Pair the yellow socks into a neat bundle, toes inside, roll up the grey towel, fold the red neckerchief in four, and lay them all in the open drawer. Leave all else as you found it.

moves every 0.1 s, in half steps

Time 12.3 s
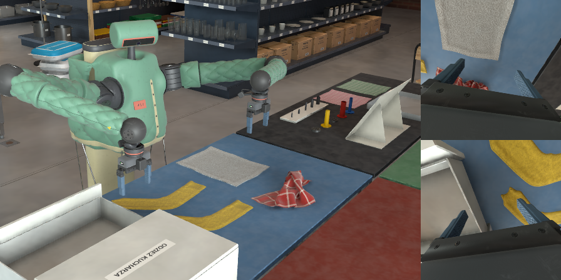C521 R439711669500600500564500577110e323626713 L556701795500600500564500577110e585661917

R499496503 L499498503
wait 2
R497494502
R493494500499498498500
R490494499
R490492499e506496498
R489490498499498498500e507492500
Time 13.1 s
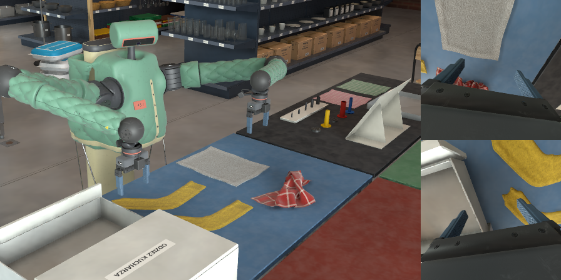C521 R438710669501600500563500578110e321627714 L556701795500600500564500577110e585660917

R486490497e503496501
R483490496498498497500e498500501
R482492495498496497500e498500501
R481490496498496497500e496504500
R481490496498496497500e494504502
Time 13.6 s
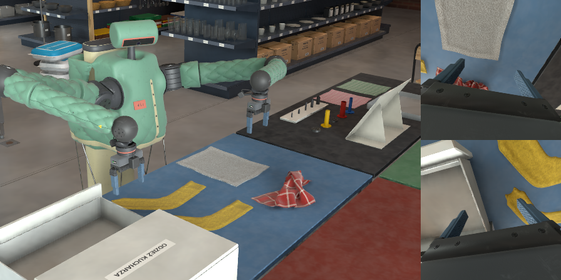C521 R434709667503600499561499579110e316628716 L556701795500600500564500577110e585661917

R478490495498496497500e492502503
R478490495500494496500e492504503
R477490493500494496500e489508502
R477490493498494497500e488508503
R475490494497494495500e484508505
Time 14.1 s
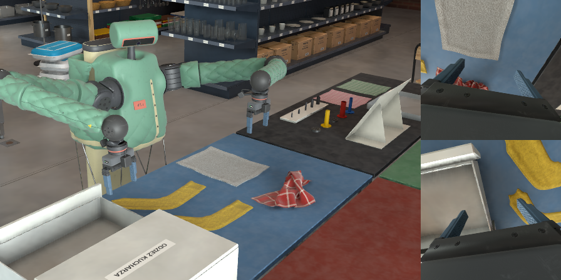C521 R428707665508600498556498583110e310632718 L556701795500600500564500577110e585661917

R476492496498492494500e484510505
R476494496498492494500e486512504
R478494495497492495500e486512504
R478494495497492495500e485516502
R479496497497490492500e483518503
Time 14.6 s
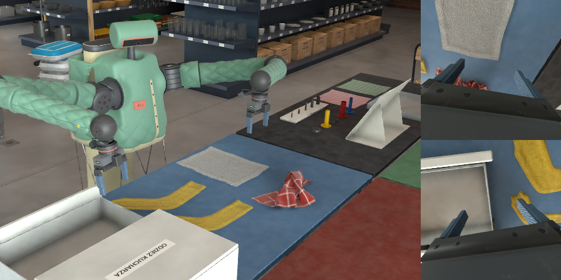C521 R422706663513599497550496587110e302637721 L556701795500600500564500577110e585661917

R480496498497490492500e485520502
R481498500497490492500e487524501
R484500501497488492500e488524500
R487500501497486492500e487530499
R490500504497486492500
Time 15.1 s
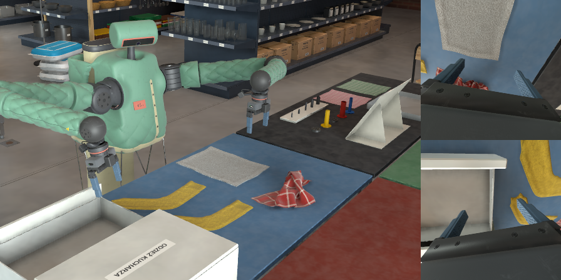C521 R418707661521598497540495592110e295644723 L556701795500600500564500577110e585661917

R492502505497486492500
R494504506496486493500e492536495
R499504506495486492500e493548493
R503504505495484492500e494556490
R506504506496482490500e497558488
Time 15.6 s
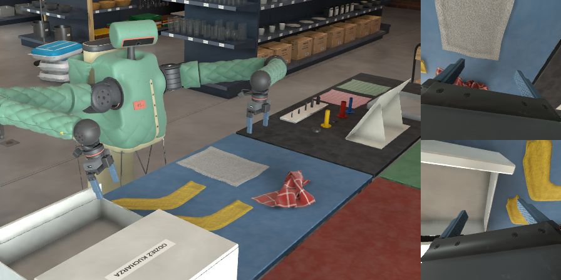C521 R418709662529596497527495596110e290652724 L556701795500600500564500577110e585661917

R510504508496482490500e500562486
R514502510495482492500e502566485
R519502512495482492500e505570482
R524502511494482490500e512566481
R526502512492480491500e513568480
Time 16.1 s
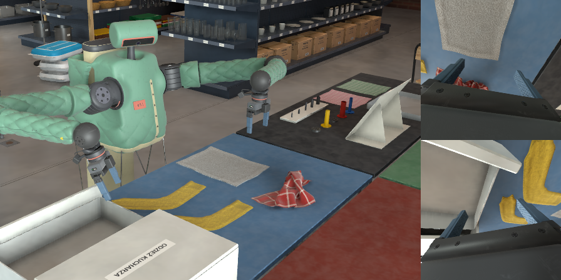C521 R422710663538593498510498600110e289663723 L556701795500600500564500577110e585661917

R527498513492480491500e518562479
R531496516492480491500e521558477
R532496517492480491500e521558477
R537494517492478491500
R538494516492480491500
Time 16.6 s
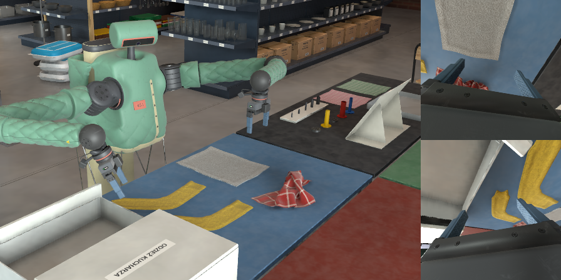C521 R431711667545589500490505599110e292673720 L556701795500600500564500577110e585661917

R541492517490480492500
R540488518490480492500e533548474
R541486519490478492500e534540476 Le499502491
R543484520490478492500e537534472
R548482524489478493500e539534473
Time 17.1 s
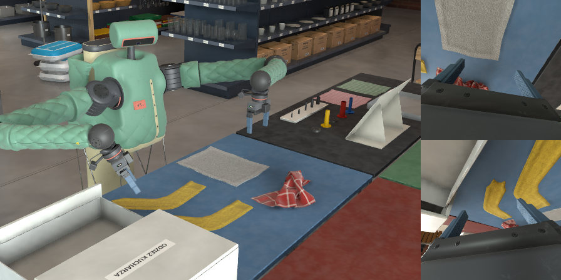C521 R442709670551586502473514595110e297681716 L556701795500600500564500577110e585660917

R552480526486476492500e544530472
R548482524489478493500e541526474
R543482523489480493500e540522477
R540478522489482493500e538518478
R538478523490482495500e538512478
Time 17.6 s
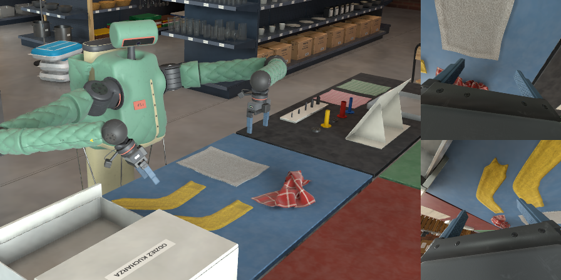C521 R454705676556583503456527586110e305685711 L556701795500600500564500577110e585660917

R538478523490482495500e543512478
R540476522488482496500e537510479
R537478521488484496500e539506480
R534476521490486495500e536506482
R533478522490486495500e534506483
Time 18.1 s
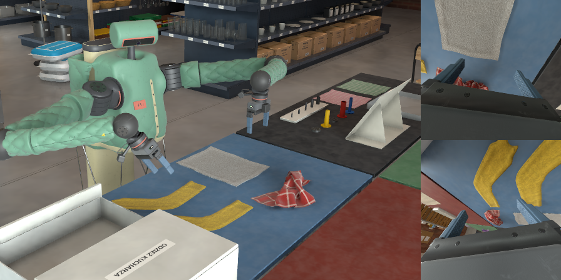C521 R465699681559581504445537575110e313686707 L556701795500600500564500577110e585660917

R531478523490484495500e533502484
R527478521491486496500e537502484
R527478521491488496500e535500485
R524480520491488496500e534500486
R523480518492490498500e529498486
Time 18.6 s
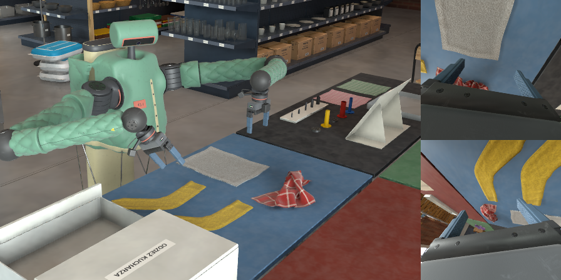C521 R473695686561579504437545564110e319685704 L556701795500600500564500577110e585660917

R520482516492490498500e532498487
R519482514492492498500e524498489
R516482514493492497500e527498490
R513486513494492499500e522500491
R510488512494494499500e521502492
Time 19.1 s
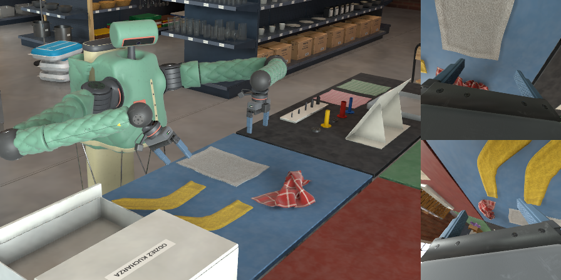C521 R477691689562579504433550555110e323683702 L556701795500600500564500577110e585660917

R509488511494496499500e519500493
R508490509497496499500e519500493
R507492507e519502493
R504494507499498498500e516502495
hold
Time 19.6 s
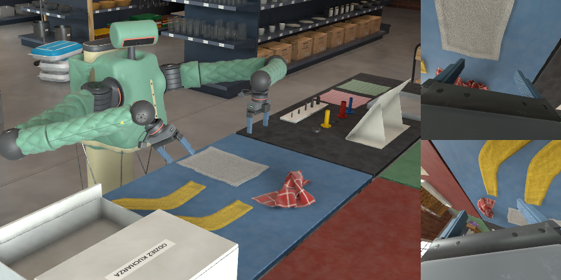C521 R480690691562578504432552552110e325683701 L556701795500600500564500577110e585660917

hold
hold
R499496503
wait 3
R499494506
R499492506
hold
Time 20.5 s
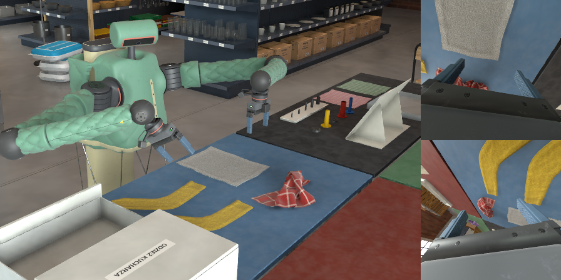C521 R479689691563578504432552552110e324682701 L556701795500600500564500577110e585660917

hold
R500496504501502502460 L500498500500500500460
R502500503508512505460 L502498489500500500460
R503506501517526508460 L505502471498500501460
R505514497533546515460 L510506444498500501460
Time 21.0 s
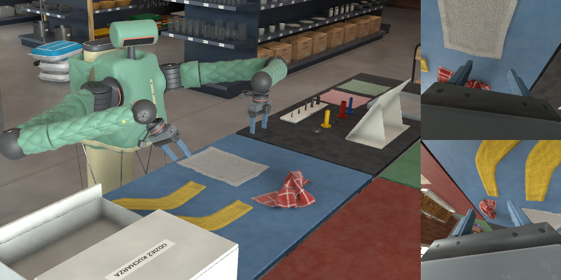C521 R480690691559580503438544565061e326682701 L557701790499600500564500577068e585660914

R507520496543564520464 L513508423498502501460
R510524496548578524500 L514510406498502501474
R508524497547584525500e553498483 L515510403
R509522499545588523500e554496485 L515508403497500499500e482506400
R508520497541590524500e554500485 L516508405e478506402
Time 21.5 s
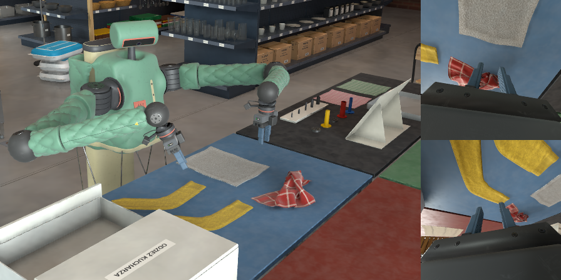C521 R482698689543590502499499600036e336682697 L561704765498600499564501577034e582662892

R508522497538592523500e557502485 L516506402496502500500e475508400
R508524497534592524500e555502486 L516510402e471516402
R510522496531594523500e558502487 L516510402e465514397
R510524496527598523500e559502489 L515510400497502499500e459512391
R508524497521598522500e557502490 L515508400496502500500e455512396
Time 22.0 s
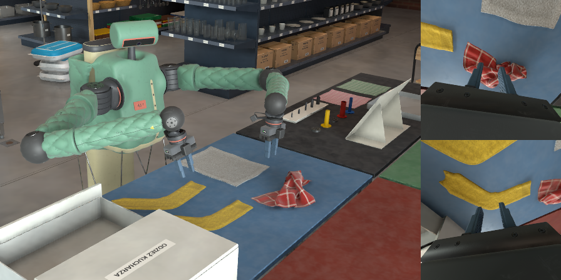C521 R485705687523597500577482561036e348682694 L566708738497600498566503575034e574663868

R506522498518598522500e556500491 L516508402
R508520497513596520500 L516508405
R508518497510588520500 L514506413497500499500
R506512498506566513500 L512502436
R503506501503546508500 L508502460497502499500
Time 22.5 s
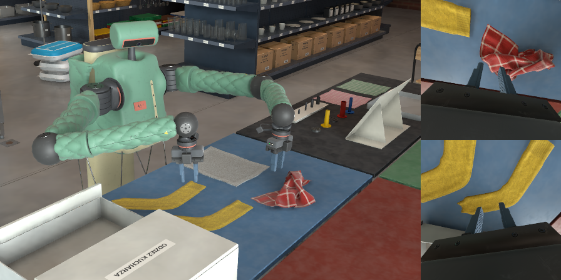C521 R487711686506600499599493490036e359681693 L569711715496600497566505575034e562665845

R500500504500522504500 L504498483
L499496498497500499500
L500496504
R499496503500500500500
hold
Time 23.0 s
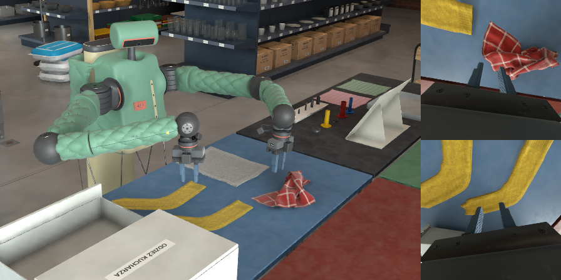C521 R487711686505600499599495484036e360681693 L569711714497600496566505575034e561666843

hold
L498494504
L499494506
hold
L500496504
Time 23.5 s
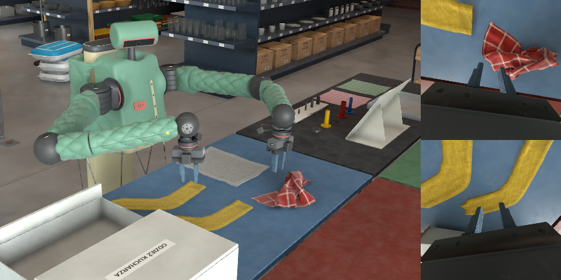C521 R487711686505600499599495484036e360681693 L569710714497600496566505575034e561666843

hold
hold
B498497500
B492489501
B483477503
B475466505
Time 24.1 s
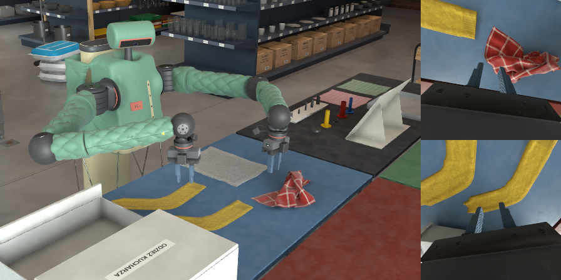C521 R480711685504600499599495484036e355681691 L563711713496600496566506575034e555665842

B470459506
B469458506
B469458505
B474464504
B479472503
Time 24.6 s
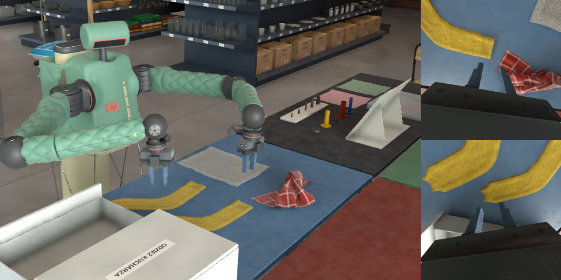C521 R458711679505600499599495486036e334682683 L540710710497600496564505577034e531666839

B488483502
hold
hold
hold
hold
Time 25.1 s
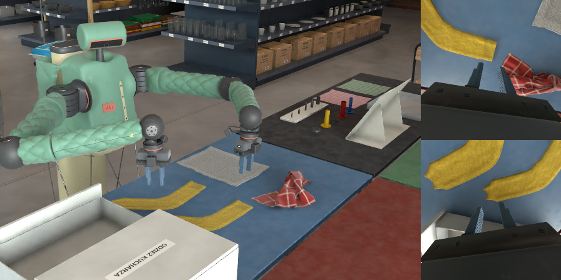C521 R457711679505600499599495487036e330681682 L539711709496600496564506577034e526666838

hold
hold
hold
hold
R502512503 L500514504
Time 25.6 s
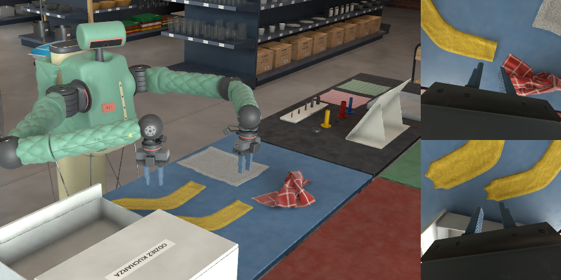C521 R456711679505600499599495487036e329681682 L538711709497600496564505577034e526666838

R499532503 L499534503
R501562502 L498564501
R503586501 L500586500e492556479
R503596501 L501598502e491556482
R501594502e508536502 L501596502e491558482
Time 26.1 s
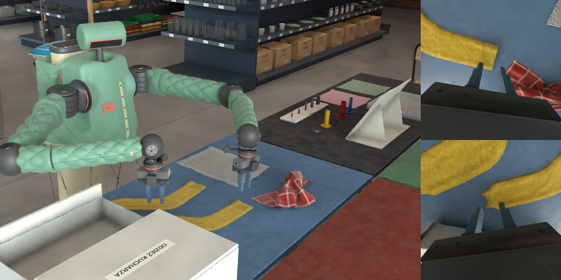C521 R456732678505600499599495487036e328688682 L538732709497600496564505577034e527675838

R500580504e508530502 L499582503e489556479
R502556503e508520502 L499558503e488542477
R499538503 L498538504
R499516503 L499516503
R499504503 L499504503
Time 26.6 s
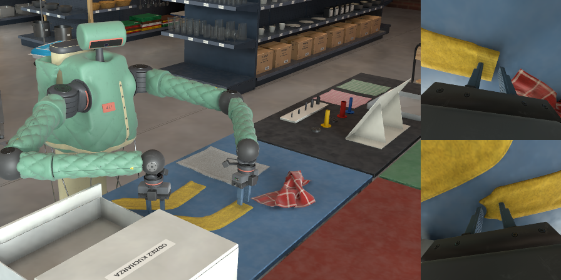C521 R457744679505600499599495487036e327692683 L538744709497600496564505577034e527683838

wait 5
R498494501
hold
hold
hold
R499498503
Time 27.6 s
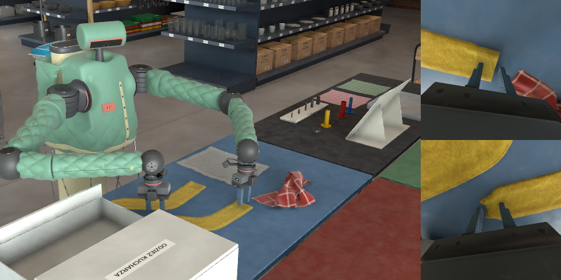C521 R456744678505600499599495487036e327693683 L538744709497600496564505577034e527683838

R499502503 L498500501
R499504503 L497504502
R501504502 L498506504
R501502502 L499504503
R499500503
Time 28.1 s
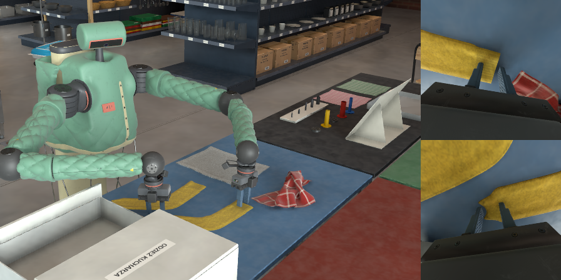C521 R457746678505600499599495487036e327693683 L538746709497600496564505577034e526684838

hold
hold
hold
R499498503 L499498503
R501500502 L499502503
R501504502 L499504503
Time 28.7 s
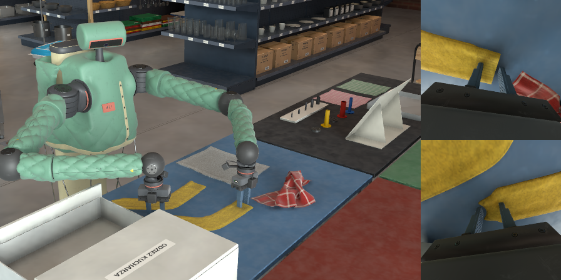C521 R457746678505600499599495487036e327693683 L538747708497600496564505577034e526684838

R499504503 L499504503
R499502503 L499506503
hold
hold
R510504501500500500490 L492506495500500500466
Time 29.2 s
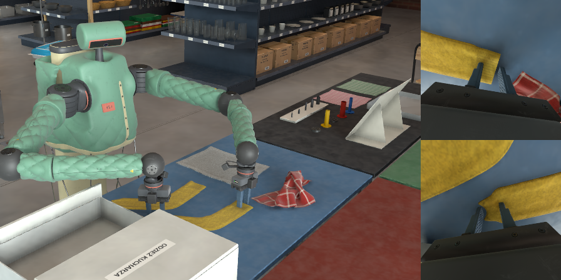C521 R457747678505600499599495487036e327694683 L538747708497600496564505577034e526685837

R519504500500500500490 L488506489
R521504499500500500490 L486506485
R516504499500500500490 L487506487
R510504501500500500490 L486506490498500501500
R506502501500500500490 L493504497
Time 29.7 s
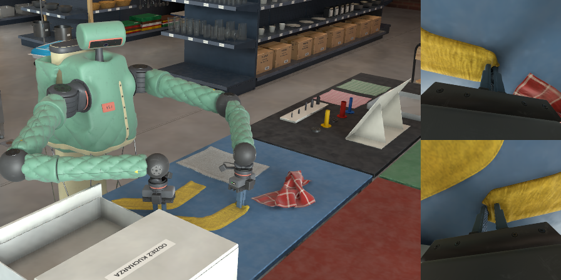C521 R461747678505600500599495487016e332694682 L535747705497600496564505577003e524685834

R502488503498500501492 L498492504502500499500
R498468504499500503492 L497470507503500498500
R488438507500498504492 L491438513505498497500
R475412513500498507500e509492499 L480410520504498495500e495454492
R461402520499496506495e492464498 L464400532504496495500e501448502
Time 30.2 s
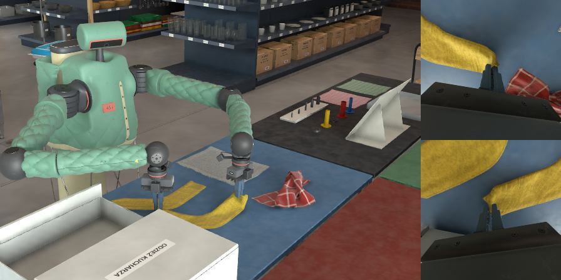C521 R458733679501600500599499488006e332692682 L532733708500600499563501578003e525678835

R448408523499496503500 L450404541503494498500e507458515
R439424527501494502500 L437426547501494502500e512476519
R429446530501492502500 L429446552501494502500e515486528
R422474533500492500500 L419476556501492502500e515496524
R415494537500492500500 L411494561501490502500e516502530
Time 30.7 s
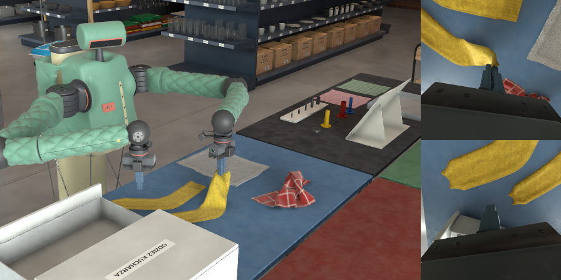C521 R439719687500600499600500494000e316683683 L514719721500600500558500582003e531669846

R412504541501492502500 L407506566501490502500
R415514545501492502500 L410514567501492502500
R428534550 L424534567501494502500
R441552556500496500500 L438554567501496502500e516534530
R458566557 L458570560
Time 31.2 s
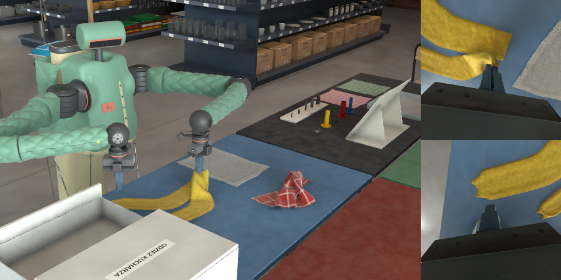C521 R420728699500600499600500500000e296684689 L494728738500600500553500585003e537672857

R469570553 L469574553
R480568539 L480570539
R487558525 L486560526
R493540511 L491540513
R495524508 L495526508e498512494
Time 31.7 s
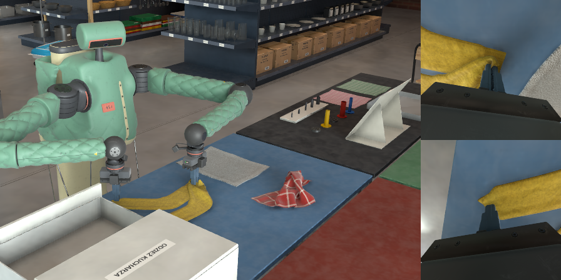C521 R416744706500600499600500500000e291688691 L490744745500600500553500585003e539682862

R498510504e508502497 L499510506e497506495
R499500503
R501494502500500500500
hold
hold
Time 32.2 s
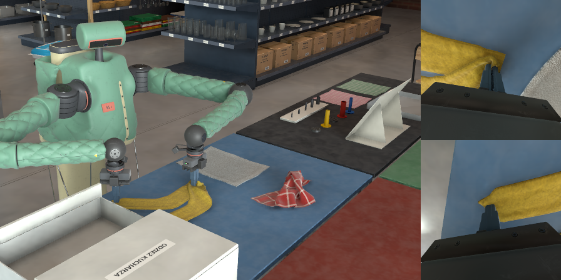C521 R416745707500600500600500500000e291688691 L490745746500600500553500585003e539682862

hold
R501480502500498500540
R506464498500496500540
R525452487500490500540
R546452471500480500528
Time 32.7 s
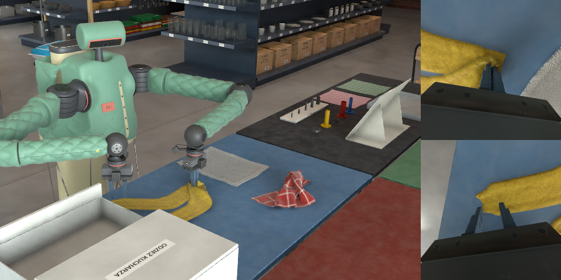C521 R419738704500600500600500506042e293687690 L490745746500600500553500585003e539682862

R570466453502468499500
R586478441502458499500
R594486438501454497500e597508477
R599488435499454498500e598506478
R596486435499454498500e603506482
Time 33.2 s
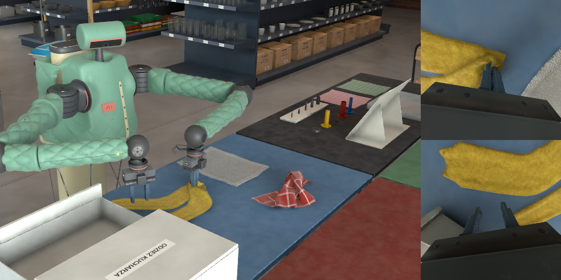C521 R443734688501600502590499543042e314688684 L490745745500600500553500585003e539682862

R596486435499454498500e603510487
R593488437498454497500e601508491
R585490444498458497500e596502494
R563492458499470498500
R541492472499480498500
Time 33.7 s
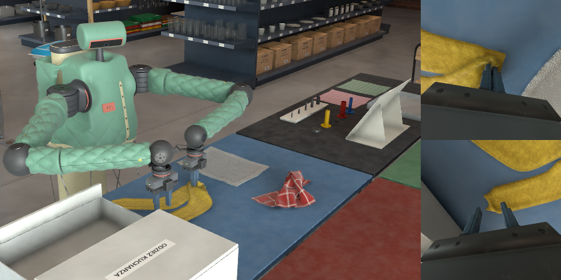C521 R464732673501600503570497572042e336688682 L490745745500600500553500585003e539681862

R520494487
R505496497499496498500
hold
hold
R502496503
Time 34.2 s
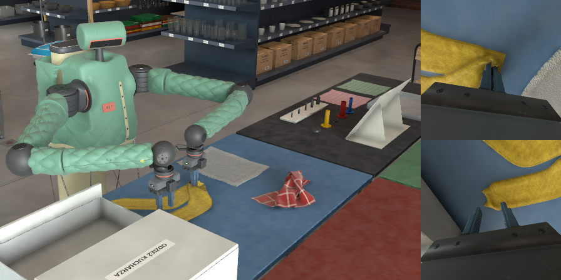C521 R466732671502600503567497574042e339688682 L490745746500600500553500585003e539681862

hold
hold
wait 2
R500512504
R499528506
R496546505
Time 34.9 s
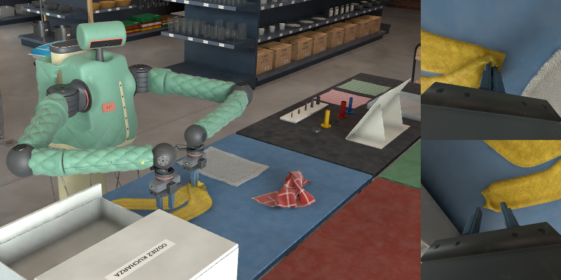C521 R466735672502600503567497574042e339690682 L490745746500600500553500585003e539681862

R494554506
R496550505
R498538504
R499524503
R499514503
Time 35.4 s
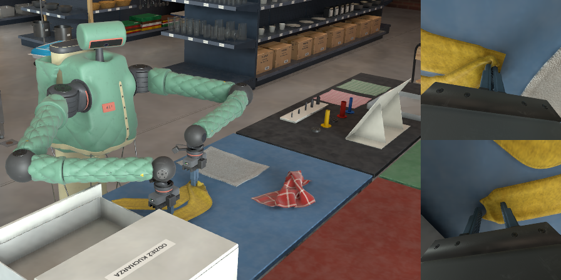C521 R465747672502600502567497574042e338694682 L490745745500600500553500585003e539681862

hold
hold
R507504512498500501460
R515504519498500501460e526500500
R516504521500500500460e529504501
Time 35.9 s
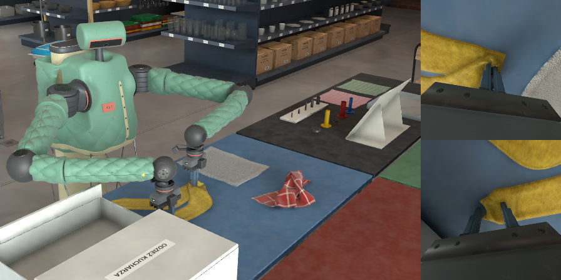C521 R467747674502600502567497574041e339694682 L490745745500600500553500585003e539681862

R513504518500500500460e524508501
R507504512
R502502506 L498496501
R500488504499500503500 L498484501
R496468505498502504500 L501470502
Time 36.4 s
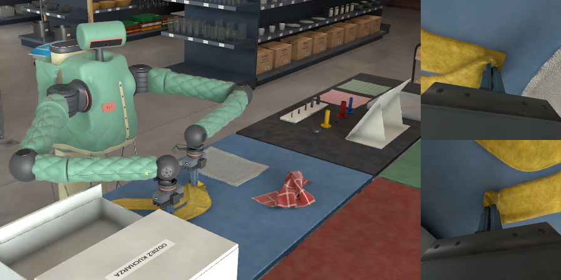C521 R469746676502600502567497574003e341694682 L489744745500600500553500585003e539681862

R485436507495508503500 L503446501
R471410511497514502500 L503426498
R452400518498522501500e475468497 L505414492e493460485
R437406523499530503500e461466499 L509412485
R423424528501538502500 L513428480
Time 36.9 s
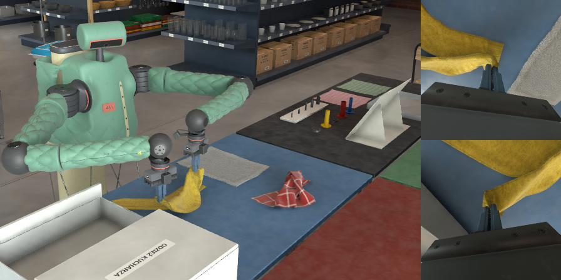C521 R459726679500600500578500562003e333686682 L491726743500600500553500585003e538671860

R413446531500544500500 L516450476
R402474536500550500500 L518474472
R396492542501554502500 L518490469499502498500
R393504544501556502500 L517504475
R398512545501552502500e404498520 L513514483
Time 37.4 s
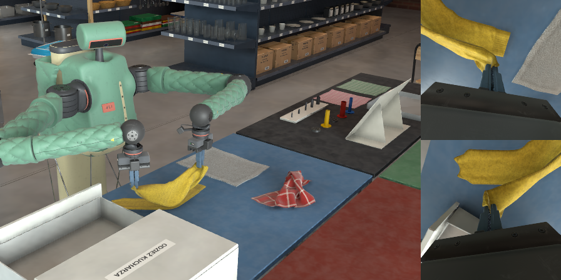C521 R433720688500600499598500520003e308684685 L496720735500600500554500584003e536669855

R414530552502538499500e424500522 L499530503
R431550560502526499500e435508520 L487548525
R450566560501514502500 L480566543
R465574553 L477574550e512544523
R480568539 L481570541e509540514
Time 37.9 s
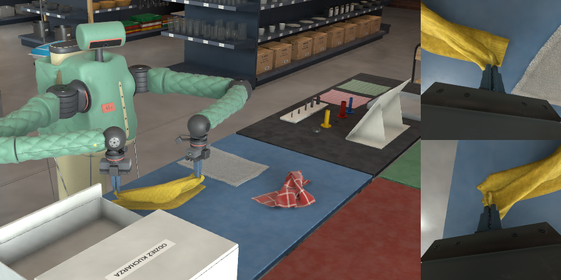C521 R417732701500600500600500499003e291685690 L493732740500600500554500584003e538676860

R486562526 L487562527e503536505
R492542514 L492542514
R495526508 L495526508
R499508506 L498508504
hold
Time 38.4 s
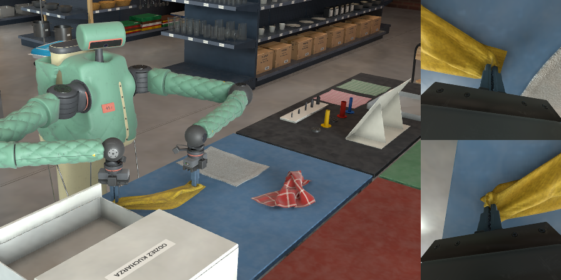C521 R414745706500600500600500499003e289687691 L490745745500600500554500584003e539682862

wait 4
R498498501
hold
hold
hold
R506480498 L502480499
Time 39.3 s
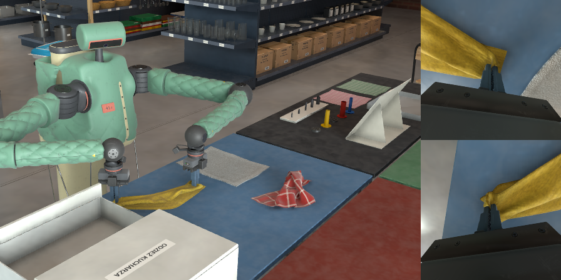C521 R414745706500600500600500500003e289687691 L490745745500600500554500584003e539682862

R515460493 L505460492
R525434484 L510434482
R534414471 L515418472e487462473
R539414461 L522414460
R534430457 L524430456
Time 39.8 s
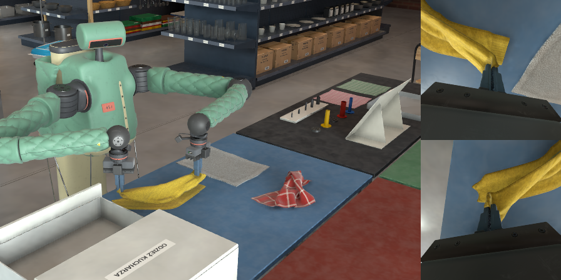C521 R422728700500600500600500499003e297685688 L494728738500600500554500584003e537673857

R518470477 L514472477
R500508504 L499508506
R484548534 L482548535
R474568549 L474570549e512544523
R476572544 L477572545
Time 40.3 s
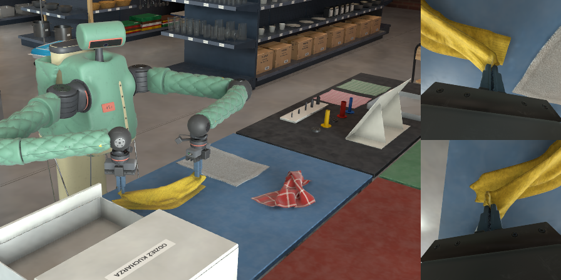C521 R421733702500600500600500499003e296686689 L493733740500600500554500584003e538676859

R482564531 L483564532
R490546518 L491546515
R496528509 L495530508
R499510506 L499510506
hold
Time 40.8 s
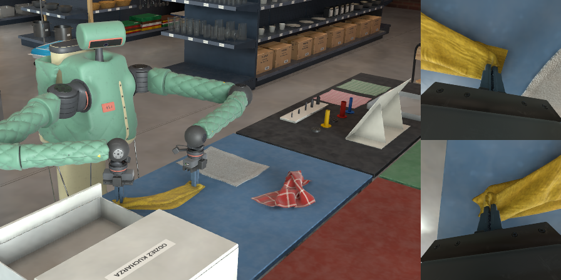C521 R419745706500600500600500499003e294689690 L490745744500600500554500584003e539682861

hold
hold
R502482496e510504496 L501482497e495492489
R504462491e511490495 L505462492e491484486
R506434484e515482493 L511434484e493472478
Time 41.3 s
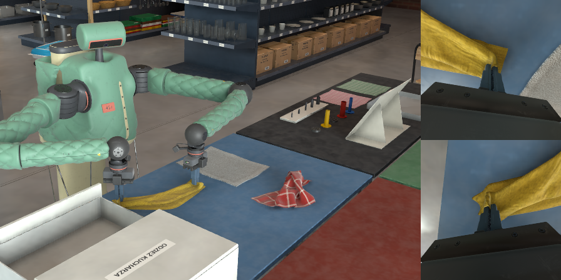C521 R419742705500600500600500500003e294688689 L491741743500600500554500584003e539680861

R511412476e519478493 L516414476e489464479
R518404465 L521406466e484460467
R525408453 L526408455e480464461
R533416439 L534416441e472462449
R539430430 L540430432
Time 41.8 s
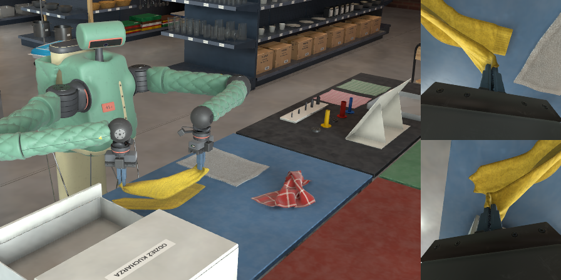C521 R425719694500600500600500500003e300682687 L497719733500600500554500584003e535668853

R542448424 L542448424
R542472428 L541472427
R531504447 L531504447
R513532475 L516532476
R490548518 L491552520e505530504
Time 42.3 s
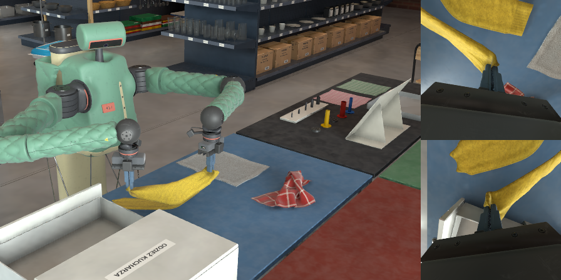C521 R433716677499600500600501499003e309682685 L506716716500600500554500584003e528667842

R471554556 L471556556
R459552578 L460552580
R453554587 L453554587
R455556583 L455558583e523540540
R458560576 L458562576e520538539
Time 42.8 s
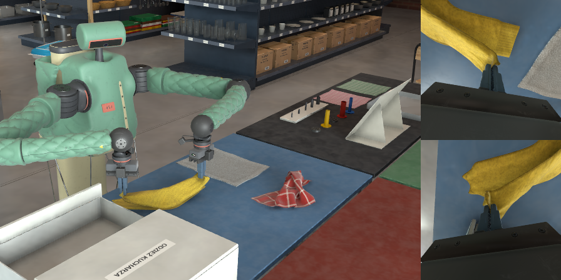C521 R423732696500600499600500500003e298685688 L496731735501600499554500584003e536675855

R468558558 L468560558e514536526
R477558545 L475558547e509536518
R487540527 L486540526
R492526514 L494526516
R497508507 L497508507
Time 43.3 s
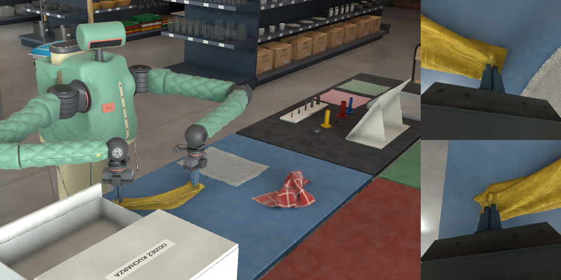C521 R418745706500600500600500499003e293689690 L490744744500600500554500584003e539681861

hold
L499498503
hold
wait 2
R499496503500500500540 L499496503500500500532
R499496503500500500540
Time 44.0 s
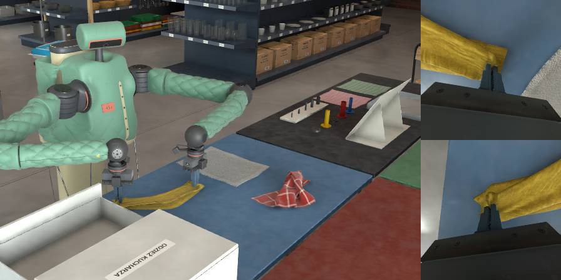C521 R418745706500600500600500500003e293689690 L490745745500600500554500584005e539681861

R499496503500500500540
R499496503500500500527
hold
hold
hold
hold
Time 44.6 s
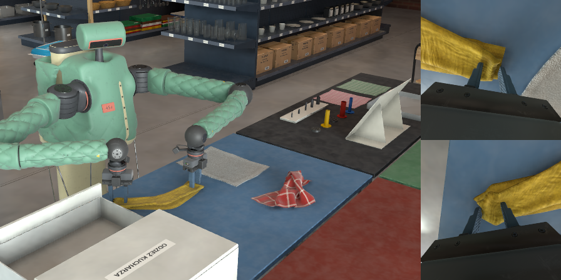C521 R418745706500600500600500500046e293689690 L490745745500600500554500584035e539681861

hold
hold
L499496503
R499494503 L499494503
R499486503 L499484503
R499474503 L499470503
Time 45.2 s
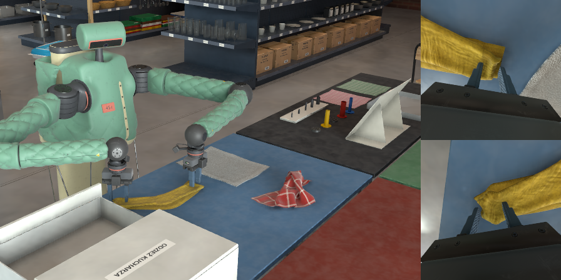C521 R418743706500600500600500500049e293688690 L490743745500600500554500584035e539681862

R499462503 L502450506
R499454503 L509426514
R499458503e510488496 L523420533e509466525
R499470503 L543430556e519466556
R501480502 L559448579e524480575
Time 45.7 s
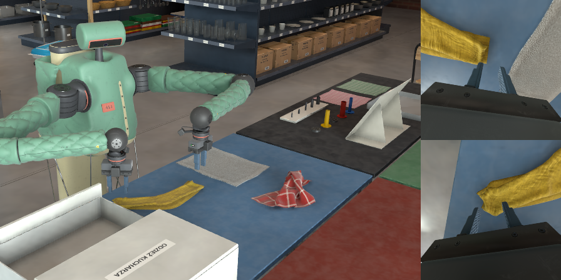C521 R418735706500600500600500500049e293686690 L497726753500600500554500584035e542672869

R501486502 L569460591e526488593
R501486502 L573464596
R499486503 L574466598
R499484503 L573464596
R499486503 L574466598e511494600
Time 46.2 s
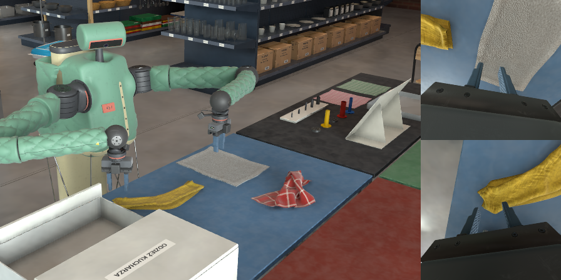C521 R418732706500600500600500500049e293686690 L516717778500600499554500584035e548669898

R499486503 L573466596e506492596
R498486501 L573466596e502492596
R497490502499500498500 L569470594e497496589
R492494503498500494500 L566468589
R487500501499500491500 L557472575
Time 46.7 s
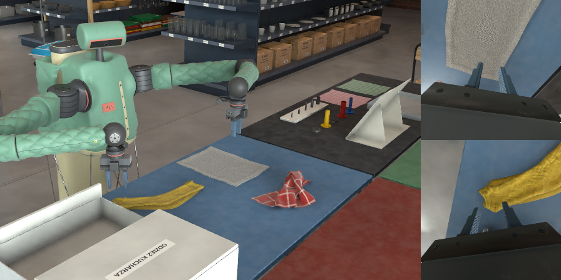C521 R417730706503600500600497500049e292685690 L535709802500600500554500584035e548667925

R484506501501500490500 L541480557
R488506500500500493500 L522488531
R494502502
L502498503
hold
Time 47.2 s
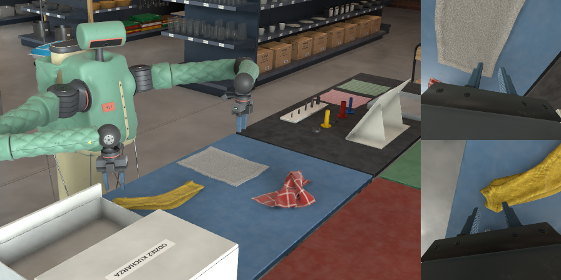C521 R415731706507600500600493500049e286684692 L540707808500600500554500584035e547667933

hold
R502512503
R505528504
R507546503
R508554502
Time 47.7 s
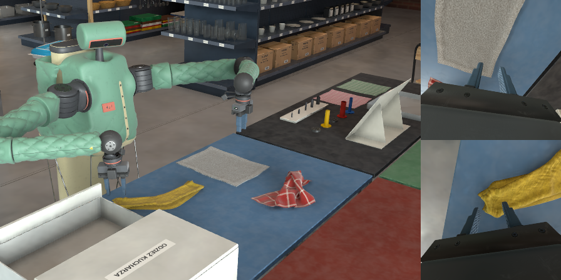C521 R416739706507600500600493500049e287686692 L540707808500600500554500584035e547667933

R507550503
R504536502
R501524502
R499514503
hold
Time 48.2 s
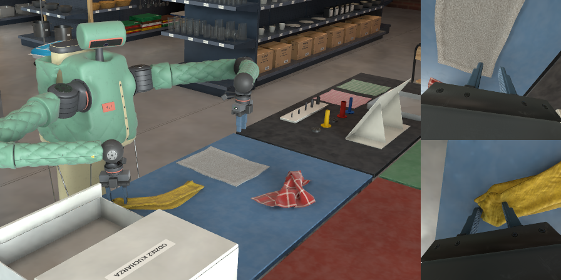C521 R417747706507600500600493500049e288688692 L540707808500600500554500584035e547667933

hold
hold
R513504501502500499460
R525506503502500499460
R528506503500500500460
R524506504500500500460e535502488
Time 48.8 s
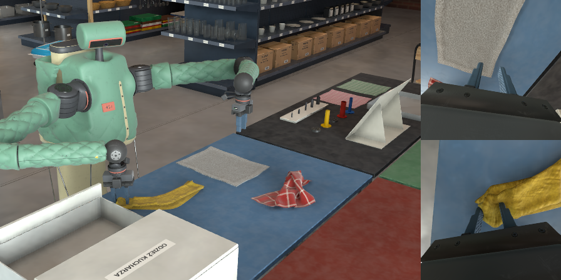C521 R421747706507600500600493500026e292689690 L540707808500600500554500584035e547667933

R514506503500500500490e521502492
R506506501501500502495
R504498502500500514500
R504486502500500533492
R511468502500500557495
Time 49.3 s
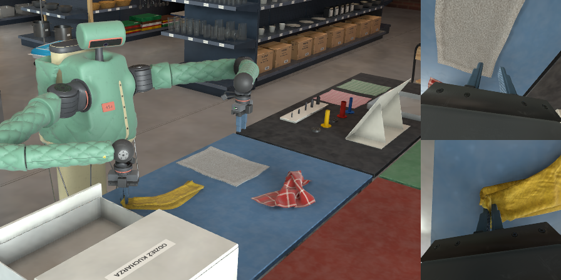C521 R423746706496600500600504500005e301690687 L540707808500600500554500584035e547667933

R518452503499500574500e672496465
R522454505500500567500e654478474
R519466504498500546500e616452486
R514476503499500532500e586428493 Le502506489
R514480503500500526500e583416497 Le502510489
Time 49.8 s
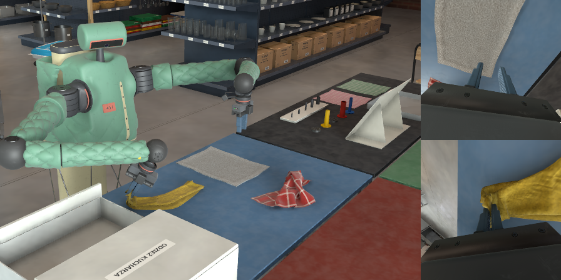C521 R428738706449586500586551499004e332680682 L540707808500600500554500584035e547668933

R517482504500500526500e585412503 Le502496492
R518486503500500526500e585420508
R523484499500500526500e594416514
R543486501498500527500e621420523
R566492503498500527500e649428534
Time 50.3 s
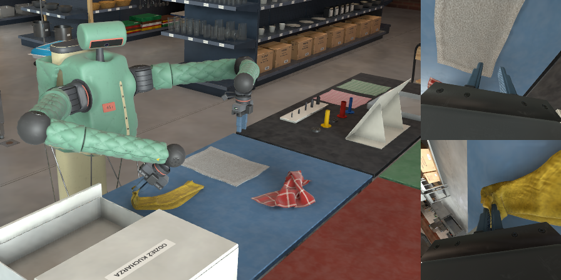C521 R435734706430571501571570499004e355657684 L540707808500600500554500584035e547666934

R573514503e631466531
R565532502500498500500e591502520
R540538500501498490500
R523530499500500488500
R507516500500500493500
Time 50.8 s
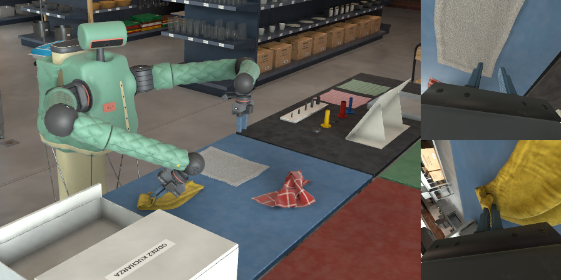C521 R450741706428570500570572499004e373653689 L540707808500600500554500584035e547666934

hold
hold
hold
hold
hold
R497498499
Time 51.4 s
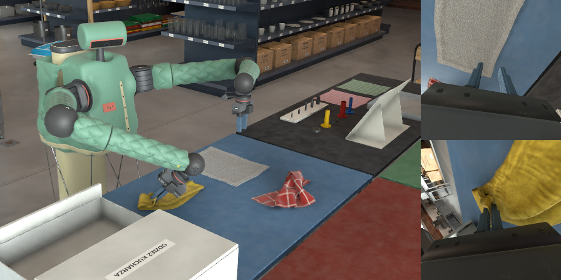C521 R450742706429571500571571500004e373654688 L540707808500600500554500584035e547666934

R496498498
hold
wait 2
R498498501500500500538
hold
R497496502
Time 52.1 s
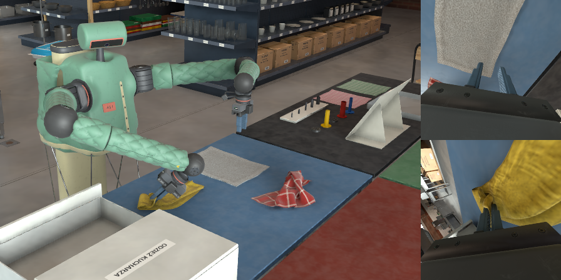C521 R450742706429571500571571500011e373654688 L540707808500600500554500584035e547666934

hold
hold
hold
hold
R497504499
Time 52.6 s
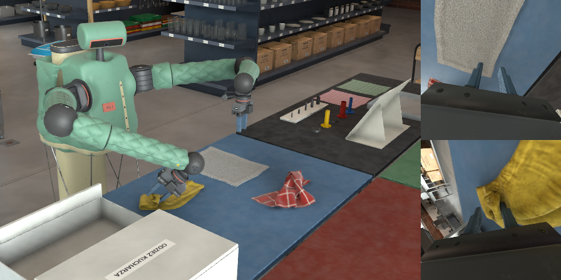C521 R450741706429570500570571500041e373654688 L540707808500600500554500584035e547667933

R503500501
R512492500
R522478501500500488500
R532460501499500472500
R527448502500500451500
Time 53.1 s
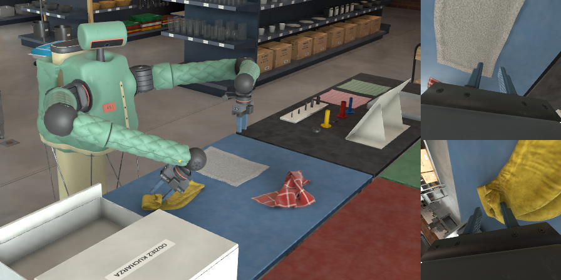C521 R455737706436576500576564500042e371652689 L540708808500600500554500584035e547667934

R515444502500500429500e388486481
R498448501501500416500
R481458500501500416500
R461482501501498431500
R440506502500498448500
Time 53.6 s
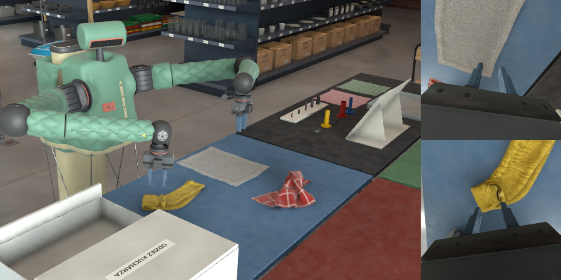C521 R453726706497600500600503501042e331654684 L539707808500600500554500584035e547666934

R437520505501496468500
R446520504502498480500e420532508
R467510504501498490500
R486502504
hold
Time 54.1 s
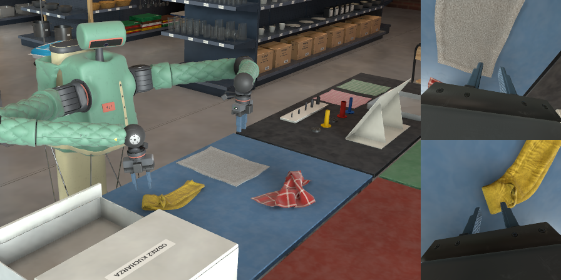C521 R442730707515599500599485503042e310662686 L540707808500600500554500584035e547667934

hold
hold
hold
hold
R500496504
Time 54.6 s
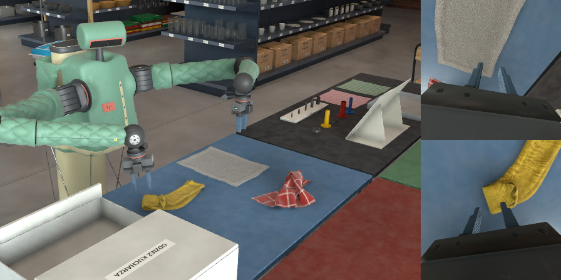C521 R442731707514599500599486502042e310662686 L540707808500600500554500584035e547667933

hold
hold
hold
R504512502
R507528500
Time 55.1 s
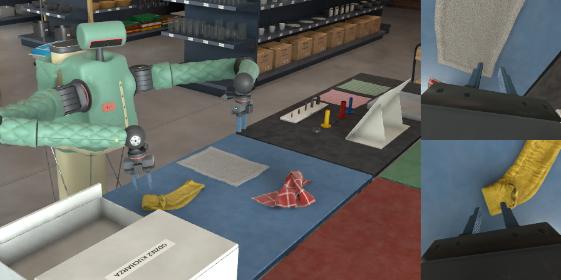C521 R443733707514599501599486502042e310662686 L540707808500600500554500584035e547667933

R510546501499500503500
R510556501
R507552503499500503500e531510492
R501540502e523506495
R501522502
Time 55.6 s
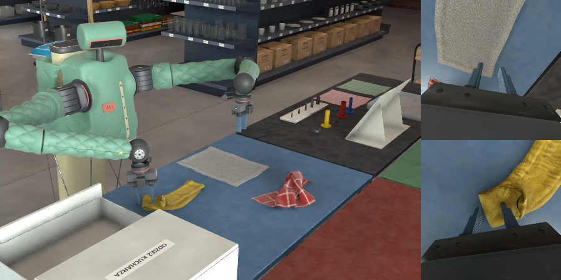C521 R444746707512599500599488502042e315665685 L540707808500600500554500584035e547667933

R501512502
hold
R499504503
hold
hold
hold
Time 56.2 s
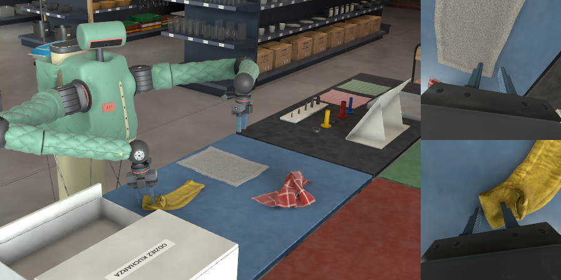C521 R444746707513599500599487502042e316665684 L540707808500600500554500584035e547667933

R501504502501500502460
R511506502501500502460
R523506502498500501460
R525508503498500501463
R517510504
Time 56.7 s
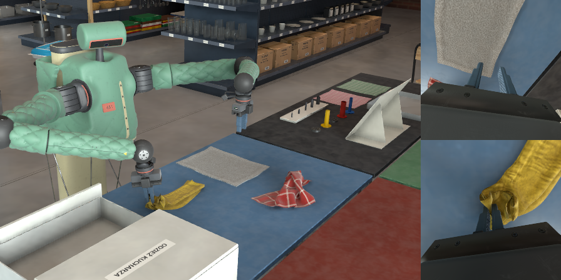C521 R449746707513599500599487502006e320665684 L540707808500600500554500584035e547667933

R508512502
R506510501500500504500
R504500502499498517500
R507486503497494533500
R512468504493488552500
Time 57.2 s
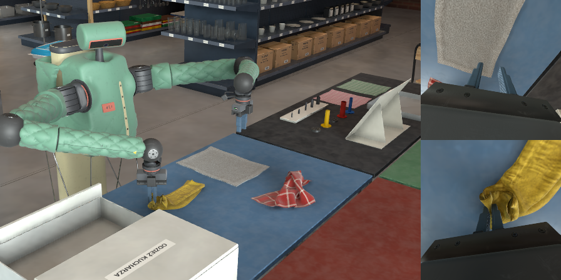C521 R451744707496600499600504505006e329662683 L540707808500600500554500584035e547667933

R517448508489484569500
R526438514486476575500
R532442517485468573500
R541450519482460566500
R551458529481448557500
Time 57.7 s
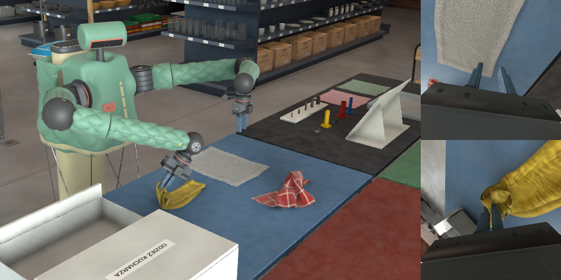C521 R459731710442578476574562526006e371648689 L540707808500600500554500584035e547667933

R561472540485440543500e654464561
R564494549488434526500e636440573
R559514552493434511500e607446567
R545538549501442502500e572486542
R531550537508458495500e539520513
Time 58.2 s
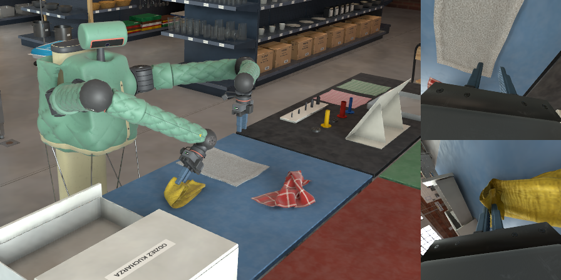C521 R475735723454566441540575553006e400636704 L540707809500600500554500584035e547666934

R518548524510472494500
R509532514507484493500
R503516505
R499502503
hold
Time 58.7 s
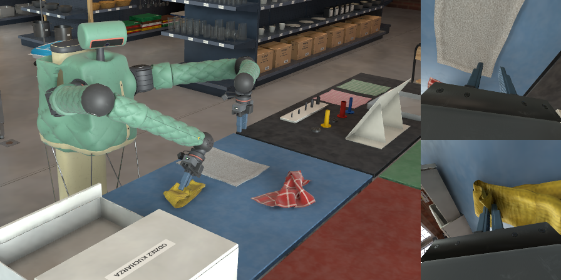C521 R477741725463570440538571560006e402639704 L540707808500600500554500584035e547666934

hold
hold
hold
R496498498
R495500496
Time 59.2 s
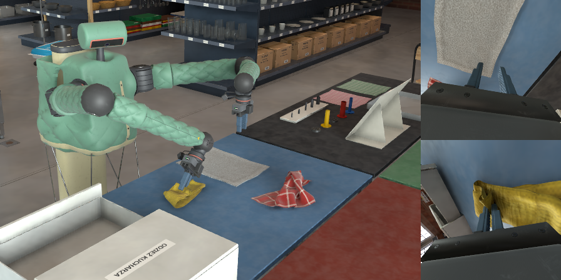C521 R477741725463570440538571559006e401639704 L540707808500600500554500584035e547666934

hold
hold
hold
R497498499500500500539
R497496499
hold
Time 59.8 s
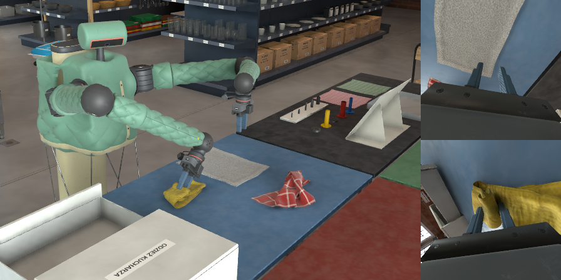C521 R477741724462570439538571559042e401639704 L540707808500600500554500584035e547666934

hold
L497498499
hold
hold
R497502499
R500496504502500499500
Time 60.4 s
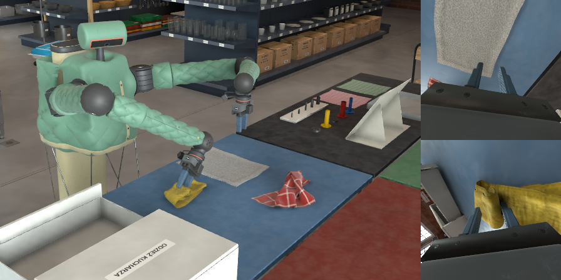C521 R477740725462570440538571559044e401639704 L540707808500600500554500584035e547666933

R508484516503500498500
R513470525514500491500
R515454531532500480500
R509448522551500468500e412498459
R501450509565500461500e380512446
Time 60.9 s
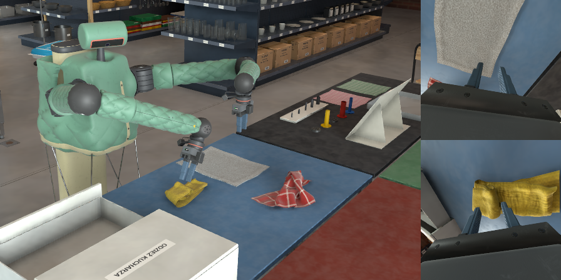C521 R480731731476589462547545576045e391637699 L540707808500600500554500584035e547666933

R495454496569500456500e358542436
R481470474564500459500e351570436
R469486451556500465500e355580447
R458504430542500473500e372576463
R450518421529500482500e392566476
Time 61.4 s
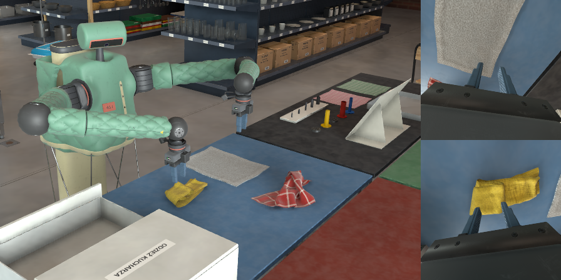C521 R473727719506599510552489584045e352651685 L540707808500600500554500584035e547666934

R456520433519500488500e425550486
R471512457510500494500e458528493
R485504481505500497500e489514498
Re506510498
hold
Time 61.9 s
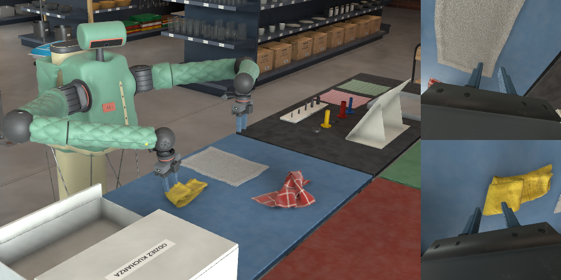C521 R468730711511598517552480583045e338658683 L540707808500600500554500584035e547667934

hold
R500496500
hold
R499504503
R502520506
R503536508498500501500
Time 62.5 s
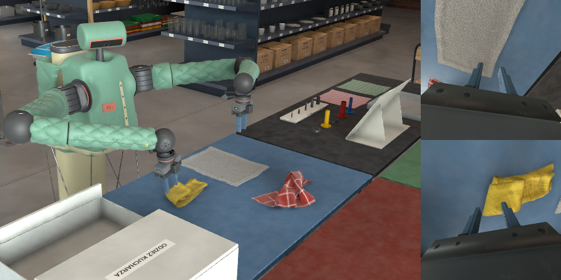C521 R468732711511598517552480583045e338659683 L540707808500600500554500584035e547667933

R504552510
R501554509498502501500e529518498
R500546504
R500532504
R499520503
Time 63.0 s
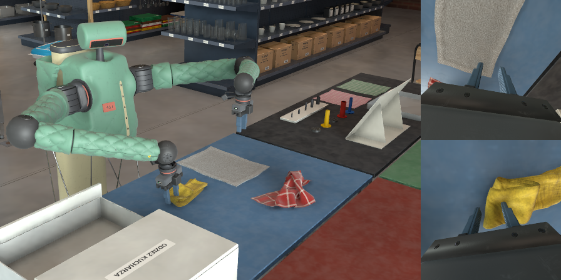C521 R469745712510598516552481583045e341663683 L540707808500600500554500584035e547666934

R498508501
hold
hold
R499504503
hold
R502506506498498501460
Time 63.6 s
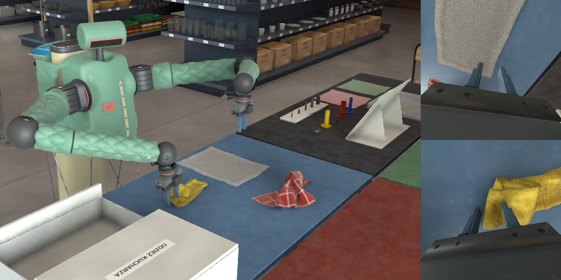C521 R469746712510598516552481583045e342664683 L540707808500600500554500584035e547666933

R508508516498498501460
R513508525500500500460
R512510526
R506512517498500501490
R502514511499500503495
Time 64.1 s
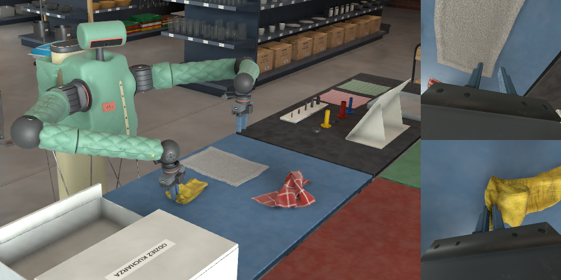C521 R472746717511598516552481583015e345664683 L540707808500600500554500584035e547666933

R501510509494500506500
R500500507483500511500e546478506
R501486509466500521500
R503466512446500534500e618422529
R507450519434500542500e647422542
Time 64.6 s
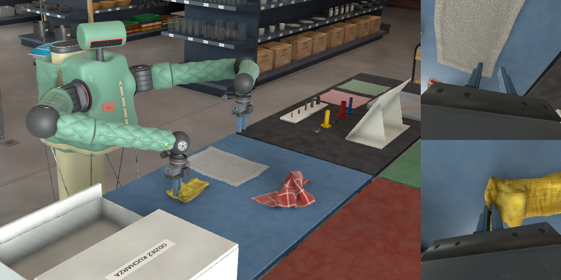C521 R473741719492599487552515584005e358654686 L540708808500600500554500584035e547667934

R514440526429500545500
R520444535434500542500
R524450546438500537500
R530458555448500530500
R534472561465500522500e631474580
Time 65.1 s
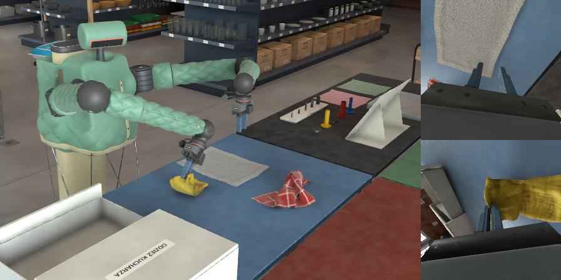C521 R480729730463571441538570560005e398636703 L540707808500600500554500584035e547666933

R536486565478500514500e611474579
R536504565490500506500e593494564
R533522560
R528540548505500497500
R521546537508500495500
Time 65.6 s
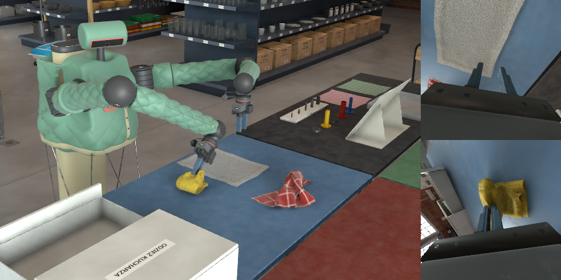C521 R489735745460567437535574557005e418635717 L540707808500600500554500584035e547666933

R513542525508500495500
R506528513507500496500
R502512506
hold
hold
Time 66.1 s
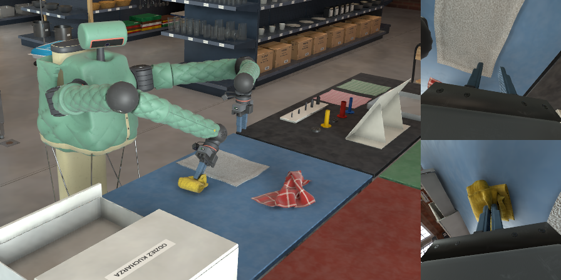C521 R491740748462570440537571560005e421641717 L540707808500600500554500584035e547666933

hold
hold
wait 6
R497496499499500498534 L493498504500506500505
L488502510500514500500
L478506518500522500500
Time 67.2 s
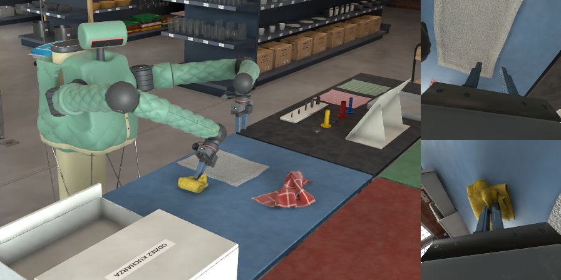C521 R491740748462570440538571559016e421640717 L539708809500600500558500582040e547667934

R497494502 L473508524500530500500
R502486511502500499500 L468510528500536500500
R510476520507500496500e508496509 L467512530500538500500
R514464526520500487500 L465512531500540500500
R514454526537500476500e455496467 L465510531500538500500
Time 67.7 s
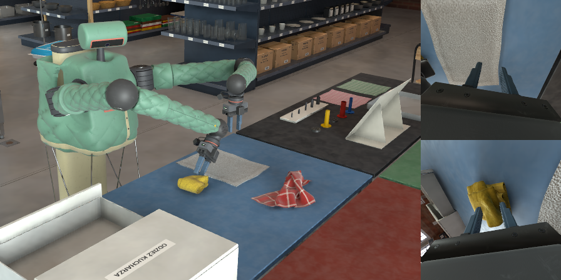C521 R493736752465575444540566564039e419638716 L531712817500600500581500559040e546670941

R509452518555500467500e412502435 L465510527500538500500
R502452511567498460500e382526414 L468510525500536500500
R491454520566486463500e384546417 L469510526500534500500
R482454540559470470500 L469510529500538500500
R469460571540448482500 L468512532500540500500
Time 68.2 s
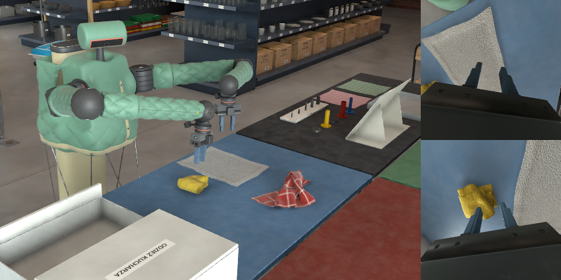C521 R494724758495599491543510590039e391642698 L523715824500600499596500528040e544672948

R458472595521428492500e484524486 L468514535500540500500
R451482609506418498500e519508507 L466512533500538500500e497506518
R449490610501414502500e535506514 L468512532502538499500
R449504610500414500500e547512518 L462518533502544499500
R449520606499416498500e552520519 L455528538499552498500
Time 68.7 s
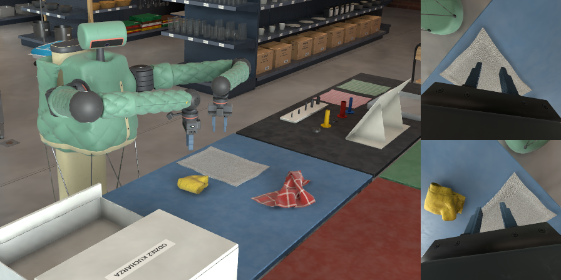C521 R482720786500600499472501596039e394644698 L515720833500600500600500490040e542674956

R452536599496420498500e558526520 L449540547497562495500
R457548589495428496500e558524525 L444550554497568492500
R467544571495444496500e552524522 L450546548497560492500
R478532547496462498500 L464532532498544494500
R486518523497480499500 L477516517501526497500
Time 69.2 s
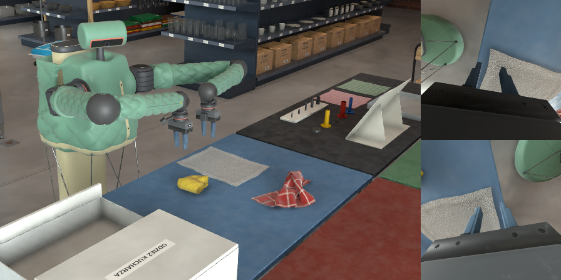C521 R472731807504600496424506564039e406648704 L503731845505600496581493441040e538679967

R493506507
hold
hold
hold
hold
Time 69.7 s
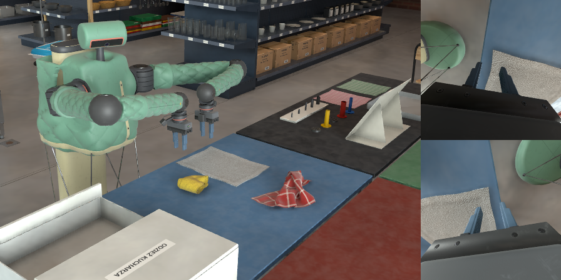C521 R472732808505600496422506562039e408649704 L502732846505600496578494438040e537679967

L497498499
R498496501 L496498498
hold
hold
R504512495 L500510493
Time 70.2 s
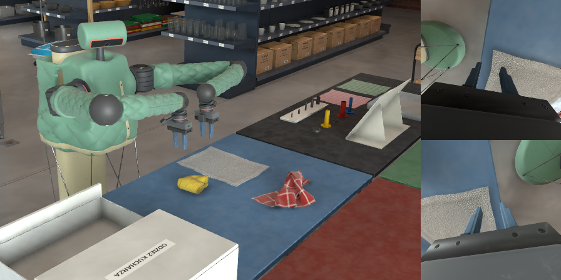C521 R472731808505600496422506562039e408649705 L502732846505600496578494438040e538679967

R508528490 L506526487
R512546485 L509544480
R512554485 L509552480
R508550490e507532496 L505548485
R502538496 L502536492
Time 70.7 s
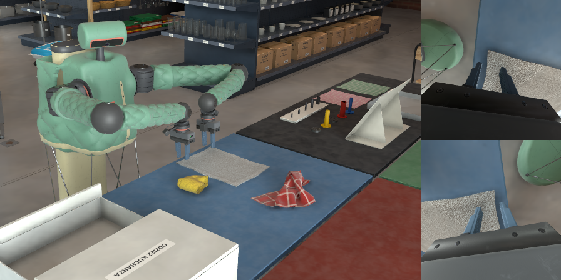C521 R475743805504600496422506562039e409656704 L504743841505600496578494438040e539685963

R499524498 L499524498
R498512501 L498512501e501502497
R498506501
hold
L497506499
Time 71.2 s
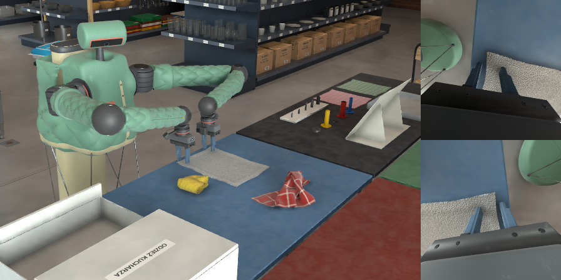C521 R475747805505600496422506562039e410658704 L504747841505600496578493438040e539685963

hold
R499504498502500499461 L499506498500500500461
R506504494 L506506494
R513506487500500500500 L513506487
R515506486 L515506486
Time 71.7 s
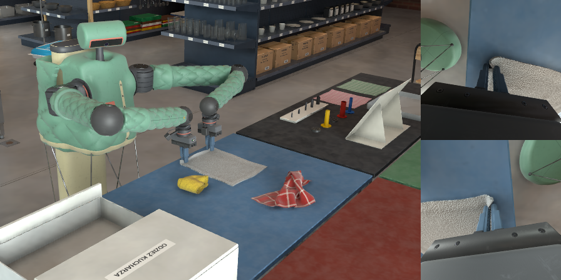C521 R477747803505600496422507562004e410658703 L506746839505600496578493438005e540685962

R511508488 L511508491
R506508491 L507508493
R503506493501500502500 L506506494501500502500
R503498493504500507500 L502498496505500508500
R503488493511500514500 L503488498512500516500
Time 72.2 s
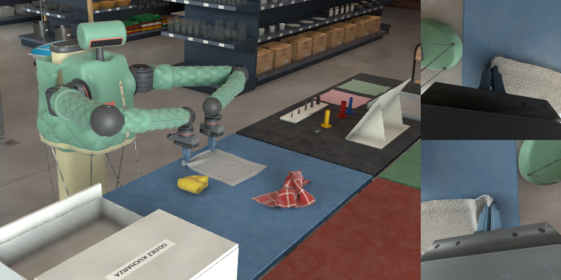C521 R479746802502600498422502562004e409659703 L508746838501600498578498437004e540686960

R506474491523500528500 L508474495524500527500
R510462486532500539500 L512462490532498539500
R519464481537500547500 L519462481537500547500
R526476477538500549500e519560504 L526474477540500548500e525500416
R531488474536500546500e525558510 L532488472537500543500
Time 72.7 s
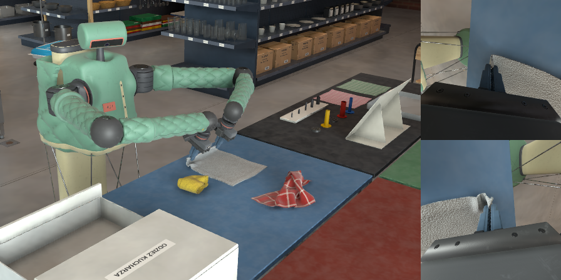C521 R485739797465589527430455556004e409669701 L514739834464589528570546445004e545684946

R532498472530500536500 L532500472529500534500
R522506479519500523500 L525506480517500523500
R511508488507500512500 L512506490509500511500
R504504495503500505500 L502502496
hold
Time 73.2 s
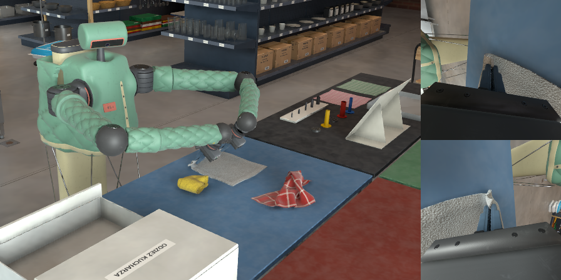C521 R490741793452579538438438549004e412677703 L519741830452579538562561451004e547687935

hold
R497498499
L500498500
hold
hold
L500498500
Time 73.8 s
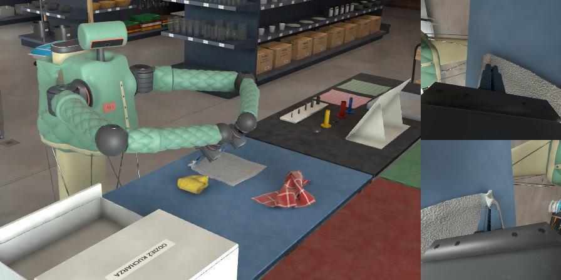C521 R490741793452579538438438549004e412677703 L519741830452579538562561451004e547687935

hold
hold
hold
R497498499500500500538 L497496499500500500538
hold
R497496499
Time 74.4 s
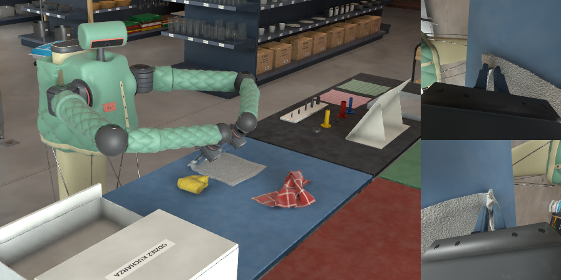C521 R490741793452579538438439549023e412677703 L519741830452579538562561451025e547687935

hold
hold
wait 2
R497496499 L497494499
R502490496 L501488497
R511480491499500498500 L509480492499500498500
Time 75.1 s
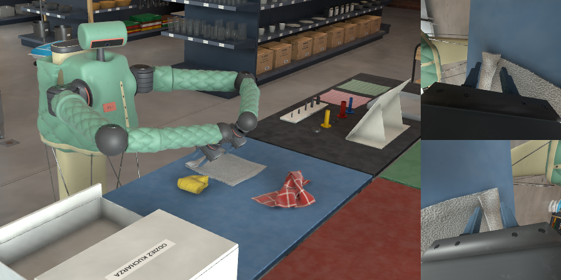C521 R491740793452579538438439549042e412677703 L520740829452579538562561451042e547687935

R516468485490500488500 L516468485491500489500
R520458483477500472500e496446500 L520458480478500473500
R513452487465500456500e488420500 L515454486464500454500
R502456496453500440500e475404497 L503458498453500437500
R481470512452500438500 L482470513452500438500
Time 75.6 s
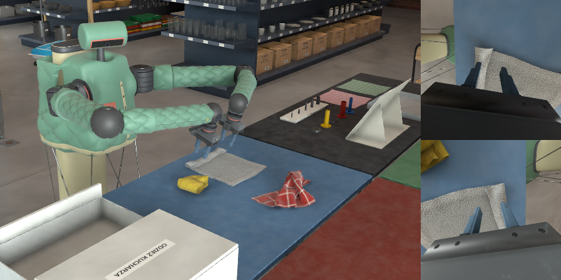C521 R494730790485598512423481561042e409659703 L524730827485598512577519439042e546679943

R463486528460500447500 L462484526458500449500
R458502534473500465500 L455500531471500466500
R463508528485500481500 L461508527487500482500e489504538
R473508517493500493500 L471510518495500492500e494502520
R485502507
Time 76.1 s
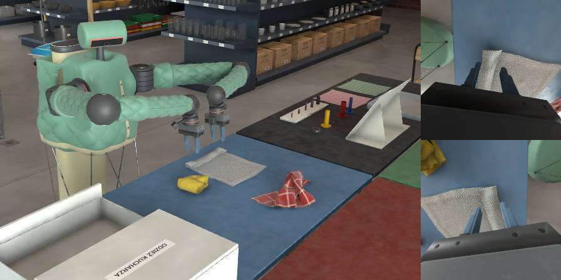C521 R486731797508599493422510562042e406648703 L515731833508599493578489438042e541679958

R492500503
hold
hold
hold
hold
L496496500
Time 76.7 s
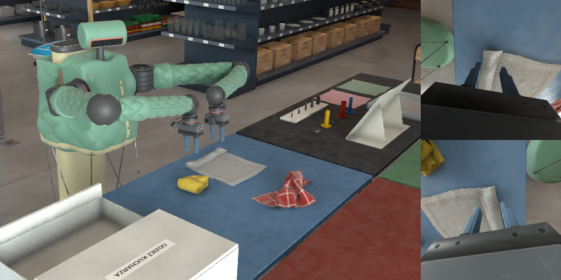C521 R485731797507599493422510562042e406648704 L515731833508599493578489438042e541679959

hold
hold
hold
R498512501 L496512500
R497530502 L492530503
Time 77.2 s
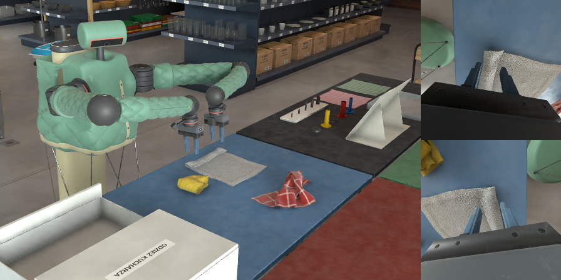C521 R485733797507600493422510562042e406649704 L514733833508599493578489438042e541679959

R495548503 L490548504
R495556503e513540499 L489556505501500502500
R496550500e512534500 L490552504
R496538500e509526499 L497536502
R496524500e506520498 L497524502
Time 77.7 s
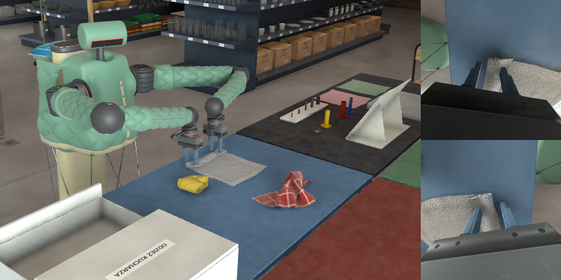C521 R485746798507600493422510562042e409656703 L513746834507600494578491438042e541685959

R497514499e504514500 L496514500
R497506499 L497506499e502500492
hold
hold
hold
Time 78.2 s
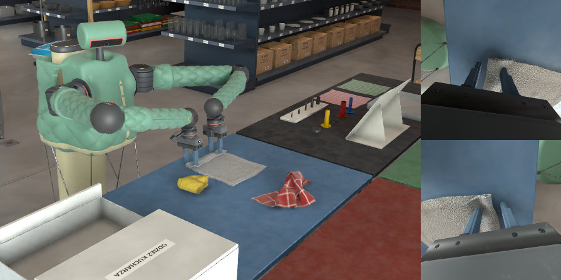C521 R485746798508599493422511562042e409656704 L513746834508599493578490438042e541685959

R507506493501500502460 L506508494501500502460
R515506486501500502460 L515508486501500502460
R518508484501500502460 L518508484500500500460
R513508487501500502470 L516510485
R506510491 L506510494
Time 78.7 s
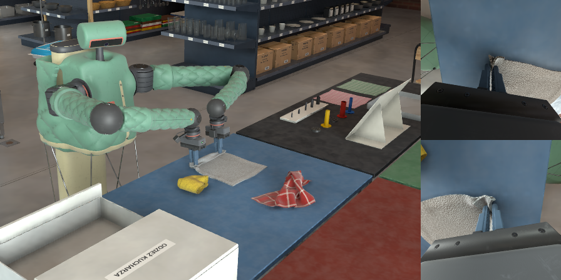C521 R489746795508599494422510562007e409657703 L516746831508599493578489438006e541685957

R503512493 L503510498504500502500
R501502494504500507500 L503502498507500507500
R502490492510500512500 L505488497511500514500
R505474490520500525500 L509470492522500527500
R509460487532500539500 L513454487532500539500
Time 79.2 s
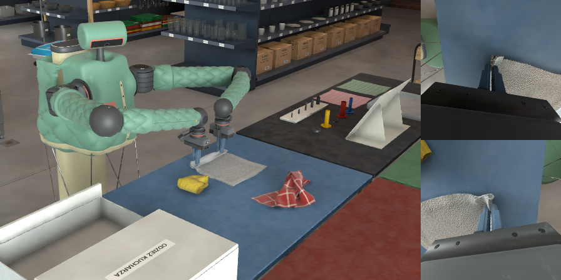C521 R490742793494600504422492562005e408659703 L518742830493600504578508438005e543684953

R519460481539500551500 L522456479541500550500e524490414
R527472476544500555500 L532472472544500555500e524500395
R534494471541500550500 L539492468541502550500
R535510469532500539500 L537510469532502539500
R527512476519500526500 L528512477519500523500e509514428
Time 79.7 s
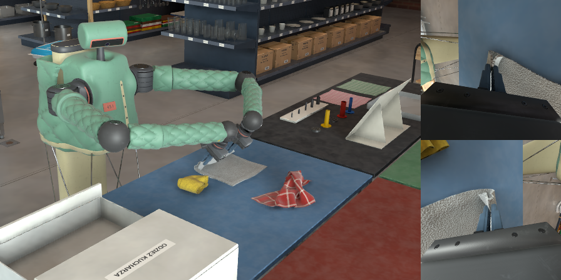C521 R499740786454581536436442550005e414673705 L528740822454581536563559449005e548685930

R518508484509500514500e528528518 L519508485509500511500e505500456
R506502494 L506500494e503496475
hold
L497498499502500499500
hold
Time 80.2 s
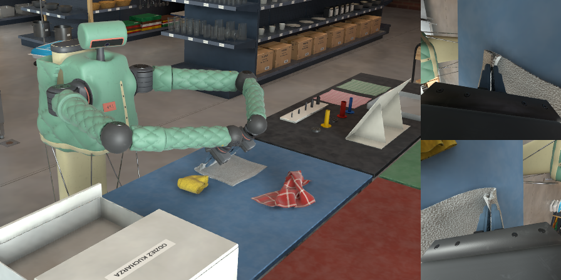C521 R501741785452579538438439549005e417676706 L530741821452579538562561451005e548684926

R499500498501500502540 L499500498500500500540
R499498498500500500540 L498498501500500500540e501496487
R497496499500500500540 L498496501500500500540e501490487
R496494500500500500535 L497494499500500500536e501496487
R497496499
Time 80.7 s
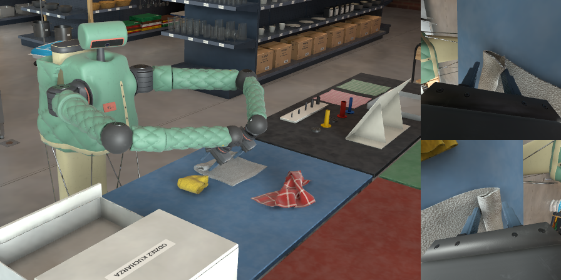C521 R501741785452579538438439549048e417676706 L530741821452579537562561451048e548681926

hold
hold
Le501496487
R497494499 L499494498
R506484494499500498500 L506484494501500497500e503490482
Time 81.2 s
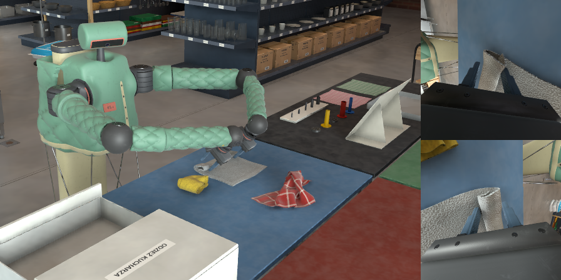C521 R501740784452579538438439549048e417676706 L530740821452579538562561451048e548680925

R515474486496500493500 L513474487497500495500e502488480
R520462483484500479500 L520460483484500479500e500476496
R520456483472500463500e489442498 L520454483471500462500e496470524
R507454493457500447500e473418491 L507454493456500445500e490470559
R492458505449500435500e463408490 L492462505448500436500e486486587
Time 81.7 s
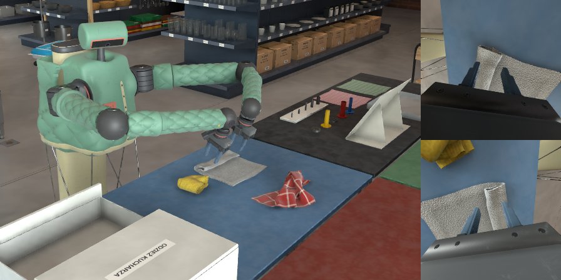C521 R506731781480597515424475560048e413661705 L534731817480597515576525440048e547672933

R469480522454500439500e464430492 L470480524454500442500e482510592
R457494532465500456500e476452496 L457494532465500456500
R458508531478500473500e495478503 L459506528478500473500
R466510524489500486500e498490501 L465510522489500486500
R480504513496500493500 L478506514497500495500
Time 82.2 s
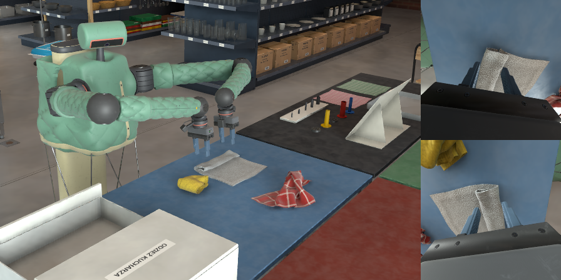C521 R497730788510599492423513562048e406648704 L525731824510599492578487438048e543673952

L492500505499500498500
R496498500
hold
R496500500 L496498500
R496512500 L496512500
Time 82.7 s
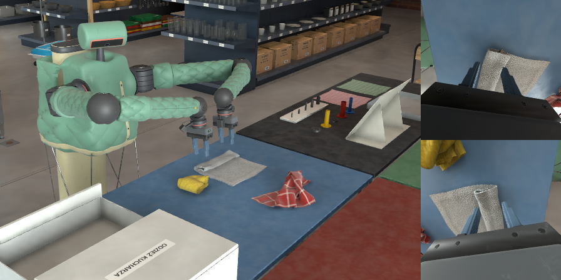C521 R496731789511599492422513562048e406647704 L525731825510599491578487438048e543673953

R496528500 L496528500
R497548502501500502500 L498546501
R497558502 L498554501501500502500
R496552500 L497550502
R497538499e514526503 L496538500
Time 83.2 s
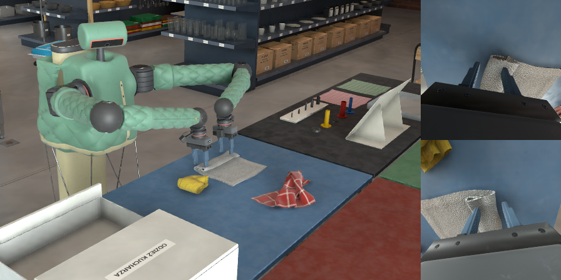C521 R496744789509599492422512562048e408655703 L525744825509599492578488438048e543679953

R496524500e512518504 L496524500
R496514500e508514502 L497514499
hold
R497506499
hold
hold
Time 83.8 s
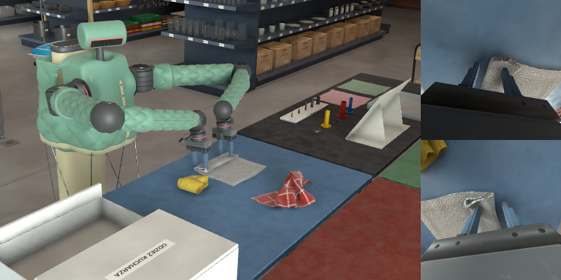C521 R496746789510599492422513562049e409656704 L525746825510599491578487438048e543680953

R509508492501500502460 L507508493501500502460
R518508484501500502460 L518508484501500502460
R520510480501500502460 L522510482500500500460
R513512487501500502490 L518510484500500500460
R508514490501500502495 L511510488500500500460
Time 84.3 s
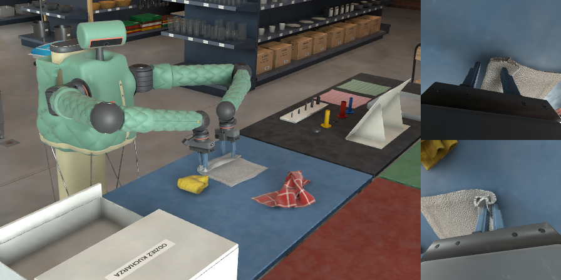C521 R499746786510599491422513561015e410657704 L528746822510599492578487438034e544680950

R505512492502500503492 L506508494501500502466e504500488
R501502494507500507493 L498500501507500507500
R501490497512500516500 L502488499512500516500
R505470492523500528500 L506470494523500528500
R510454489533500541500e515522505 L508458490533500541500
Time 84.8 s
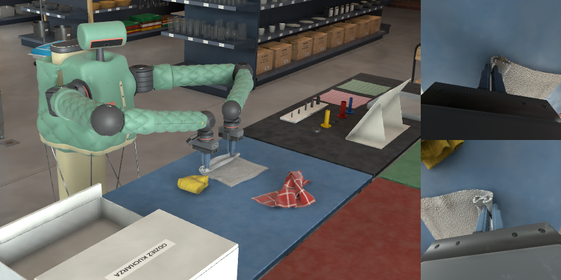C521 R501743785499600500421499562007e409659703 L530743821499600500578500438005e545678946

R520456483542502551500 L515458483543500553500
R527470478545500557500 L526468477546500558500
R532492472542500551500 L533488470540500553500
R537506469534500542500e557568535 L535504469533502541500e509506390
R530510476522500527500 L527512476520502525500e505486414
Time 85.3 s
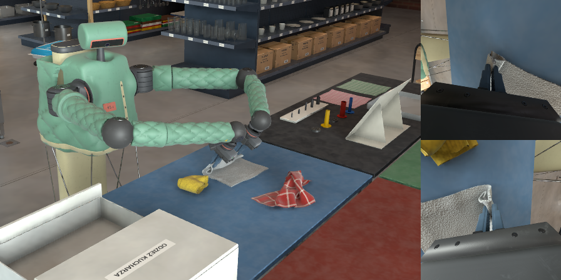C521 R509739778456583535435444552007e419672708 L538739815456583534565556448005e549678921

R518508484510500512500 L518506484509500511500e502490444
R505502492 L506502494e500502467
R499498498 L501498497500500500500
hold
L499496498
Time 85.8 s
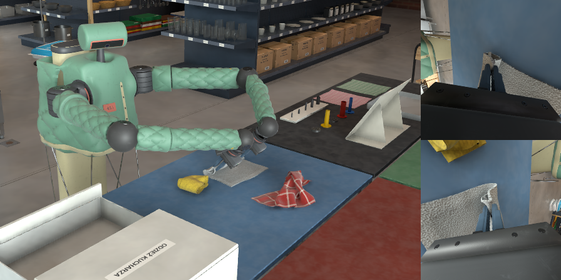C521 R512740776452579538438438549007e421675710 L541739812452579537562561450005e549676916

hold
hold
hold
R497498499 L497498502
hold
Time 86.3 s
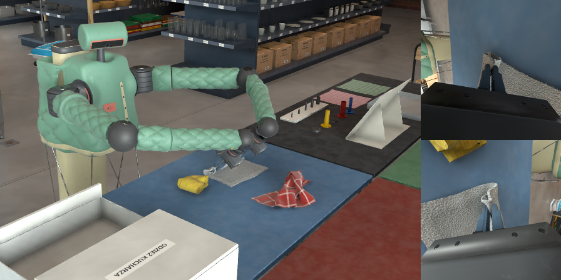C521 R512740776452579538438438549007e421675710 L541740812452579538562561450005e549676916

L497498499503500501500
hold
hold
R498498501500500500540 L498498501500500500540
R497498502500500500540 L498496501500500500540
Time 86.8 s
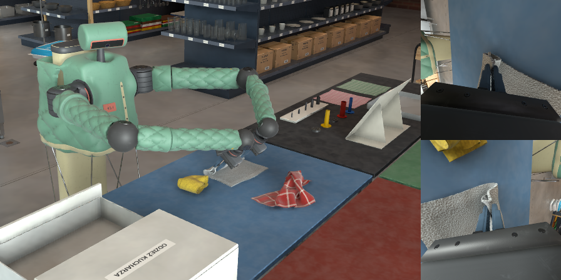C521 R512740776452579538438438549017e422675710 L541740812452579538562562451005e549676915

R496498500500500500540 L497496499500500500540
R497496499500500500524 L497496499500500500539
hold
hold
hold
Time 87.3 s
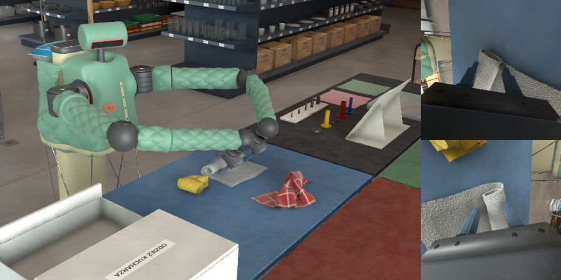C521 R512740776452579538439438549052e422675710 L541740812452579538562562451052e549676915

L496496500
R497496499 L496494500
R502488496499500498500 L502488496499500498500
R511478488498500497500 L511478488498500497500
R518466484489500486500 L518466484489500486500
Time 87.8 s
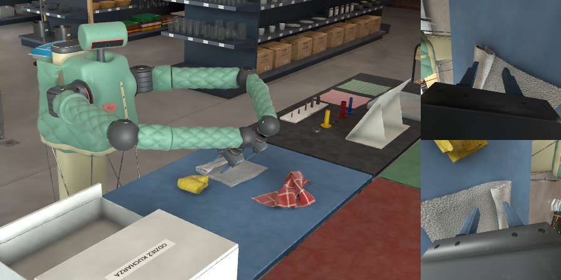C521 R514737774453580537437440550052e422674710 L543737811453580537563560450052e549675915

R522456482476500470500e496450500 L522456482476500470500
R511454488463500453500e474426488 L514452489463500453500
R497460499450500437500e459412483 L499458498450500437500
R478474514450500437500 L479474516450500437500
R462488529457500447500 L462490529457500447500
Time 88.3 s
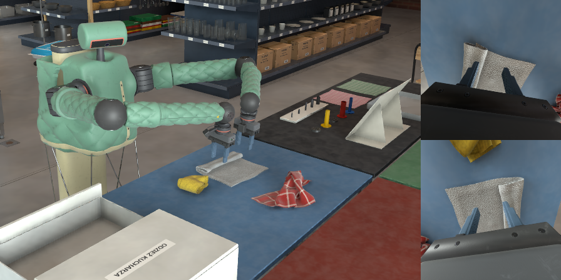C521 R514728775498600501422498562052e412653706 L542728811498600502578502438052e547666934

R458506531472500463500 L457504532470500464500
R465512527484498479500 L462510526484500482500
R475510516495500492500 L475510513493500493500
R487502506499500498500e504500502 L487504506498500497500
R496496500500500500500
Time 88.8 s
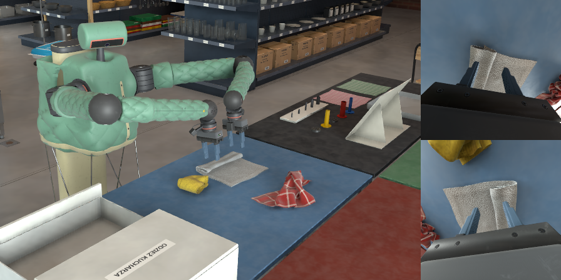C521 R508731779512599490423515561052e407648705 L536731816512599490577484438052e544669946

hold
hold
hold
R497498499
L499496498
hold
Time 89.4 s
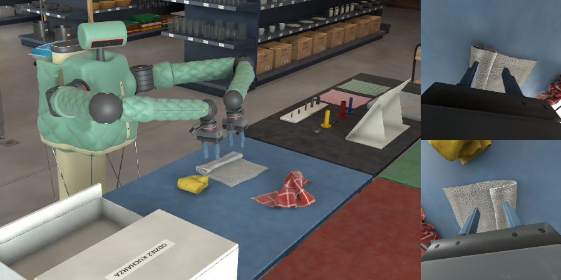C521 R507731780512599490422515561052e407647705 L536731816512599490577485438052e544668946

hold
R496498500500500500497 L496496500500500500497
R487500506 L489498505e501500494
R478502514501502502500 L479502508501502502500e501498497
R463506524501506502500 L465506512503506501500
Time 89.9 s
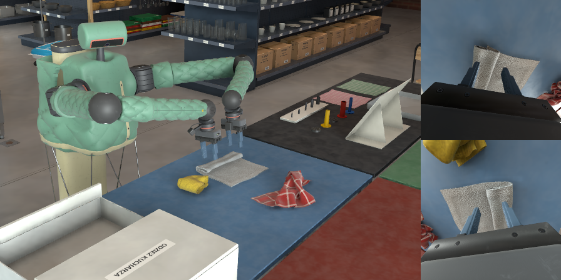C521 R505731782511599491423514562049e407647705 L534731817511599490577485438049e544668947

R454510529504508502500 L456508516504506502500
R458508524 L460506516502504503500
R470504516501504502500 L471504511501504502500
R483500511 L486502504
L494500502
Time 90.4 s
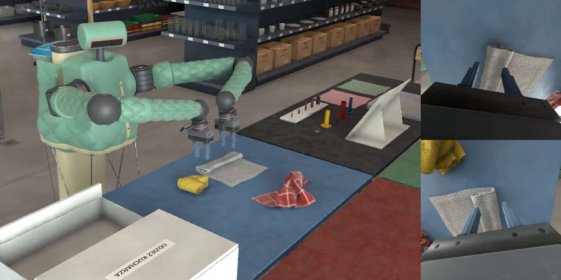C521 R497733787509599491425513565049e406648704 L527733820510599491575487435049e544669948

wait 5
R497496499
hold
hold
hold
R499510498 L497510499
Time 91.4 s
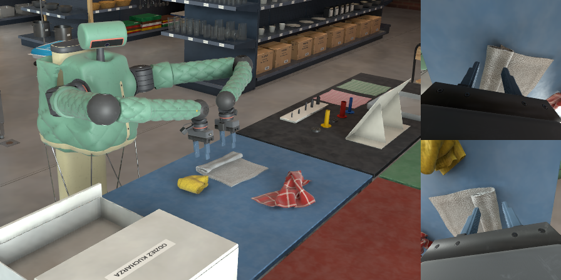C521 R497733787509599492425512565049e406648704 L527733820509599491575487435049e544669948

R499524498e510516501 L498524497
R499540498e515528502 L500540496
R499546498e514532500 L501546497
R499544498e515532502 L499544498
R499532498 L499532498500500500500
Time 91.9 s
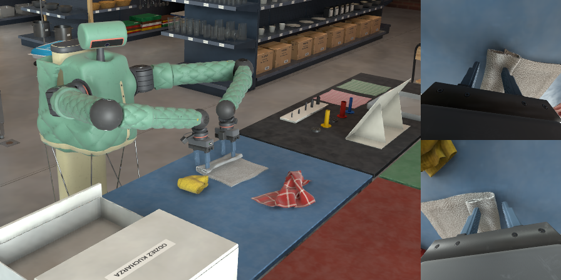C521 R498744786509599491425512565049e408653704 L527744819509599492575488435049e544673947

R498520501 L497518499
R496512500 L496512500
hold
R497506499
hold
hold
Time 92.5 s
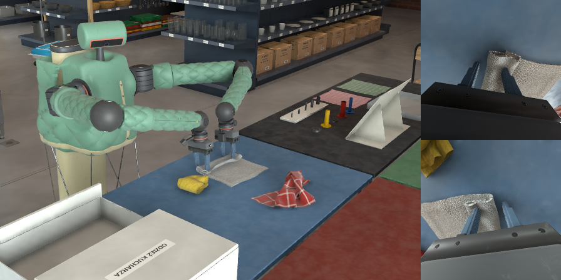C521 R498746786510599491426513565049e409654704 L527746819510599491575486435050e545674947

R506506491501500502460 L508508490501500502460
R515508483501500502460 L517508482501500502460
R519508481501500502460 L519510481502500503460
R514510484501500502460 L513512487502500503490
R506512491 L509514492501500502494
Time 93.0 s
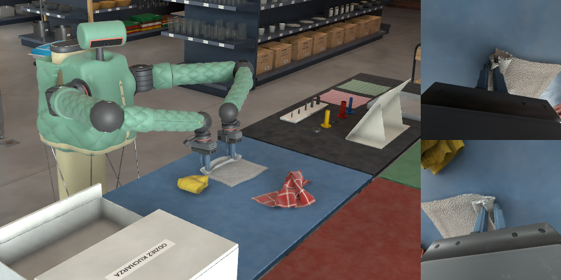C521 R501745783510599491426513565012e409655704 L530745816509599491575487435007e545674944

R503512493502500503500 L507512496503500501500
R503504493506500506500 L505504497506500506500e504496483
R503494493510500512500e502508499 L505494497510500512500
R505476492518500522500 L506476494520500520500
R506458491525500529500 L506458491528500530500
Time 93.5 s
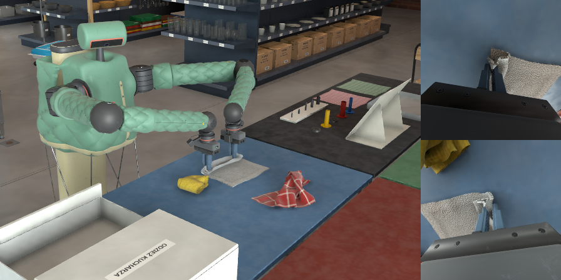C521 R503743782501600499425502566008e409656704 L532744815501600498575498434007e546672940

R513456483533500538500 L514454484535500540500
R521462477539500544500 L519460478538500545500
R530480472541500545500e546562521 L528476473539500544500
R535494469537500543500e557564530 L535492469537500540500
R536504468531500535500e556560533 L535506466531500535500
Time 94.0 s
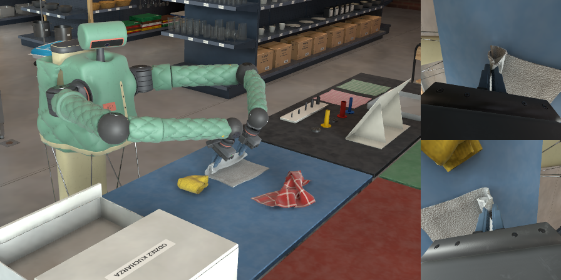C521 R510737775464588531434452558007e416668706 L539737809464588531566547442006e549672917

R533514470522500524500e551556532 L532514468523500526500e499508401
R523512476510500512500 L523512476512500511490e497496428
R515506486503500505500 L515504483504500502500e497492450
R506502494 L506502494500500500500e498504471
Le498506475
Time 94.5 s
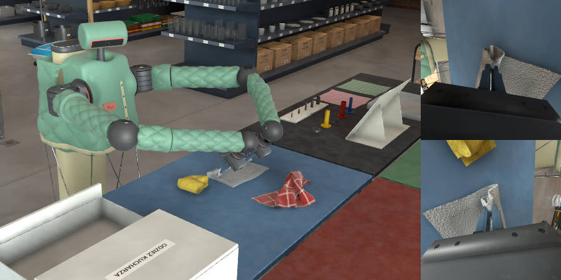C521 R516740770454579540441439552007e422674710 L546740803454579540559561448005e548670904

hold
hold
R497498499
hold
hold
hold
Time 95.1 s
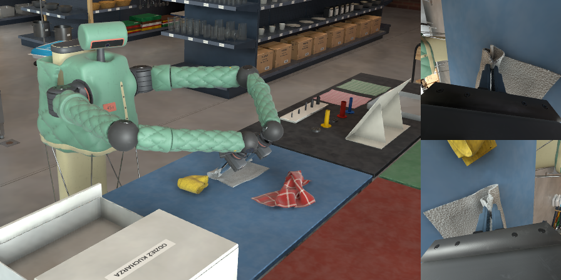C521 R517740769454579540441439553007e422675710 L546740803454579540560561448005e548670903

R497498499500500500540 L498496501500500500540
R497498499500500500540 L498496501500500500540
R497496499502500499534 L497496499500500500540
L497496499500502500540
L497496499500502500540
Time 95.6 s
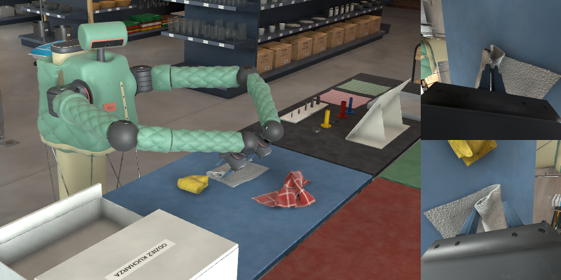C521 R517740769454579541441439552052e422675710 L546740803454579540559561447005e548670903

L497498499500500500540
L497498499500500500540
L498496501500500500539
hold
L496496500
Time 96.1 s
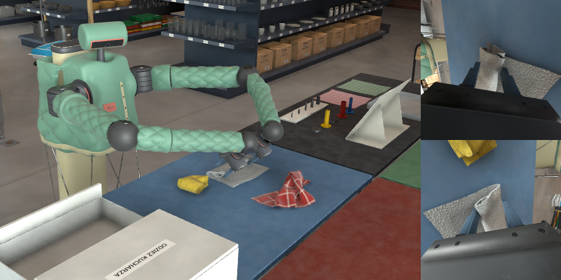C521 R517740769454579541441439552052e422675710 L546740803454579540559561447053e548670903

hold
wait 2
R497496499 L499496498
R502488496 L502488496
R511476488495500496500 L510476489497500495500
R517464482487500487500 L517464482489500486500
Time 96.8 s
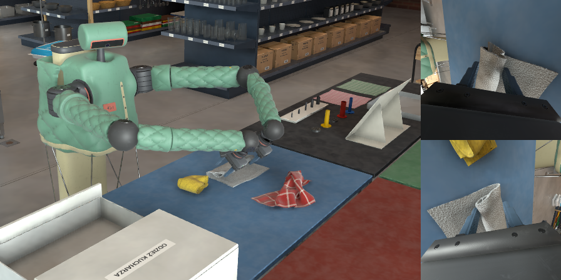C521 R518738768455580540440440553052e422673710 L547738802455580539560560447053e548669903

R519454481472500468500e492446498 L519454481472500468500
R511452488457500451500e471424488 L511452488457500451500
R493456504446500437500e455412481 L494456506446500437500
R470476524448498441500e452422483 L471474525448500441500
R450490541458498453500 L450492541458500453500
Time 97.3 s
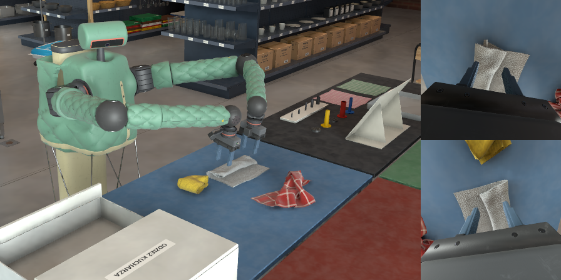C521 R518728768495600504425494566052e411652706 L548728802496600504575506434053e547659925

R443508548474500469500 L442508546472500470500
R452514540487500482500 L451512538485500484500
R467508526494500490500 L465508527493500493500
R481502512 L481502512
hold
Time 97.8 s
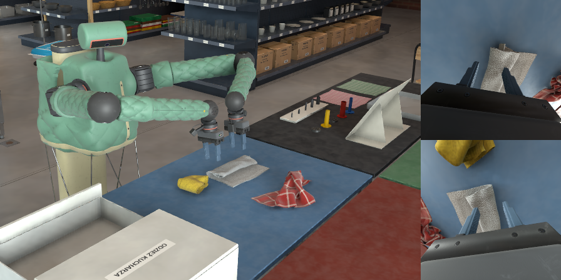C521 R508730777512599490426516565052e406646704 L537730810511599490574485435053e545662940

L497496499500500500500
hold
R499504498500500500504 L500502500500500500504
R502516496e515512505 L505516497e503506486
R505534492 L509534492
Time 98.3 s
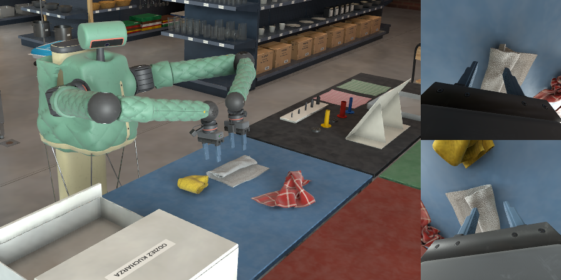C521 R509732777512599490426515565056e407647705 L538732810511599490574485435057e545662940

R508550490501500502500 L511548488
R510556489 L510556489
R507548493 L506548491
R501534497 L502534496
R496522500e512516504 L497520499500500500500e504510483
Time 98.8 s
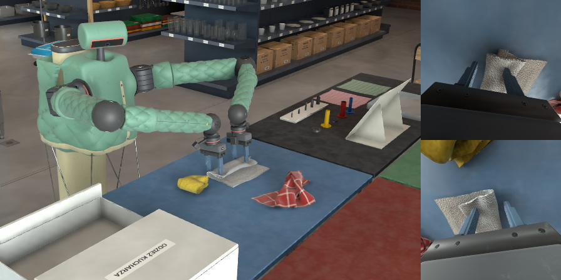C521 R511745775511599491425514565056e410654704 L541745808511599490574485435056e546667937

R496512500 L498512501
L498506501
hold
hold
R508508490501500502460 L511508491501500502460
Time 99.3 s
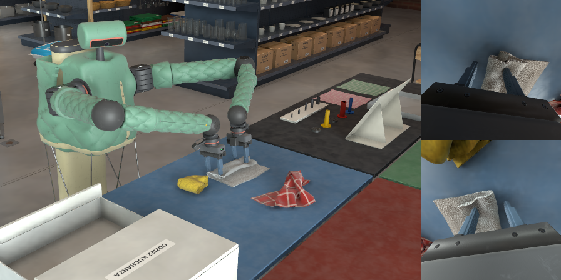C521 R511746775512599490426516565056e410654705 L541746808511599490574485435057e546667937

R520510480501500502460 L520510480501500502460
R523512476501500502460 L526512477500500500460
R517512482502500503460 L519510481500500500460
R506514491502500503490 L507512493503500501490
R505516492502500503494 L505512497503500501491
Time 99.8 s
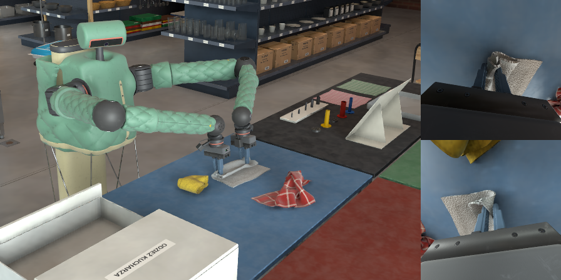C521 R515745771511599490425515565011e411655705 L545746803511599490574485435017e547668933

R503510493506500506495 L505504497506500506492
R503494493512502511493 L503492498510500512493
R504478491519502523493 L504474495521500522494
R505460490528500532495e520520509 L506456494529500531494e505482433
R514454484537500540495e532532517 L513452487537500540495e507482406
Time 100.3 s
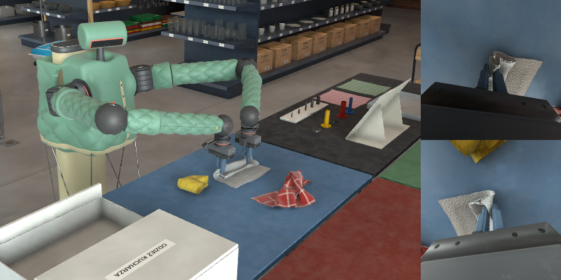C521 R517741769495600503425495566007e413658705 L547741802496600503575505434010e548665925

R521458477542500547500e549552526 L519456481542500547495
R528476470542500547500e563566536 L527472471542500547495
R538490467539500544500e576570549 L534488467538500545500
R538506467531500535500e576566553 L535506466531500535500
R535512469522500524500 L535512469522500524500e488526384
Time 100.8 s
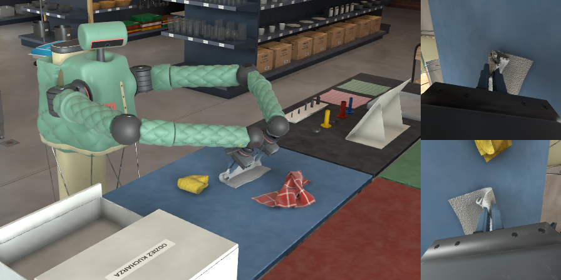C521 R527737761459584536437445555006e426671714 L556737795458584536563555445009e547667897

R524510475510500512500 L524512475513500513500e487514409
R514508481503500505500 L515508483e488504436
R505502492 L506502494
hold
hold
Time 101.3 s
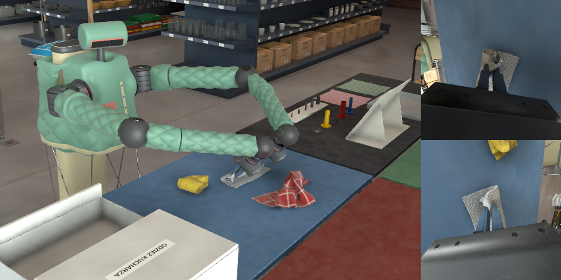C521 R531739757454579541441438552006e431675718 L560739791454579540559561448009e546666887

hold
L499498498
hold
R497496499500500500533 L497496499500500500530
hold
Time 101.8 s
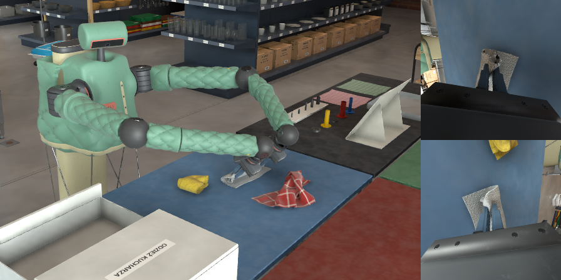C521 R531739757454579540441439552009e431675718 L560739790454579540559561448009e546666887

hold
hold
hold
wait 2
R498494501 L498494501
R502486496499500498500 L502486496
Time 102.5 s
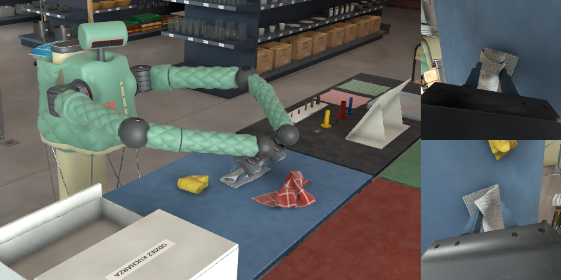C521 R531739757454579540441439552039e431675718 L561739790454579540559561448039e546666887

R511476488497500495500 L511476488498500497500
R517464482488500484500 L517464482488500484500
R520456480472500468500 L520454480471500466500
R515448490456506452500e469424482 L518448487457502451500e504452562
R509442504444514445500e456404478 L515450490446506442500e503454588
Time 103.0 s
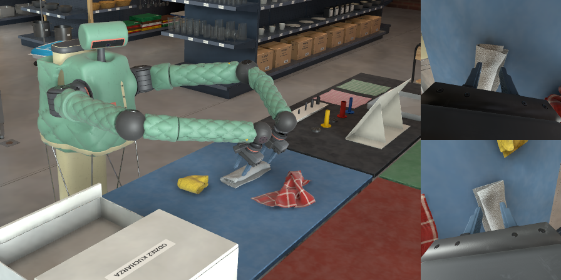C521 R536730753473593524431464563039e426662715 L566730786473593524570536438039e546658895

R510438527449536454500e472414497 L521456492453514452500e503474572
R519436549465564470500e501430521 L537462488468526468500
R526446564483586487500e529446543 L553474483486536485500
R527462573495598496500e545464552 L559478481497540495500
R527476580499602498500e550474556 L559476484500540500500
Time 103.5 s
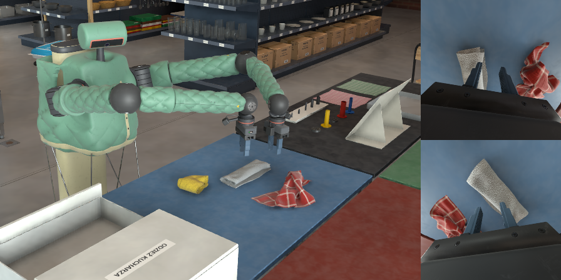C521 R541717765500600500469500595039e425641720 L575722784500600501559501419039e546653905

R525484584502606499500e555480560 L556470484500542500500
R523490585502606499500e554484563 L554470487500542500500
R522494580503604498500e553490561 L554472487503542501500
R522496569503590498500e546496554 L549478488502536499500
R517496549503566498500e536500541 L534484490502526499500
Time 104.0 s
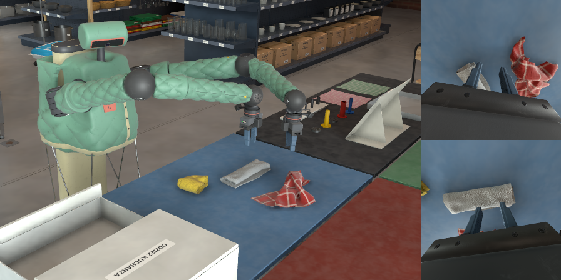C521 R549714788501600501565499576039e435632735 L592715779499600502521503402039e545653896

R509498532502542499500 L519488493500516500500
L507490496
L500494500
hold
hold
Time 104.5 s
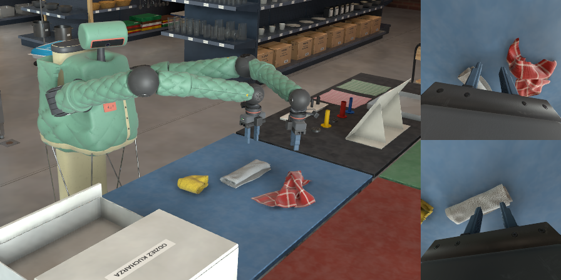C521 R550714792501600501578498562039e437631738 L595714779499600503514503401039e545653894

B500499500
B502497500
B505493500
R498498497500502500500 B509488500
R498498497 B512484500
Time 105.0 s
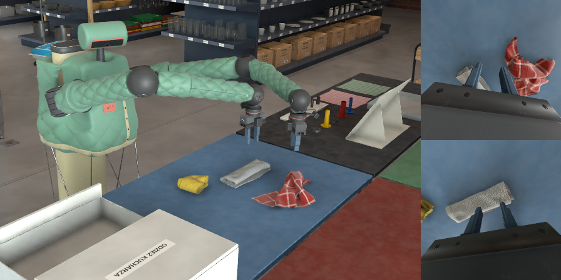C521 R550714789501600501578499562039e437631734 L595714775499600502514502401039e545653890

B514481500
B517477500
B519474500
B521471500
B523469500
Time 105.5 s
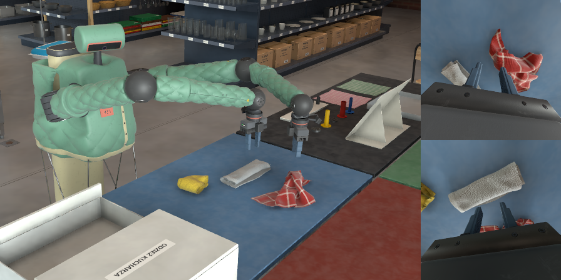C521 R550714773501600501579499562039e437631718 L595714759499600502514503401039e544653875

B524468500
B525466500
B526465500
B525466500
B525466500
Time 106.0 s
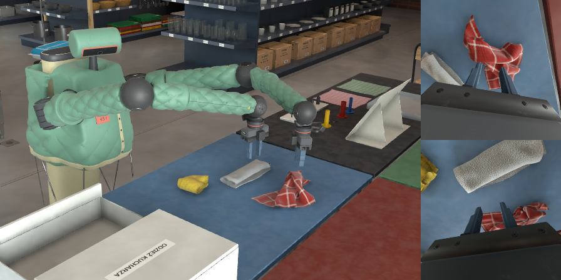C521 R550714750501600501579498562039e436631696 L594714737499600502515503401039e544653852

B523469500
B523470500
B521472500
B519474501
B516478500
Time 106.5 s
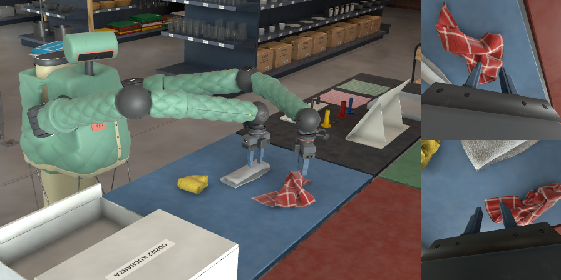C521 R549715731501600501579498562039e436631677 L594715718499600503515503401039e543653834

B514482500
B511485500
B507490500
B504494500
hold
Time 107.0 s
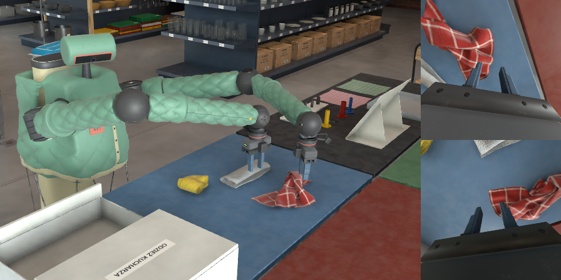C521 R549715722501600501579498562039e436631668 L594714709499600503515503401039e543653825

hold
hold
hold
hold
R497514499 L498514501500498500497
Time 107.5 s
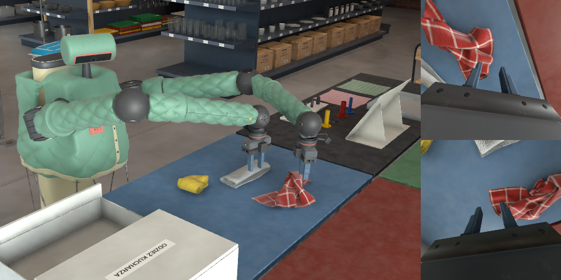C521 R549715722501600501579499562039e436631668 L594714709499600502515503401039e543653825

R497536502 L499536506500494500500
R500568504e525548506 L501568509500490500500
R500590504500502500500 L503590508499486498500
R500598504 L504600510501486497500e505552482
R500594504 L503592508502488499500e503552479
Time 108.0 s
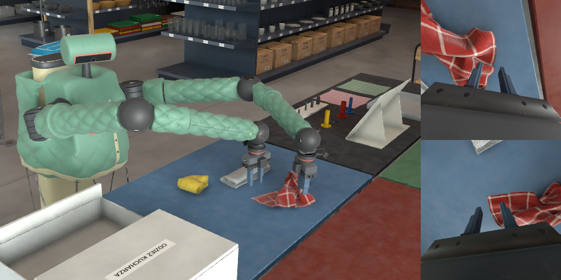C521 R550734723501600501579499561039e440640668 L595734711499600502524503403036e545662826

R498576501501500497500 L498572504500492500500e502546477
R497554502 L497554502500494500500
R496530500 L498530501
R496518500 L498516501
L498504501
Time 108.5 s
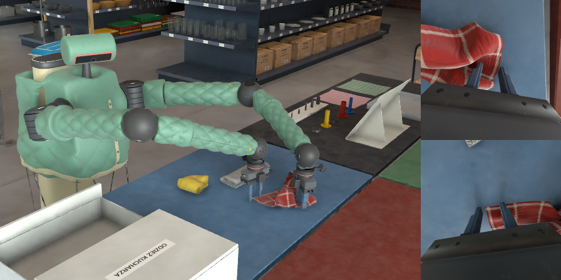C521 R550747724502600501579498561039e442648668 L595747712499600503529503404036e545668825

hold
hold
hold
R499504498
R499506498498502501500
hold
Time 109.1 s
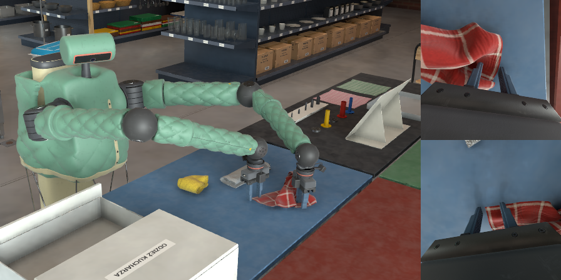C521 R550747724502600501579498561039e443648668 L595747712499600502529502404036e545668825

hold
R497506499
hold
R498506501501500502461 L497504502500500500464
R506506506 L495504510
R512506511 L493504519
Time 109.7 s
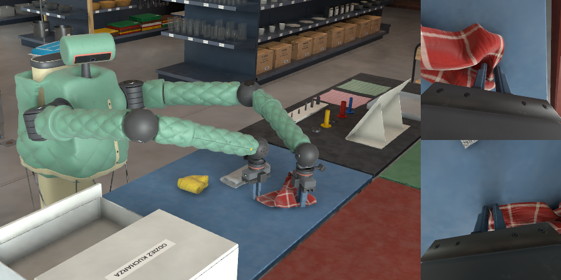C521 R551747725502600502579498561003e444649669 L595747713499600502529502404009e546668826

R512506511 L491506520
R509506511e522520524 L492506517
R507506507 L494506513
R503504505 L495504508
R499494503 L495492503
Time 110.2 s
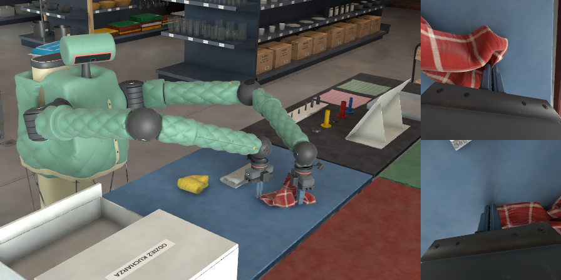C521 R554747726501600501580499561002e446649672 L594747716499600502529502404002e546668830

R496476500 L496476500e498496482
R494450499 L497448499e497482483
R492428498 L493428497
R492436498 L494434499
R494456499 L496456498
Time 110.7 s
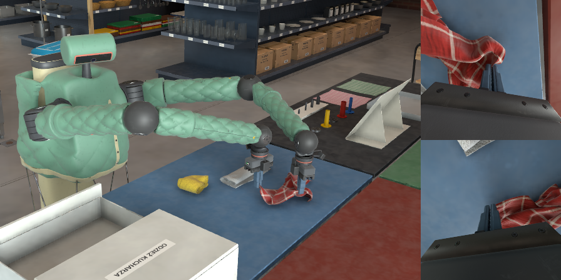C521 R553735726501600501579498561002e443643671 L594734716499600502529502404002e545662831

R497480499 L501480497
R500492500 L499494498
hold
hold
hold
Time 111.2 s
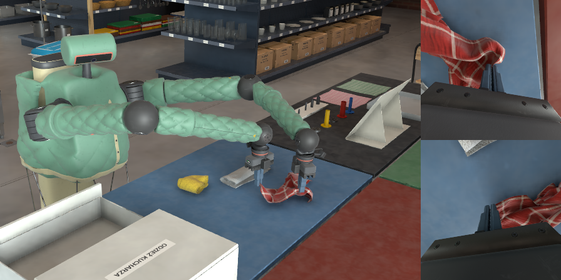C521 R553733726501600501579499561002e443642671 L594733715499600502529502404002e545661831

hold
hold
L498496501
hold
hold
hold
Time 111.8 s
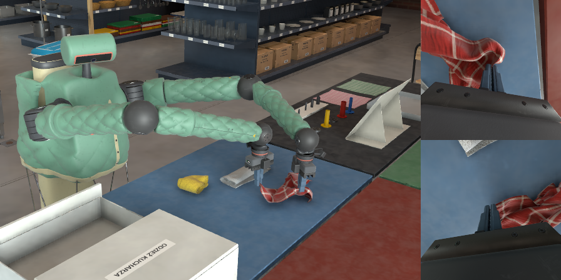C521 R553733726501600501579499561002e443642671 L594733715499600502529502404002e545661831

R493482488500490500500e504506502 L495482496
R487466473500478500500 L494466490
R478442450499464498500 L494442483
R470424434497450499500 L494424475499498498500e493482459
R466412424498442501500 L493410474e491472456
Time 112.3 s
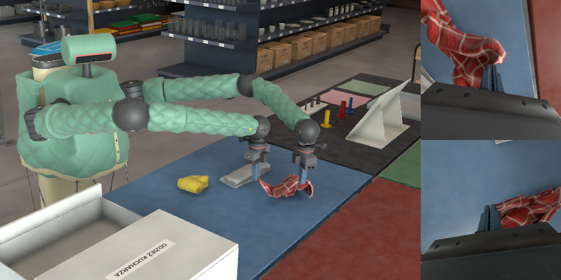C521 R549720714501600500557499582002e436637664 L593720711500600502529502404002e544657828

R466408420498438501500 L495404473499498498500e489470453
R468408419500438500500 L495408473e488478451
R468404419500436500500 L495406473499498498500e487476449
R466408420498438501500 L493408474500496500500e484476449
R466406420498438501500 L493406471498496501500e483474442
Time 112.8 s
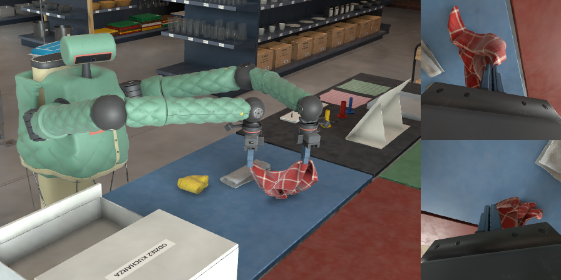C521 R540696693501600500503500600002e421632652 L592696704500600501531501405002e541646821

R468408416498438501500 L490408469497496499500e481474441
R470410412498442501500 L485408465499494498500e478474436
R474418407500450500500 L474418459499486498500e478476428
R480426401500458500500 L466424453500478500500
R485430394500464500500e492506491 L459430446500474500500
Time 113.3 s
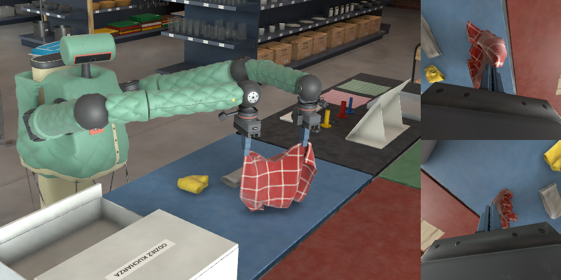C521 R534675668500600501458499591002e410628645 L587674693500600500543500410002e536636810

R488432392497468499500e499502498 L455432443500472500500
R488432392497470499500e504502502 L451434441499470498500
R488432392499470498500e512504504 L451432441499468498500
R488432392500470500500e518506510 L451430441500470500500
R489436396500470500500e527506516 L453436445500472500500
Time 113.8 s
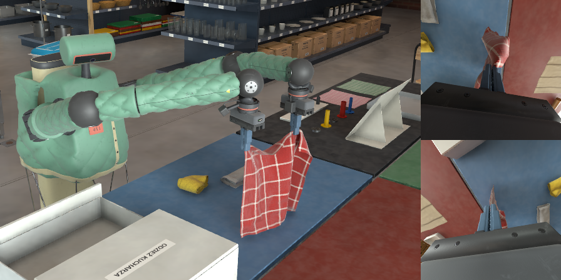C521 R532657639500600501434499575002e406626643 L575657677500600500566500425002e527627795

R490438398497470499500e534506521 L454438446500472500500
R491442407497474499500e542506525 L458440453500472500500
R492456432497480499500e543508527 L466454465500478500500
R497470457500486500500e543510527 L479470478500486500500
R498484482 L490486492
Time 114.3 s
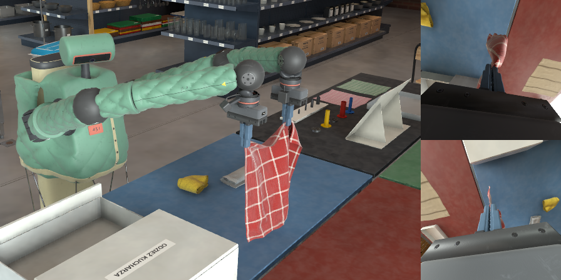C521 R530647619500600501421499562002e409624647 L567646667500600500579500438002e517622781

hold
R500498504497500499500
L499496506
R498496504
hold
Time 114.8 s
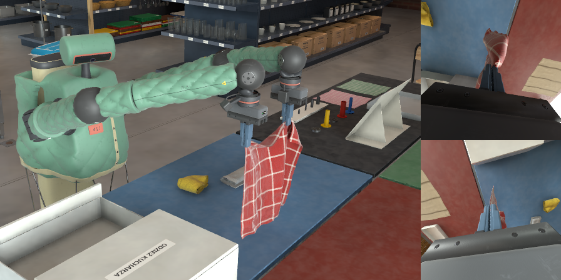C521 R530646619500600500421500561002e409624647 L567646666500600500579500439002e516621780

hold
hold
hold
hold
hold
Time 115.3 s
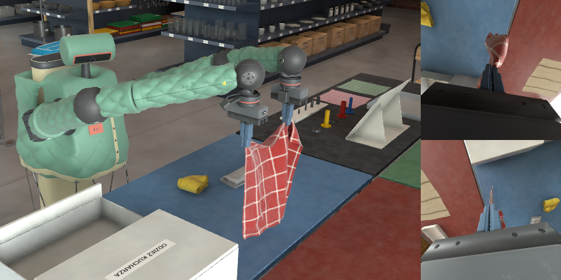C521 R530646619500600500421500561002e409624647 L567646666500600500579500439002e516622780

hold
hold
hold
hold
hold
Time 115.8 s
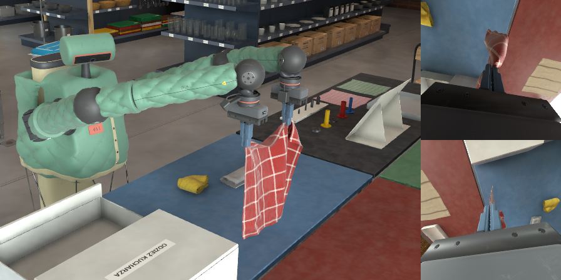C521 R530646619500600500421500561002e409624647 L567646666500600500579500439002e517622780

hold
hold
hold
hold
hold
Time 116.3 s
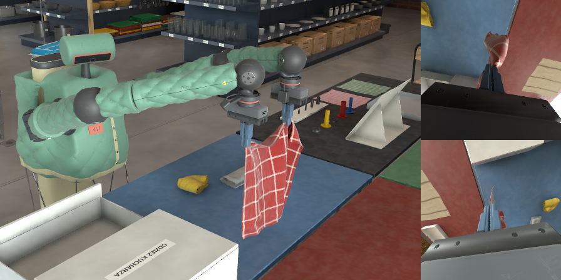C521 R530646619500600500421500561002e409624647 L567646666500600500579500439002e517622780

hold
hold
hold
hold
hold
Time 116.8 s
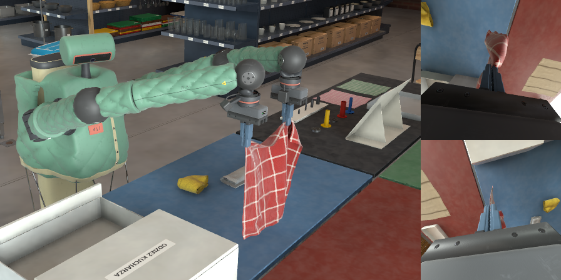C521 R530646619500600500421500561002e409624647 L567646666500600500579500439002e517622780

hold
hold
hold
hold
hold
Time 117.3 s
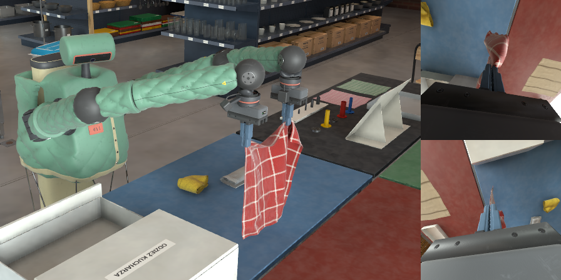C521 R530646619500600500421500561002e409624647 L567646666500600500579500439002e517622780

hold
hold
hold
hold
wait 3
R484508512 L486508516
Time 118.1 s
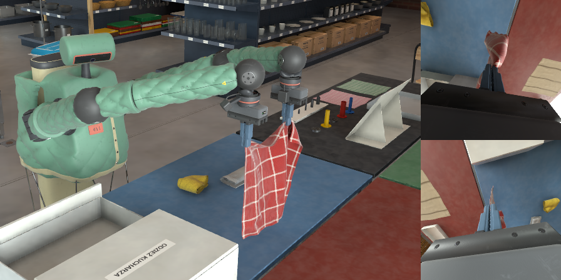C521 R530646619500600500421500561002e409624647 L567646666500600500579500439002e517622780

R467522523 L473522529
R444538538 L452540547e537516559
R426552552e431526447 L433552562e544518581
R415560561e424528447 L420560572e545520585
R410564567e426532450 L414566573e541524580
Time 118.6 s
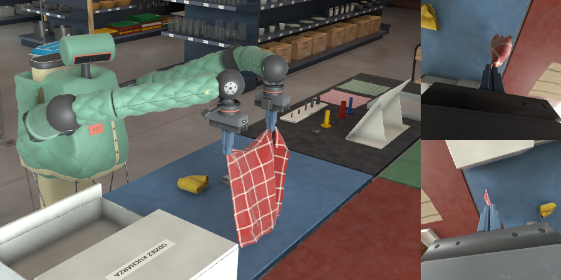C521 R515658629501600499421501561002e389627633 L553658679501600500579499439002e527622803

R414570566e433538457 L416572570e534528568
R416582565e438540461 L419582566e531534561
R424588560e448542467 L426588559e528538548
R428596558e452546469 L428596558e525540543
R431596556e460546474 L431596556e522540535
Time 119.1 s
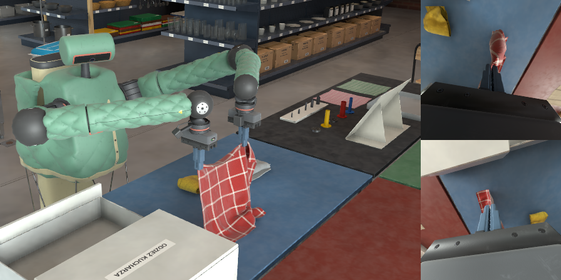C521 R493680645501600499421501561002e368635623 L532680695501600500579500439002e535627823

R431596556e463546476 L431596556e520542532
R431596556e464546478 L431598556e520542528
R433596554e471546480 L433598554e518542522
R434602553e475548483 L434602553e518544517
R438602548e479548485 L439600550e516546511
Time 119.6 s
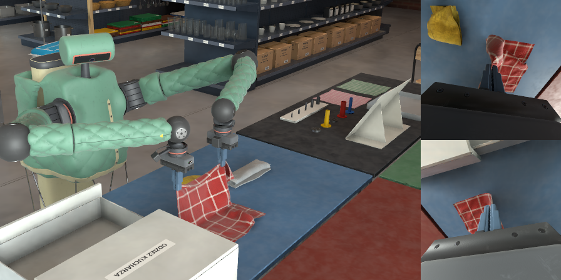C521 R475707659501600500421501561002e356645617 L514707709500600500579500439002e539636832

R440608547e481550486 L441608549e516550506
R445606547e487548487 L443606545e515550502
R450598541e494546490 L449598539e514548496
R459586533e499544491 L459588533e512544493
R470572524e503538493 L471572525
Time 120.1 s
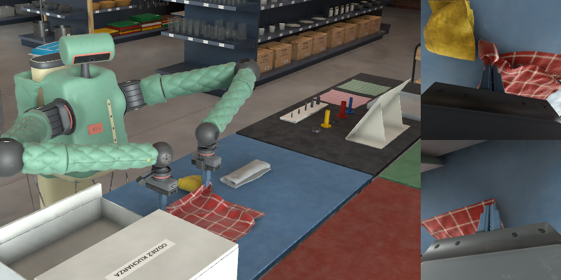C521 R462734670500600500421500561002e351656614 L500734720500600500579500439002e543646834

R478560518e507532496 L478560518
R489540512 L486540511
R494524509 L493526507
R496508505 L496510505
hold
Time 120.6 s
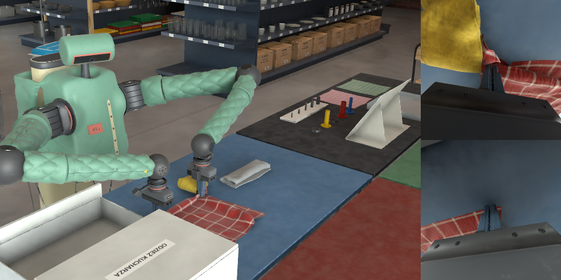C521 R458745672500600500421500561002e350661613 L497745723500600500579500439002e544651833

hold
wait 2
L501498502
R502498503 L502498503
L503500505
hold
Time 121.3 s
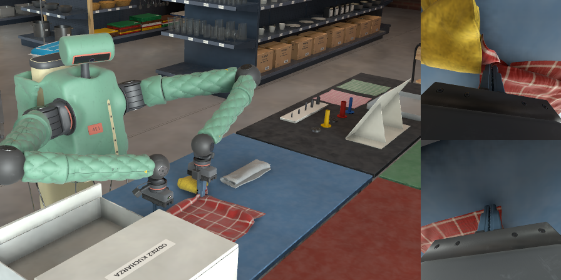C521 R459745672500600500421500561002e351661613 L497745723500600500579500439002e544652834

hold
hold
hold
R499496503500500500537 L499496503500500500516
hold
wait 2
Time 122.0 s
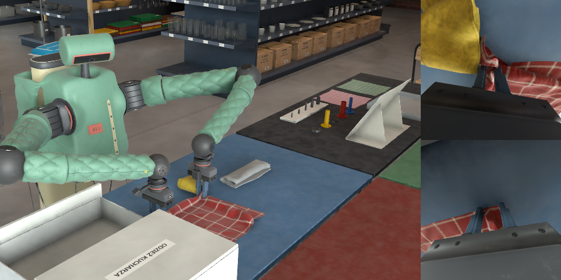C521 R459745672500600500421500561039e351661613 L498745723500600501579500439018e544652834

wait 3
R499496503 L500496500
R499486503 L500486500
R499470503 L499470503
R501444502 L499444503
R503414501e499466506 L501416502e492464505
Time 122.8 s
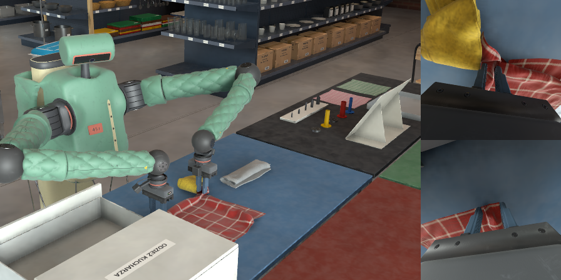C521 R459739672500600500421500561039e350659614 L498739723500600501579501439018e543649835

R513402494e507458507 L514402496e489458509
R533404484e520462509 L534404486e492466505
R557422471500498500500e540474510 L558424473e495482496
R581442456e560482512 L581444460e498494485
R598462445e575492514 L595464456e499504477
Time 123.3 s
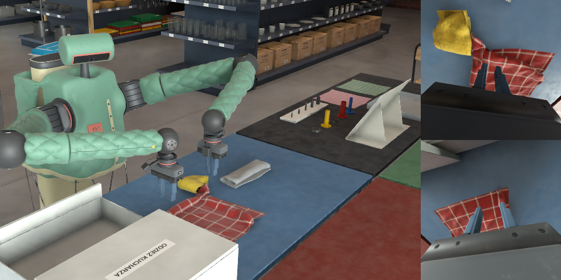C521 R470717666500600500421500561039e355649616 L509717717500600500579501439018e541640837

R603478442e582500514 L597480455e502512470
R605490441e589506517 L597488455499500498500e503518463
R601496443499498498500e590510519 L594496457e502520458
R600510444e594520521 L593508456499502498500e503528453
R596526446500498500500e595528523 L591526457e504536446
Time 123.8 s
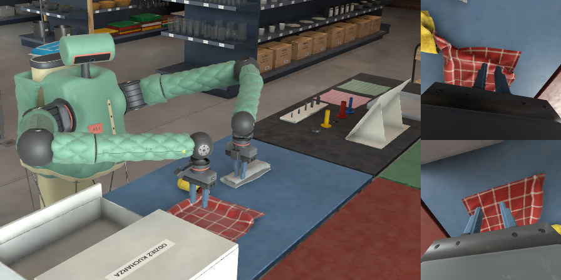C521 R498716650500600501420499560039e375649620 L536715704499600501579501438018e541643830

R588546452e590538523 L584546461500500500500e504544443
R579562457498500501500e589548524 L579562464500500500500e505552440
R561560466498500501500e575548521 L562560470500500500500e504550446
R542548476500500500500e558540517 L543546478
R520524487 L522522491
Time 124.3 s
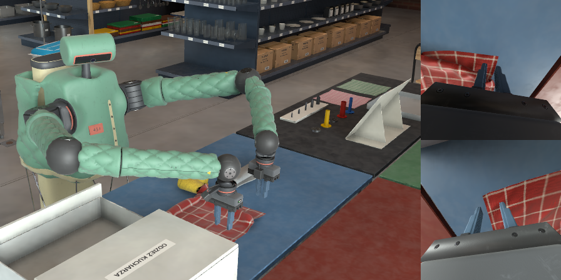C521 R518730639498600502420497560039e392657625 L555730695498600501578502438018e542652820

R505506497 L506506498
hold
R498498501
hold
hold
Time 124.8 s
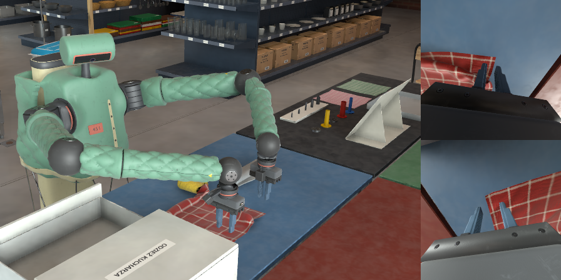C521 R518731638499600502420498560039e393658625 L556731695499600501578502438018e542653819

hold
R497498502 L497498499
hold
hold
L498496501
hold
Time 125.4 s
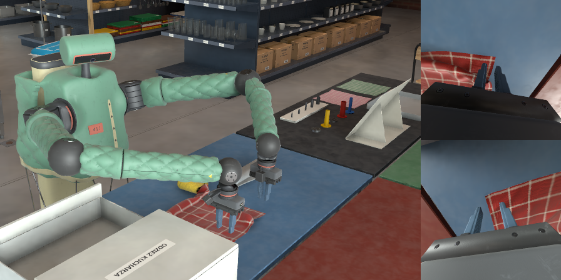C521 R518731638499600501420498560039e393658625 L556731694499600501578502438018e542653819

R498500501 L498498501501500502521
R499512498500498500500 L498512501
R500528496 L497528499500498500500
R500546496500496500500 L497546499499496498500
R500558496500496500500 L496558498499496498500e502538473
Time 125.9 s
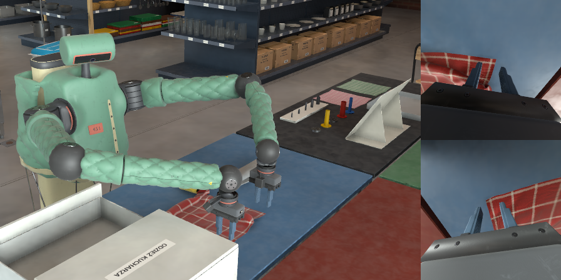C521 R518739637498600502418498558039e394662625 L555739694499600501579502439039e543656818

R498552497500496500500 L497556499500496500500e500534474
R499538498 L498538501
R498522501 L498522504
R498514504e519516507 L498512504
L498504501
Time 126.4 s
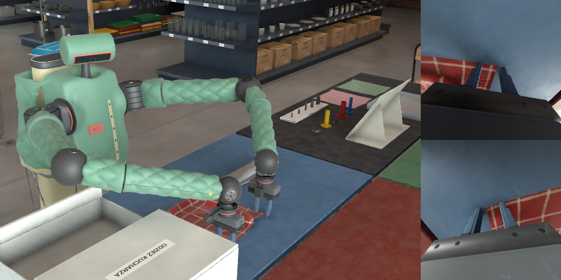C521 R518747637498600502418498557039e395667625 L555747694498600501580502440039e543660816

hold
hold
hold
R500504500
R498506501 L498506501
R498506501
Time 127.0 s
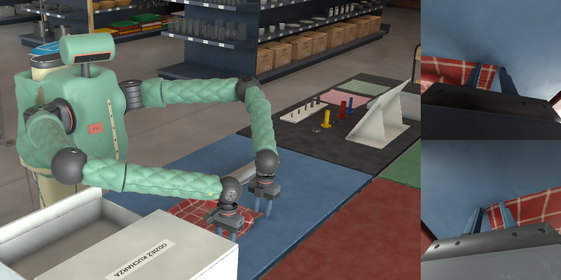C521 R518747637498600502418498557039e395666625 L555747694498600501580502440039e543660816

L500504500
hold
hold
R490506506499500498461 L491504508499500498461
R481506512 L482504513
R478506514 L481506515
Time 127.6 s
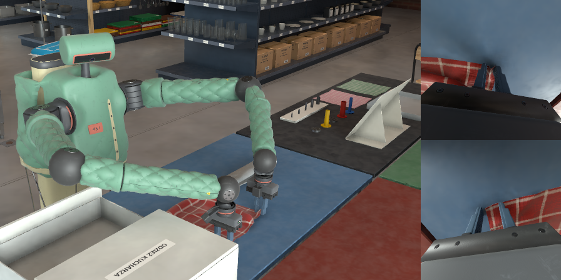C521 R516747638499600501418498557024e394666624 L553747695499600501580502440008e543660817

R481506512 L484506512
R490506506 L491506508
R493504504 L492502505
R495488503 L495488503
R497464502 L498464501
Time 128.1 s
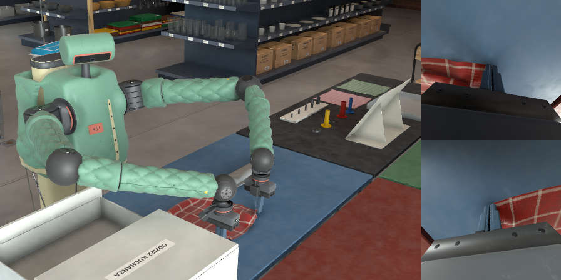C521 R515746639499600501418498557001e391666623 L552746696499600501580502440002e544660819

R502422499e510474508 L502422499e494474490
R502388496e512458511 L507390500e491458489
R506370494e514454515 L516372499e489456490
R510370489e520456516 L523372499500498500500e487460487
R513372487499502498500e524458520 L528372499e488462481
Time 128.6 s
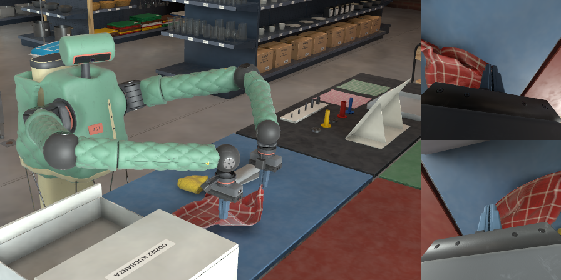C521 R517716637499600501418499557001e390653625 L556716696499600501581501441002e541647821

R515374486e526458522 L531372497501498497500e487462480
R513372487e528458525 L531372497e485460476
R513370487e532458527 L529370498499498498500e483462473
R515370486497502499500e539460532 L534372497e481466467
R520372483e547462537 L543372497499500498500e479468456
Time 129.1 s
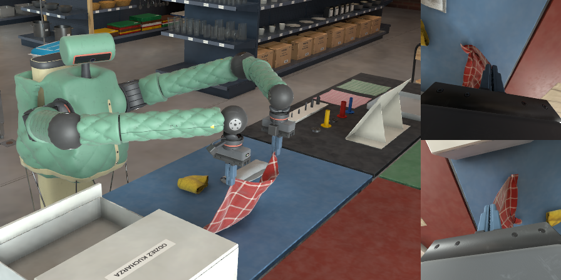C521 R521682633500600500419500558001e393639630 L565682695500600500582501442002e537634819

R525376480500504500500e556464543 L548376493499504498500e477470446
R531378478500504500500e565464551 L551380491e474472436
R529390479500504500500e568468554 L552388493502504499500e471476428
R526394481e570472558 L550394492e469482420
R519418485497502499500 L536416494499502498500e474488429
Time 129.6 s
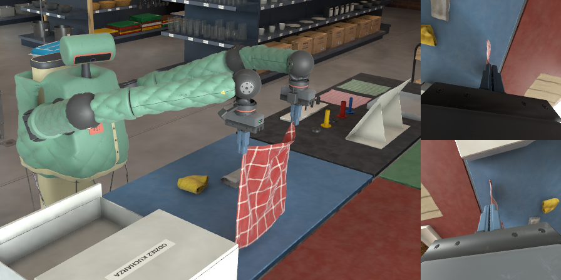C521 R529653627500600501420499560001e404627642 L579653692499600501580501440002e530624808

R511444491497502499500 L522444498499502498500
R504472495 L510472501
hold
hold
hold
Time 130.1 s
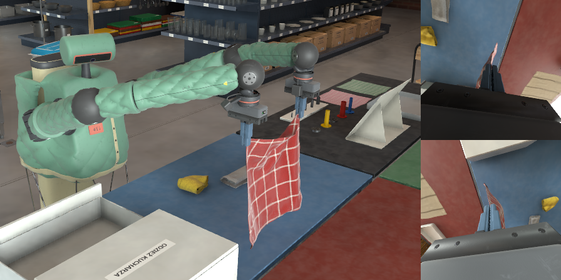C521 R531648626500600500421500561001e408624646 L581648692500600500579500439002e528622804

hold
hold
R495496503 L495496503
R495496503 L495496503
hold
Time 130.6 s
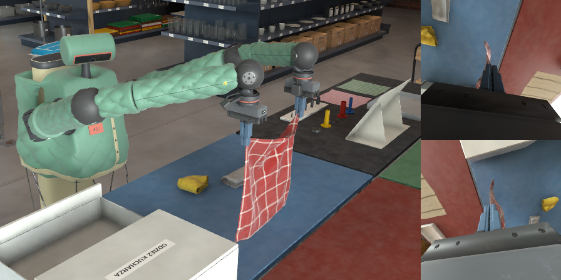C521 R530648626500600500421500561001e408624645 L581648692500600500579500439002e528622805

R497496502 L497496502
hold
hold
hold
hold
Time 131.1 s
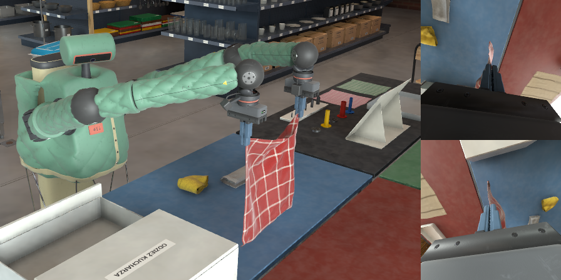C521 R530648626500600500421500561001e408624645 L581648692500600500579500439002e528622805

hold
hold
hold
hold
hold
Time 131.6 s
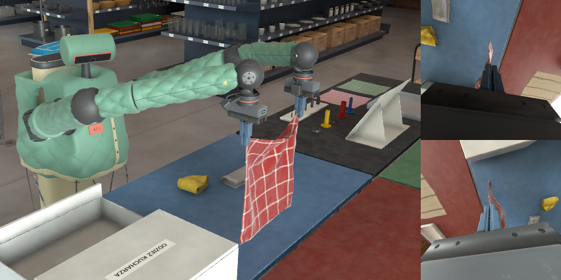C521 R530648626500600500421500561001e408624645 L581648692500600500579500439002e528622805

hold
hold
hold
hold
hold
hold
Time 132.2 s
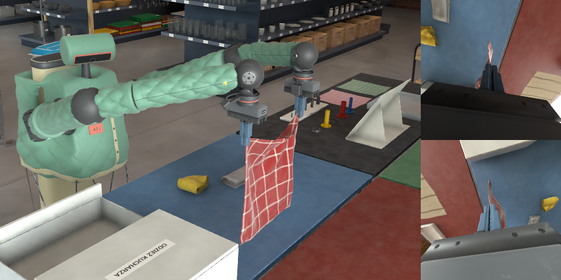C521 R530648626500600500421500561001e408624645 L581648692500600500579500439002e528622805

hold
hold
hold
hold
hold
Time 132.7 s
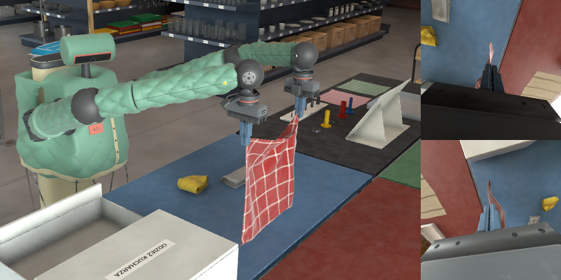C521 R530648626500600500421500561001e408624645 L581648692500600500579500439002e528622805

R486506509 L488506510
R471518518 L474518523
R451534531 L458532538
R434544542e447524458 L443544552e524520560
R425552550e439524456 L431552560e523520570
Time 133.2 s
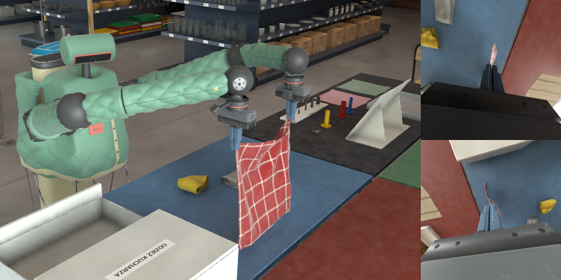C521 R521655632500600499421500561001e396626637 L573655699501600500579499439002e532623818

R423552554e441526459 L428550562e522522569
R422558556e442530461 L425556561e521526567
R424560555e447532465 L426560559e519530559
R431566551e455534470 L433568554e516534551
R434576549e459538472 L435576551e516536547
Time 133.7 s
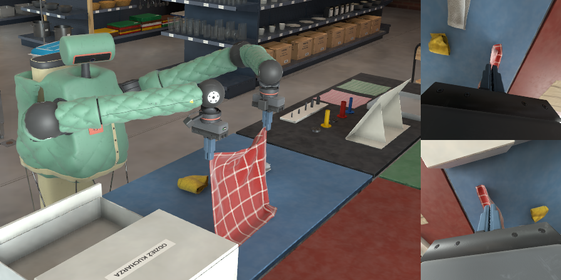C521 R502671646501600499421501561001e377631627 L555671715501600500579499439002e536627840

R437582547e465540475 L438580548e514536541
R439582546e469540477 L439580546e514536536
R442580546e473538479 L441580545e513538532
R442578546e474538481 L442578544e512538530
R444576543e478538483 L445576544e512536526
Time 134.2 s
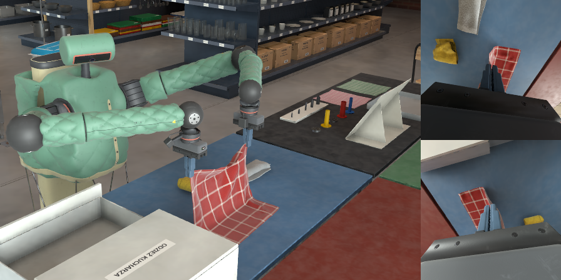C521 R486693658500600500421501561001e364639620 L539693727501600500579500439002e539635854

R449572539e483536485 L449570539e508534521
R460554530e489528490 L461556532e507528512
R472536520 L472536520
R486516511 L486516511
hold
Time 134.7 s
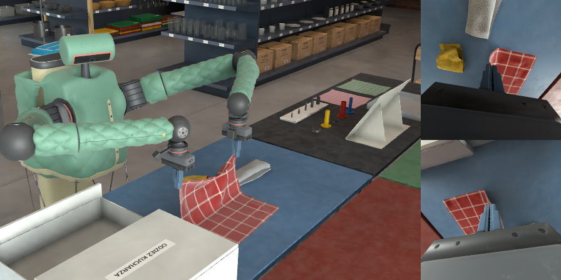C521 R477707665500600500421500561001e360645618 L530707734500600500579500439002e540641860

hold
hold
hold
hold
L497496499
R499498498
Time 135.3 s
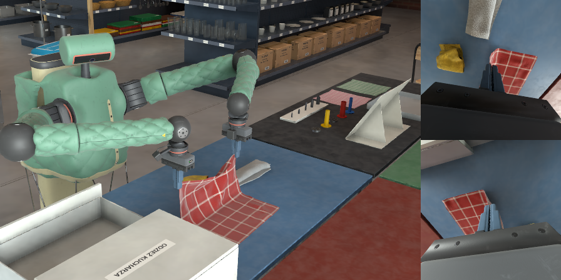C521 R477707665500600500421500561001e360645618 L530707734500600500579500439002e540641860

hold
hold
hold
hold
R510498494502500503500 L508500495501498502500
R526502481504498507500 L520502487503496505500
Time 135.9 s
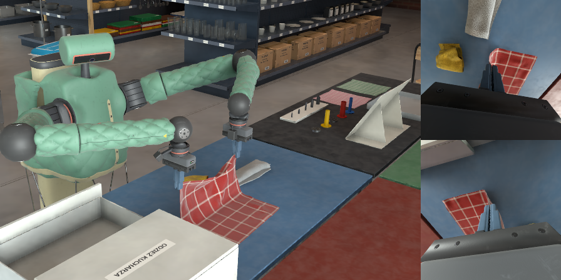C521 R479707664498600501421498561001e361645618 L531707733499600501580501440002e540641859

R549510462508494509500e560514509 L536510475507494512500
R567516448510492512500 L550516466511492514500
R573526444513492518500 L558526461513494518500e512524421
R575536446513494520500 L562534456515496519500e511530413
R569548449514498522500 L564548455516496521500e511542401
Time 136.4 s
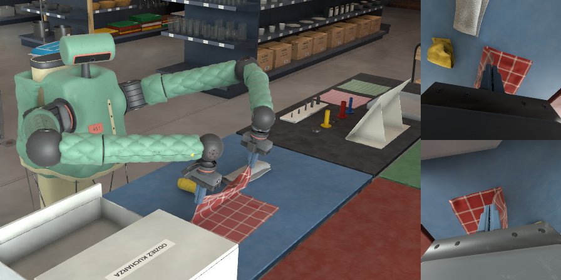C521 R497714650483598512419479555001e379650621 L546714722483598512581521445002e543645844

R567556453515500524500 L564558455517498523500e509554390
R562566456516500525500 L560566457515500524500e505562388
R557572459515500524500 L555570460515500524500e499566387
R549574465513500520500 L549572465514500522500
R541572472511500517500 L542572469512500516500
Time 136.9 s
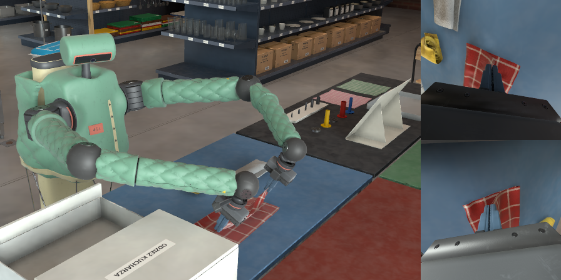C521 R513733638462589526426454550001e405664631 L562733711462589526574546450002e543659819

R529564479507500512500 L531562478508500509500
R521550484e566550541 L522550486503500505500e491548433
R512534490501500502500e549536533 L512534493e491536449
R507518496 L507520496
R502510499 L501508497
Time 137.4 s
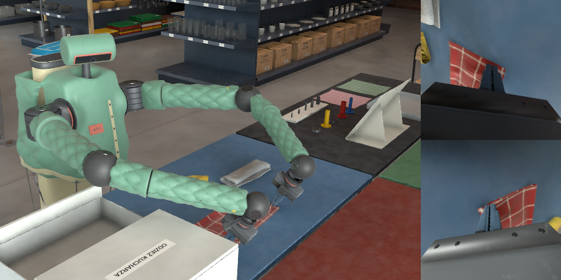C521 R518744635458586529428450548001e416672637 L567744708458587528572550452002e542668809

hold
hold
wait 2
R496496500500500500540 L498494501502500499540
R496494500
R497490499 L498490501500500500500
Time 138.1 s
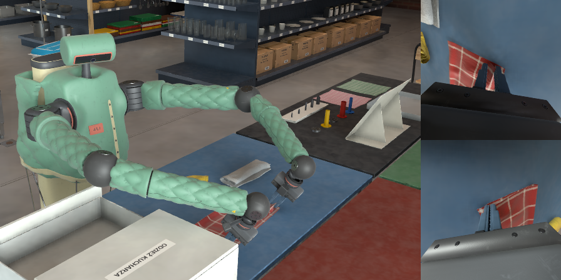C521 R518744635458586528428450548003e416673637 L567744708459587528572550452026e542668808

R500484500499500498500 L500488500
R508474495497500495500 L508482495498500497500
R517462489493500488500 L516462488493500488500
R519444488479500471500e483464492 L518444487479502471500
R517432497467504455500e447444472 L515436490468504454500e503442550
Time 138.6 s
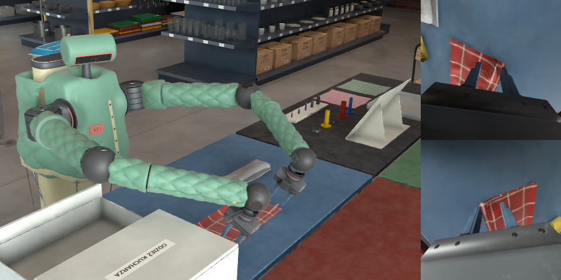C521 R522737632468592521424462552041e412667635 L571737705468592522576539448042e542662812

R511430524463514450500e437442469 L505442497463514450500
R511438555467526455500 L499458498465528456500
R518454588478542473500 L499484498476542477500
R527468613491554489500e535474525 L503500498489554493500
R531484627499562498500e557480537 L504510500497560499500
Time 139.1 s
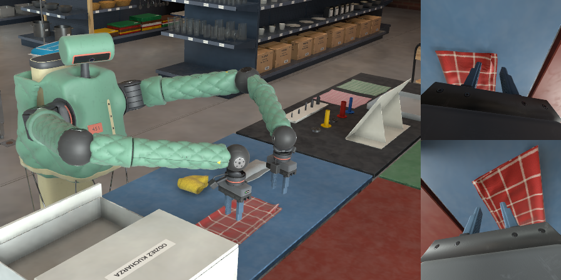C521 R526723650500600500437500578041e401651631 L571728705499600500562501422042e544654827

R527490632500564500500e562484541 L498504501499562503500
R522492633502564499500e564486545 L494498502499562503500
R520490636502566499500e567486550 L493496500498562501500
R522494635502566499500e572492554 L494500502498562501500
R525498633500564500500e573492560 L496502500498562504500
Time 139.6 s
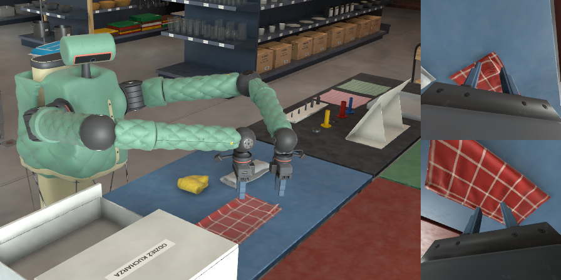C521 R534722685501600500492500600041e416643642 L571730705497600500509501400042e544657828

R525506629500564500500e576498563 L497504499498562504500
R523516623499562498500e572500566 L497504499497560502500
R521530619498560497500e572504568 L496502498497560502500
R517538605495552496500e569508568 L496500498498556501500
R512534575495538496500 L497498499498542501500
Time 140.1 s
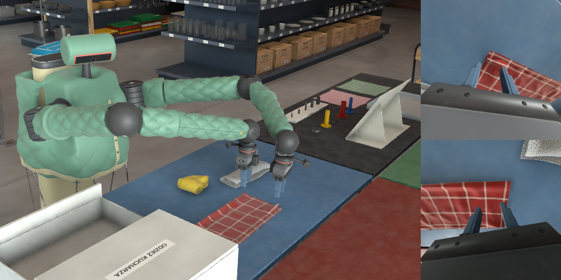C521 R540727715501600497542502591041e432639659 L571732705495600500460498408042e545660827

R508524550497524495500 L496498500498528501500
R502510522500512496500
L496496498500504500500
hold
R497496499500500500500
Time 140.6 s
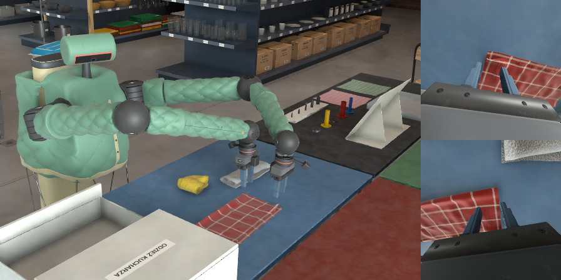C521 R542732724503600495556503583041e436640663 L571732704494600500444497417042e545661827

R498500501 L497500502
R497512507500502500500 L495510503500502500500
R494526513500504500500 L493524504500504500500
R490542518500506500500e522532512 L493542507502506499500e501526487
R490552521500506500500e523536514 L491554508502506499500e503528486
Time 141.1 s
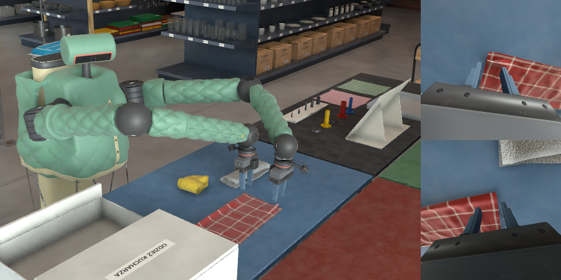C521 R541738727502600495558503581041e438642665 L570738706494600501442497419042e545664828

R492548514500504500500e521538510 L492548505
R495538508e515536505 L493536504500502500500
R497524502 L496524500
R496512500 L496514500
R497504499
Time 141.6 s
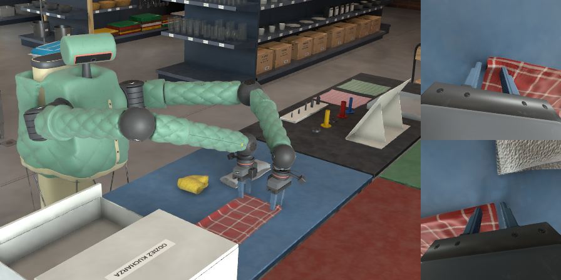C521 R541747729502600495560503580041e440646666 L569747706494600501440497420042e546667828

hold
R497504499500500500500
hold
hold
R497504499500500500500 L498504501500500500500
R497504499502500499500
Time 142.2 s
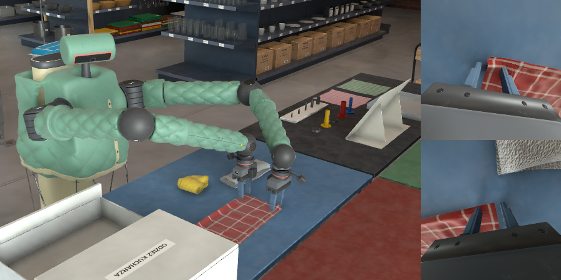C521 R541747729503600495560502580041e440647665 L569747706494600500440497420042e546668828

hold
hold
R490504492500500500460 L490504492500502500460
R484504482 L485506484500502500460
R482504478 L482506478500500500460
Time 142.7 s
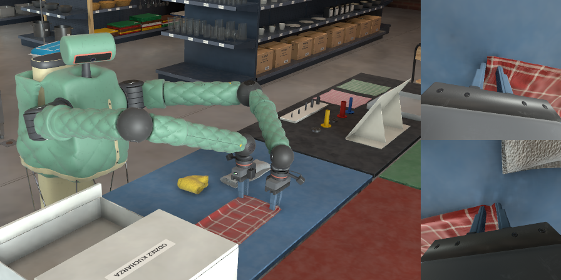C521 R539747726503600495560502580012e439647664 L568747704494600500440497420013e546668827

R485506484 L485506484501500502490
R490506492 L490506492501500502495
R494504494 L494504494
R494492494e500502500 L494492494502500499500
R490474492502502499500 L493476493503500498500
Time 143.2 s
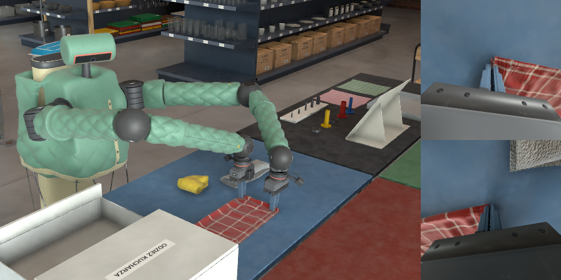C521 R537746724503600496560502580002e437646662 L566746702494600501440497420004e545668824

R484446486502502496500 L487446487505502497500e493480471
R478424481504502495500 L482422478506502494500e490466461
R471414469507500496500 L472414468507502493500e486462448
R464420459507500496500 L466420458508500495500e482468438
R463426450507500496500 L465426451508498495500e479468426
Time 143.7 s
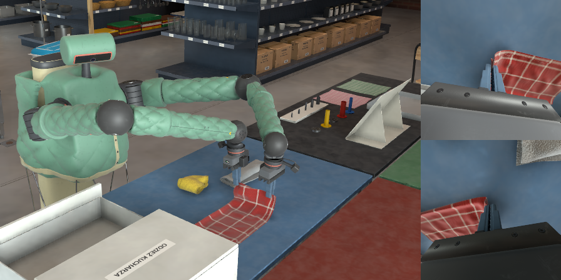C521 R531727716507600500561496579002e425636653 L560727694498600507439505421004e543657816

R461432446508500495500 L461432446508498495500
R456438442510498494500 L457438444510500494500
R454446439512498493500e429508443 L455446441512500493500
R452454436512498493500e424512444 L453452437512498490500
R453462440512498493500e430520450 L454462442511498491500
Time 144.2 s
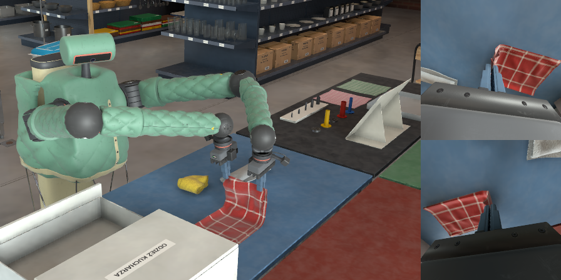C521 R519713700514599510559484579002e404633638 L549713678505598517441516421004e535648797

R463472453510500494500 L464472454509500492500
R476480470507500496500 L476480470506500494500
R491490489 L490490488
hold
R500498504
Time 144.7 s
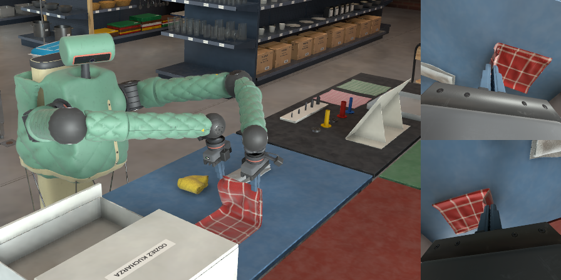C521 R515710694516598514558479579002e394635632 L545710672508598520442521421004e531646788

hold
hold
hold
hold
R491500494502500499500 L493500493503500498500e486508466
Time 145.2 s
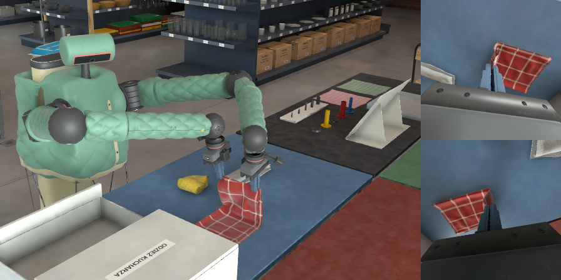C521 R515710694516598514558479579002e394635632 L545710672508598520442521422004e531646788

R483506480505502497500 L483506480505500497500e479510447
R469516463510502494500 L468516461508502495500e468520428
R459528450514502491500 L458528449512502493500e458528411
R456540445515502490500 L454540442515502490500e447536394
R457546444514500489500 L456546442517500489500e440542394
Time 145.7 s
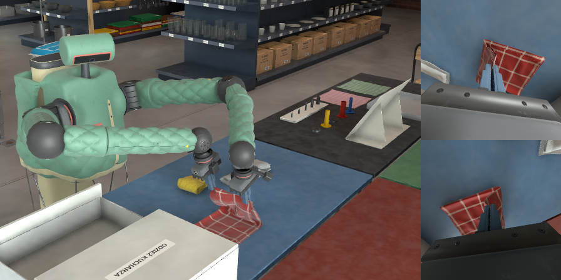C521 R506717682523594524558467575002e380644623 L536718659514594531442533425004e522647772

R459554446514500489500 L460554447517500489500e436552391
R461560449514500489500 L459558450516500488500e433560394
R463564453514500489500 L463562453514500489500e431566402
R465562456511500488500 L465562456512500493500e431570409
R467564459509502492500 L468564461510498494500e429574415
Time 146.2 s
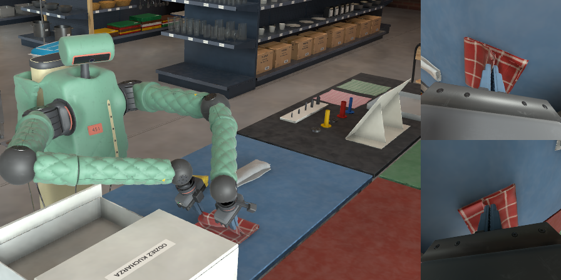C521 R496735668533588535553452570002e360661615 L526735646521588543446548430004e507659749

R472562463506502494500 L471562466507500496500e435574427
R480550475 L481548477503500498500e447562446
R489532486 L490530488
R495514496500500500500 L493514497
hold
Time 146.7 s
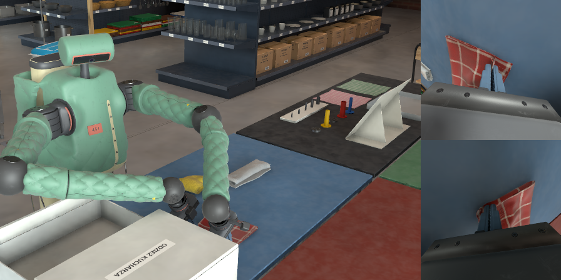C521 R492745663535586537553450568002e353668613 L522745640522586546447550431004e499668740

hold
hold
hold
L499498503
R500498504
R502498506
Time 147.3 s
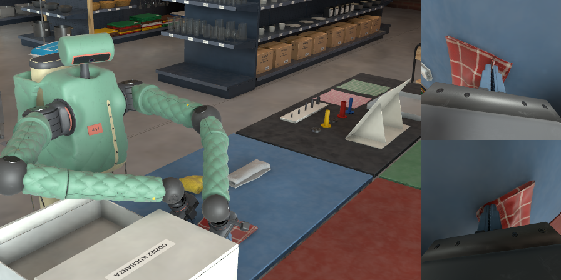C521 R492745663535586537553450568002e353668613 L522745640522586546447550431004e499668740

hold
hold
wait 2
R499496503500500500540 L500496504500500500526
R499494503500500500540 L500494504
R499490503500500500540 L499490503
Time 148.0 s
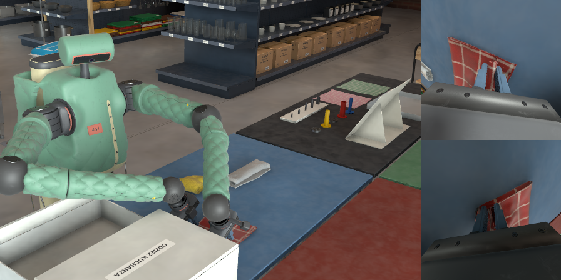C521 R492744663535586537553449568026e354668613 L522743640522586546448550431028e499667740

R497492499498500501523 L496494500
R492486491495500503500 L493480493497500502500
R484468486489500509500 L489464483490500506500
R483448487472500520500e532434513 L489446483471498518500
R488438496457502532500 L493438493453498530500e563476562
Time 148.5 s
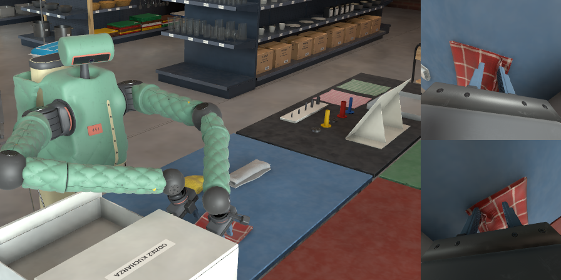C521 R490738660529592528556460573049e355660614 L520738636516591537445540427030e501664743

R508446521450502537500 L515446519448498533500e587476596
R527460542454500536500 L529462543450498529500e597496612
R549484566469498529500 L545484571463498521500e592510619
R568498585486496519500 L558498591479500508500e576510613
R572506594496496509500 L563506600488500500500e562510602
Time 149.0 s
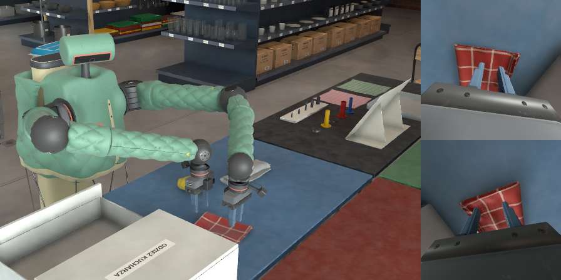C521 R499730672502600497560501580049e385640627 L529730650497600502441500419030e527658775

R570504595500496507500 L561504601493500497500e552510597
R556504581 L549502585496498498500e537512574
R540500555499498503500 L535500559497500499500e521512548
R518500529 L518500531
L505498511500500500500
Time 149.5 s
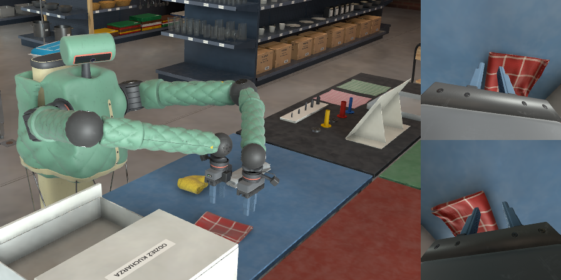C521 R512731690498600497559504581049e405640636 L541731668498600497441497419030e536657795

hold
R497498499
hold
hold
R498496501
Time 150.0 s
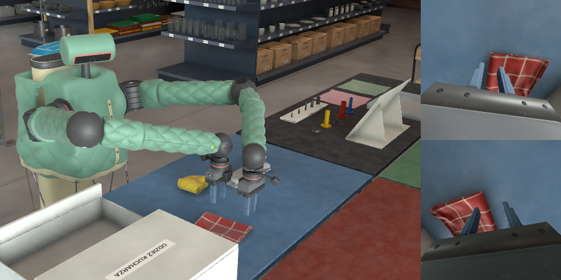C521 R513732690498600497558504581049e405640637 L541731668498600498442497419030e537657796

R497496499
hold
hold
hold
R488510496500496500500 L494510499500496500527
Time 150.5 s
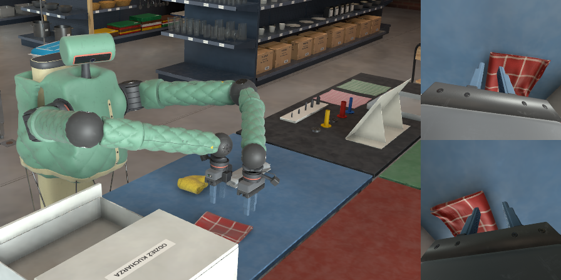C521 R512732690498600497558504581049e405640636 L541731668498600498442497419030e536657795

R479526492500492500500 L488526496500492500500
R470544486502488499500 L482544495500488500500
R468554483502486499500 L481554493498486501500e496534474
R473554487500490500500 L485552495500490500500e495534477
R484544494500494500500 L492542498499494498500e496534479
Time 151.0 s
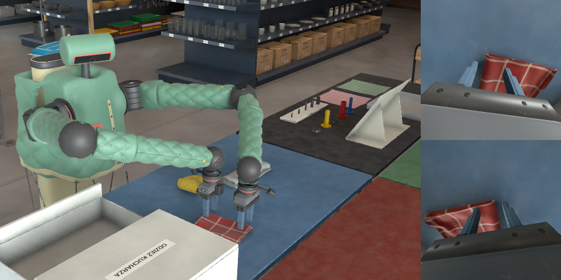C521 R505744686499600498550503587049e401646632 L537744666498600498450497414057e536662793

R493526500 L497528502
R497514502 L499514503
R499504503
L498506501
R498504501
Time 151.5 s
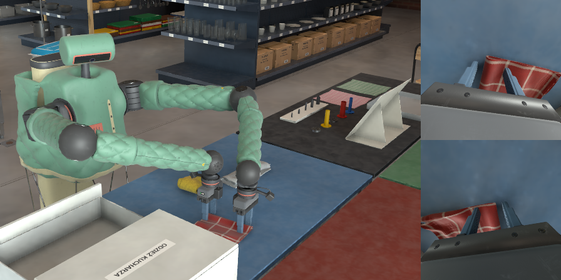C521 R505747686499600497549503587049e401649631 L537747666499600496451496413057e537664793

hold
R497504499500500500460 L497506499501500502460
R492504491500500500460 L490506488501500502460
R485504481501500502460 L484506475500500500460
R483506477501500502490 L484506475502500499460
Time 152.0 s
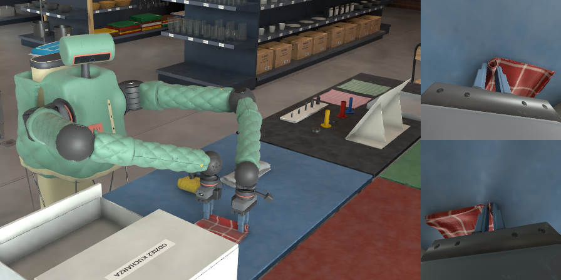C521 R503747683499600497549503587010e399649630 L535746663498600496451496413017e535665790

R485506481500500500495 L485508481
R491506489500500500491 L490508488
R494504494501502502490 L494506494
R495494496503502501492e502504499 L496496498
R494480494503500501495 L497482495502502499500
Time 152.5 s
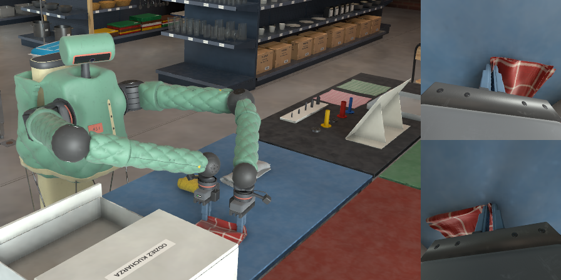C521 R502746680499600498550503587004e396649629 L533746660498600497451497413003e534665786

R491456494503500498500 L493458493503500498500e486484474
R491440494503500498500 L490440492505500497500e483478473
R491442494 L491440494e485482476
R494458499502500499500 L496458498
R498480501 L500480500502500499500
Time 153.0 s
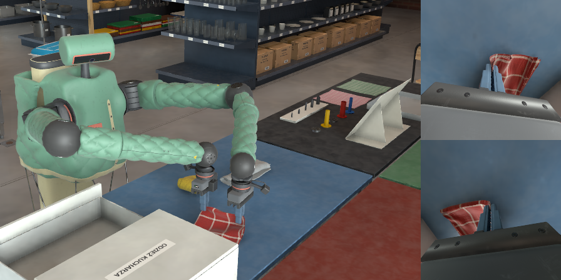C521 R500735678501600500549500587003e390644627 L532735658500600500450500413003e532658784

hold
L501498502
hold
hold
hold
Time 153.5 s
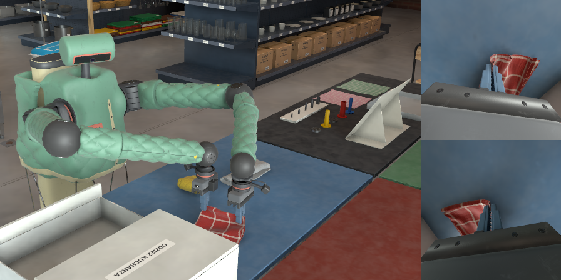C521 R500735678500600500550500587003e390644627 L532735658500600501450501413003e531658783

L500496504
R499498506
hold
R499496503
hold
hold
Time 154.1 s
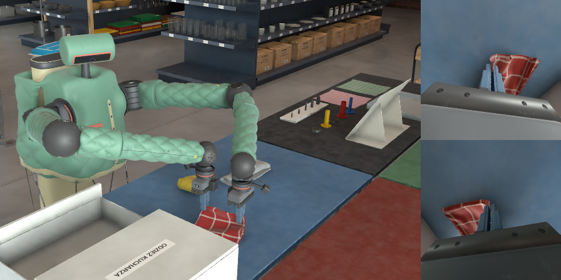C521 R500734678500600500550500587003e390644627 L532735658500600501450501413003e531658783

R495480496 L496480498500498500500
R490460488499498498500 L493458493
R482430476499494498500e472482494 L488428484501496502500e482484471
R477408467498492497500e461472494 L483408477500494504500e475474464
R473390458498492497500e452468492 L481390474502492503500e468468457
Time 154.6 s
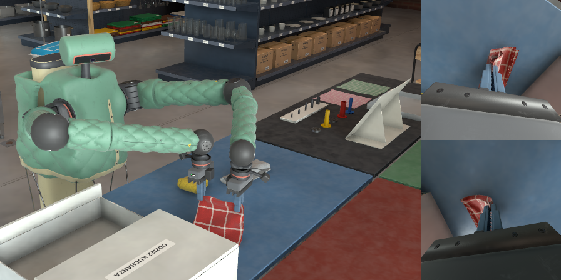C521 R497719672503600499546500589003e382638626 L529719653498600501454500411003e529652781

R471386454498490497500e448472493 L480384475502488503500e467470455
R467386452498482497500e448478493 L473386479502482503500e467466459
R461394454499474498500e447486491 L468396490502472503500e472464470
R452396450499460498500e440492488 L456396502499460503500e477454486
R443402451500450500500e438498487 L448402514500450500500e480452498
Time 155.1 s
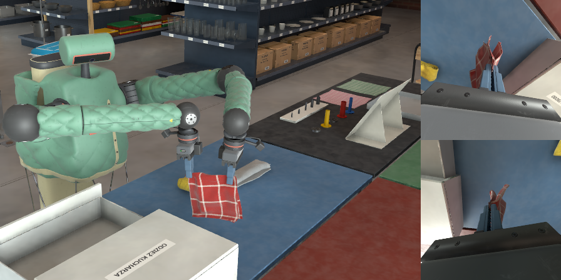C521 R486690658506600499521499598003e363630623 L520690650495600501479500402003e522638777

R437402450498444501500e439502489 L443402522500444500500e482450505
R436406448498442501500e443506489 L440404521500442500500e478450502
R434412445500442500500e443508489 L436410515500442500500e473452498
R432426441500448500500e444512490 L429424504501448502500e468458487
R426442431498454501500e439520489 L416444487501454502500e461466468
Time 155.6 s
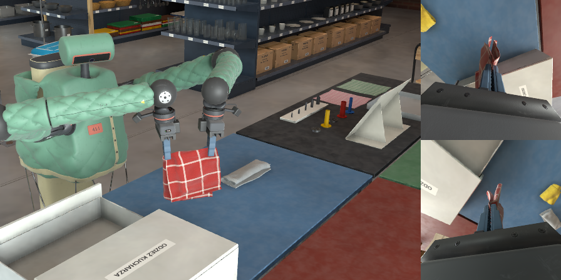C521 R468668642506600502471500596003e343631621 L502668653495600499529500404003e516621780

R419466424498460501500e436530488 L405466470500460500500e455478451
R414482420498466501500e431536489 L397484456500466500500e448488436
R409490416498468501500e428540491 L388488450500468500500e441490429
R411492419500470500500e432538493 L387492448500470500500e439494425
R413492418500470500500e436536496 L390492449498470501500e434496426
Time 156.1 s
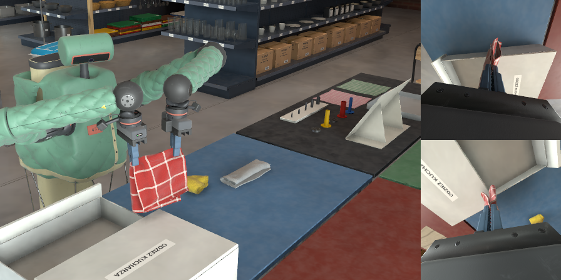C521 R444664619505600504443500582003e321639619 L473664639496600498557501418003e502613767

R413490418498470501500e440536498 L391492451498470501500e429498425
R410490417498470501500e442536501 L388492450498470501500e422500422
R414492420498472501500e447532503 L392492450500470500500e420504423
R420492425498474501500e456530502 L400492454500472500500e422508429
R441492445500480500500e471522502 L424494465498480501500e438512442
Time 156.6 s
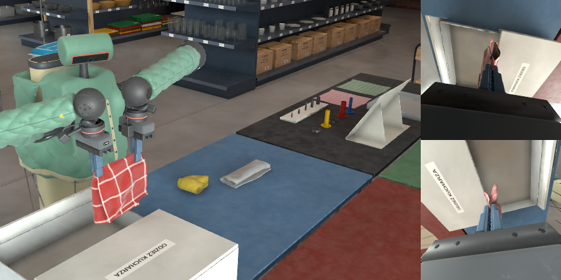C521 R421663598504600504424500565003e304648620 L445663626497600497577501436003e483609752

R464494469500486500500 L454494479497488499500
R484494486498492501500 L480494494498494501500
hold
hold
hold
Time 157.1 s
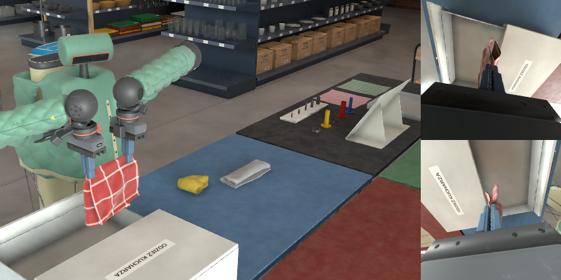C521 R418663594503600504421500561003e301649620 L441663623496600496579500439003e479609749

R497496502
hold
hold
hold
hold
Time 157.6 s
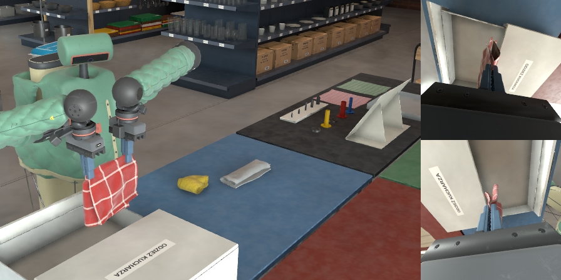C521 R418663594503600504421500561003e301649620 L441663623497600496579500439003e478609748

hold
hold
hold
hold
hold
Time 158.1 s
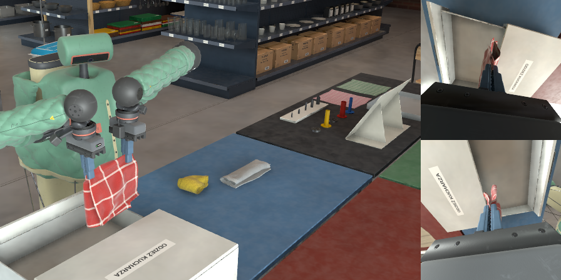C521 R418663594503600504421500561003e301649620 L441663623497600496579500439003e478609748

hold
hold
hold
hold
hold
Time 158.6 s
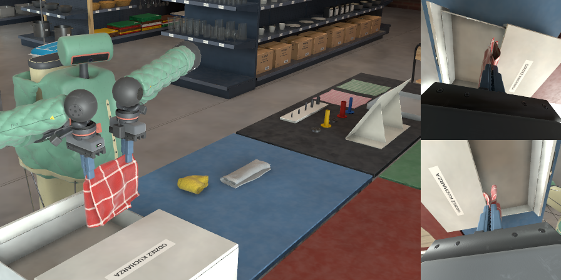C521 R418663594503600504421500561003e301649620 L441663623497600496579500439003e478609748

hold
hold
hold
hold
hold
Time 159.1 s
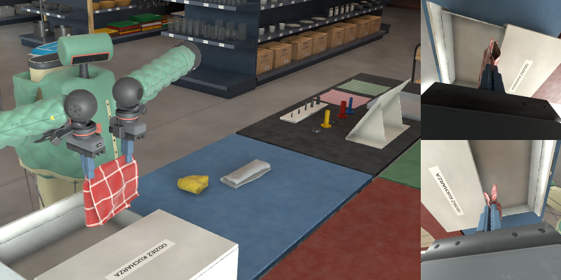C521 R418663594503600504421500561003e301649620 L441663623497600496579500439003e478609748

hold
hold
R499498503 L500500504
R501510502 L502510503
R501528502 L504526502
R504552500 L504552500e502534477
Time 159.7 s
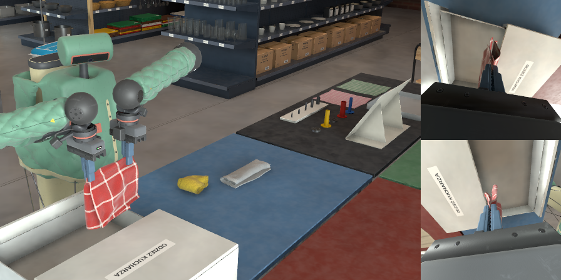C521 R418666594503600504421500561003e300651620 L441666623497600496579500439003e479611748

R506572498 L506574498e506542475
R505584497 L506586498e509550473
R505590497 L506590498e511556472
R506590498 L504590500e508554471
R502586503 L502584503e506552472
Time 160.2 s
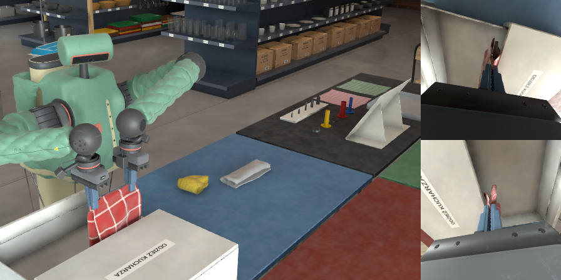C521 R420689593503600505421500561003e298658619 L443689622497600496579500439003e483619745

R489574512 L490574514e505544478
R475560520 L474562523e502532485
R459550533 L460552535
R447548543 L450546544
R443550548 L443548548e498514489
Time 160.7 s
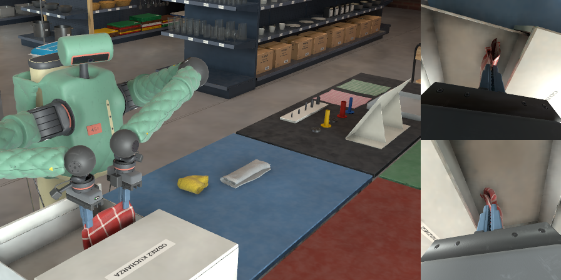C521 R412707599503600504421500561003e287666622 L435707628497600496579500439003e486623745

R442550546 L443550548e490512485
R442556546502500503500 L443556548501500502500e494522483
R443562545503500505500 L445562547503500505500e496532479
R449564542504500507500 L449564542504500507500e497538476
R452564540504500507500 L452564540506498506500e496542474
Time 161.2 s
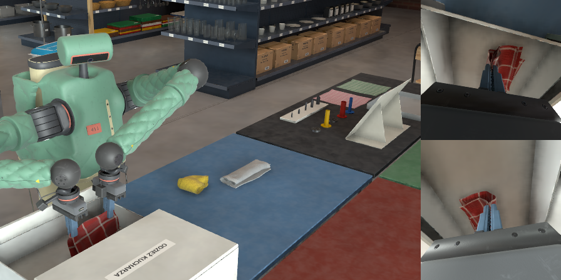C521 R397723611501600506421497561003e273674628 L420723640494600498579503439003e486625744

R456560535504500507500 L457560537506498506500e496542474
R461554532503500505500 L460556535503500505500e495540477
R469544526504500502500 L469544526502500503500e494534480
R476538522 L476538522e494534480
R484524512501500502500 L485524514501500502500e495526484
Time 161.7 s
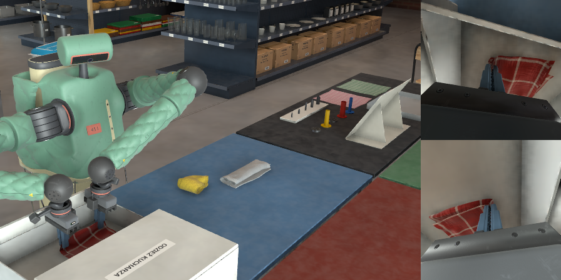C521 R388737618497600509421492561003e265679632 L411737647491600501579508439003e485631740

R489516509 L490518511e494520487
R494506506
R498500504 L499500506
hold
hold
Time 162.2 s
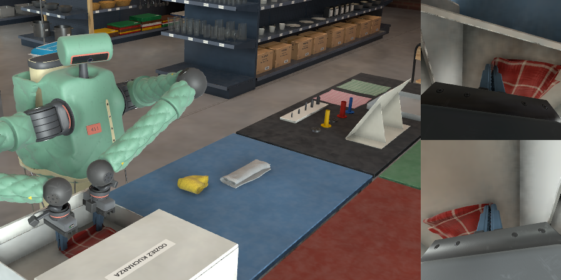C521 R387740619497599510421492561003e264679633 L409740648490600501579508439003e485632739

hold
R499498503500500500523 L499498503500500500524
R499496503 L499496503
hold
hold
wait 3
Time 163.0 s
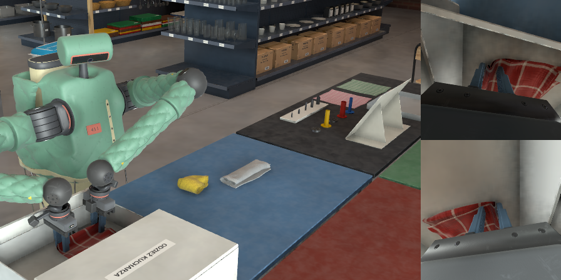C521 R387740619497599510421491561026e264679633 L409740648490600501579509439027e485632739

R499492503 L501494502
R501484502 L501484502
R501466502 L501466502
R503440501 L503440501e498488504
R508408497 L508410497e498474511
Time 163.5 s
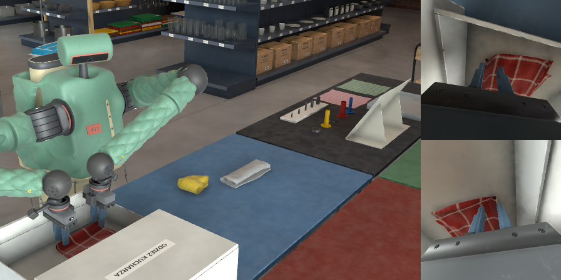C521 R387731618497599510421491561026e264679633 L410731648490600501579509439027e486629741

R512386493 L512388493e498468515
R517376489 L517376489e496466517
R525378491 L525378491e499468517
R536394505 L536394505e509472525
R549424528 L549424528e524480534
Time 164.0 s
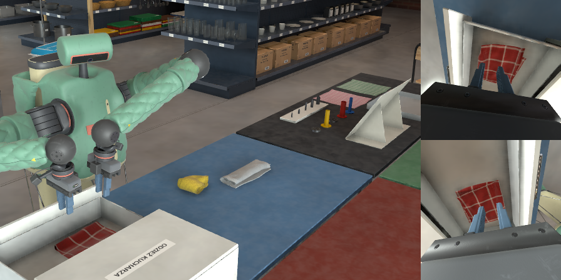C521 R394702617497599510421492561026e272672628 L417702647490600501579508439027e487617750

R564456556498500501500 L567456557e547486551
R577480577497500499500e569458471 L579480580499500498500e561490566
R586494590e576458471 L588494591501502497500e566494574
R586498595497502499500e586460472 L591500596501502497500e567498580
R585502593e592464473 L588502594e564502583
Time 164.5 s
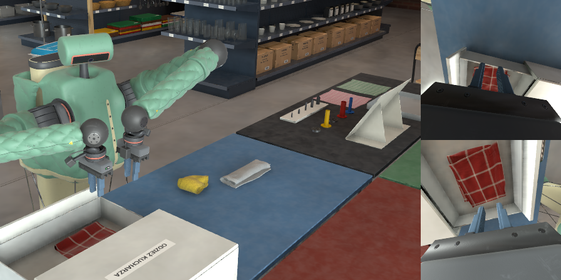C521 R415698638497600507422493562026e291661621 L439698668492600501578507438027e504611771

R585502593e600464475 L589502595501500497500e563504588
R586500595499500498500e607462478 L590500597e561506592
R585500593e610462483 L589500595501502497500e556510592
R587502596499502498500e617464487 L590500597e555514598
R587502596499502498500e623466493 L593502598501502497500e550516601
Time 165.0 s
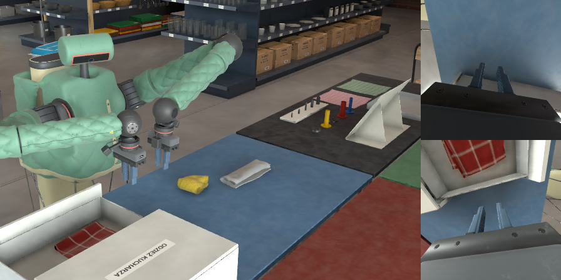C521 R436699660497600506422494562026e319650616 L461699690493600501578506438027e520611799

R589500595e627468498 L593502598e545518604
R588500594499500498500e631470505 L590500597501500497500e541522606
R586500595e632472511 L590500597501500497500e537524607
R585500593498500497500e629474518 L589500595e531526606
R585500593e632478525 L589500595501502497500e526530609
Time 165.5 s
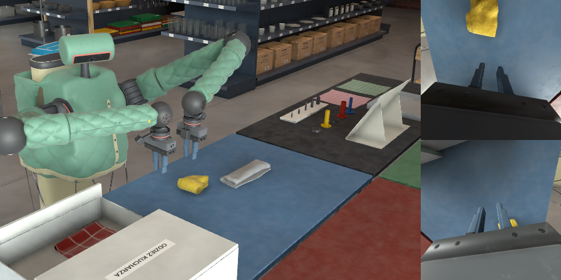C521 R462700687499600504422496563026e352640618 L488700718495600501578504437027e530615831

R586502595499502498500e635480533 L590502597e520534610
R587502592497502499500e633484539 L589502595501500497500e516536608
R586500590e629488544 L588500594501500497500e512538606
R585500593499500498500e626490550 L590500594501500497500e506540607
R584502591e621494556 L588502594501502497500e501544603
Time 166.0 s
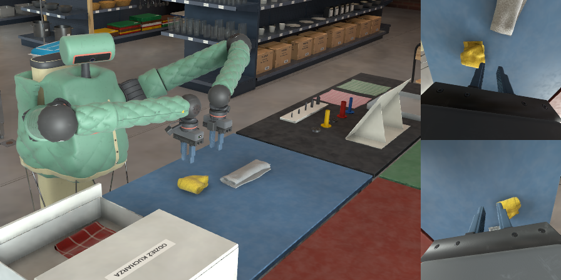C521 R484701709498600503423497564026e386633630 L510701741497600500577503437027e533623863

R584502591498502497500e619496562 L587500592501502497500e498546598
R583500590e614500565 L587500592500500496500e493544594
R584500591e613502570 L588500594e488544593
R583502590499500498500e607506576 L587502592501502497500e487548584
R581506586e602510580 L584506589e486548575
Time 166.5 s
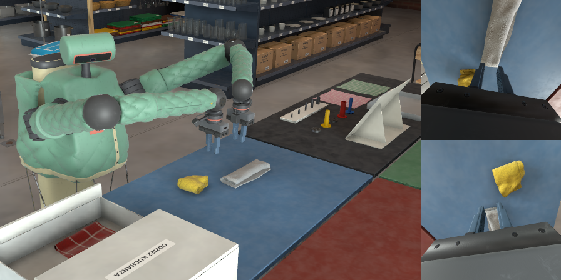C521 R509703736499600501423499564026e416631648 L537703769499600500576501435027e530635892

R577520581499500498500e596520577 L581518583501500497500e487550565
R571544575e591534573 L573542577501500497500e490552556
R561564566499502498500 L562564567e493552542
R552580557 L555580557e497550533
R543578546 L544576548e499546524
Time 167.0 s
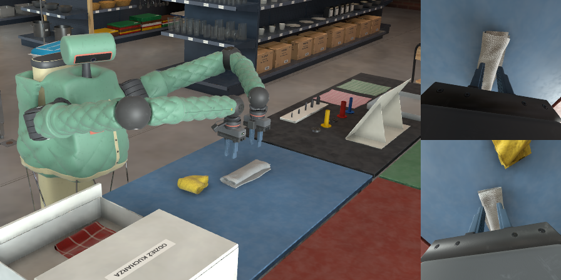C521 R527718755499600500424499565026e437637666 L555718787499600500576501435027e526649908

R530562533 L531558535e502546515
R517536520 L516536521501500497500e505544508
R504512507501500497500 L504512510
hold
L496494498
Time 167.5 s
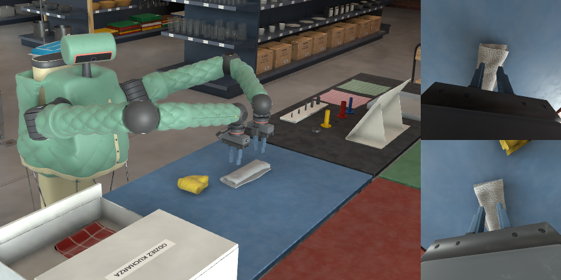C521 R531725758500600500424500565026e443643671 L559725791500600500576500435027e525657913

R497498499
hold
hold
R497498499 L498498497
R498498497
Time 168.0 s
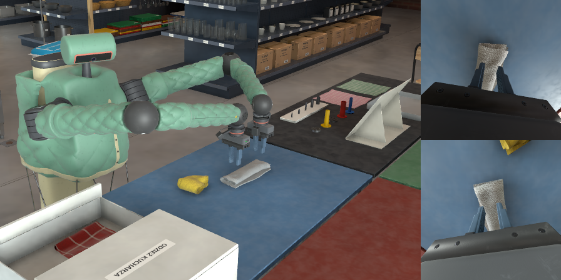C521 R531726759500600500424500565026e443643671 L559726791500600500576500435027e526657912

hold
L496496498
hold
R496498500500500500540 L497496499500500500540
R496500500500500500540 L497498499500500500540
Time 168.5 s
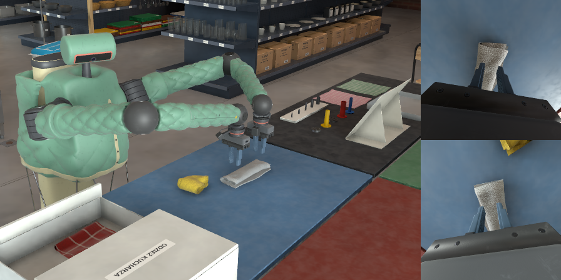C521 R531726758500600500424500565027e443643671 L559726791500600500576500435027e526657912

R497502499500500500540 L497502499500500500540
R497506499500500500540 L497508499500500500540
R497512499500500500540 L497512499500500500540
R497516499500500500533 L497514499500500500540
R497516499 L497516499500500500521
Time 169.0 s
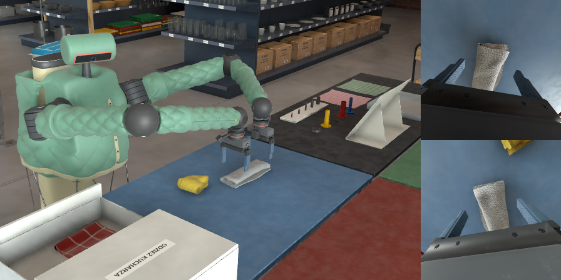C521 R531729758500600500424500565110e444645670 L559729791500600500576500435109e526657912

R497518499 L497518499
R496522500 L497522499
R496530500 L497532499
R497540499 L497542499e509504485
R497550499e514536508 L497548499
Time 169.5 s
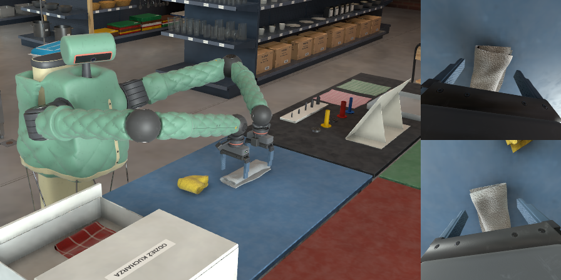C521 R531739758500600500424500565110e445650670 L559739790500600500576500435110e527659910

R497552499e515534509 L497550499e512522485
R497540499 L497542502e511530491
R497530499 L497530502e509528492
R497514499 L497512499e508516490
hold
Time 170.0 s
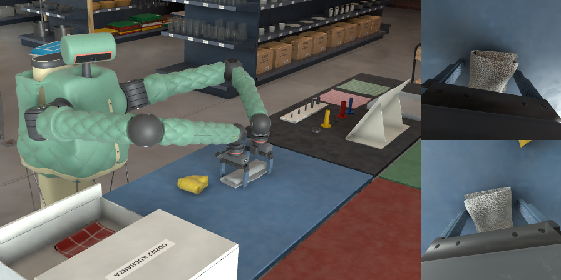C521 R531747758500600500424500565110e447654671 L559747791500600500576500435110e528664910

hold
hold
R497500499500500500460 L497500499500502500460
R497498499500500500460 L497500499500502500460
R497498499500500500460 L497500499500500500460
R499498498500500500460 L497500499500500500460
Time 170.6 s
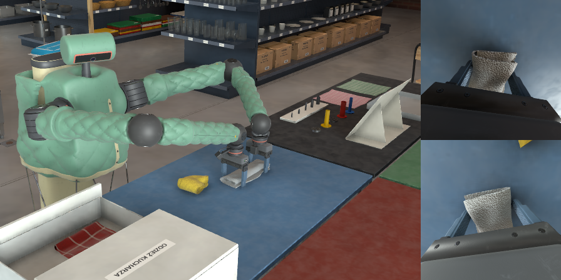C521 R531747758500600500424500565083e447654671 L559747790500600500576500435070e528664910

R500498500500500500490 L497500499500500500490
R498498501500500500490 L497500499500500500490
R497498499502500499490 L498500501500500500490
R497498499502500499490 L497500499500500500490
R497498499500500500490 L497500499500500500490
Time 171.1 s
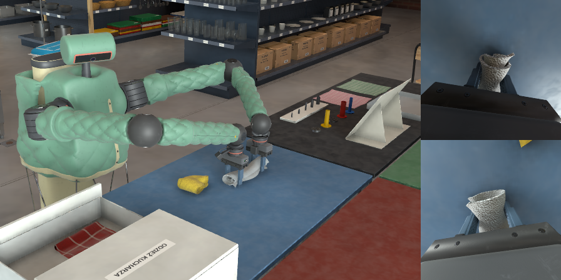C521 R531747758500600500424500565053e446655670 L559747790500600500576500435036e528664910

R497498499500500500490 L497500499500500500490
R497498502500500500490 L496500500500500500490
R497498499500500500490 L497500499500500500490
R497498499500500500490 L496500500500500500490
R497498499500500500490 L496500500500500500490
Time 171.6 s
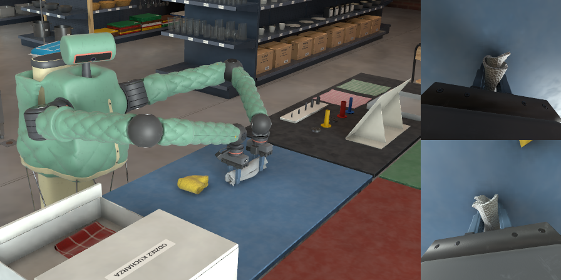C521 R531747758500600500424500565028e447655671 L559747790500600500576500435021e528664910

R497498499500500500490 L496500500500500500490
R497498499500500500490
R497498499500500500490
R497498499500500500490
R497498499500500500490 L497500499500500500493
R497498499500500500490
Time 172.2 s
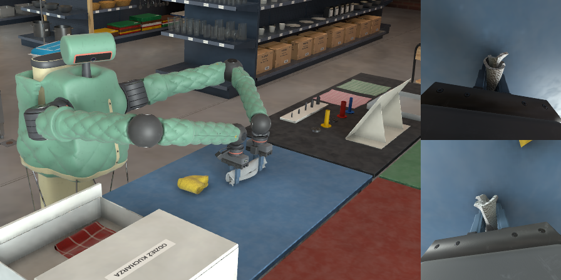C521 R531747758500600500424500565021e447655671 L559747790500600500576500435015e528664910

R497498499499500498490 L498498501500500500504
hold
R497492499 L497492499
R497474499 L497474499
R493448497 L494450499
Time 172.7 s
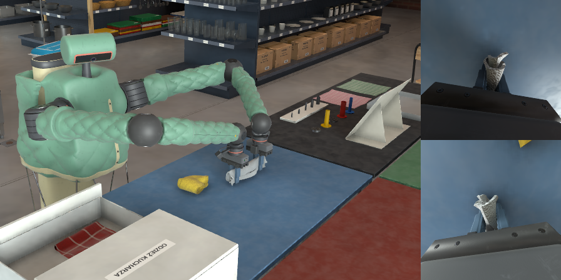C521 R531746758500600500424500565021e446654671 L559745790500600500576500435016e528664910

R486418490e486468492 L486418490
R477406474e474460481 L477404474e508468479
R458406449e455460460 L458406449502498499500e518458458
R440424424501498502500e438468440 L440420427e527456438
R429434410e426474428 L426432412500498500500e529456422
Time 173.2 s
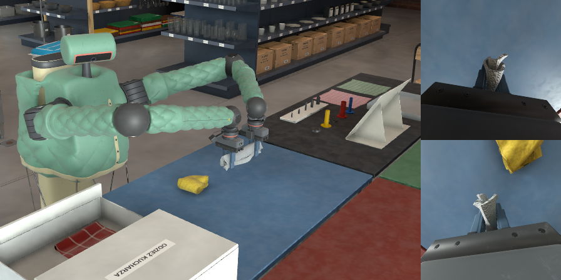C521 R523724748501600500424500565021e434641660 L551724781500600501576500435016e530656904

R423438404500498500500e415476426 L420438407e530452412
R421442405e413480430 L420442407500498500500e527452407
R420442404498498501500e408482433 L420442407e525452401
R419440402e403486433 L418442405498498501500e520452397
R419444402500498500500e399490438 L417446403498496501500e517452392
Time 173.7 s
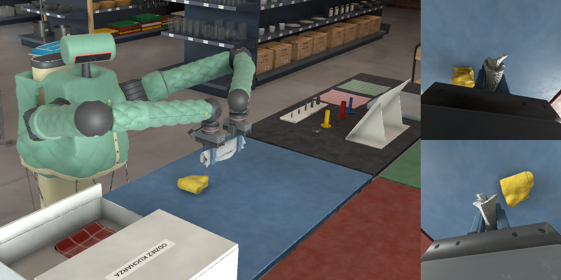C521 R502709722501600500423501564021e407634640 L530709755500600501577500436016e536641880

R422456403500498500500e397498442 L419454402e514456387
R416466397e393506443 L416466397499498498500e510460378
R416482397497498499500e391516448 L416480397e508468374
R414490394496498498500e384520448 L412490395496500498500e500472370
R414494394496498498500e381526454 L412496395496498498500e497476367
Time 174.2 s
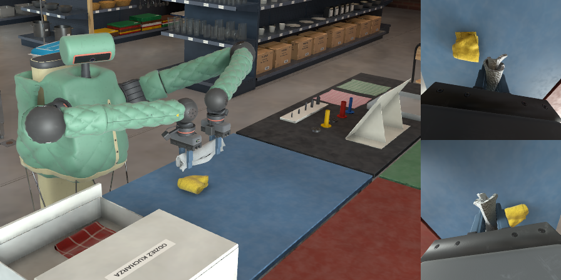C521 R480702695502600499422502563021e375634625 L508702728502600500578499437016e537629849

R415494395e380530460 L413496396495498496500e489480367
R414496394496500498500e376534465 L414496394e483482361
R414498394496500498500e377536474 L415496395496500498500e477486363
R416496397496500498500e378536480 L415496395495500496500e472490366
R416494397496498498500e380540486 L415498395e465494366
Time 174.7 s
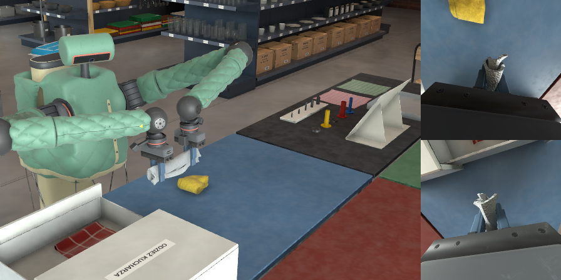C521 R458701666505600497422505562021e340642617 L484701700504600498578495438016e531622815

R415494395496498498500e381542492 L417496394496498498500e456494367
R416496397496500498500e388544500 L419496398495498496500e451498375
R416496397496500498500e389546504 L416494397e446502373
R416494397496500498500e395546510 L416494397495500496500e441506377
R416494397496500498500e400544514 L418496396e435508378
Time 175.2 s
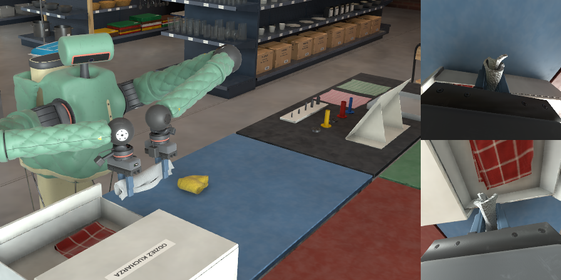C521 R435701637507600495422509562021e307653618 L461701671507600496578492438015e517619782

R416494397496500498500e407544518 L419498398495500496500e428512382
R418494396496498498500e414544521 L419496398e423516386
R419494398496498498500e424544522 L420494399495498496500e419520390
R422494403496500498500e431538522 L421494401e418524396
R430496416496500498500e446532520 L432496415495500496500e422524410
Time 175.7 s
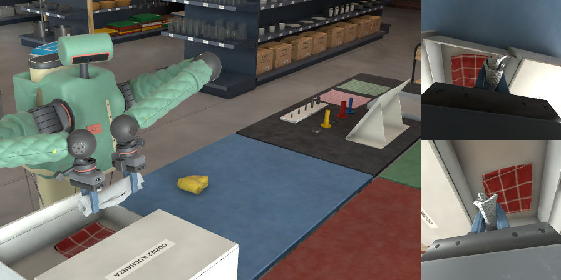C521 R412700609510599493422512561021e283665624 L438700643510599494579488439015e496621755

R449494438e464522514 L452496438e438522433
R468494464 L471494462e459520455
R487494487 L490494485
hold
hold
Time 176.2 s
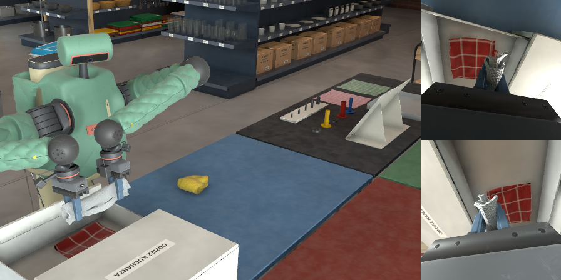C521 R405700599511599492421513560021e277668626 L431700633511599492578487439015e488623746

hold
hold
hold
L500496504
R500494504 L502496506
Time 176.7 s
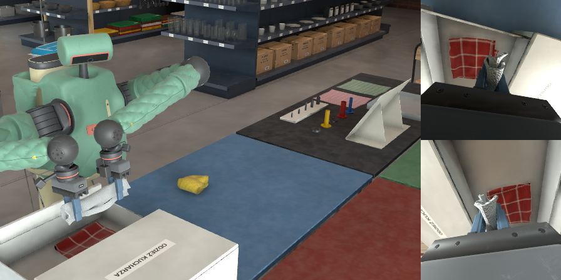C521 R404700599511599492422514561021e277668626 L431700633511599492578487439015e487623746

hold
hold
hold
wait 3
R500496504
hold
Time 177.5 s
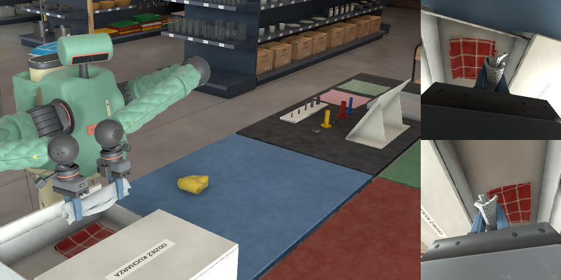C521 R405700599511599492422514561021e277668626 L431700633511599492578487439015e488623746

hold
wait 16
R503510501498500497500 L504510502497500495500
R506528498496500493500 L506528498495500492500
R508552495491500489500 L510554494491500489500e489522479
R514572491489500486491 L515574493489500486500e487524475
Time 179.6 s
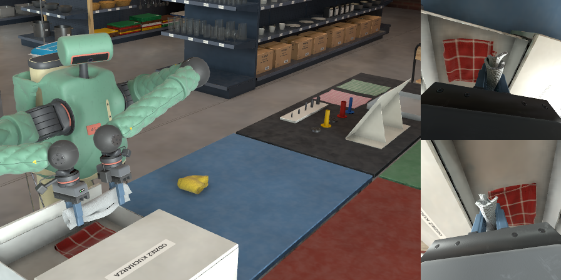C521 R406706598515598488422519560019e275670627 L432707632515598489578481440015e487624745

R517586489488500484500 L518586491488500484500e485530472
R520588487487500482500 L520588487487500482500e484534470
R524586485488500484500 L524586485489500486500e484540467
R525582484490500488500 L524582485491500489500e484544467
R524570485495500492500 L525570487493500493504e489546471
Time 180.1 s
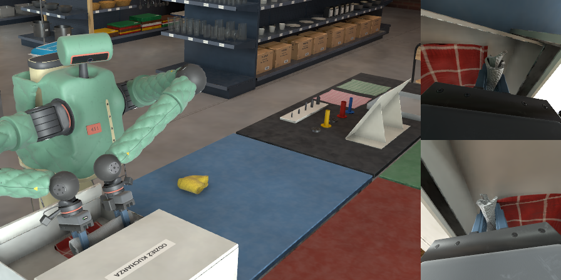C521 R411730594527594479426535557017e272675628 L438730628528594479574466443015e484630740

R519556488497500495500 L518556491494500494500e491542475
R510534494498500497500 L510534496e493536478
R504518500 L503518501e494528483
L501504502e494522487
Le495518489
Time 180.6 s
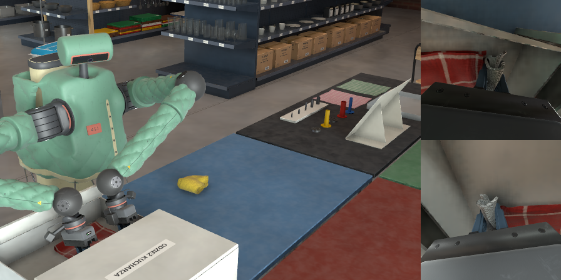C521 R414740592530593478427537557017e274676627 L440740626530593477573462443014e484634737

hold
hold
hold
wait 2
R499496503499500498536 L500498504500500500540
R499494503 L500496504500500500540
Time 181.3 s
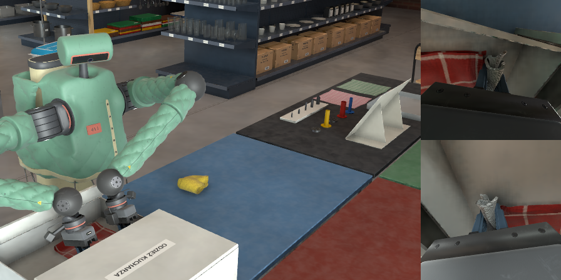C521 R414740592530593478427537557017e274676627 L440740626530593477573463443014e484635738

R498490501 L501492502500500500540
R498488501 L499488503500500500536
R499486503 L498486504
R494466506 L493472507
R487444513 L486448511e489482502
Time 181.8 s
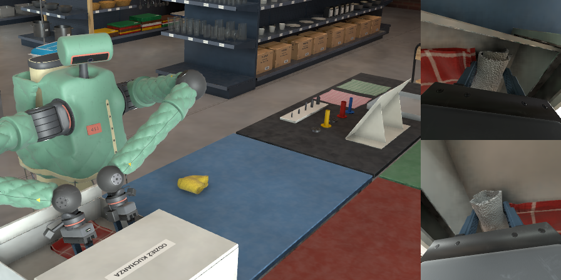C521 R414736592530593478427538557053e273676628 L440736626529593478574463443058e484633739

R474416523503500505500 L475416520502500503500e492468510
R465394531507500512500 L466392529508500509500e500470514
R463380535513500518500 L463380535513500518500e510476520
R471386540517502523500 L471388540517500523500e517488520
R489404554518510522500 L493406552517500523500e533494529
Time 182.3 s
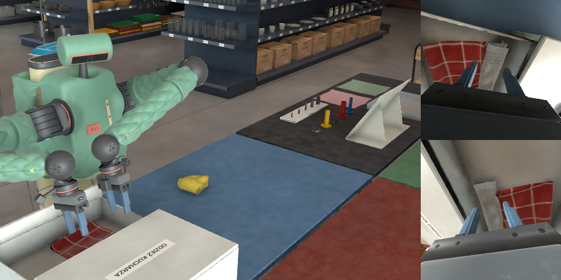C521 R406710600519597485424524560053e272672628 L432710634519597485577476441058e487622746

R511432574518518517500 L519432568515500519500e548498543
R537462595514526510500 L548462590510500512500e566500560
R556482611508534505500 L569482605e577498577
R565494618507536503500 L579496611502500503500e578500586
R566500619507538500500e578458474 L581498612502500503500e575502592
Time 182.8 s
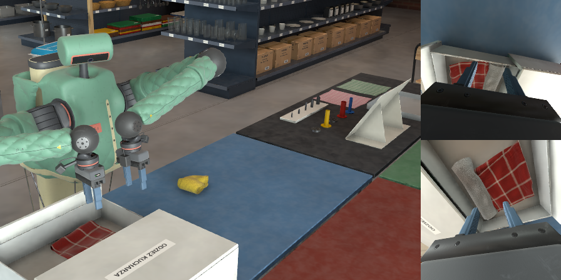C521 R416701624509599492440511579053e286663622 L445701657510599492578488439058e505618767

R565502618507538500500e585458477 L579498611504500502500e572506594
R565498618507538500500e595456478 L582498611504500502500e568508599
R567500616507536500500e603456480 L582498611504500502500e564512604
R566498615506536501500e608456484 L581498610504498502500e560514606
R565498618506538501500e616454488 L582498611e555518610
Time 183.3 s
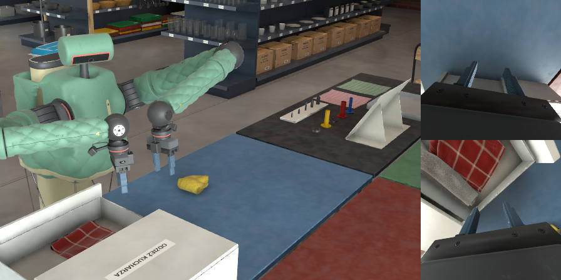C521 R433702654506600495470506595053e311650617 L467701685507600495579491439058e523618797

R566498615506538501500e620454495 L581498610502500503500e550520613
R565500618506538501500e626456501 L579498611e543524617
R566500615506538501500e630458508 L579498611504500502500e537526619
R564500616506538501500e633458515 L579498611504500502500e531528620
R567498616503538501500e637458522 L579496611504500502500e526530623
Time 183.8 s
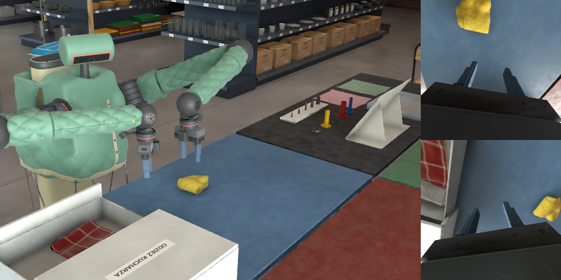C521 R451702685503600498505502600053e344636619 L489701715505600496579494439058e534622831

R563498614504536502500e635464530 L577496607e518534619
R564500616506536501500e638466538 L581496610504500502500e513538625
R563506611506536501500e628474542 L577498607e508540621
R560516606506534498500e621486542 L576498606e501542618
R555540598511532495500e603510532 L576496606502500503500e494544617
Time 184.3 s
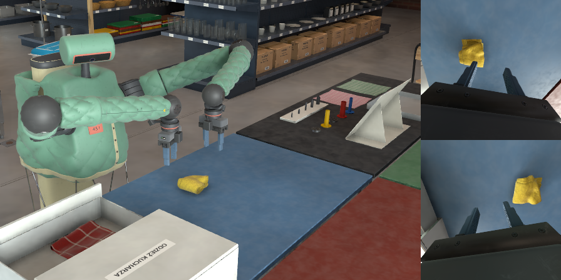C521 R469704715501600500538499593053e378626629 L510701743503600498579497439058e536631866

R550562587518528491500e587536518 L577496607e486546613
R543582575523524488500e570560506 L575496599503498501500e484546602
R535586563522520486500 L567496590503500501500e484542586
R524570546519514488500 L550496568503500501500e486534561
R515544528514510491500 L531496545503500501500e493522533
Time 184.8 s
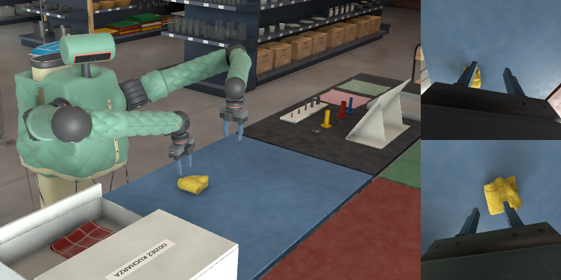C521 R480724734511598516555481581053e396637632 L529701768500600499579500439058e531642895

R506522513 L511496521e498508511
L502496506e502502496
hold
hold
hold
hold
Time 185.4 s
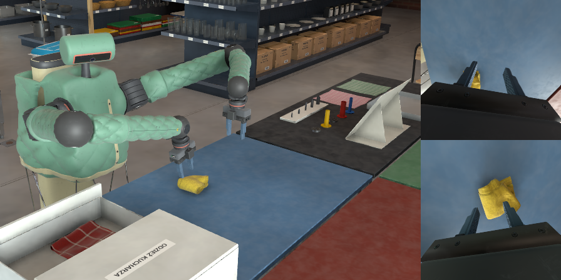C521 R482727736513597519557477579053e397639632 L531701771500600500579500439058e530643897

R498498497 L495496496
R497498495 L494496494
hold
hold
hold
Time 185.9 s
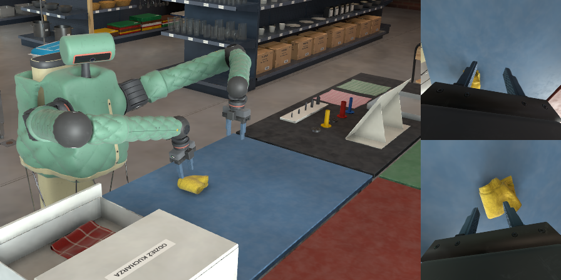C521 R481727736514597519556477579053e397639632 L531701771500600500579500439058e530643897

R500514500
R500532500
R502554499
R503564498
R500560500e523538502
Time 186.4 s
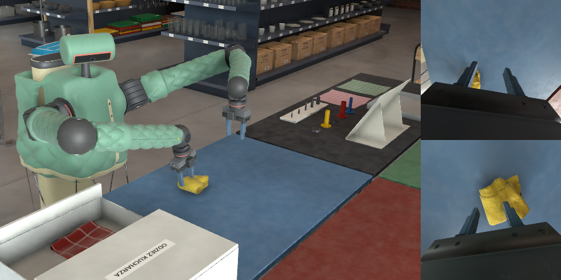C521 R482738735513597519557477579053e400646631 L531701771500600500579500439058e530643897

R498548501
R498530501
R497516499
R497506499
R497506499498500501500
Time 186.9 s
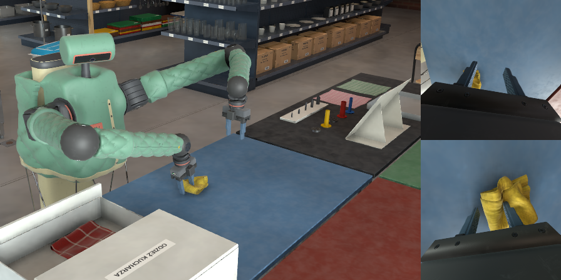C521 R483745736514597519556476579053e402650632 L531700771500600500579500439058e530643897

hold
hold
hold
hold
R506508513500500500460
R514512522500500500460
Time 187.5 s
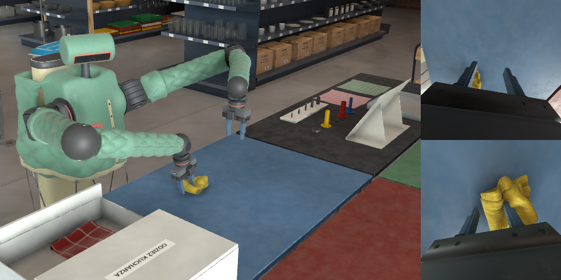C521 R483745736513597519557477579050e403650632 L531701771500600500579500439058e530643897

R517514527500500500460
R510516520498500501490
R505520511497500502493
R503516508498500504493
R504500510494500506490e531492523
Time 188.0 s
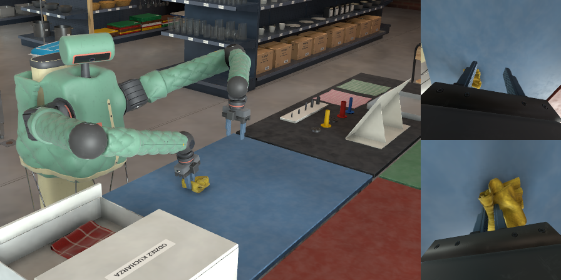C521 R486745741514597518556477579014e408650635 L531701771500600500579500439058e530643896

R504478510486500511493e539466535
R507438515479502516493e546438554
R508400521476506518493e542414563
R507374519481514515494e524414553
R502370511489522509494e501424535
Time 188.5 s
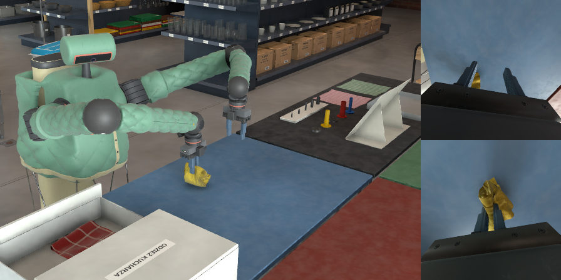C521 R489726745502600502562497578011e416632647 L531701771500600500579500439058e530643897

R488384484495526503494e469440508
R472408456498528501500e444458483
R454430427500532500500e422474462
R440446405501534502500e400482447
R431454395501534502500e385490442
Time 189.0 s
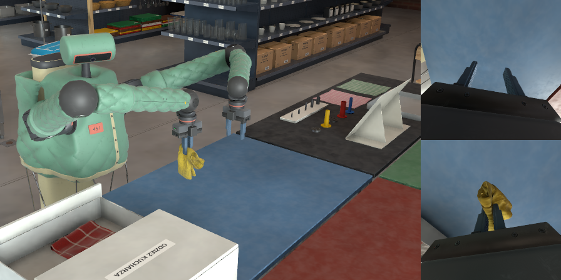C521 R481703731501600500581499559011e396619641 L531701770500600500579500439058e530643896

R430458393500532500500e387500448
R430458393498532501500e382502452
R431458395498532501500e382502459
R430458390498534501500e379510463
R430456393500534500500e380516467
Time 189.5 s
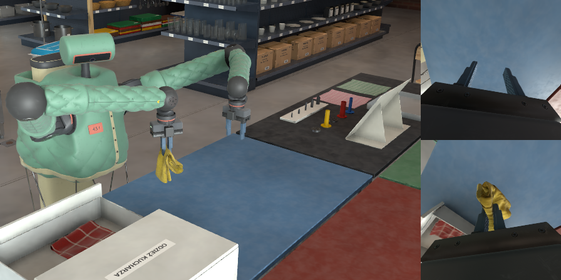C521 R463693702501600500594499533011e361618629 L531701771500600500579500439058e530643897

R429458391500534500500e381522473
R430462393498532501500e389526478
R430468390498532501500e391534481
R432478389500530500500e397538487
R431492387501528502500e401544489
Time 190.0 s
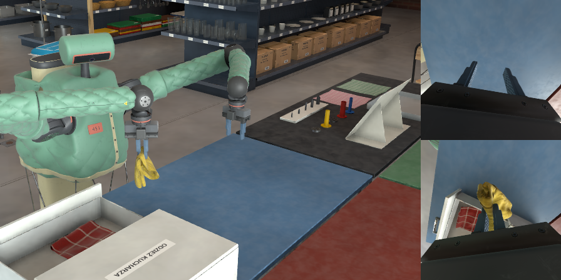C521 R444684673501600501600499504011e327626623 L531701771500600500579500439058e530644897

R428500387498526501500e405550492
R427506388498524501500e410558493
R428506387498526501500e415558497
R429506384498526501500e420558501
R429506388498526501500e429554504
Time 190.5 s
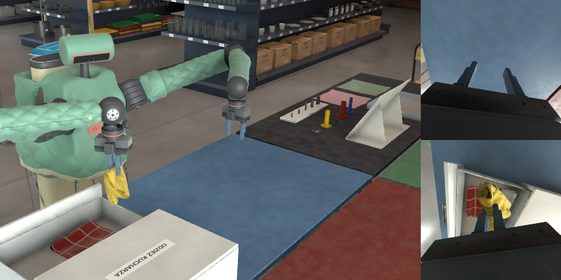C521 R425685643501600500598500481011e300641622 L531701770500600500579500439058e530644897

R428506387498526501500e433552507
R428504387498526501500e442546509
R428504387498526501500e449546509
R431504387498526501500e456542509
R430506386498526501500e463536509
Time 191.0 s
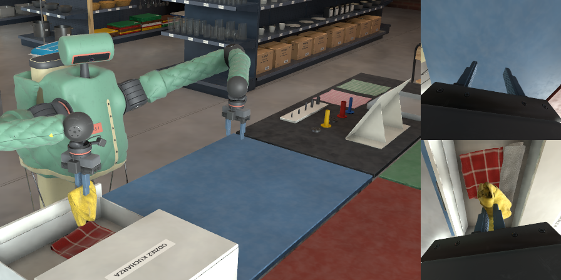C521 R406688612500600501591500459011e282655626 L531700770500600500579500439058e530644897

R432504389498526501500
R433502394498526501500
R437502400498524501500
R452502424498518501500
R472498452497512499500
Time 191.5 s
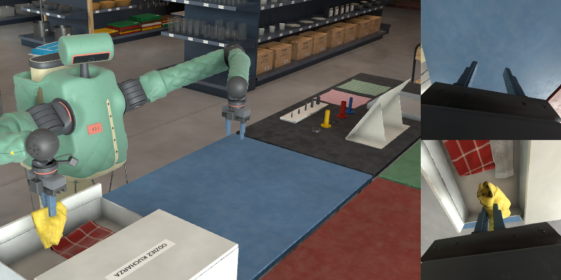C521 R389690585500600501581500441011e274664628 L531700770500600500579500439058e530644897

R488496477
hold
hold
hold
R499496503
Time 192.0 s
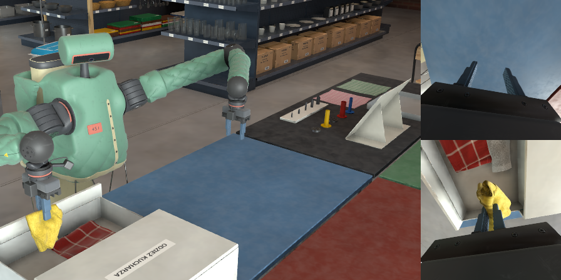C521 R387690582500600500579499439011e273665628 L531701770500600500579500439058e530644897

hold
R500494504
R502494506501502502500
hold
hold
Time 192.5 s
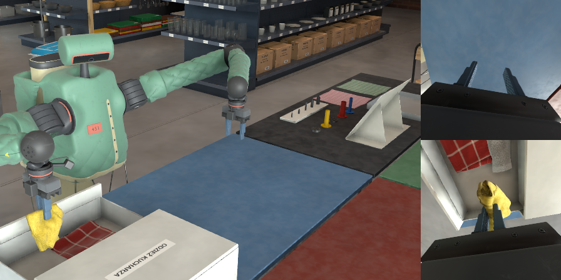C521 R388689582500600500579500439011e274664628 L531700770500600500579500439058e530644897

hold
hold
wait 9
R500510504
R500528504
R499552503e500504500
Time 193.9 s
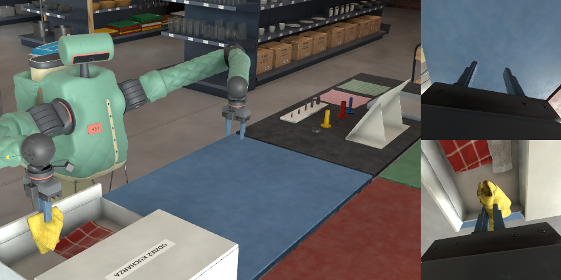C521 R388693583500600500579501439011e273666628 L531700770500600500579500439058e530644897

R498570501e494512502
R498584504e496516500
R496588505e496516500
R490582511e492518503
R484574515e484528505
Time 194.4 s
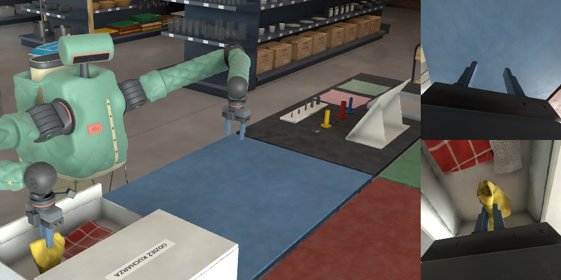C521 R387715583500600500579501439011e270671630 L531700770500600500579500439058e530644897

R473564524
R461562532
R457554537
R456550535
R461540532
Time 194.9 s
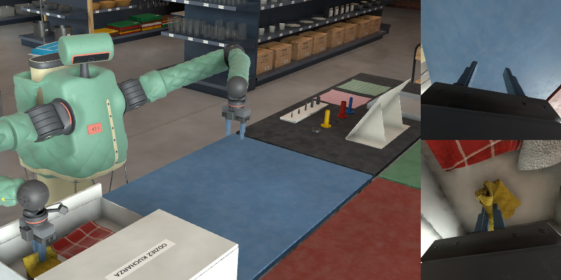C521 R377732591500600500579500439011e259682636 L531700770500600500579500439058e530644897

R469532526
R478522518500500500500
R487512513
R493504507
hold
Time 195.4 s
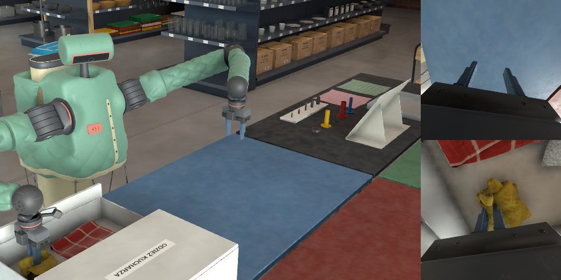C521 R372737595500600500580500439011e254686640 L531700770500600500579500439058e530644897

R499500503
hold
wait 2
R499496503500500500500
hold
hold
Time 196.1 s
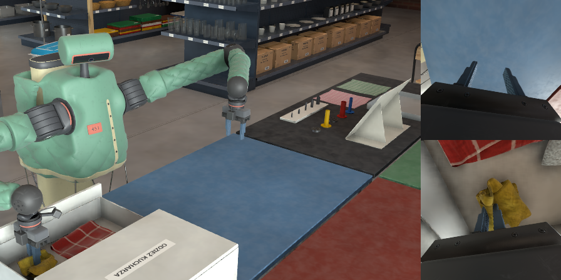C521 R372737595501600500580499440011e254686640 L531700770500600500579500439058e530644896

hold
R499496503500500500500
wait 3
R499498503500500500527
R499500503501502502500
R499502503
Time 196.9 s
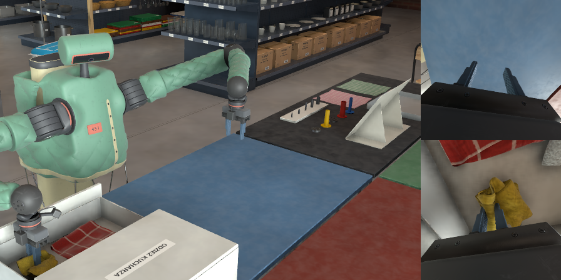C521 R372737595501600500580499440027e254686641 L531700770500600500579500439058e530644897

hold
hold
R499494503
R499492503
R501482502
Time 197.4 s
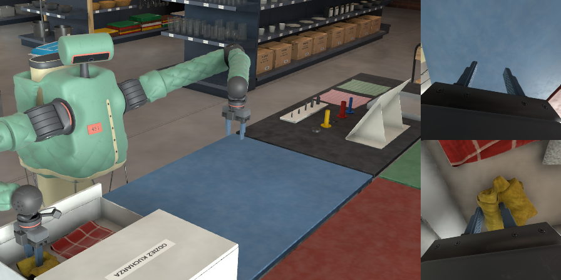C521 R372737595500600500579500439038e254686640 L531700770500600500579500439058e530644897

R501466502
R503436501
R505408497
R510388494
R514382491
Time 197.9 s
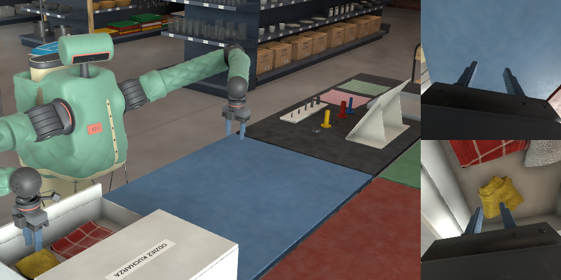C521 R373719594500600500579500439038e256683638 L531700770500600500579500439058e530644897

R515382490
R515396490
R512422493
R506448498
R503474501
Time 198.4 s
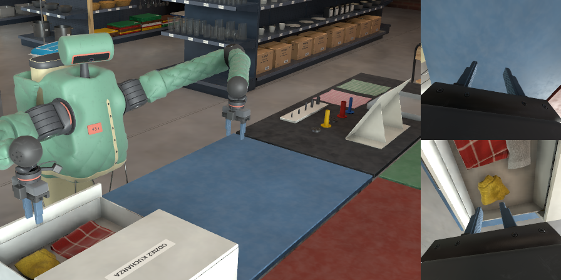C521 R377696591500600500579500439038e263676634 L531701770500600500579500439058e530644897

hold
R499496503
hold
hold
hold
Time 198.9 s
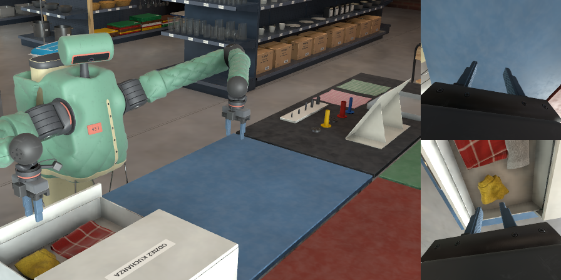C521 R377695591500600500579500439038e263676633 L531700770500600500579500439058e530644897

hold
hold
hold
hold
hold
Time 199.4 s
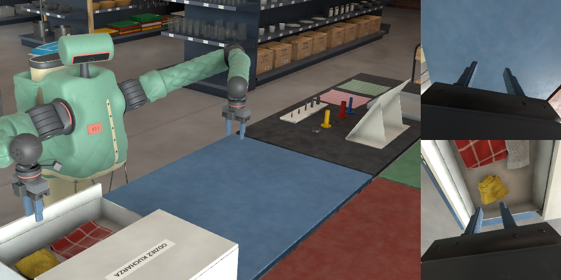C521 R377695591500600500579500439038e263676633 L531700770500600500579500439058e530644897

done
